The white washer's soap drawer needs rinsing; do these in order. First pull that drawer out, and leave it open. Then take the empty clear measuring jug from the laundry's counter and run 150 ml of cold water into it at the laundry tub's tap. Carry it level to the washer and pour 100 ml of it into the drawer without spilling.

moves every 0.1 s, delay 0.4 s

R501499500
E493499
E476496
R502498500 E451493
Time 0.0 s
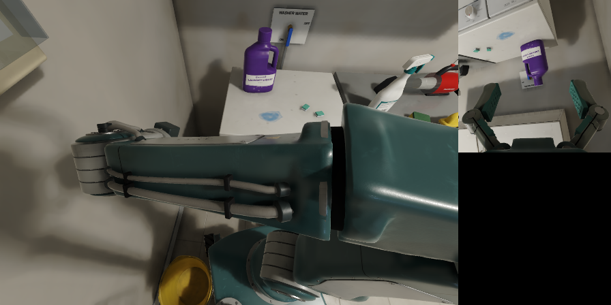C555 R475582317522566572410486540070 E488555

E422488
E395484
E371480
E351478
E338476
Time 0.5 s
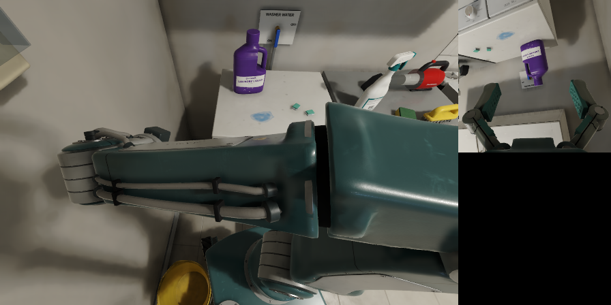C554 R465582313513565574405486529070 E481553

E331475
E331474
E337475
E350477
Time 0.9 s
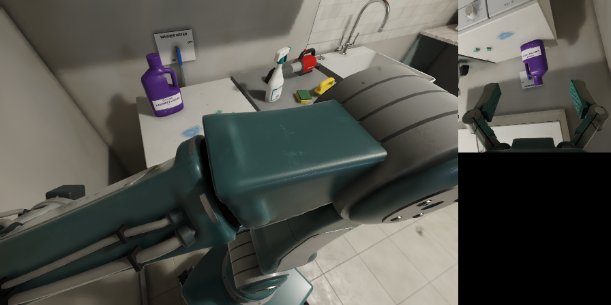C549 R427584280472565570404486474070 E449549

E369480
E393484
E421488
E451493
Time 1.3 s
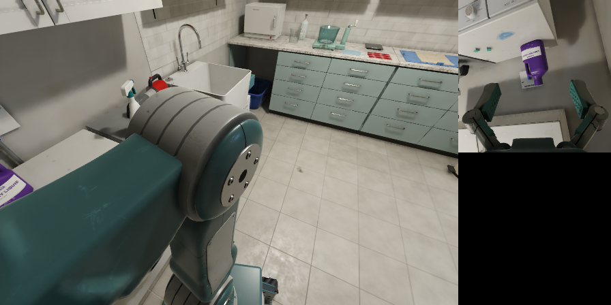C542 R412586217432565534445486417070 E407542

hold
hold
hold
hold
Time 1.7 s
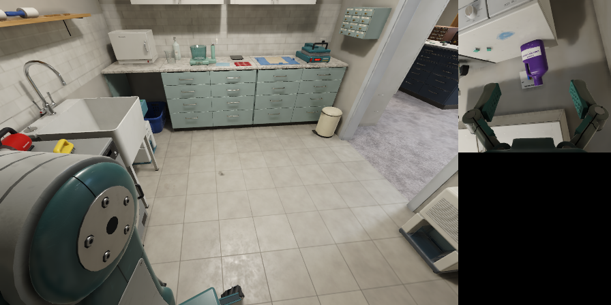C539 R426587178424565501487486402070 E381538

hold
hold
hold
E509501
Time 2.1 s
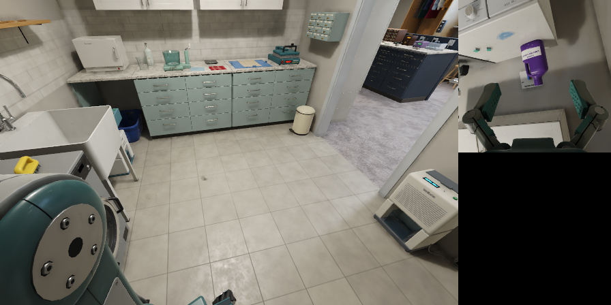C538 R429588174425565496492486401070 E378538

E526502
E551503
E578505
E604506
E627508
E646509
E661510
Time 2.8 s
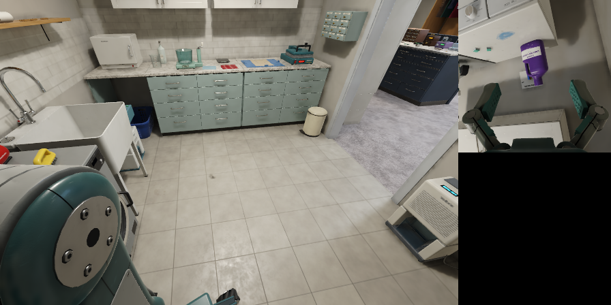C539 R423587184425565506480486403070 E385539

E671511
E675511
E674511
E667511
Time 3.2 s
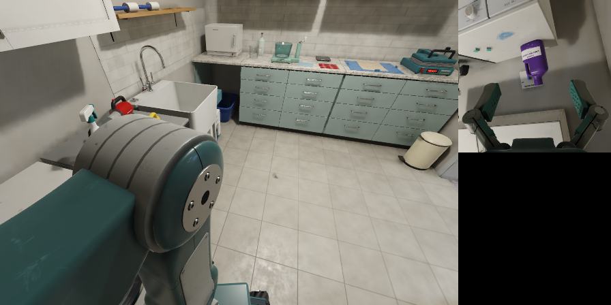C541 R412587232439565545432486428070 E417540

E655510
E639509
E618507
E593506
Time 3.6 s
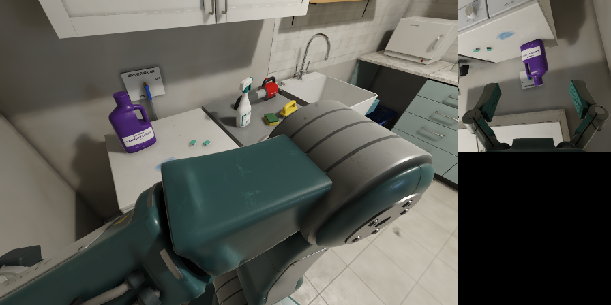C543 R439586293486565574401486494070 E460543

E565504
E537502
hold
hold
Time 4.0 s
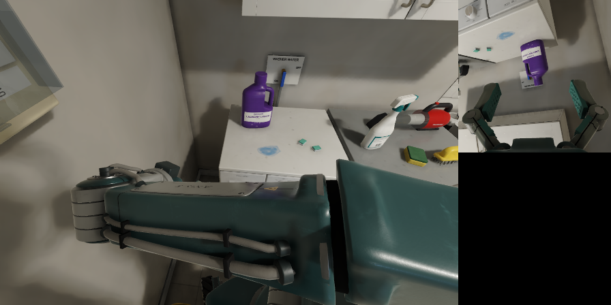C546 R485585317530565569415486550070 E494545

hold
hold
hold
hold
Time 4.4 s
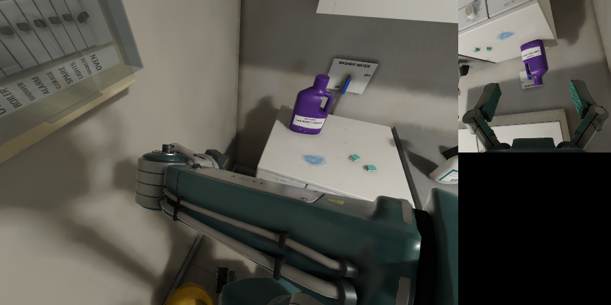C546 R501585319541565563424486564070 E504546

B499499499
B495495495
B487487488
B478478480
B469470472
B462464466
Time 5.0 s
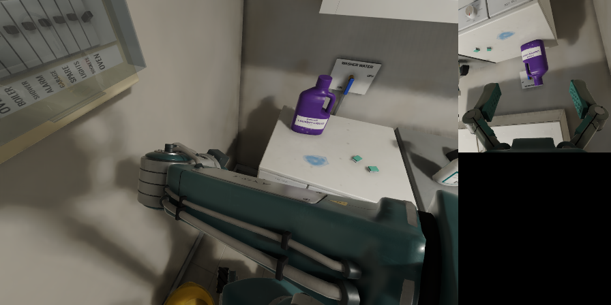C546 R501585319542565563425486564070 E504546

B457460461
B454458457
B453457456
B453457456
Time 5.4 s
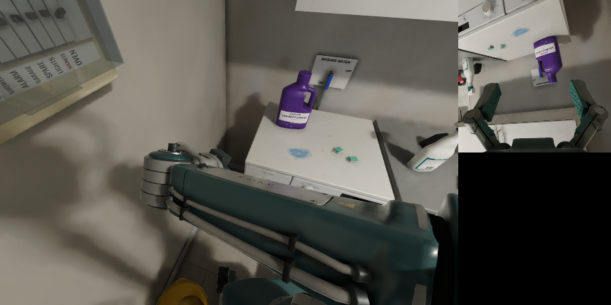C546 R502584319542566563425486564070 E504546

B455459458
B459462462
B465467467
B471473473
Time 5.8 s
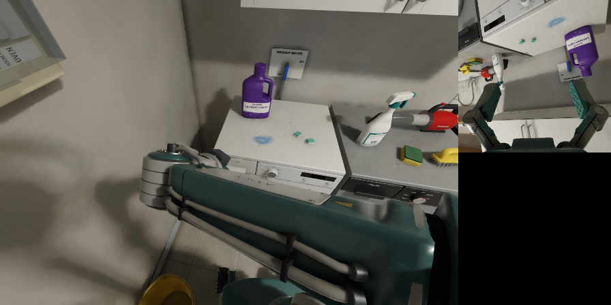C546 R501584319541566563425486564070 E504546

R498499500 B479481480
B488489489
hold
hold
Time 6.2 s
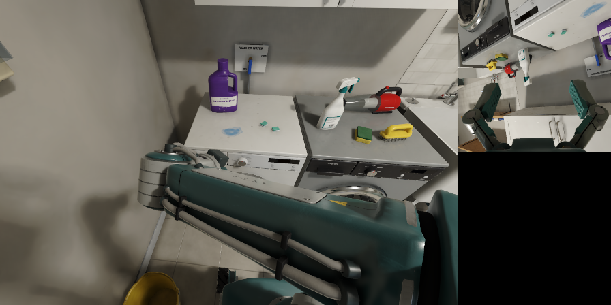C546 R501585319541566563425486564070 E504546

hold
hold
hold
R498504505503504501479 B500500500
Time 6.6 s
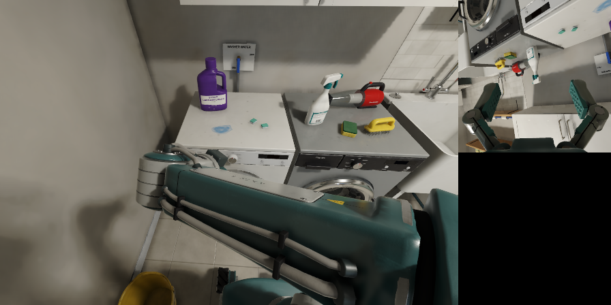C546 R500585319541566563425486564070 E504546

R495510511508508501500
R491518517512511502500
R488524522516513503500
R486528524518512504500
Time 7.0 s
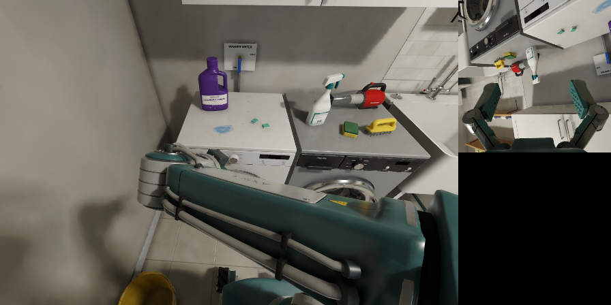C546 R500585320543565563426484566069 E504546

R485529524519510504500
R485531524520507505500
R484534524520505506500
R483538524519502506500
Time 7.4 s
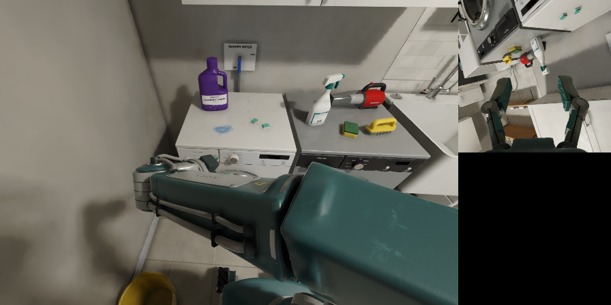C546 R495596329552552568439467572049 E504546

R482541523519500507500
R482544522518497508500
R482547521516495508500
R482549520513493509500
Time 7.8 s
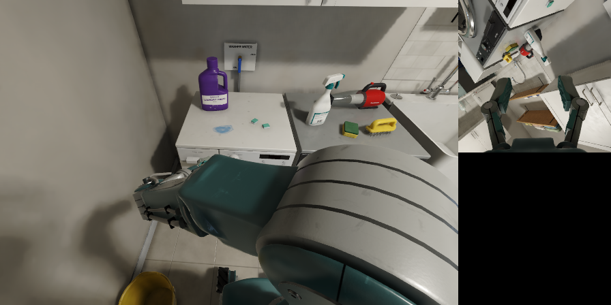C546 R488611340555535576448442563049 E504546

R481550520511491510500
R480548523510491512500
R478545527509491515500
R478542531508492516500
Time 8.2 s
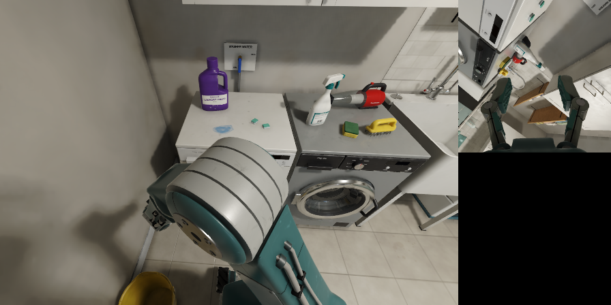C546 R479632349547521586453424544049 E504546

R478540534507492517500
R479539537506492518500
R480538538505492518500
R483537540505492517500
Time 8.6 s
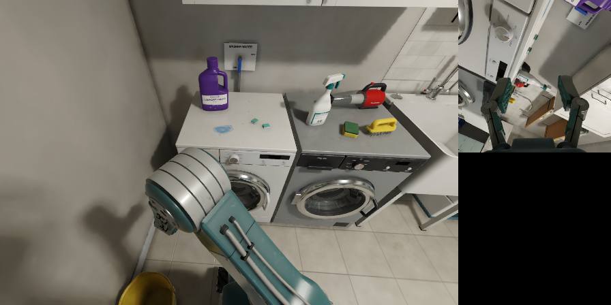C546 R470653361532516593465410527049 E504546

R485535540504492517500
R489528533503493514500
R493519523502495510500
R497509512502497505500
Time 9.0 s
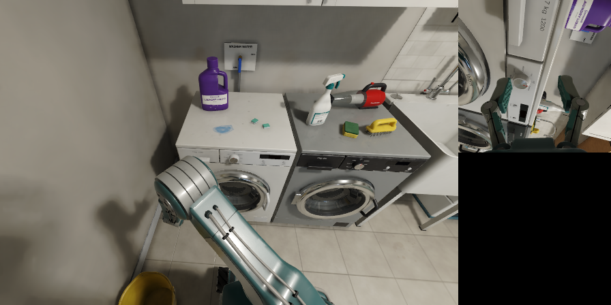C546 R462670378517514598487402516049 E504546

hold
hold
hold
hold
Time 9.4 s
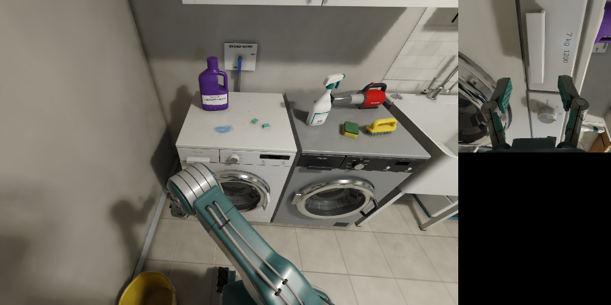C546 R458681389508512599501401512049 E504546

hold
R501497499
R501495499
hold
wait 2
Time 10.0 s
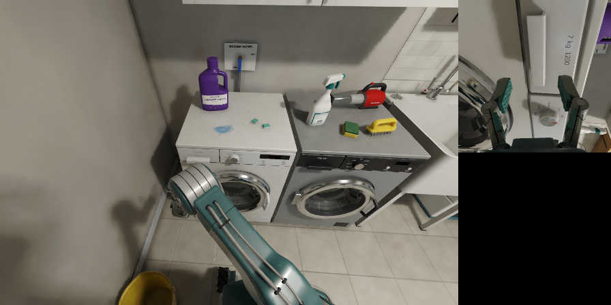C546 R458680389507512599501401512049 E504546

R504499507
R507501517
R510502527
R512503533499499500500
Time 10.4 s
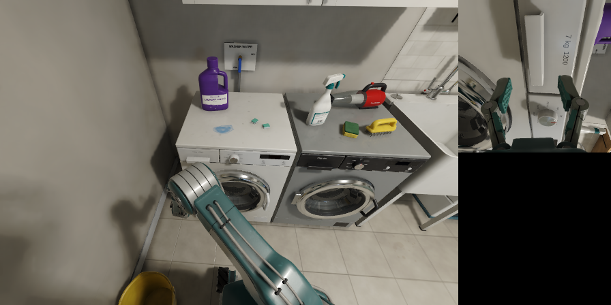C546 R458680389507512599501401512049 E504546

R510502531
R506501525
R503500517
R502500511
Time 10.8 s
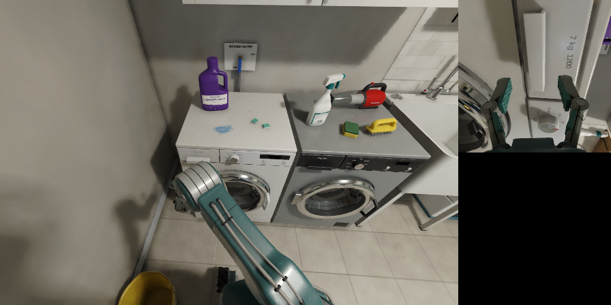C546 R461681398507512599501401512049 E504546

R501499505
hold
hold
R501498499500500501460
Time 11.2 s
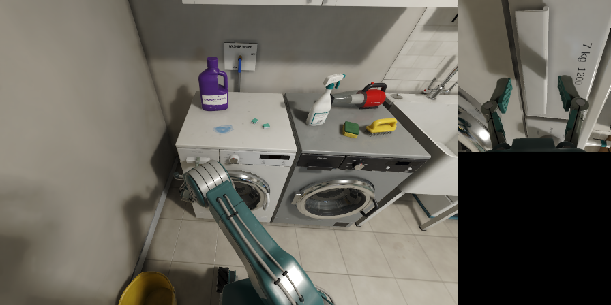C546 R464682408507513599501401513049 E504546

R501498499500500501460
R501498499500500500460
R500497499501500500463
R501500500500500500500
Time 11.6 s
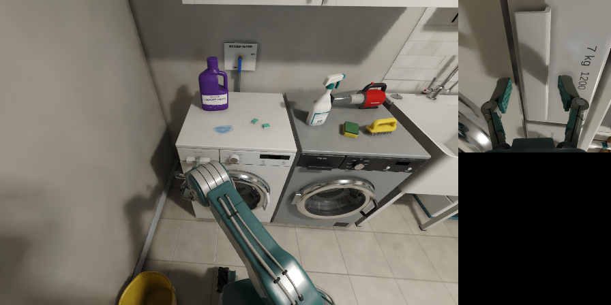C546 R464682409507513599501401513048 E504546

hold
hold
hold
R500499490
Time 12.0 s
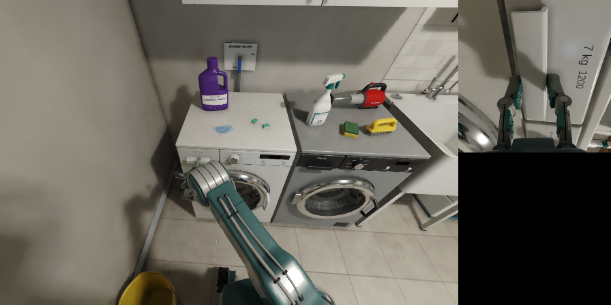C546 R464682409507512599501401512025 E504546

R499498479
R499498466
R498498459
R498498455
R498498455
R498497455
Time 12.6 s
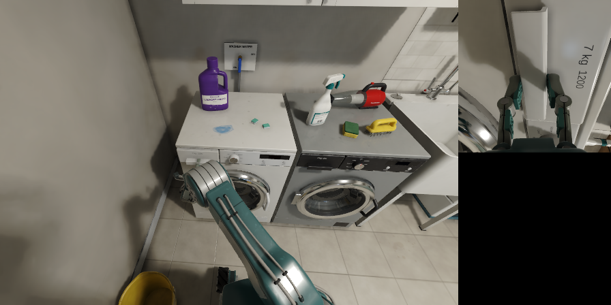C546 R463682403507512599501401512025 E504546

R499497456
R499497456
R499497457
R499497465
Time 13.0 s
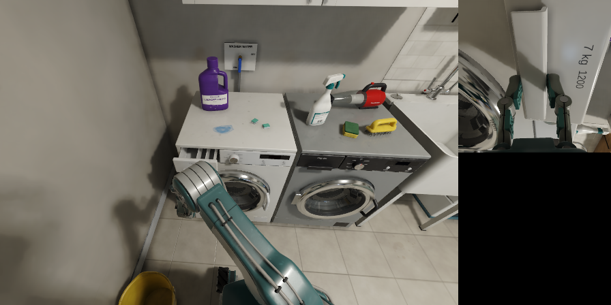C546 R462682384506512599501401512025 E504546

R500497475
R501497487
hold
R502497499
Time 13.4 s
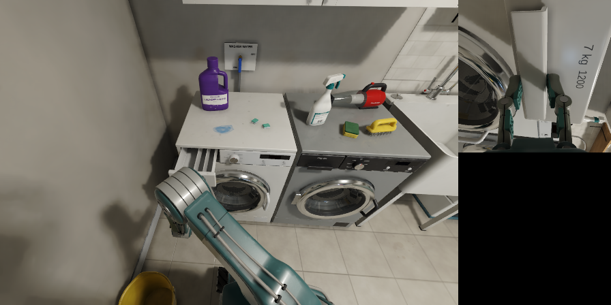C546 R461682366506512599501401512025 E504546

hold
R502497499500500500524
hold
R501498498
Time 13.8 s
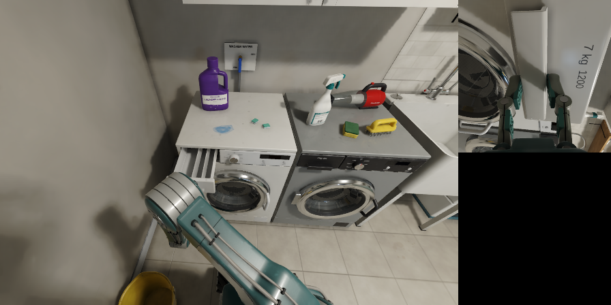C546 R460682361506512599501401512025 E504546

R497499488499498500500
R496497477
R503485473500504501500
R513472477501511502500
R525463489501519502500
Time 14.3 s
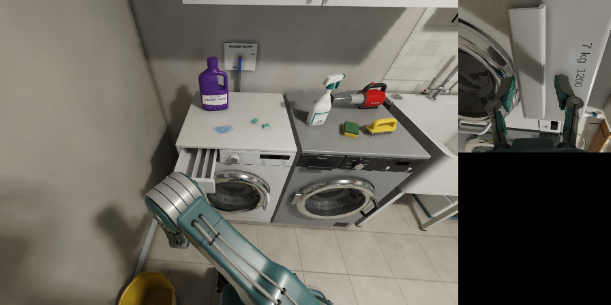C546 R460682359505512599501401512049 E504546

R535459501499526501521
R542458505496530501500
R545460502494532502500
R546462496491532504500
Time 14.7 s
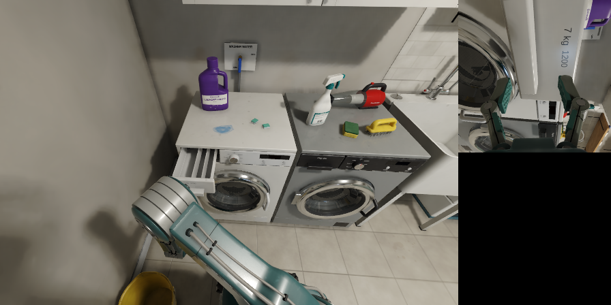C546 R463675350515512598504401511049 E504546

R544464490487531506500
R540467485485530509500
R536469483483529512500
R531470481482526515500
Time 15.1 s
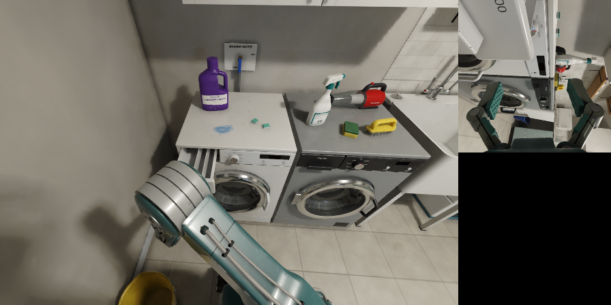C546 R481658351554519582512402515070 E504546

R527470481482523518500
R524469483483520522500
R523468486485518526500
R525467491488516529500
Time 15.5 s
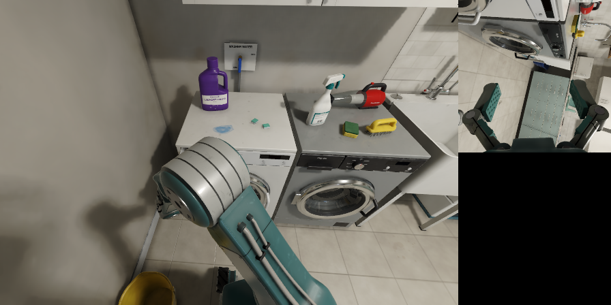C546 R497644345577545546536411527070 E504546

R527465496492514530500
R530462501498511531500
R533460505503509531500
R536459507508508527500
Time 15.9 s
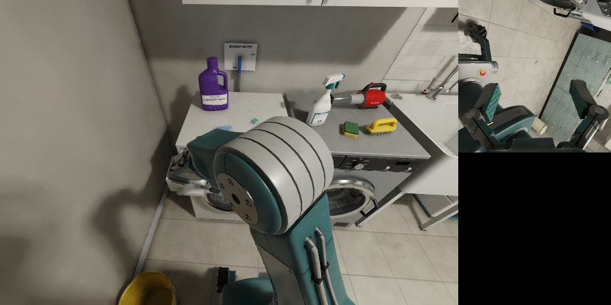C546 R507632338564576511571437531070 E504546

R538459508512507523500
R539460507515506518500
R539461505516505513500
R533468503514504509500
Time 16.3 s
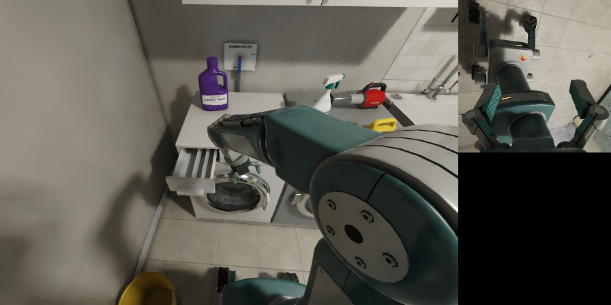C546 R522614340519598505596480517070 E504546

R524477501511503505500
R513488500
hold
hold
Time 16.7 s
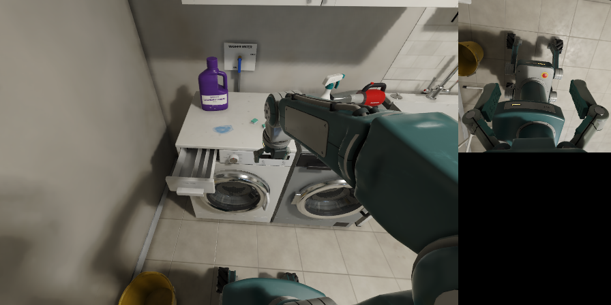C546 R538598343499597526600499508070 E504546

hold
hold
hold
hold
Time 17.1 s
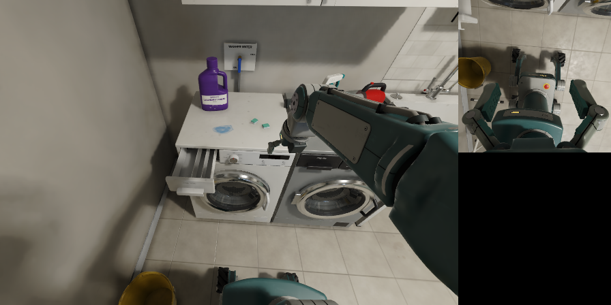C546 R541595343498595530600500507070 E504546

R501500500
hold
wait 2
B501499499
B503497496
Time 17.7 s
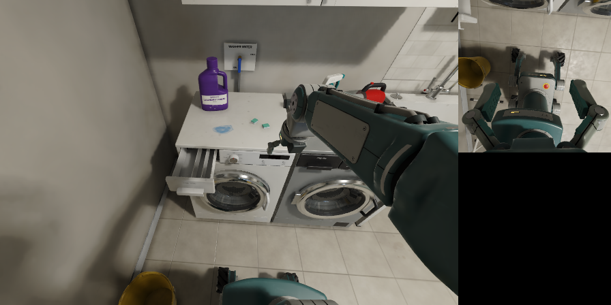C546 R541595343498595530600500507070 E504546

B507493491
B511489485
B515485480
R502499499 B519481475
B522478471
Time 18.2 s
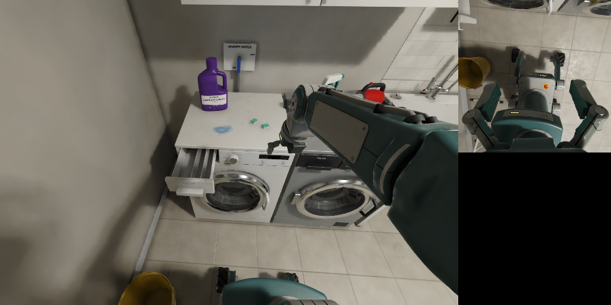C546 R541595343498595530600500507070 E504546

B525475466
B528471462
B531468458
B534465454
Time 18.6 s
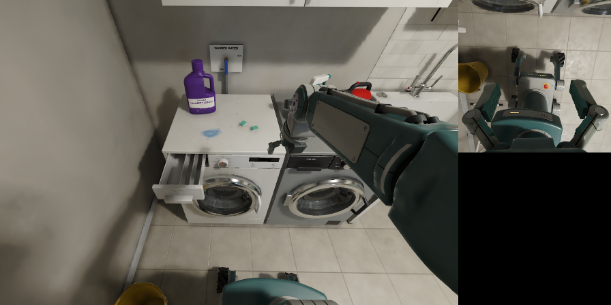C546 R542595343498595530600500507070 E504546

B536462450
B539459446
B541456442
B543454440
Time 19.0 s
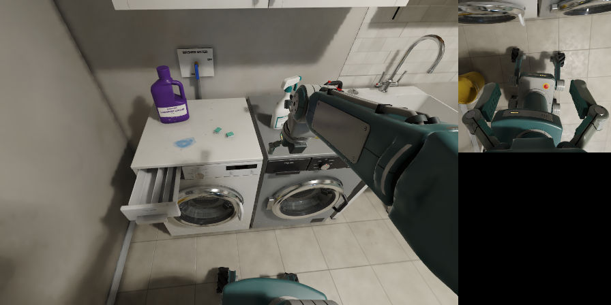C546 R542595343498595530600500507070 E504546

B545452438
B546451435
B547449433
B548447431
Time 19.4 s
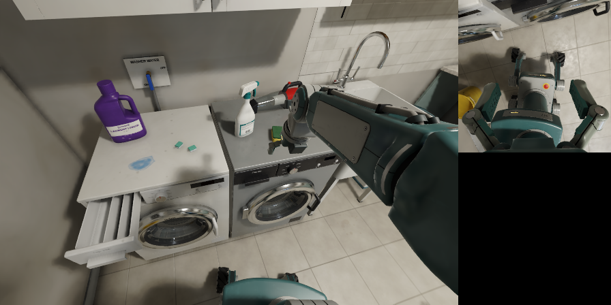C546 R542595343498595530600500507070 E504546

B550446430
B551445429
B551445429
B550445429
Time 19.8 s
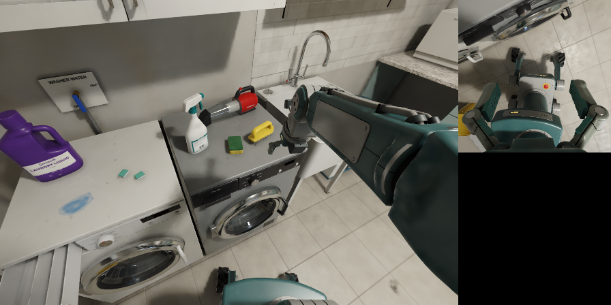C546 R542595343498595530600500507070 E504546

B550445429
B550445429
B550446430
B549447431
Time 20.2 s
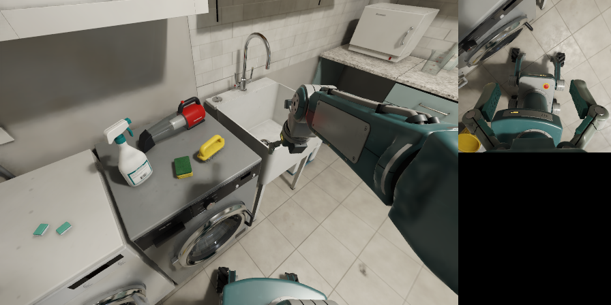C546 R542595343498595530600500507070 E504546

B548448433
B546450435
B544452437
B543454439
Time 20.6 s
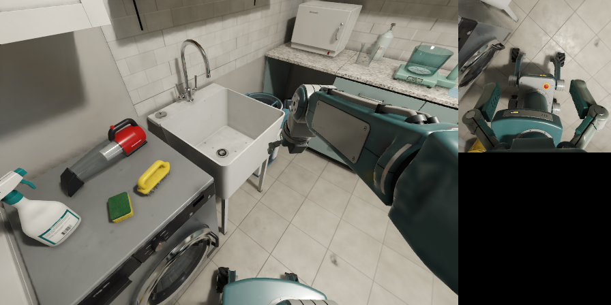C546 R541595343498595530600500507070 E504546

B542456442
B539459445
B536461449
B534464453
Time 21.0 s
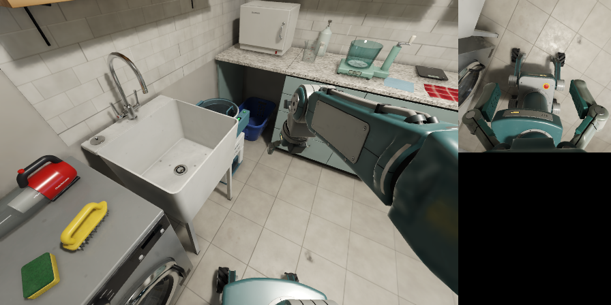C546 R541595343498595530600500507070 E504546

B532468457
B529471461
B525474465
B522477470
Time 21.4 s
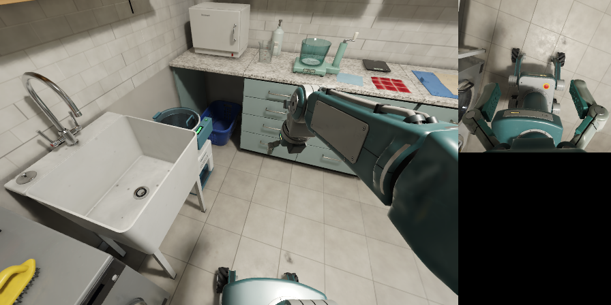C546 R541595343498595530600500507070 E504546

B519481474
B516485479
B512489484
B508493490
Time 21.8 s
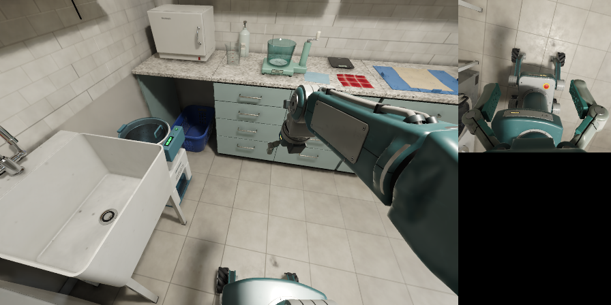C546 R541595343498595530600500507070 E504546

B504496495
hold
hold
hold
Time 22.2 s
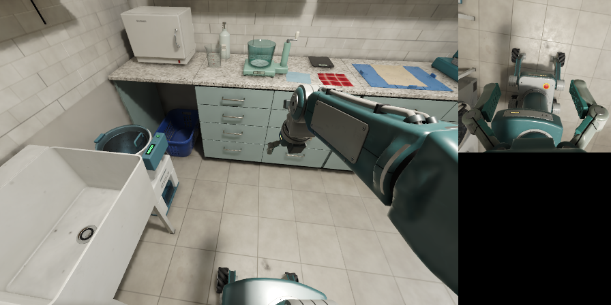C546 R541595343498595530600500507070 E504546

hold
hold
hold
B501500500
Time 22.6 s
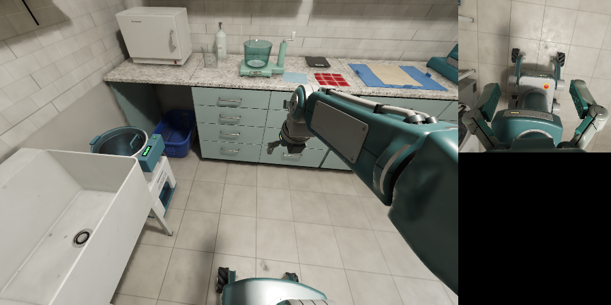C546 R541595343498595530600500507070 E504546

B505501500
B510503500
B515505499
B520507499
B526508499
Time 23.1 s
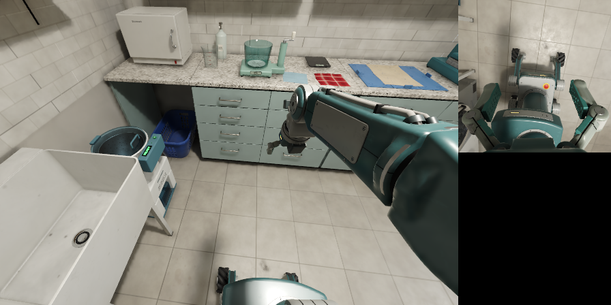C546 R541595343498595530600500507070 E504546

B531509499
B535510499
B539511499
B544513499
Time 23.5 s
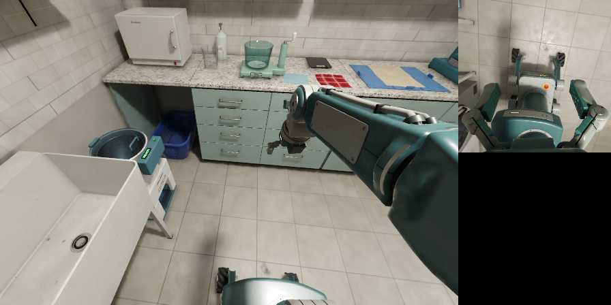C546 R541595343498595530600500507070 E504546

B548514498
B552515498
B555516498
B559517499
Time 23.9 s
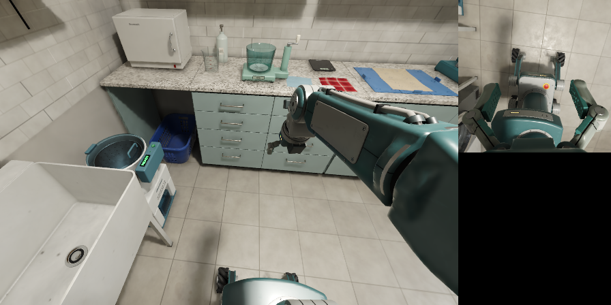C546 R541595343498595530600500507070 E504546

B561518498
B564519498
B566519498
B568520498
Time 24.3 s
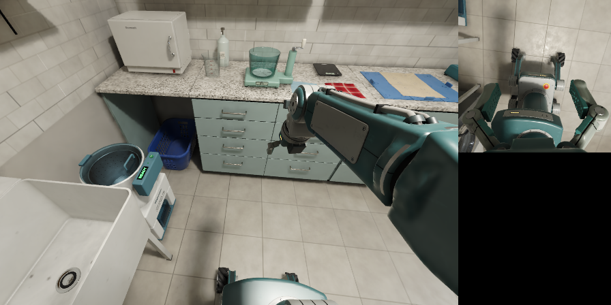C546 R541595343498595530600500507070 E504546

B570520498
B571520498
B571521498
B572521497
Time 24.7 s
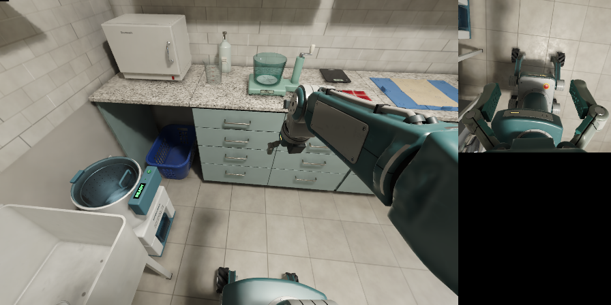C546 R541595343498595530600500507070 E504546

B572521497
B572521498
B571520498
B569520498
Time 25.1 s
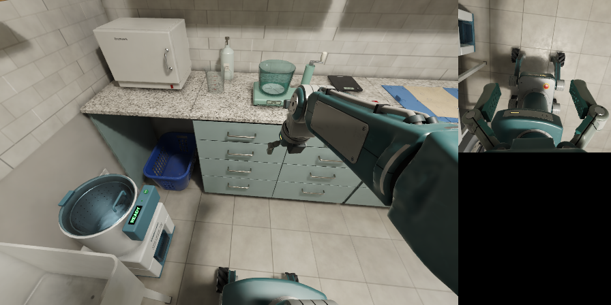C546 R541595343498595530600500507070 E504546

B568520498
B566519498
B564518498
B561518498
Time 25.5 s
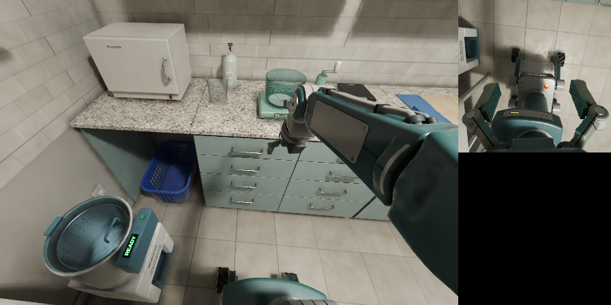C546 R541595343498595530600500507070 E504546

B558517498
B555516498
B552515498
B548514498
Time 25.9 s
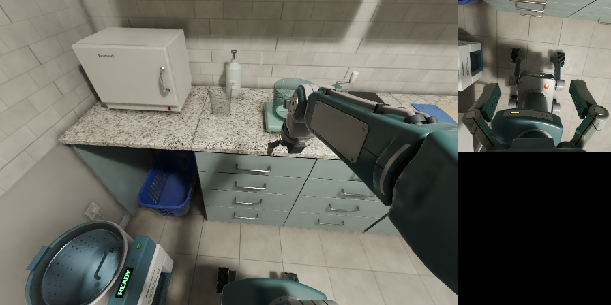C546 R541595343498595530600500507070 E504546

B543513499
B539512499
B535510499
B530509499
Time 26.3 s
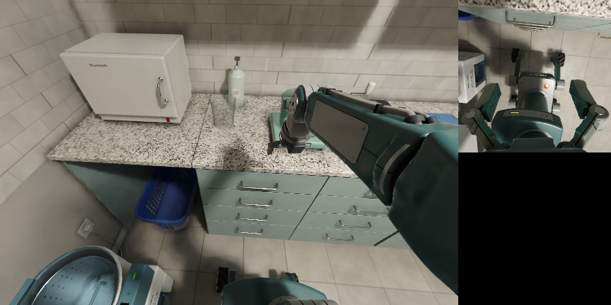C546 R541595343498595530600500507070 E504546

B525507499
B520506499
B515504500
B510503500
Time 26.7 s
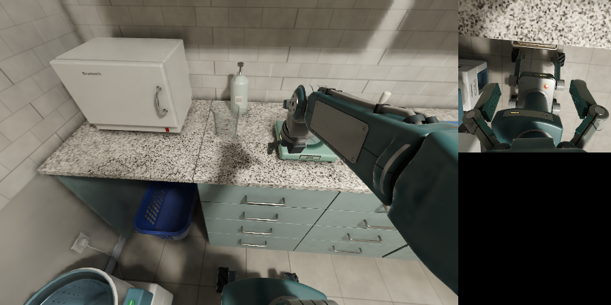C546 R541595343498595530600500507070 E504546

B505501500
hold
hold
hold
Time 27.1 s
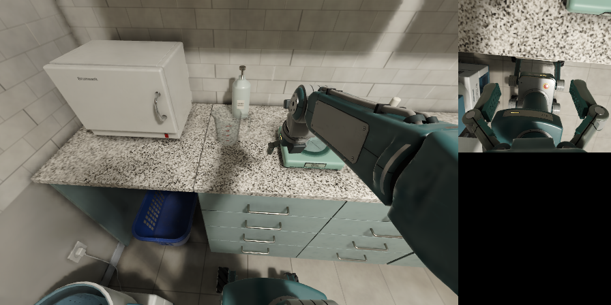C546 R541595343498595530600500507070 E504546

hold
R497499507500495500500
R492499515499490500500
R487499524498485499500
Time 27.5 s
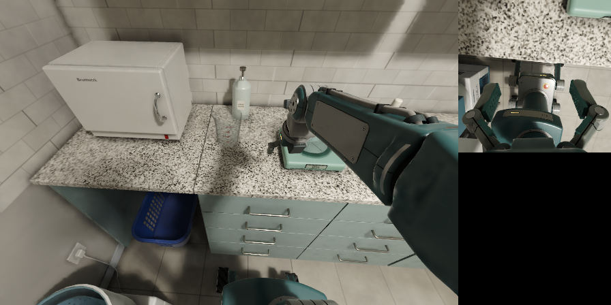C546 R541595343498595530600500507070 E504546

R483499531498481499500
R481499535499478499500
R481499534499478499500
R482499534499478499500
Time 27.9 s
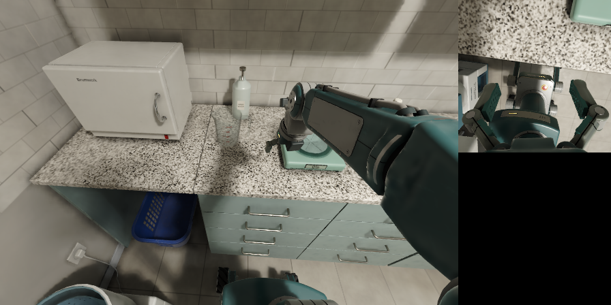C546 R538596348495596529599500517070 E504546

R482499534498478499500
R482499534498478499500
R481499534499478499500
R481499533499479499500
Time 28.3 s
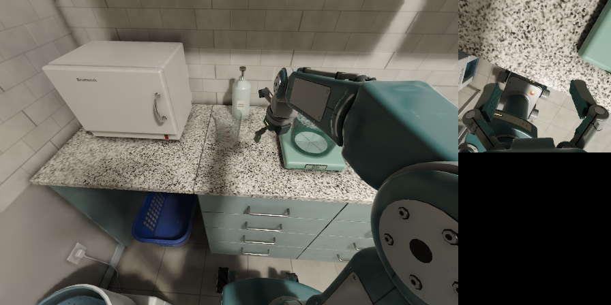C546 R530596362489597524588499547070 E504546

R483498532498480500500
R486498526499483500500
R490499519500487500500
R495498509500493500500
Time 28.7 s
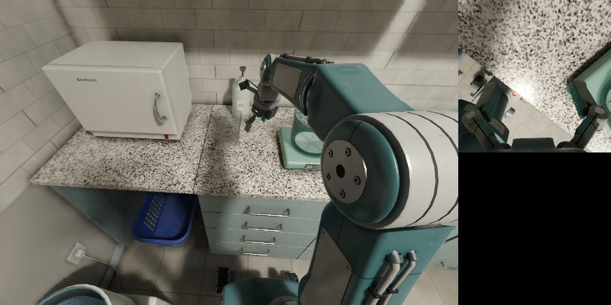C546 R522596378484597516568499573070 E504546

hold
hold
hold
hold
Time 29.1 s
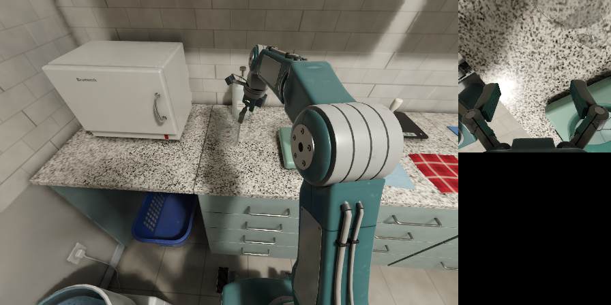C546 R516596388482598510549500587070 E504546

hold
R502498498
hold
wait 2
R493502503501500501465
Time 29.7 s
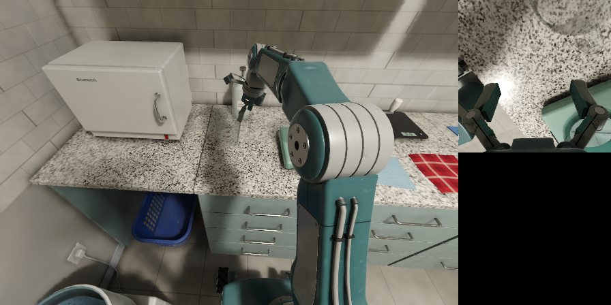C546 R516596388482598510549500587070 E504546

R483506509502501502500
R471512516503501502500
R464515520505500503500
R465519519505500504500
R470520516504501503500
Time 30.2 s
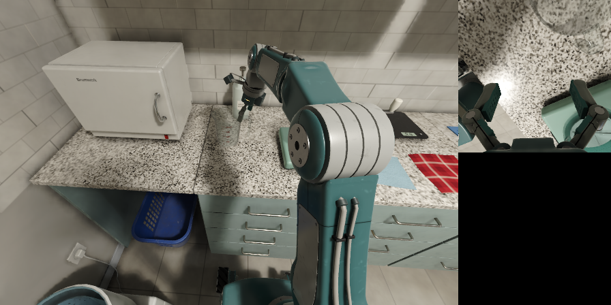C546 R512598390481597511549500587057 E504546

R480521510503501502500
R490521505
R497522501501500501500
R499523500
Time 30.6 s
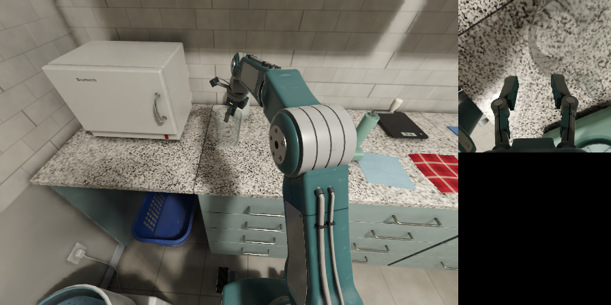C546 R499605398477596517550497587035 E504546

R501520499
R501513499
R501505499
hold
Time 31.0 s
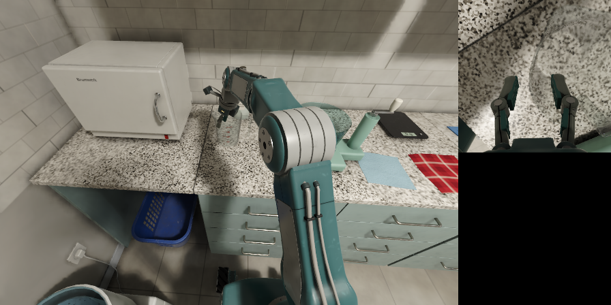C546 R495615400476595519550496586035 E504546

hold
R501498499500500500465
hold
hold
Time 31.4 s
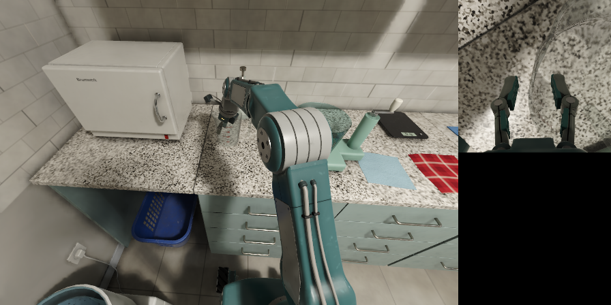C546 R494621400476595519550496586035 E504546

hold
hold
hold
hold
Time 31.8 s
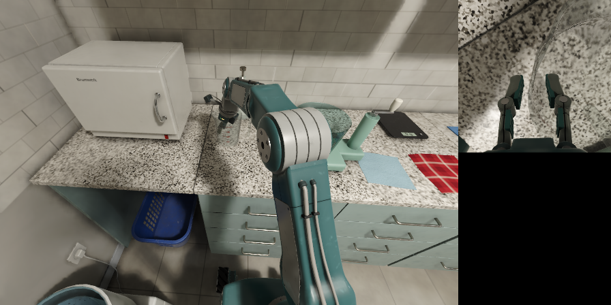C546 R494621400476595519550496586007 E504546

hold
R501491497
R501482495501500501500
R503472490502503500500
R506469486501506500500
R508475483501509500500
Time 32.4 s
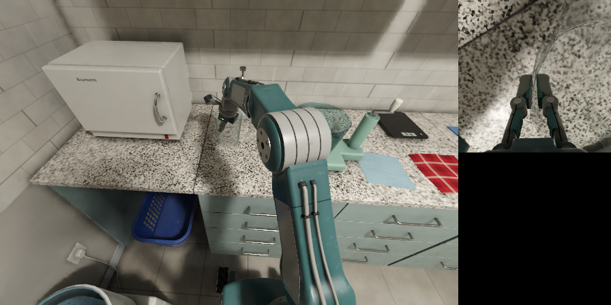C546 R494620400476595518550496586004 E504546

R510485483500511500500
R511491481500513500500
R513493480500516500500
R514494478501517500500
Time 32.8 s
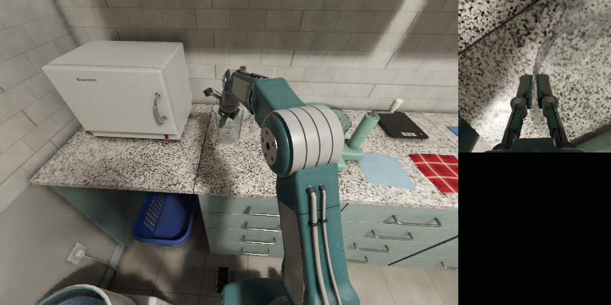C546 R496610396476595521556495583004 E504546

R515495477500517500500
R515495477500518500500
R515495477500518499500
R515495477500518499500
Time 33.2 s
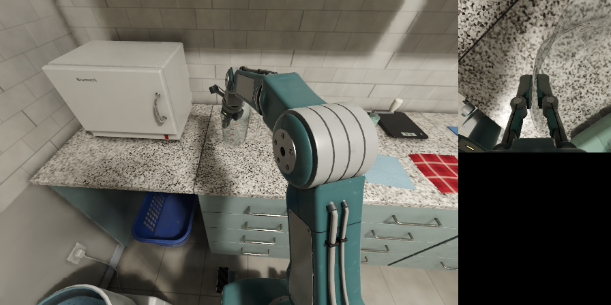C546 R501607388481595526572495569004 E504546

R515495477500518500500
R515495477500518500500
R515495477500517500500
R515495477500517500500
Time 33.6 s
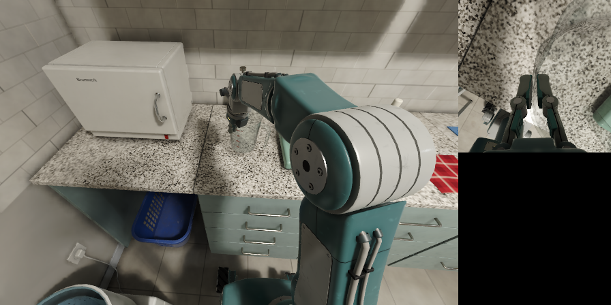C546 R507605377490595530589495544004 E504546

R516495477500518500500
R516495477500518499500
R515495477500518499500
R515495477500518500500
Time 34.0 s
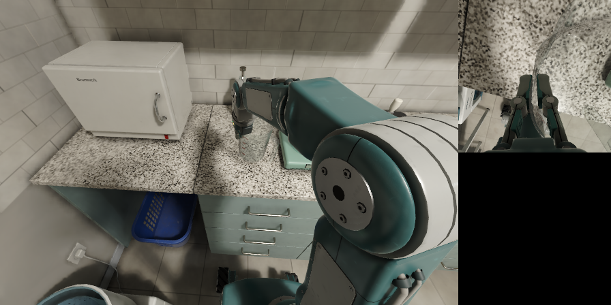C546 R513604369497595532597496523004 E504546

R515495478500517500500
R512496481500514500500
R509496486500510500500
R505497492499506500500
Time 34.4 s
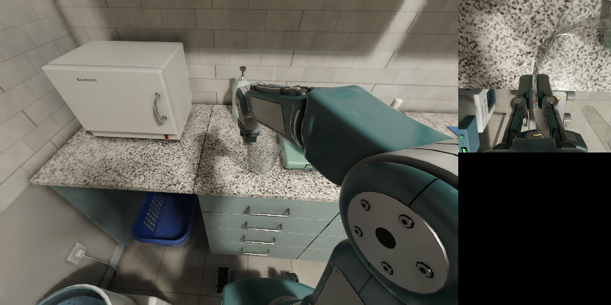C546 R519603360506595531600495495004 E504546

hold
hold
hold
hold
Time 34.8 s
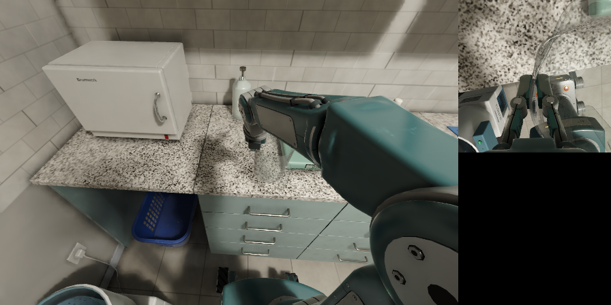C546 R523602353511595530597496477004 E504546

hold
B496499506
B490498516
B482497528
B475495538
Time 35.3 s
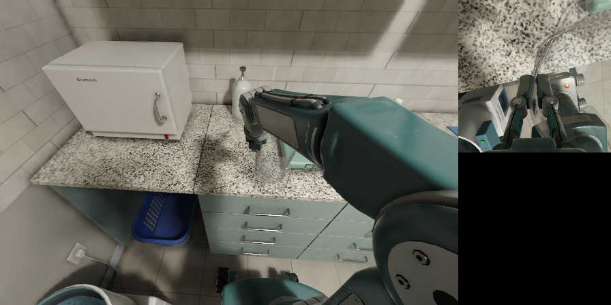C546 R523602353511595529597496476004 E504546

B468494548
B462492558
B458491565
R502498499 B455490571
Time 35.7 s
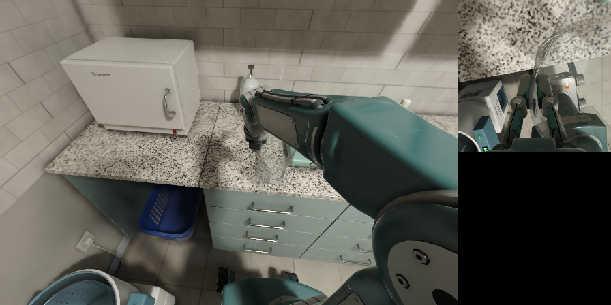C546 R523602353511595529597496476004 E504546

B452489575
B450488578
B450488579
B451488579
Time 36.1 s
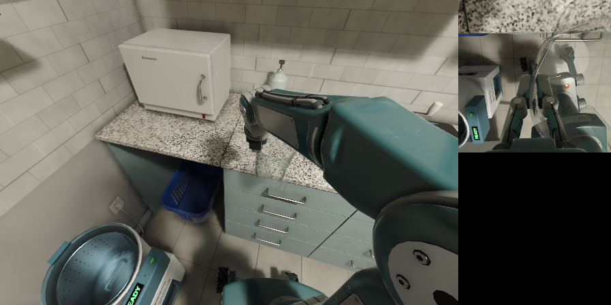C546 R524602353511595529597496476004 E504546

B453489576
B455490571
B459491565
B463492558
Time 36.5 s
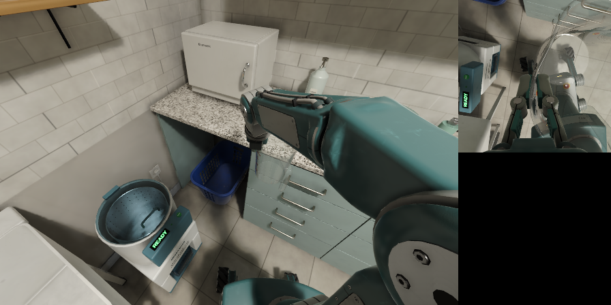C546 R524602353512595529597496476004 E504546

B469494549
B476495539
B483497528
B490498516
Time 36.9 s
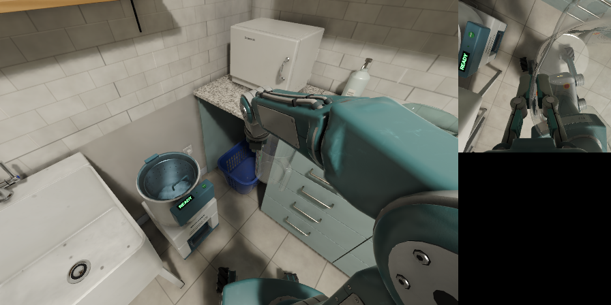C546 R524602353511595529597496476004 E504546

B496500507
B499504508
B498510517
B495517530
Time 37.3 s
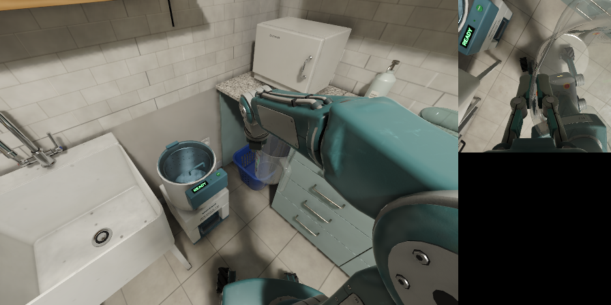C546 R523602353511595529597496476004 E504546

B493524541
B492529550
B490532559
R499498499500500499500 B489535567
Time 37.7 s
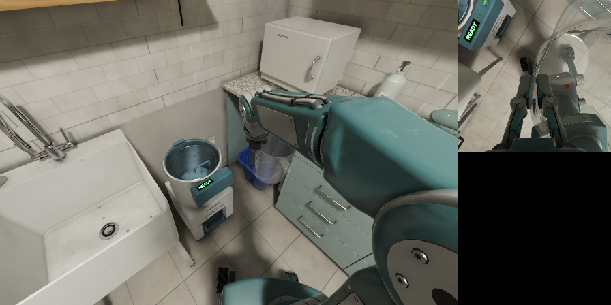C546 R523602353511595529597496476004 E504546

B487538572
B487540576
B486542578
B486542579
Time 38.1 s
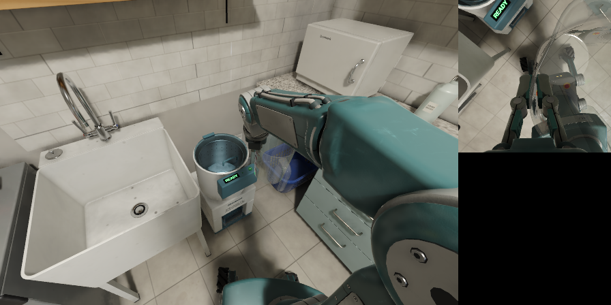C546 R523602353512595529597496476004 E504546

B486541578
B487539575
B488537569
B490534563
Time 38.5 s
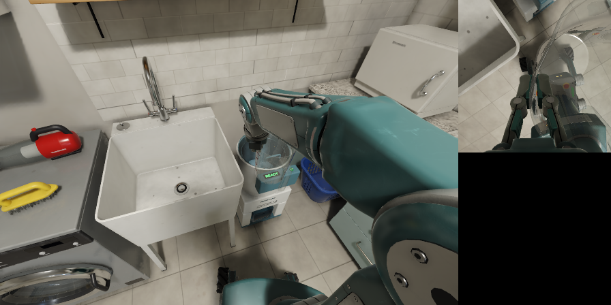C546 R523602353512595529597495476004 E504546

B491530555
B493524546
B494519536
B496513525
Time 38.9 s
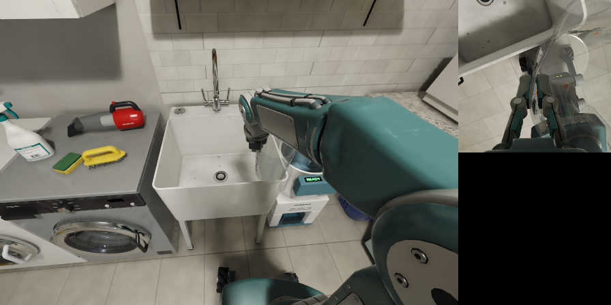C546 R524602353512595529597495476004 E504546

B498507513
hold
hold
hold
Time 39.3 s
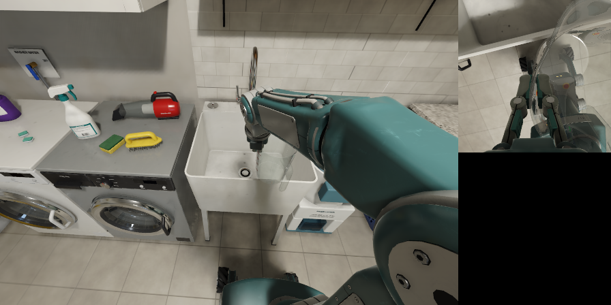C546 R524602353512595529597495476004 E504546

hold
hold
R500498499 B501500500
B509499499
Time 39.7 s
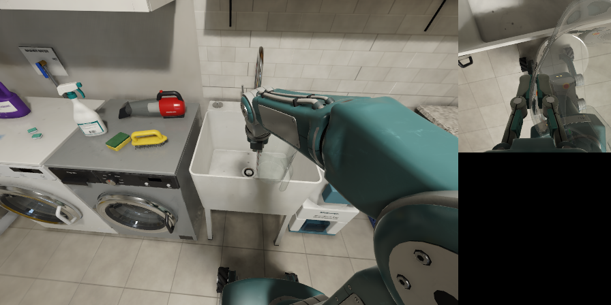C546 R524602353512595529597496476004 E504546

B522499498
B538498498
B550497497
B556497496
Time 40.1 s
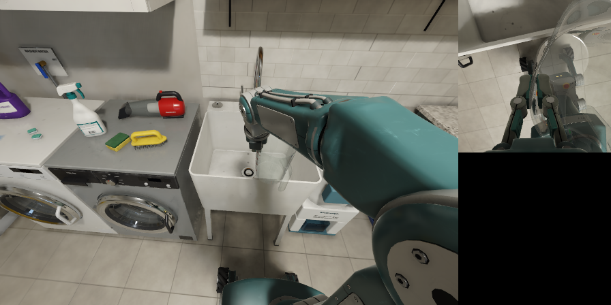C546 R523602353512595529597495476004 E504546

B555497496
B548498497
B537498497
B523499498
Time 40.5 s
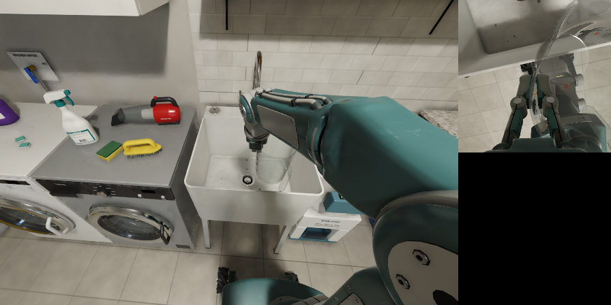C546 R524602353512595529597495476004 E504546

hold
hold
hold
hold
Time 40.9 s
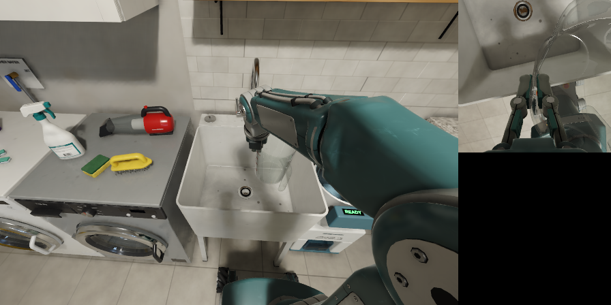C546 R523602353512595529597495476004 E504546

hold
R500506505500503500500
R499516512500506500500
R497527520500508500500
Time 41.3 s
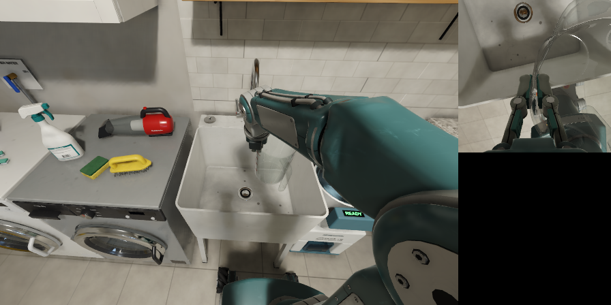C546 R523602353512595529597495476004 E504546

R496534525500511500500
R496538527500512500500
R496539527500512500500
R495538527501512500500
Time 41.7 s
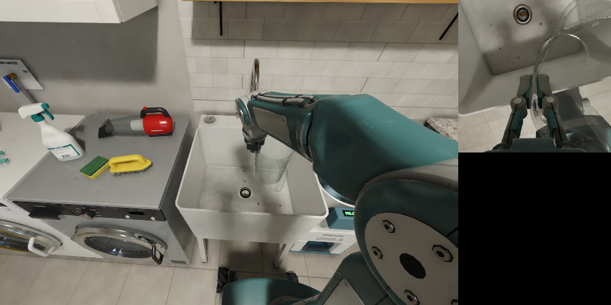C546 R522609358514595528595496469004 E504546

R495538527501513499500
R496538528500512500500
R496538527500511500500
R496536527500511500500
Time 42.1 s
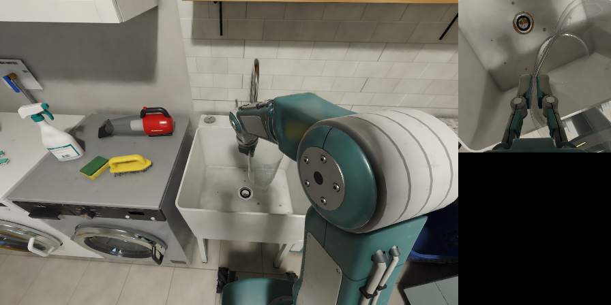C546 R520627370519595525587495452004 E504546

R496536526500510500500
R498535526500509500500
R499535526501508500500
R499538528501506500500
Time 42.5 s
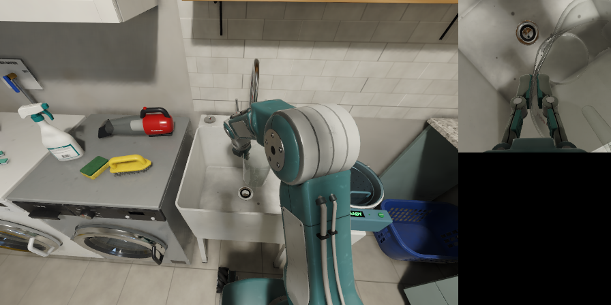C546 R518644383523595521578495437004 E504546

R499541529500505500500
R500541530500504500500
R501540530500503500500
R502539529
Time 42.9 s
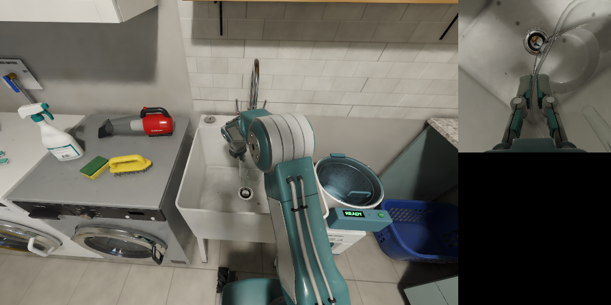C546 R517661395525595518569495428004 E504546

R502538528
R503538528501500500500
R503537527
R502532520
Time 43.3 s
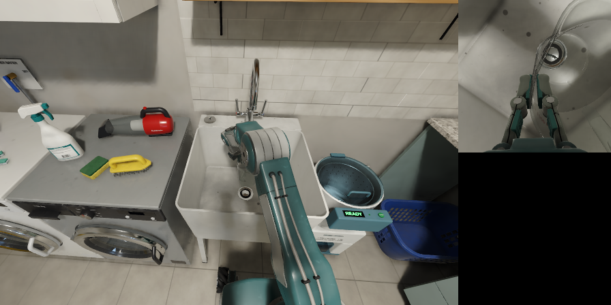C546 R517680408526595516566495425004 E504546

R501526513
R501520507
R501517502
R501512500
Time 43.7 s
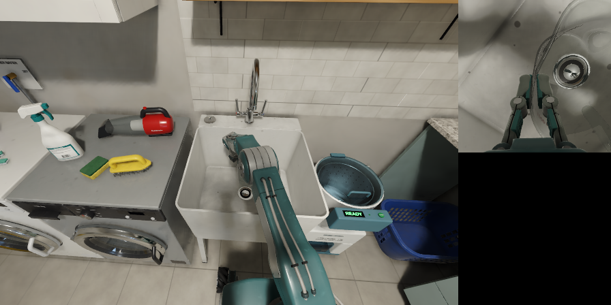C546 R518697418526595517566495425004 E504546

R501508499
hold
R500499499
hold
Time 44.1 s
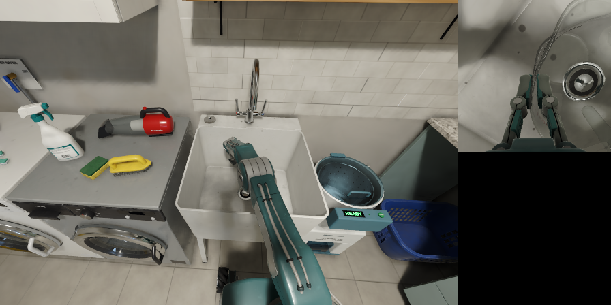C546 R518706420526595517566496425004 E504546

hold
R501500498
R501502499
hold
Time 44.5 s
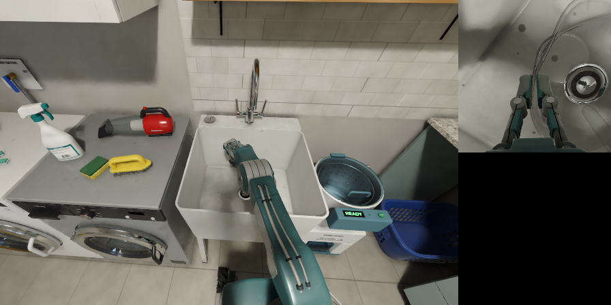C546 R518707421526595517566496425004 E504546

hold
R501500499500500500529
R501496500
R498487498
R495475496
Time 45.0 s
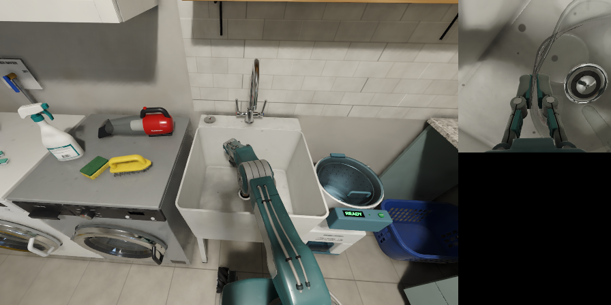C546 R518707421526595517566495425004 E504546

R495463491501498500500
R500455487501495500500
R510454483502490500500
R520458479503485500500
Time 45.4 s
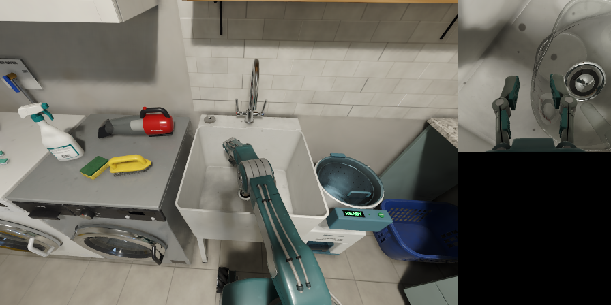C546 R517702420526595517566495425035 E504546

R525459477504482500500
R526460477504482499500
R527461477503482499500
R527461477503482499500
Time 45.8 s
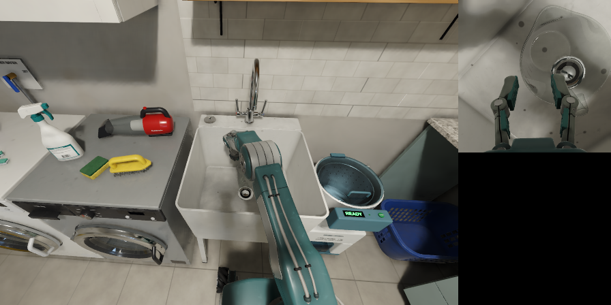C546 R520684414523594524576498435035 E504546

R527461477503482500500
R526462477504482500500
R526462480504482499500
R525463484505483499500
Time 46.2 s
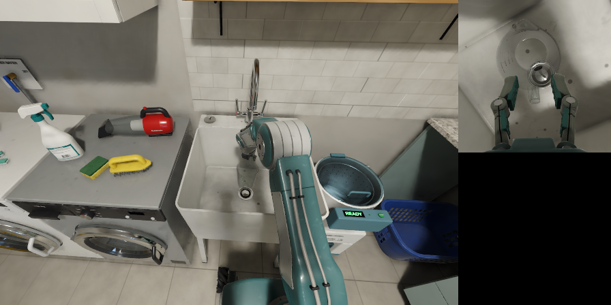C546 R532667404516592535591500458035 E504546

R522466492506485500500
R519468499507486500500
R517470508508488501500
R514472516510490502500
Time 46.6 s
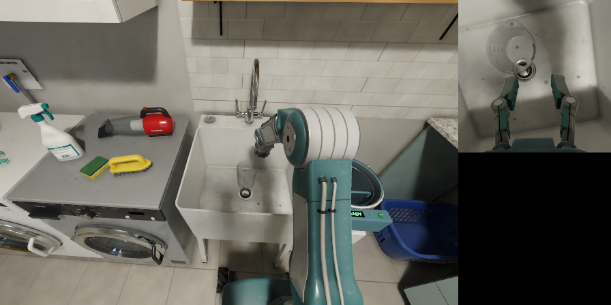C546 R542651396506590544599501484035 E504546

R511475525511492502500
R508477532513494503500
R505480541514496504500
R503481547515497504500
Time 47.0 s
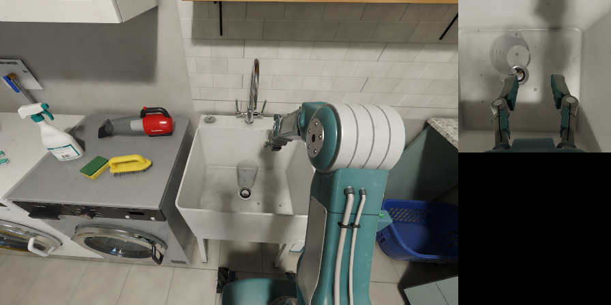C546 R550638400495582557600504503035 E504546

R502482551515497505500
R502482552516498505500
R501482552516498505500
R500482550516498505500
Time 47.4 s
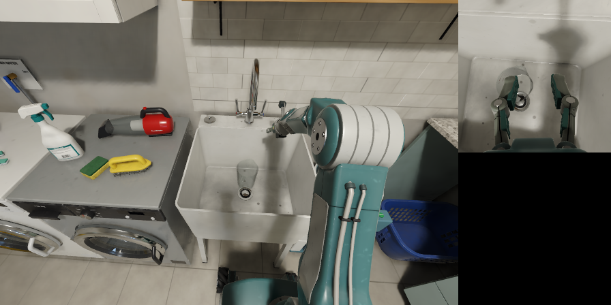C546 R551630416488571570599507510035 E504546

R501485541513498505500
R501489529510499504500
R500493515
R499497505
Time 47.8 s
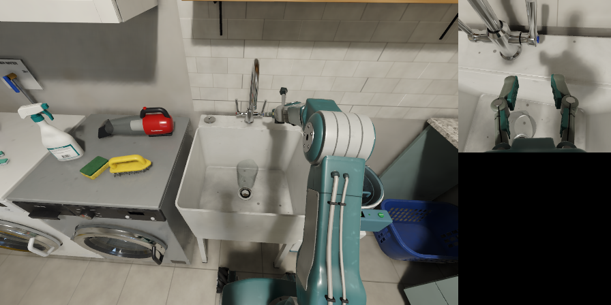C546 R552623438481552583598512515035 E504546

hold
hold
hold
hold
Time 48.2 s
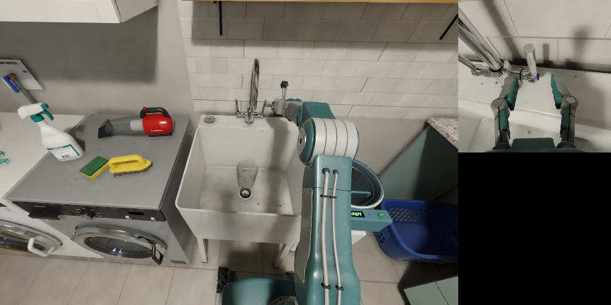C546 R552621447478544587598514517035 E504546

hold
R499498498
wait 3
R496505516
R491512532501499500500
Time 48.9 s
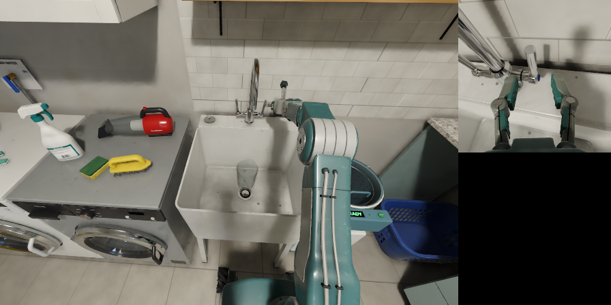C546 R552621447478544587598514517035 E504546

R490515532
R494509523
R497503512
hold
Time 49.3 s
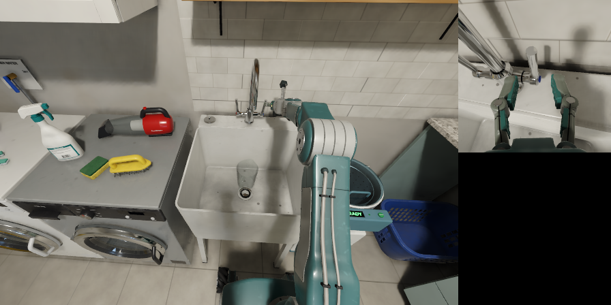C546 R550623451478544587597514518035 E504546

hold
R500499499500500500465
hold
hold
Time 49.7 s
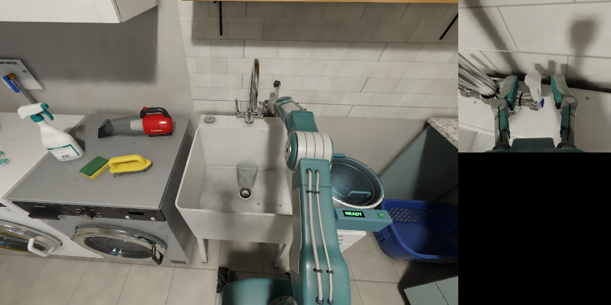C546 R548627460478543587597514518035 E504546

hold
hold
hold
hold
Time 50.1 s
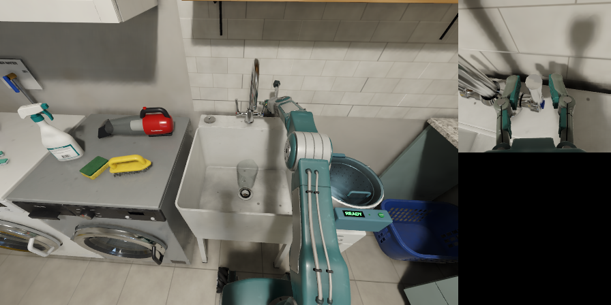C546 R548627460478544587597513518016 E504546

hold
R500498492500501501500
R499499484
R499503476
R498507471
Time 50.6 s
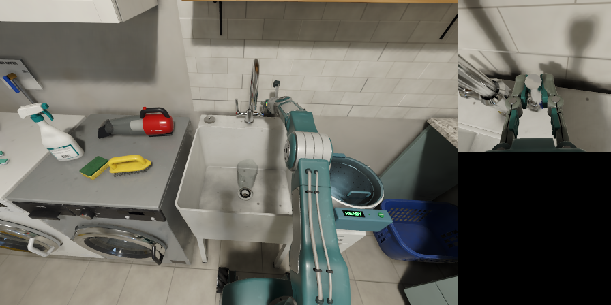C546 R548627460478544587597513518012 E504546

R498511472
R498512476
R498509484
R499504491
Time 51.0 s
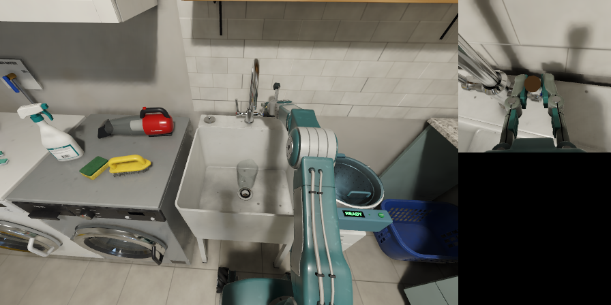C546 R548628453480542588598512517014 E504546

hold
hold
hold
hold
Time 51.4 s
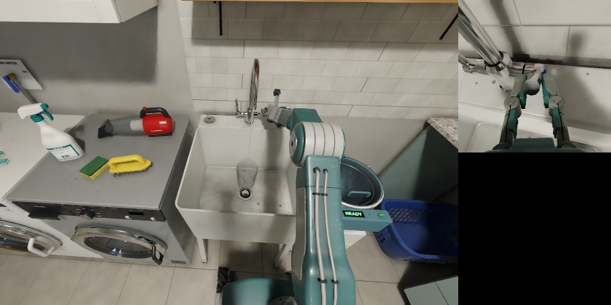C546 R547630449480542588598512516015 E504546

hold
hold
hold
hold
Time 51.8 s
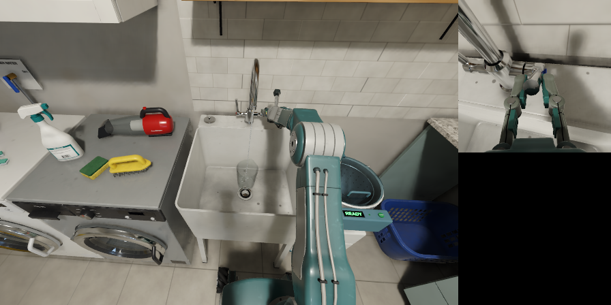C546 R547631449480542588598512516014 E504546

hold
hold
hold
hold
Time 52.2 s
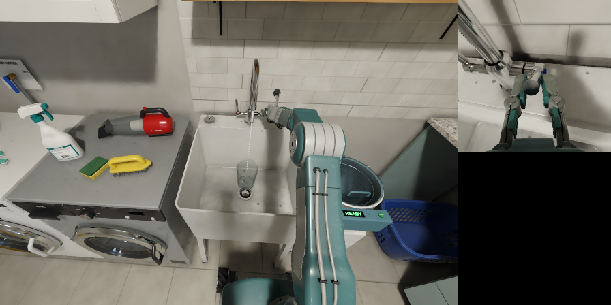C546 R547631449480542588598512516014 E504546

hold
hold
hold
hold
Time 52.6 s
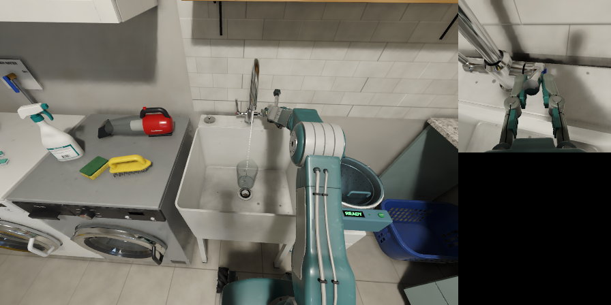C546 R547631449480542588598512516014 E504546

hold
hold
hold
hold
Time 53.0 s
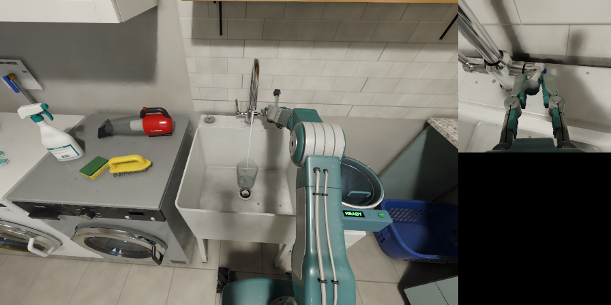C546 R547631449480542588598512516014 E504546

hold
hold
hold
hold
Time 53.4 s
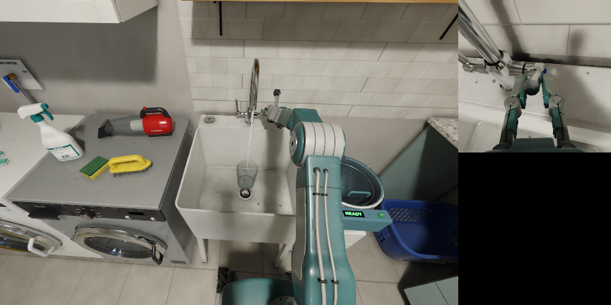C546 R547631449480542588598512516014 E504546

hold
hold
hold
hold
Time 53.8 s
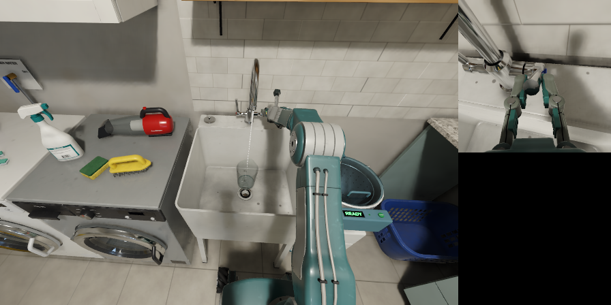C546 R547631449480542588598512516014 E504546

hold
hold
hold
hold
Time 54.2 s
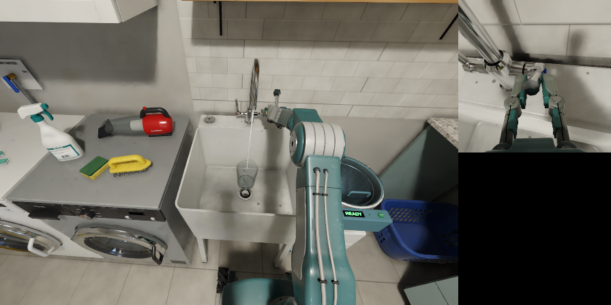C546 R547631449480542588598512516014 E504546

hold
hold
hold
hold
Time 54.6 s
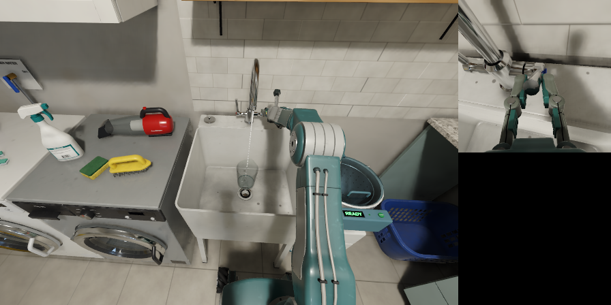C546 R547631449480542588598512516014 E504546

hold
hold
hold
hold
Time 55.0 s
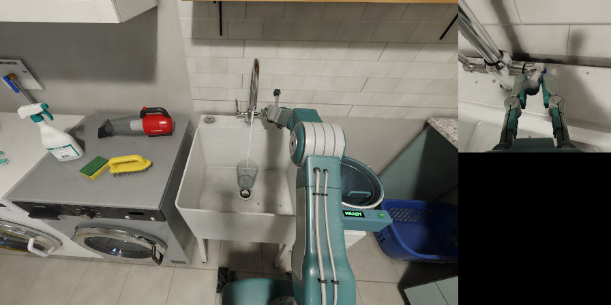C546 R547631449480542588598512516014 E504546

hold
hold
hold
hold
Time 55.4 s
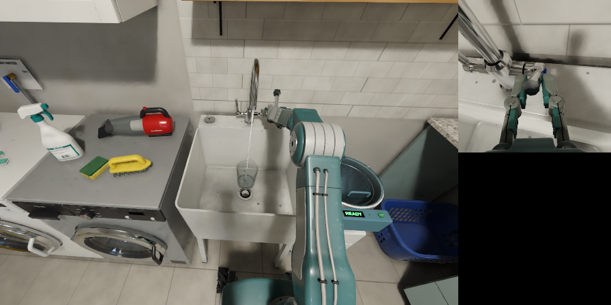C546 R547631449480542588598512516014 E504546

hold
hold
hold
hold
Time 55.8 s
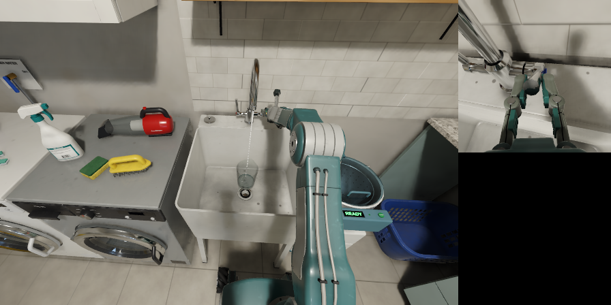C546 R547631448480542588598512516014 E504546

hold
R499500496
R499497501
R499492507
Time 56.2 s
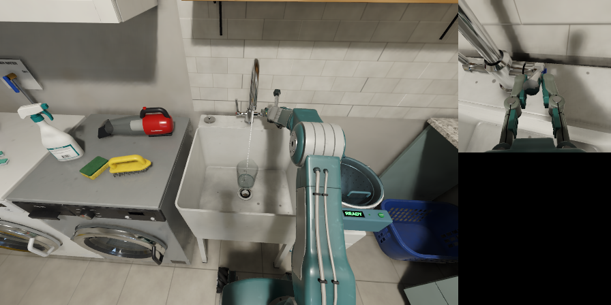C546 R547631448480542588598512516014 E504546

R500488517
R500486524
R501489525
R500492524
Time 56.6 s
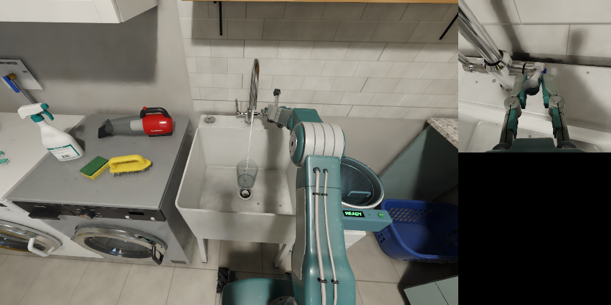C546 R547630449480544587598513516015 E504546

R500494520
R500496513
R500496510
R501497508
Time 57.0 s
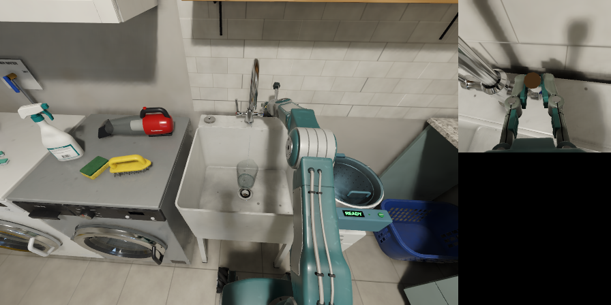C546 R548627459479545587598512517013 E504546

hold
hold
R500498502501500501522
R501497497500500500500
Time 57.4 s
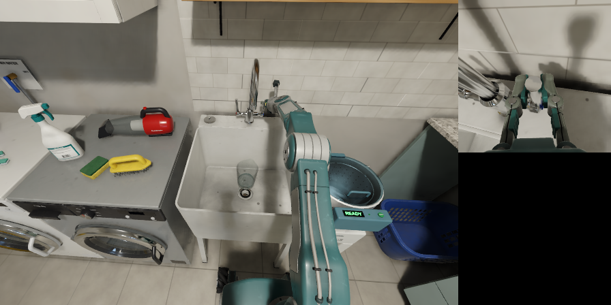C546 R548627461479544587598513518012 E504546

R502494488
R505489477500500500540
R507488464498501500535
R506492454494501499500
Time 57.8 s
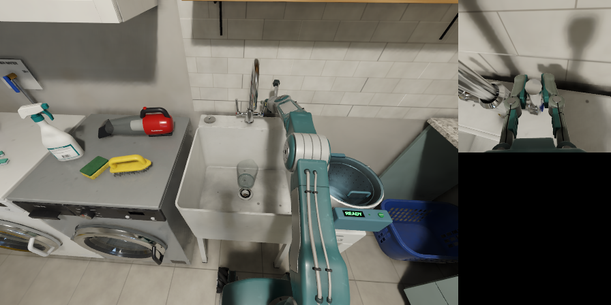C546 R548627460479545587598512518033 E504546

R503500448490501497500
R500510447487502496500
R498515447486502496500
R497516447485501495500
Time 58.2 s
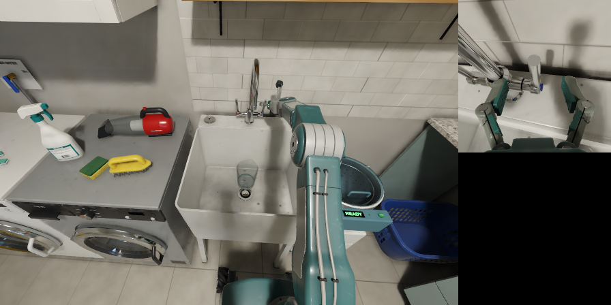C546 R550623447480547586598512516069 E504546

R497516446485501495500
R498516447485502495500
R497517449485502495500
R497519451485501496500
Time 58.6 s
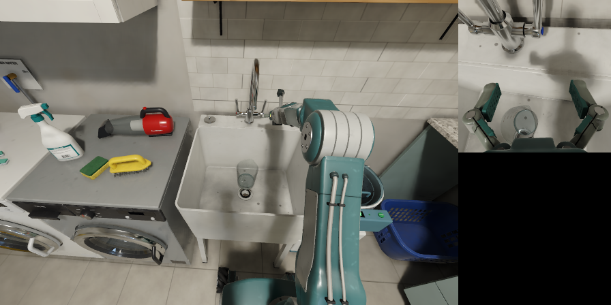C546 R549629425485564575599509512070 E504546

R496522455486499496500
R494526460486498496500
R492530465486497496500
R491533470487497496500
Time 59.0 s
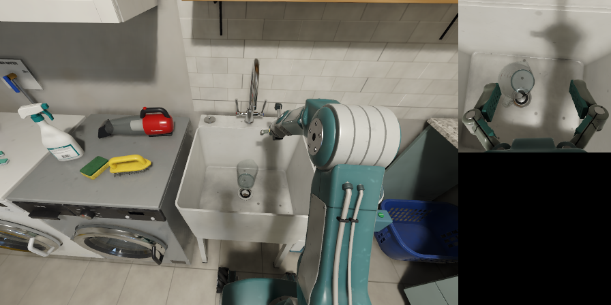C546 R548636404492580560600504508070 E504546

R490537475487495496500
R488541479487494497500
R487544483488493498500
R486547486488492498500
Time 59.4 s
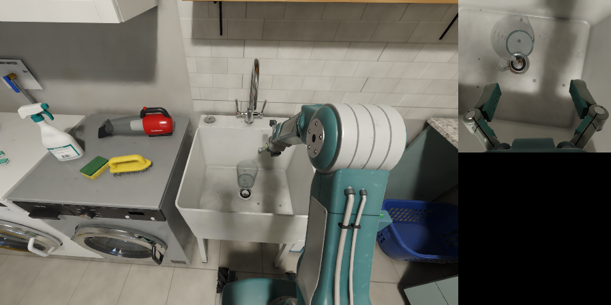C546 R544650389495590543599500511070 E504546

R486548488489491498500
R487546489489492498500
R489537491491493498500
R492526494494495499500
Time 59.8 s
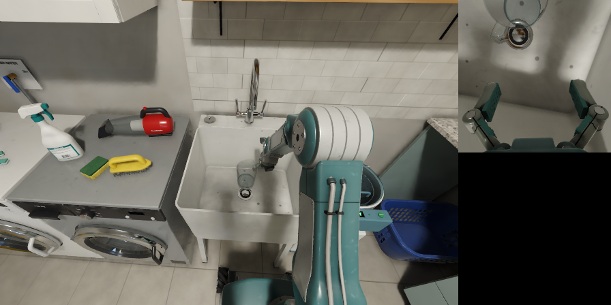C546 R538669382495597525598499522070 E504546

R496512496497497499500
hold
R501498499500500500500
hold
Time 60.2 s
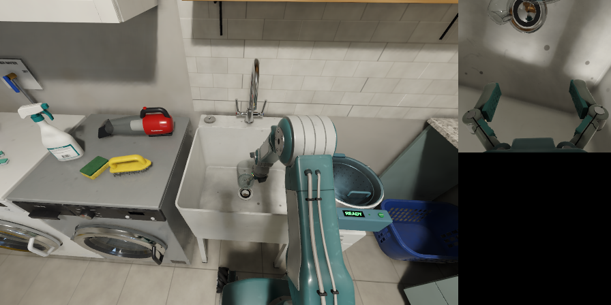C546 R533686378496599511595500532070 E504546

R500499501500500501465
R494500509502500501500
R487502519505501501500
R479505531507501501500
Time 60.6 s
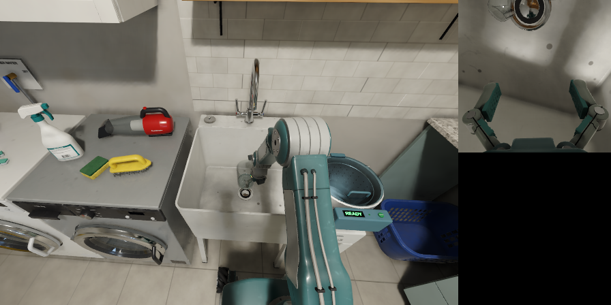C546 R533688378497599510595500533070 E504546

R474506540509500501500
R471508543510500501500
R472509542510500501500
R479514532507500501500
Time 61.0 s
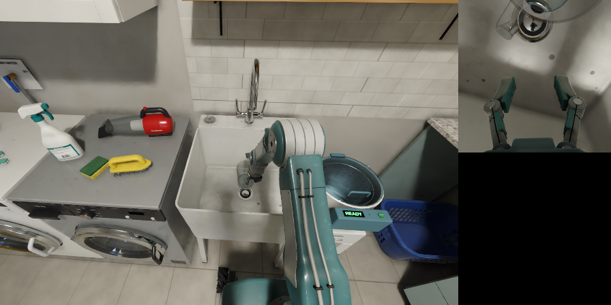C546 R528689386495599516595499532034 E504546

R487518521505500501500
R494522510
R498524504
R500521501
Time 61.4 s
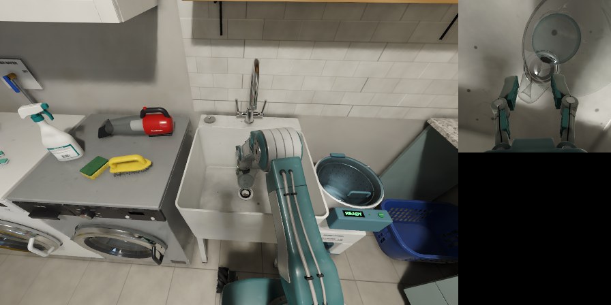C546 R516694403494596528595496532035 E504546

R500515500
R500506499
R501501499
hold
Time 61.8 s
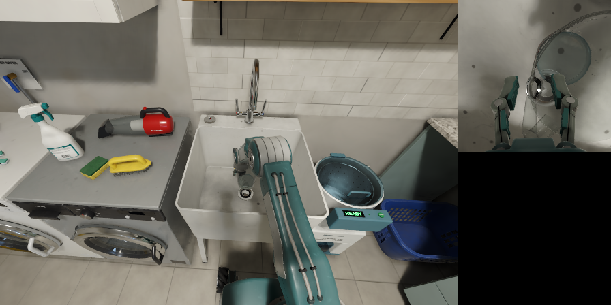C546 R515705406494595530595496532035 E504546

R501498499501501500465
hold
hold
hold
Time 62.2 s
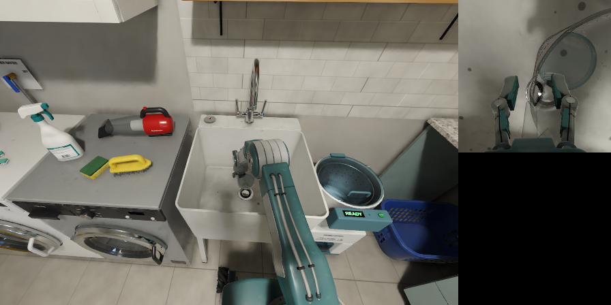C546 R514707406494595530595496532035 E504546

hold
hold
hold
hold
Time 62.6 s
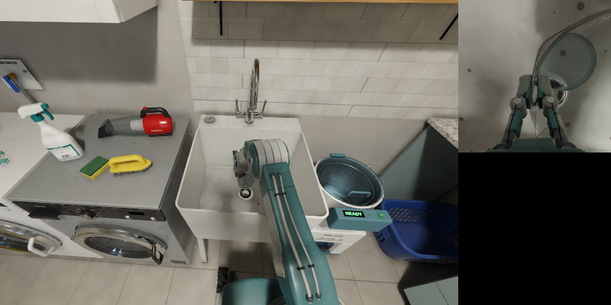C546 R514707406494595531595496531004 E504546

R501492499
R501483499500499500500
R500471497
R500463492
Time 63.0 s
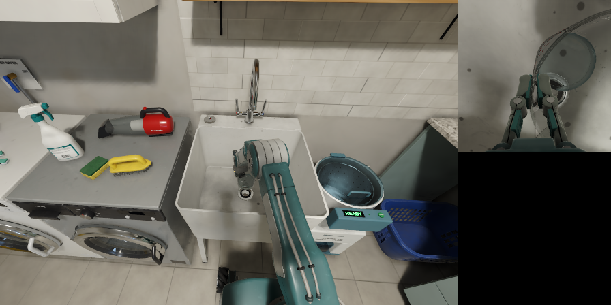C546 R514707406494595531595496531004 E504546

R500459486
R500460480
R499459476
R499458474
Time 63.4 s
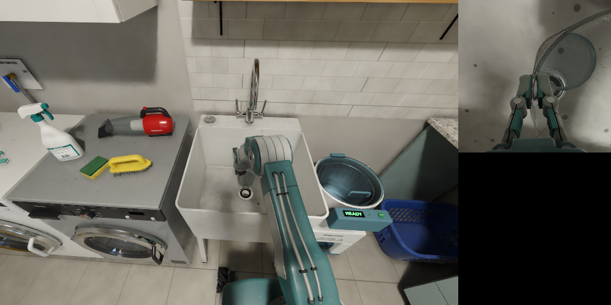C546 R514697404494595530595496532004 E504546

R499457473
R500457473
R500458474
R501459474500501500500
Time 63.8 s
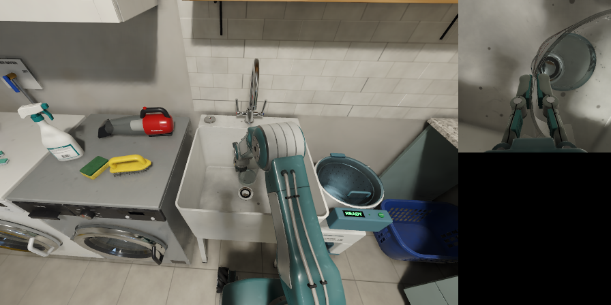C546 R514678393494595530595496532004 E504546

R502459474500503500500
R503458474500504499500
R505459475500505499500
R506458475500507500500
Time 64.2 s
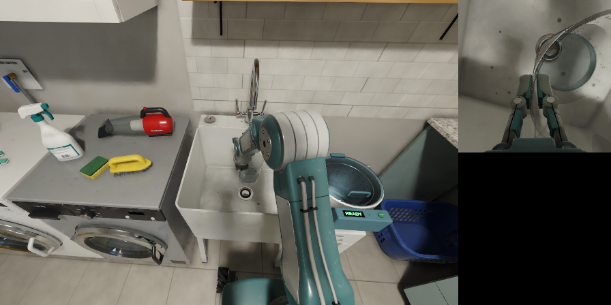C546 R513663384494595531595496531004 E504546

R508457474500509500500
R509457473500511499500
R511457474500512499500
R513457475501514500500
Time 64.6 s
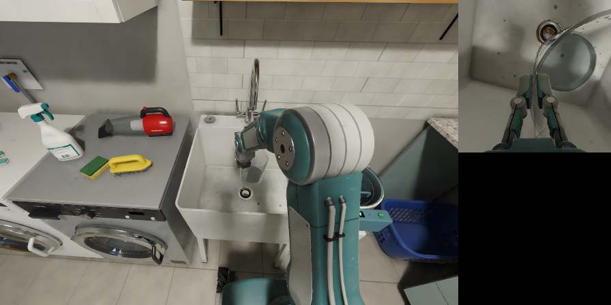C546 R515646373496595531597496523004 E504546

R514458475501515500500
R515459475500516499500
R515458476500516499500
R514459477500516500500
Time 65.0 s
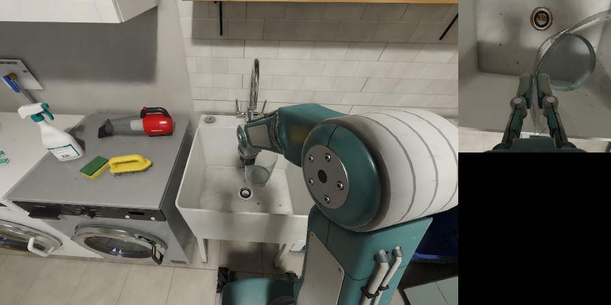C546 R520626361503595531600496502004 E504546

R512466481500513500500
R509475486500510499500
R506486492
hold
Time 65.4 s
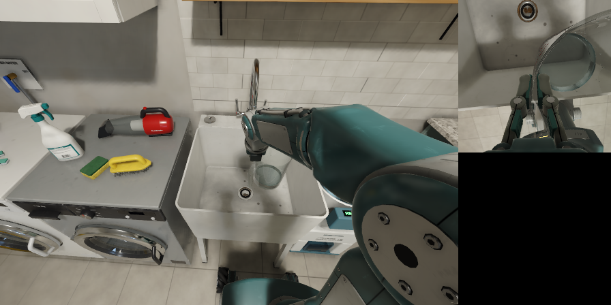C546 R525611352509595530598496482004 E504546

hold
hold
hold
hold
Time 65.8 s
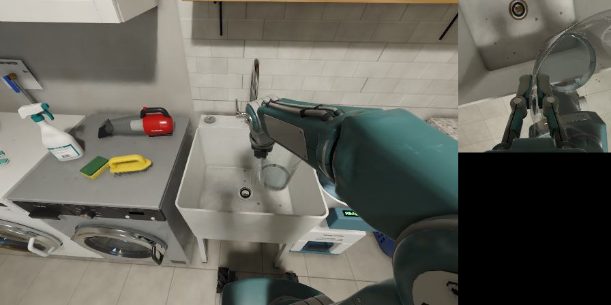C546 R527605348512595529596496473004 E504546

R501497500
hold
hold
hold
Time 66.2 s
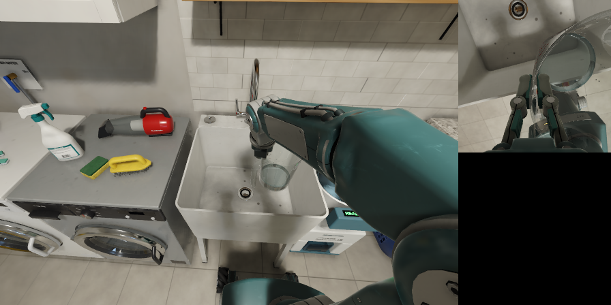C546 R527605348512595529596496473004 E504546

B498503500
B495512500
B490524500
R497498499 B485537500
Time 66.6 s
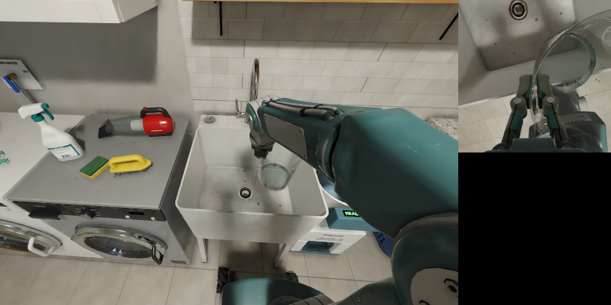C546 R527605348512595529596496473004 E504546

B481547499
B479554499
R498498499 B477557500
B476557500
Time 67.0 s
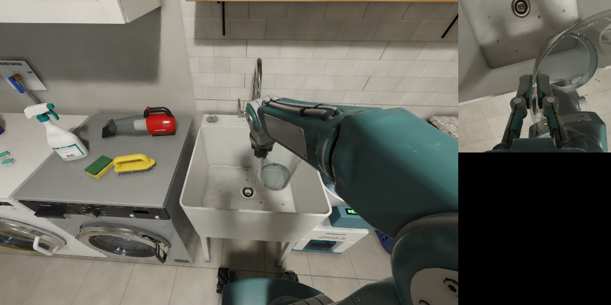C546 R526605349512595529596496473004 E504546

B477554500
B479550500
B482543500
B486533499
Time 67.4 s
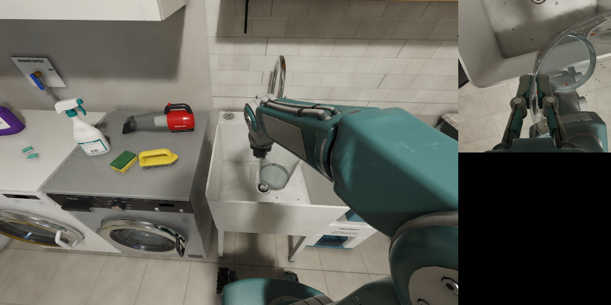C546 R527605348512595529596496473004 E504546

B491522499
B496510500
B499504501
B500505500
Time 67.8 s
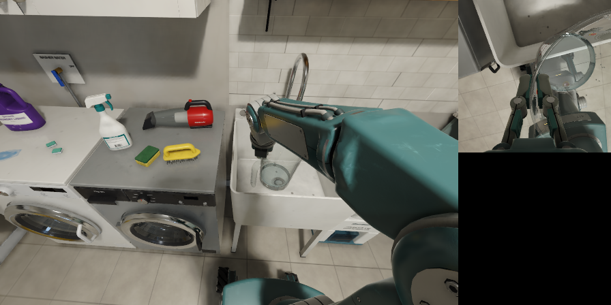C546 R528605348513595529596495473004 E504546

B499510500
B498517500
B497523500
B496527500
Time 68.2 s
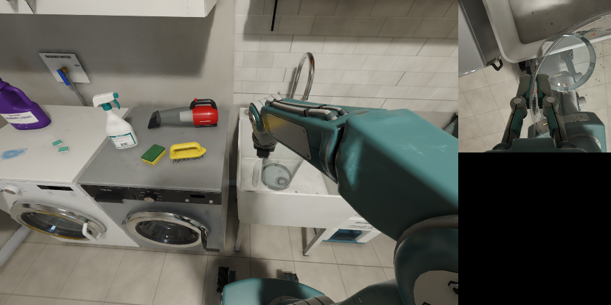C546 R529605348512595529596496473004 E504546

B495530500
B495534500
B495538500
B494541500
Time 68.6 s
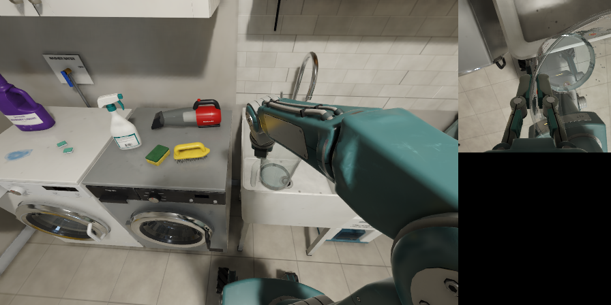C546 R527605348512595529596496473004 E504546

B493545500
B493549500
B493553500
B492557500
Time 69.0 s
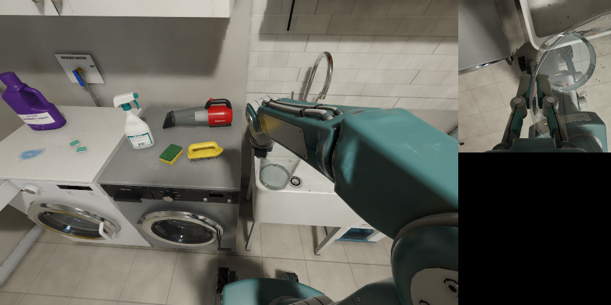C546 R527605348512595529596496473004 E504546

B491560500
B491563500
B491565500
B490567500
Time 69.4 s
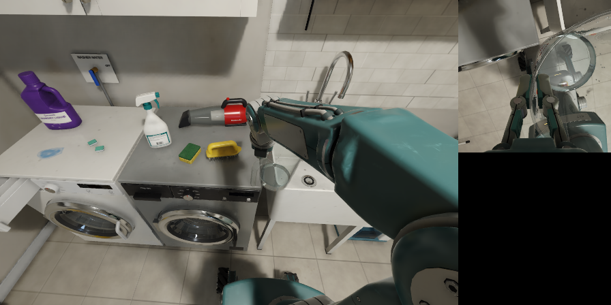C546 R527605348512595529596496473004 E504546

B490569500
B490571500
B490572500
B489573500
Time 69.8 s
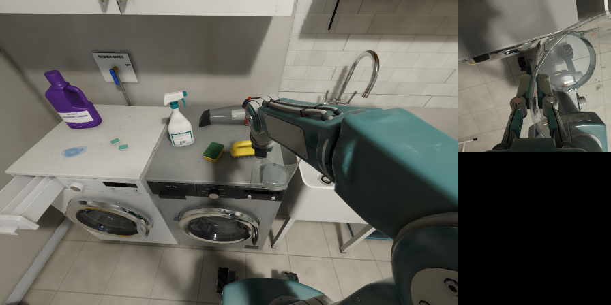C546 R527605348512595529596496473004 E504546

B489574501
B489575501
B489575500
B489575500
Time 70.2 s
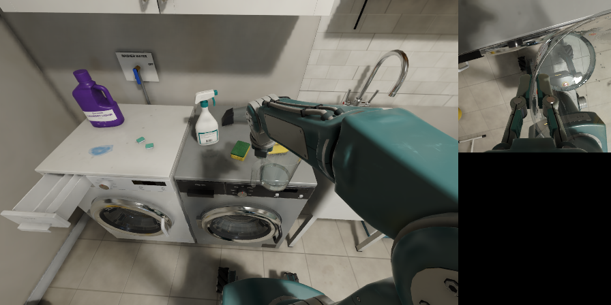C546 R527605348512595529596496473004 E504546

B490574500
B490573500
B490572500
B490571500
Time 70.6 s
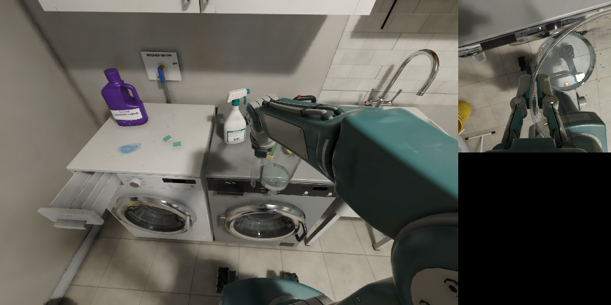C546 R527605348512595529596496473004 E504546

B490569500
B490567500
B490565500
B491562500
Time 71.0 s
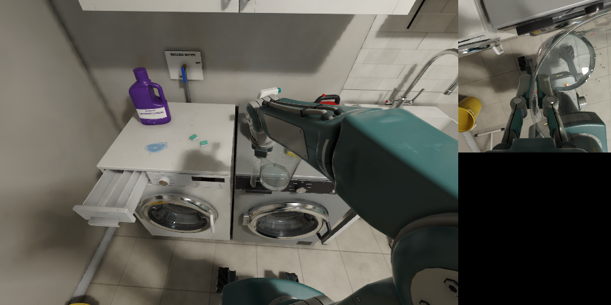C546 R527605348512595529596496473004 E504546

B492559500
B492556500
B492553500
B493549500
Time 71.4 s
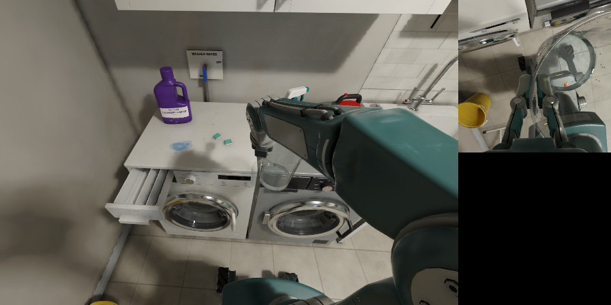C546 R527605348512595529596496473004 E504546

B494546500
B494542500
B494538500
B495533500
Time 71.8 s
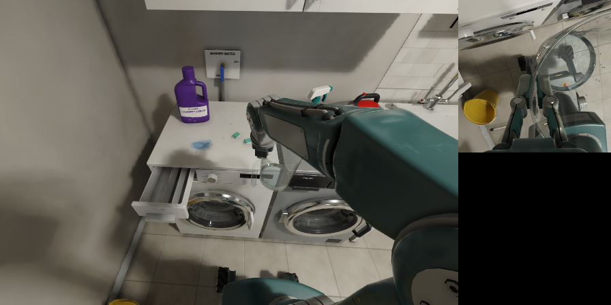C546 R528605348512595529596496473004 E504546

B496528500
B497524500
B497520500
B498515500
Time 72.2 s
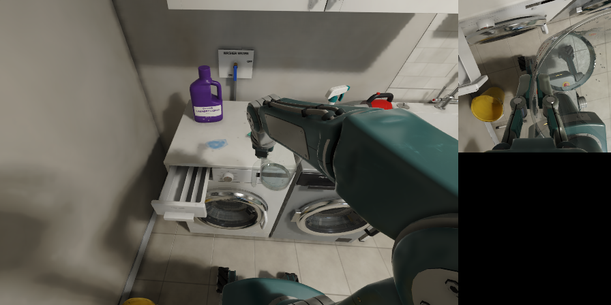C546 R528605348512595529596496473004 E504546

B499510501
B499505501
hold
hold
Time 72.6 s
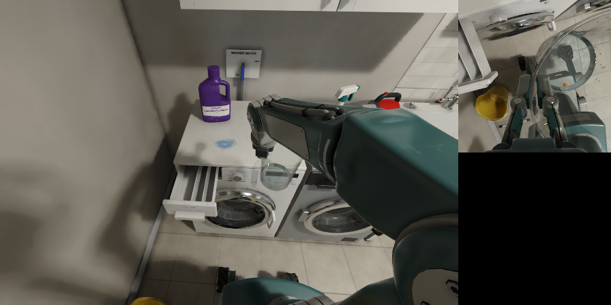C546 R528605348512595529596496473004 E504546

hold
hold
hold
R491500500500500500500
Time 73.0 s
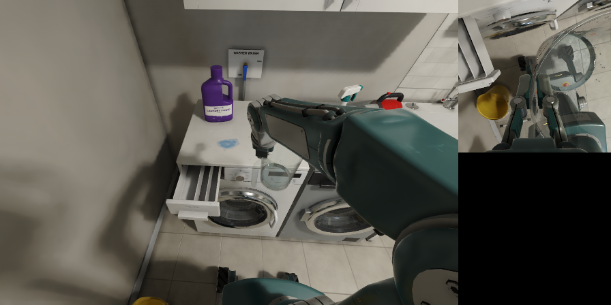C546 R528605348512595529596496473004 E504546

R481503502499501501500
R469506504499502501500
R462508505499502502500
R458509505499502503500
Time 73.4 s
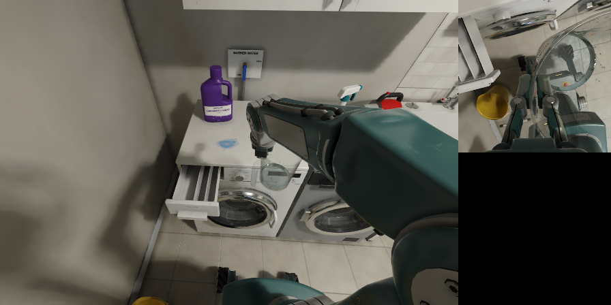C546 R526605349512595529596496473004 E504546

R457509506498502503500
R457509506498502503500
R457510506499502503500
R457509505499501503500
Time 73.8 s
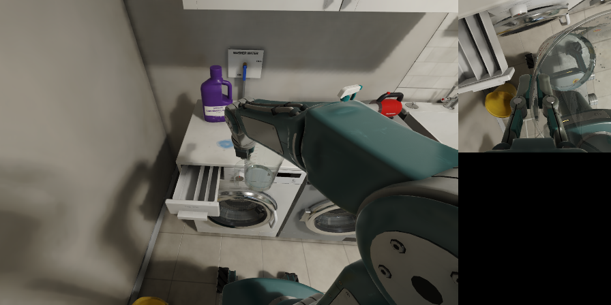C546 R510610351510596527595499470004 E504546

R457508505498501503500
R457508506498502504500
R457508506498502505500
R459507505497502506500
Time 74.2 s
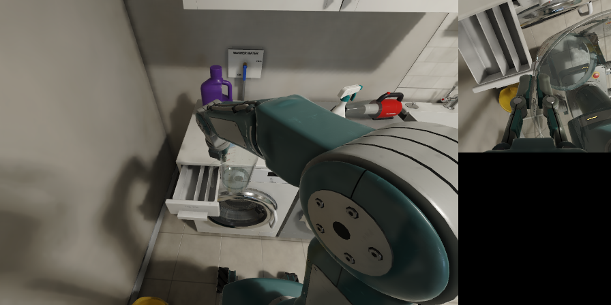C546 R491615354506597524595502468004 E504546

R461506505497501506500
R461505505497501507500
R461504505497502508500
R461504505496502508500
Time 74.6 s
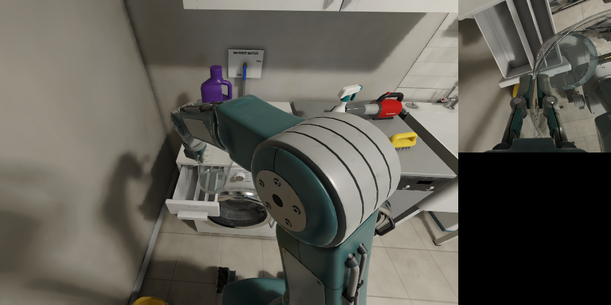C546 R472619357499598520593508464004 E504546

R461504505496501509500
R461504506496501509500
R461504506497501509500
R462504505497501509500
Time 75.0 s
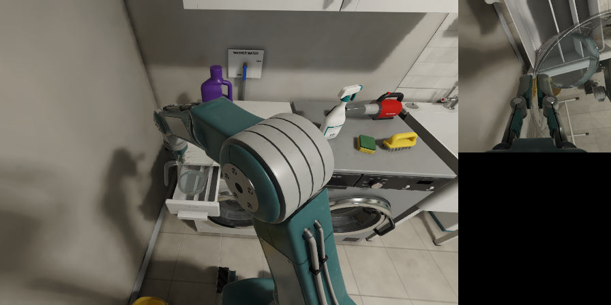C546 R455623359489598516591516462004 E504546

R465504505496501510500
R472505505495501510500
R479506504496501511500
R488507504496501511500
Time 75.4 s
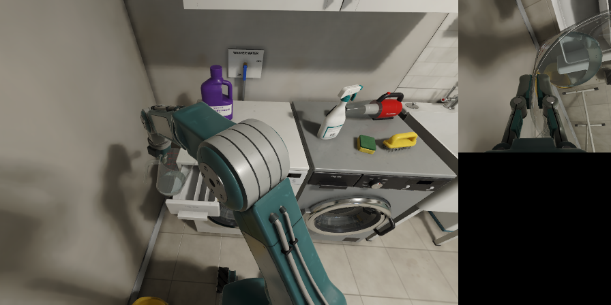C546 R435626362474596510587528459004 E504546

R495508503495501512500
R502509502495500512500
R506509502495500512500
R508507502495500512500
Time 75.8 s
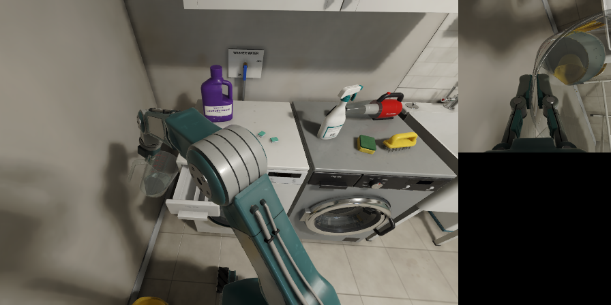C546 R427630364461592505582537456004 E504546

R508506502495500511500
R508504502496500511500
R508503501496500510500
R507501501496500510500
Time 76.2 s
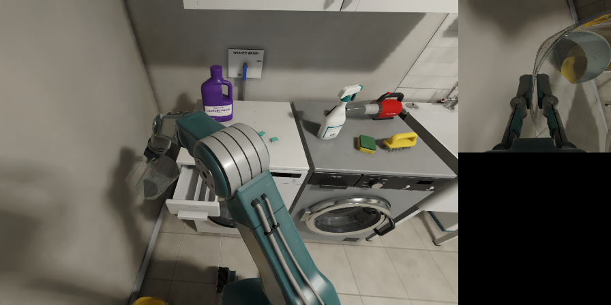C546 R428635365445583499574548453004 E504546

R507501500496500509500
R507500501496500508500
R506499501496500507500
R506498501497500506500
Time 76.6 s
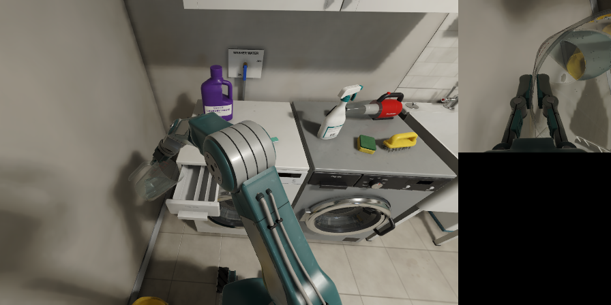C546 R431637367431572494565557449004 E504546

R505498500498500506500
R505498500498500506500
R505498501497500505500
R505498500498500504500
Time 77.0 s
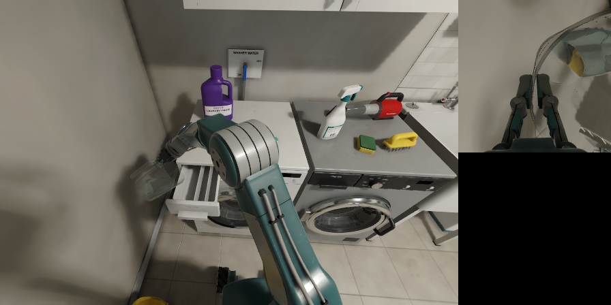C546 R433638367425565491559560447004 E504546

R503498500498500504500
R503497499
R503497500499500502500
R503497500499500503500
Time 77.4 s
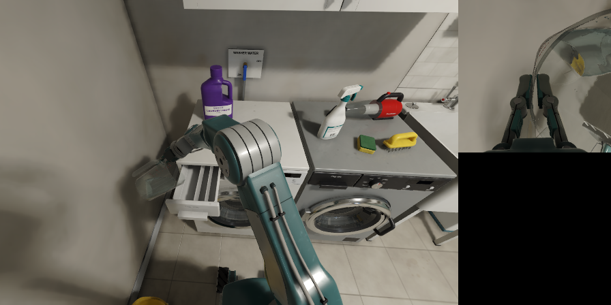C546 R434638368420559489555563445004 E504546

R503497500499500503500
R503497499499500503500
R503497499498500503500
R503497500
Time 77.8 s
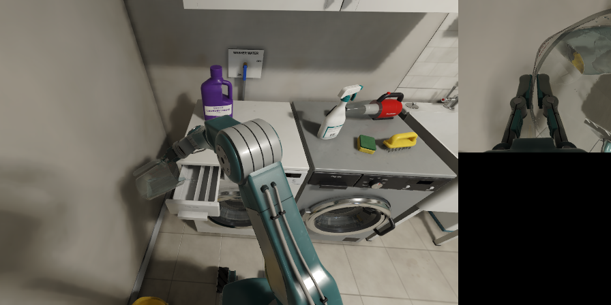C546 R435638368418556488552565444004 E504546

R503497500499500502500
R503497500499500503500
R503497500498500503500
R503497500499500503500
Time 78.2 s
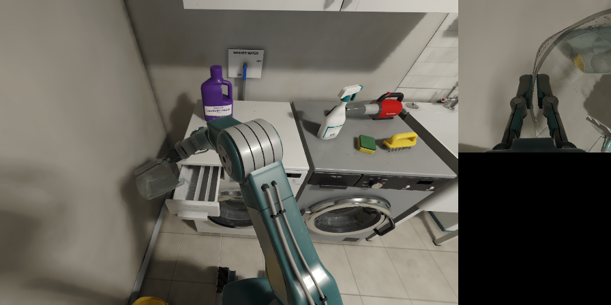C546 R436638368416553487550565443004 E504546

R503497499499500503500
R503498499
R502498499499500501500
hold
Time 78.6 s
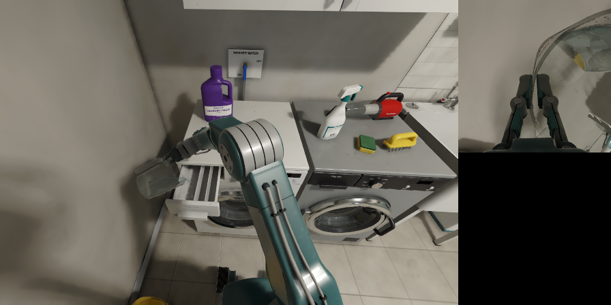C546 R437638369414549487547567442004 E504546

hold
hold
hold
hold
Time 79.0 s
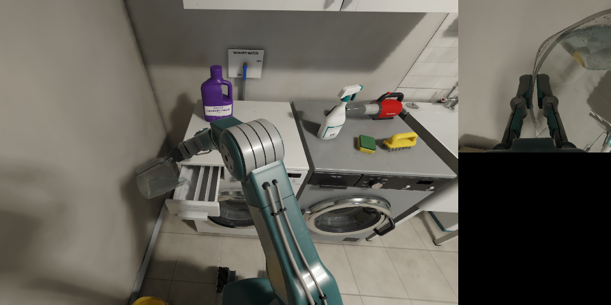C546 R437638369413548486546567442004 E504546

hold
hold
hold
hold
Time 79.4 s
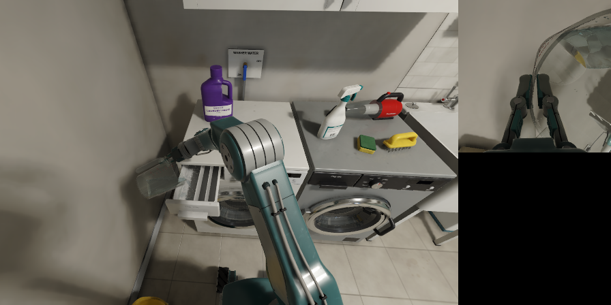C546 R437638369413548486546567442004 E504546

hold
hold
hold
hold
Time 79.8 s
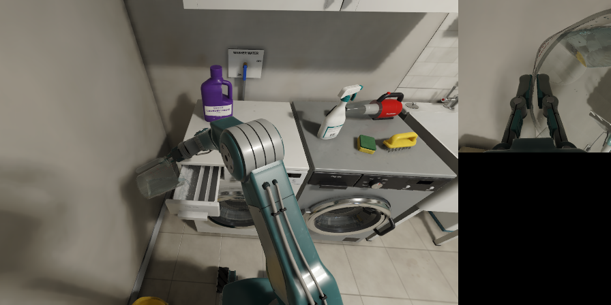C546 R437638369413548486546567442004 E504546

hold
hold
hold
hold
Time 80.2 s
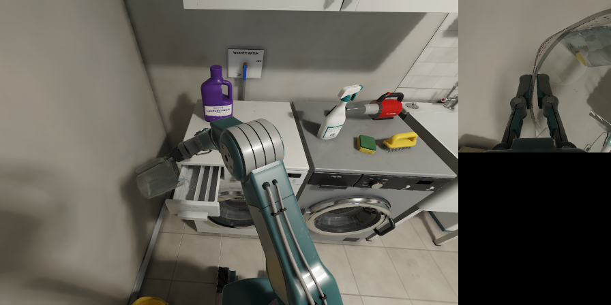C546 R437638369413548486546567442004 E504546

hold
hold
hold
hold
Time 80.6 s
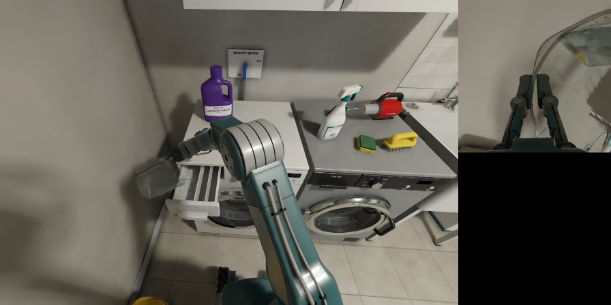C546 R437638369413548486546567442004 E504546

hold
hold
hold
hold
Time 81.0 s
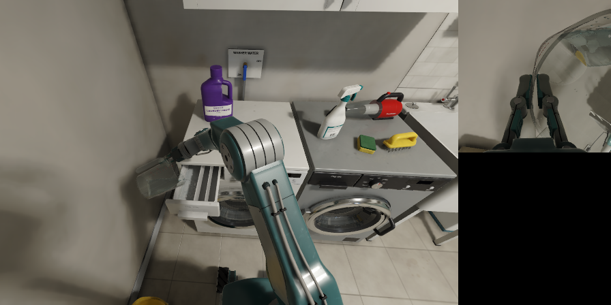C546 R437638369413548486546567442004 E504546

hold
hold
hold
hold
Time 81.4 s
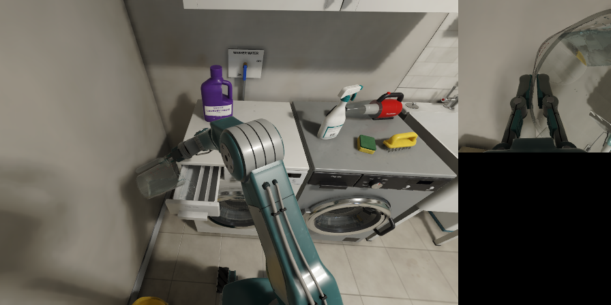C546 R437638369413548486546567442004 E504546

hold
hold
hold
hold
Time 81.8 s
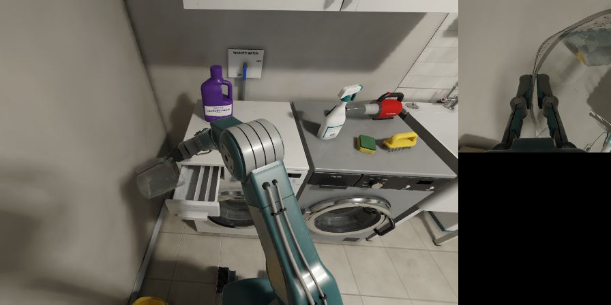C546 R437638369413548486546567442004 E504546

hold
hold
hold
hold
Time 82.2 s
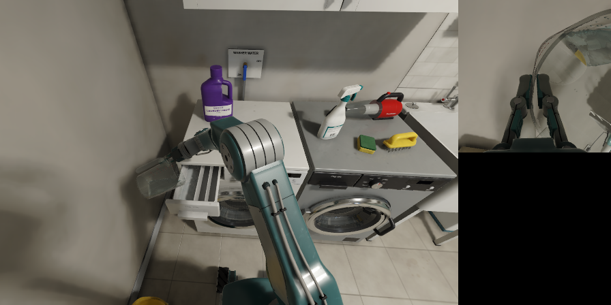C546 R437638369413548486546567442004 E504546

hold
hold
hold
hold
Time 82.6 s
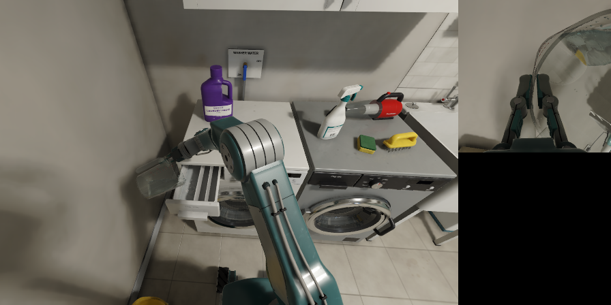C546 R437638369413548486546567442004 E504546

hold
hold
hold
hold
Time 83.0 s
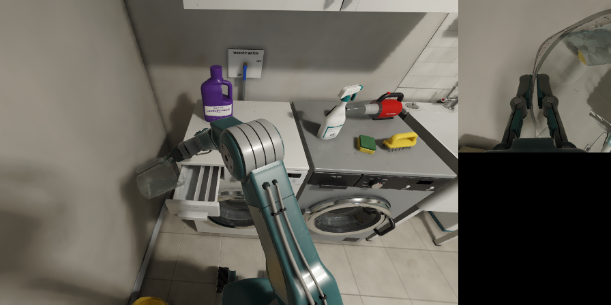C546 R437638369413548486546567442004 E504546

hold
hold
hold
hold
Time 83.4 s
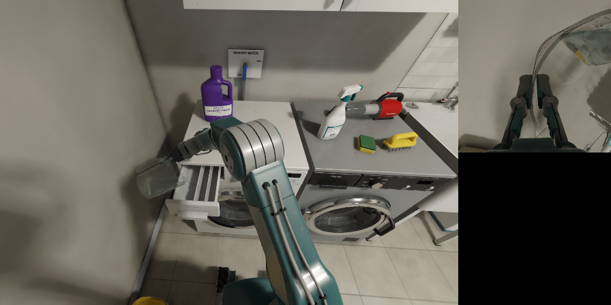C546 R437638369413548486546567442004 E504546

hold
hold
hold
hold
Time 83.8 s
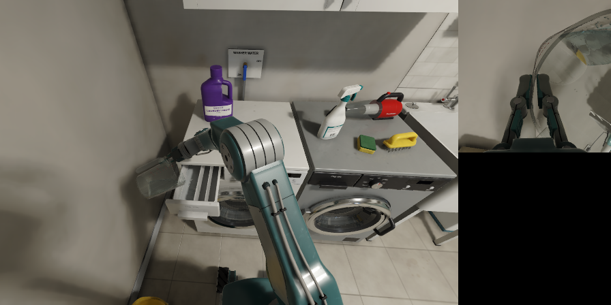C546 R437638369413548486546567442004 E504546

hold
hold
hold
hold
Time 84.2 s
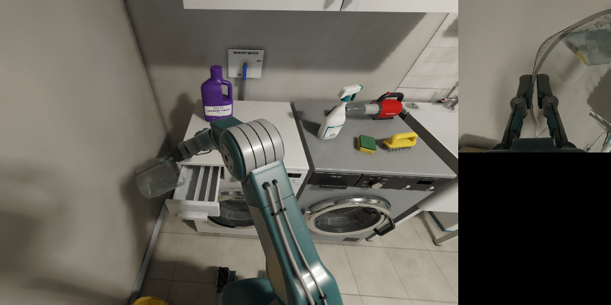C546 R437638369413548486546567442004 E504546

hold
hold
hold
hold
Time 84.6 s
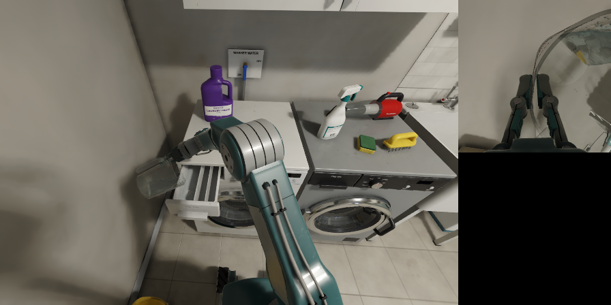C546 R437638369413548486546567442004 E504546

hold
hold
hold
hold
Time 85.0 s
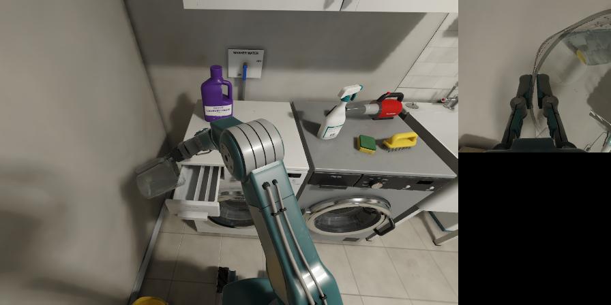C546 R437638369413548486546567442004 E504546

hold
hold
hold
hold
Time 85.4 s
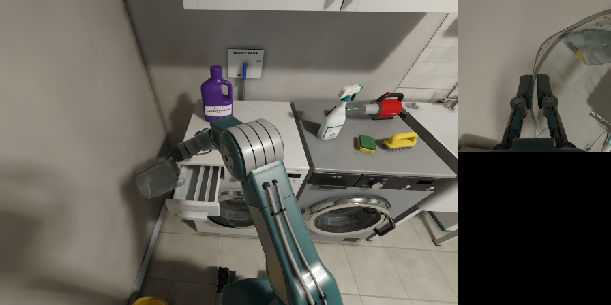C546 R437638369413548486546567442004 E504546

hold
hold
R499497498501500498500
R497496497502500494500
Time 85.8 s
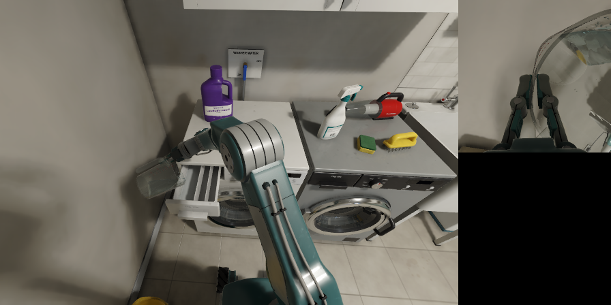C546 R437638369413548486546567442004 E504546

R494495496504500490500
R492495495505500488500
R491493495505500487500
R491492495505500486500
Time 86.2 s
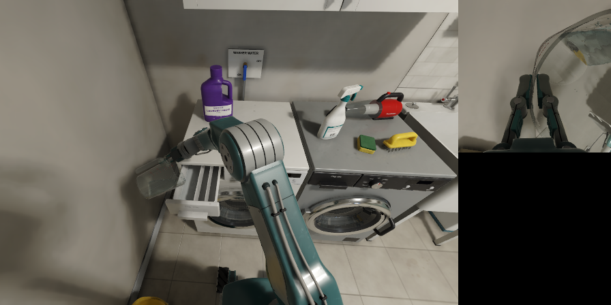C546 R436638368416552487549566443004 E504546

R491489495506500485500
R492488495506500485500
R493486496506500485500
R494484496506500485500
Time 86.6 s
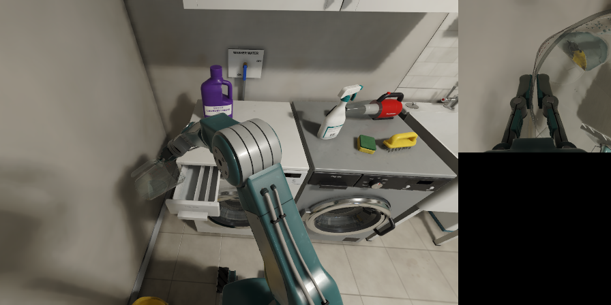C546 R432636367428569492562559448004 E504546

R497484498506500485500
R503485501506500485500
R512484506506500484500
R520484510507500483500
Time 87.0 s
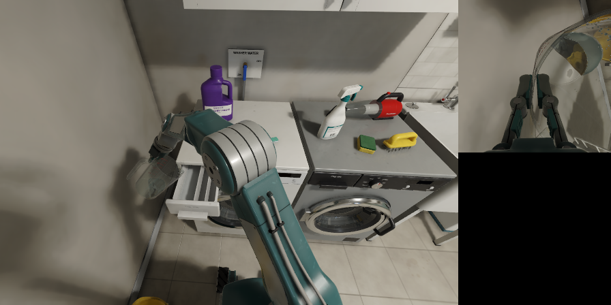C546 R428630365448586500576546454004 E504546

R531484515507500483500
R539485519507500483500
R544485522506500483500
R545487522506500484500
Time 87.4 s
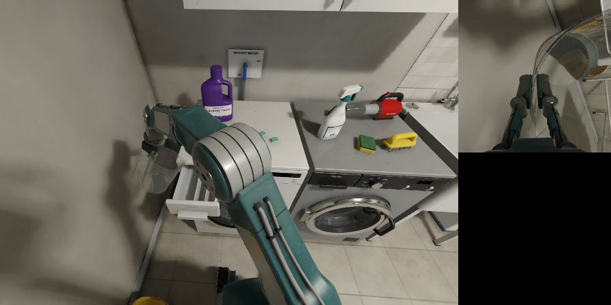C546 R433625368468594508584532457004 E504546

R545489522505499486500
R545491521504499488500
R546495521504499490500
R547498521503499492500
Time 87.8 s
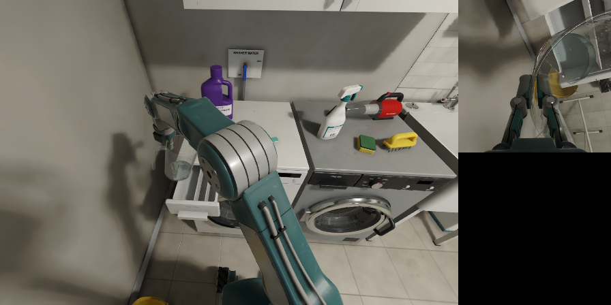C546 R450620377492598518590515459004 E504546

R547500521502498494500
R547502520501498496500
R547503520501498497500
R546503520501498497500
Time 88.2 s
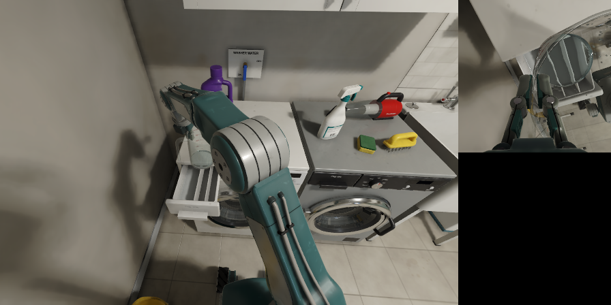C546 R469618387507597523592503461004 E504546

R546503520501498497500
R546503520501498498500
R546503519501498498500
R543504518501498497500
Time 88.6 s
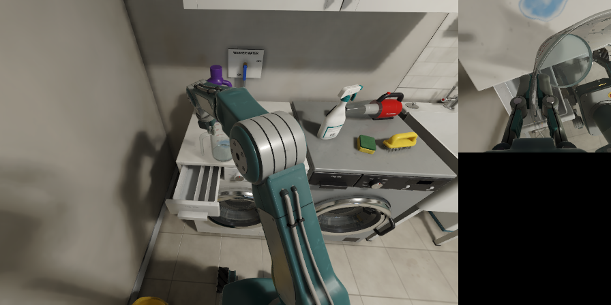C546 R489620396511596525593499464004 E504546

R533507514
R522510509501499498500
R512513504
R505515500
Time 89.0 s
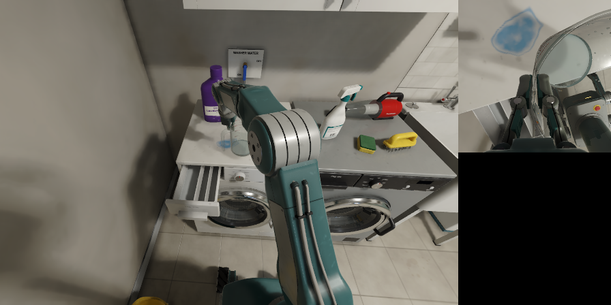C546 R509623405513595527594497467004 E504546

R501512499
R500508499
R500503498
R501500498
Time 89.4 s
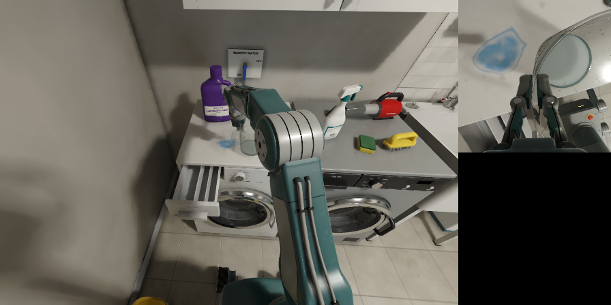C546 R515629408514595528595496468004 E504546

hold
hold
R501500499500500500529
R501498499
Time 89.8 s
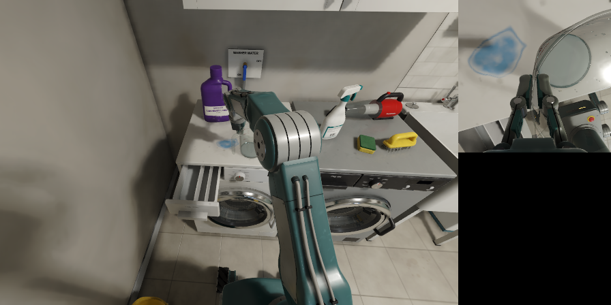C546 R514631408514595528595495468004 E504546

R500489497
R498478493501500500540
R496467485501499501537
R496461478500497501500
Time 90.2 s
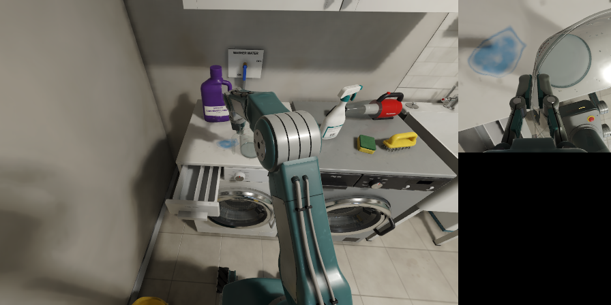C546 R514632408514595528595495468016 E504546

R498462471500495501500
R499469465501493501500
R500473460501491501500
R501475457501491501500
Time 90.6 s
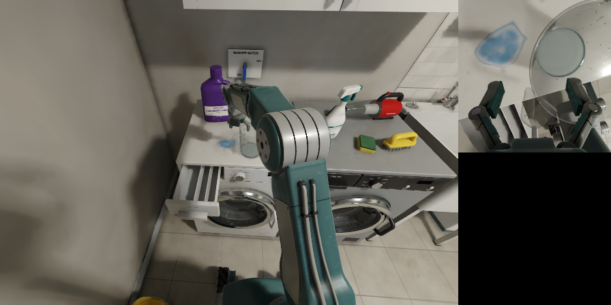C546 R513619403513595529595497470070 E504546

R501476456501491501500
R501476458501491502500
R501480466501492502500
R501485475501494501500
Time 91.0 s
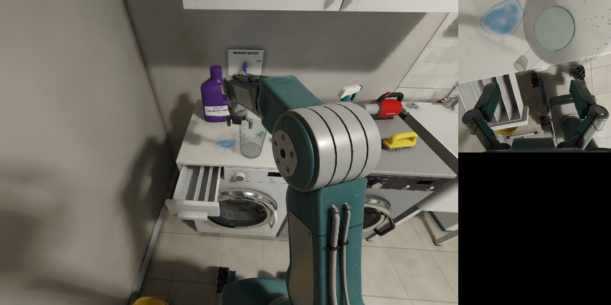C546 R512608387508594532598498482070 E504546

R500492487500497500500
hold
hold
hold
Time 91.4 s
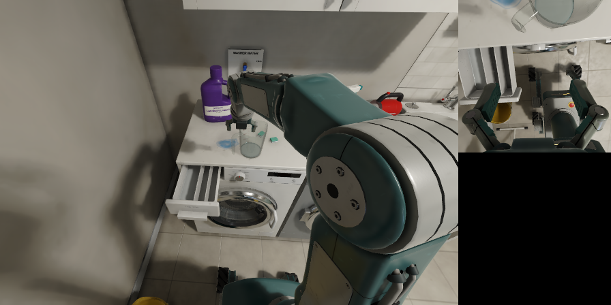C546 R512600372502594535600500493070 E504546

hold
hold
R502498499
hold
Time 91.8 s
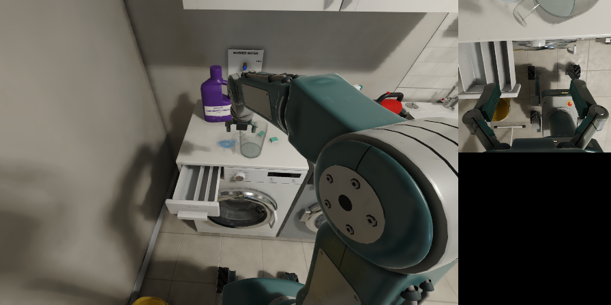C546 R512599371502594534600500494070 E504546

hold
hold
hold
hold
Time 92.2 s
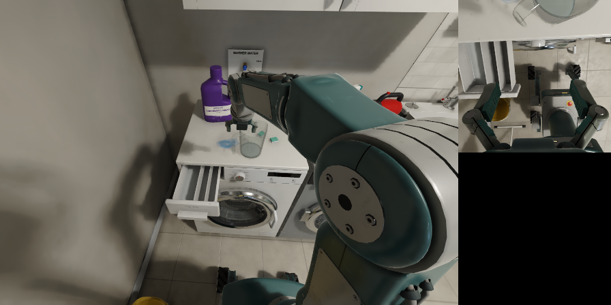C546 R512599371502594534600500494070 E504546

hold
hold
hold
hold
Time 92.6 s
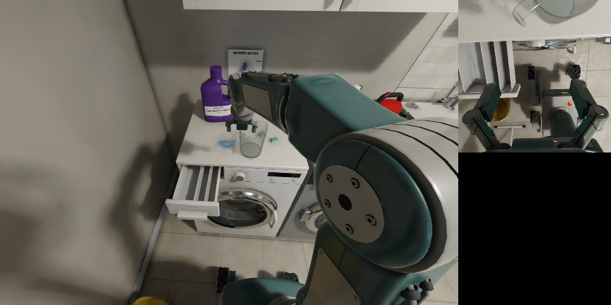C546 R512599371502594534600500494070 E504546

hold
hold
hold
hold
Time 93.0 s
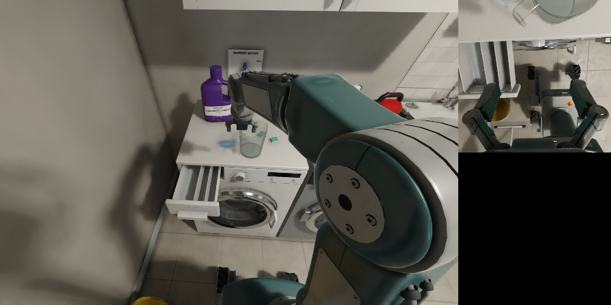C546 R512599371502594534600500494070 E504546

hold
hold
hold
hold
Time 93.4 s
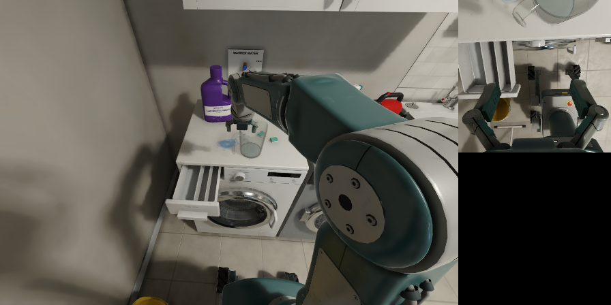C546 R512599371502594534600500494070 E504546

hold
hold
hold
hold
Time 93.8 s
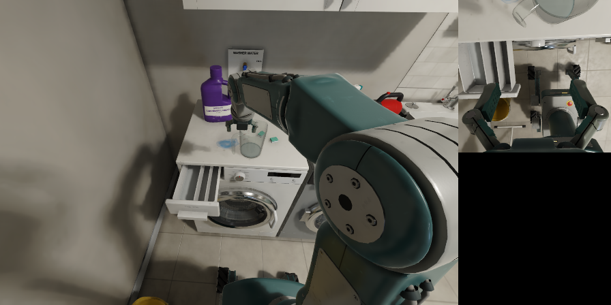C546 R512599371502594534600500494070 E504546

done
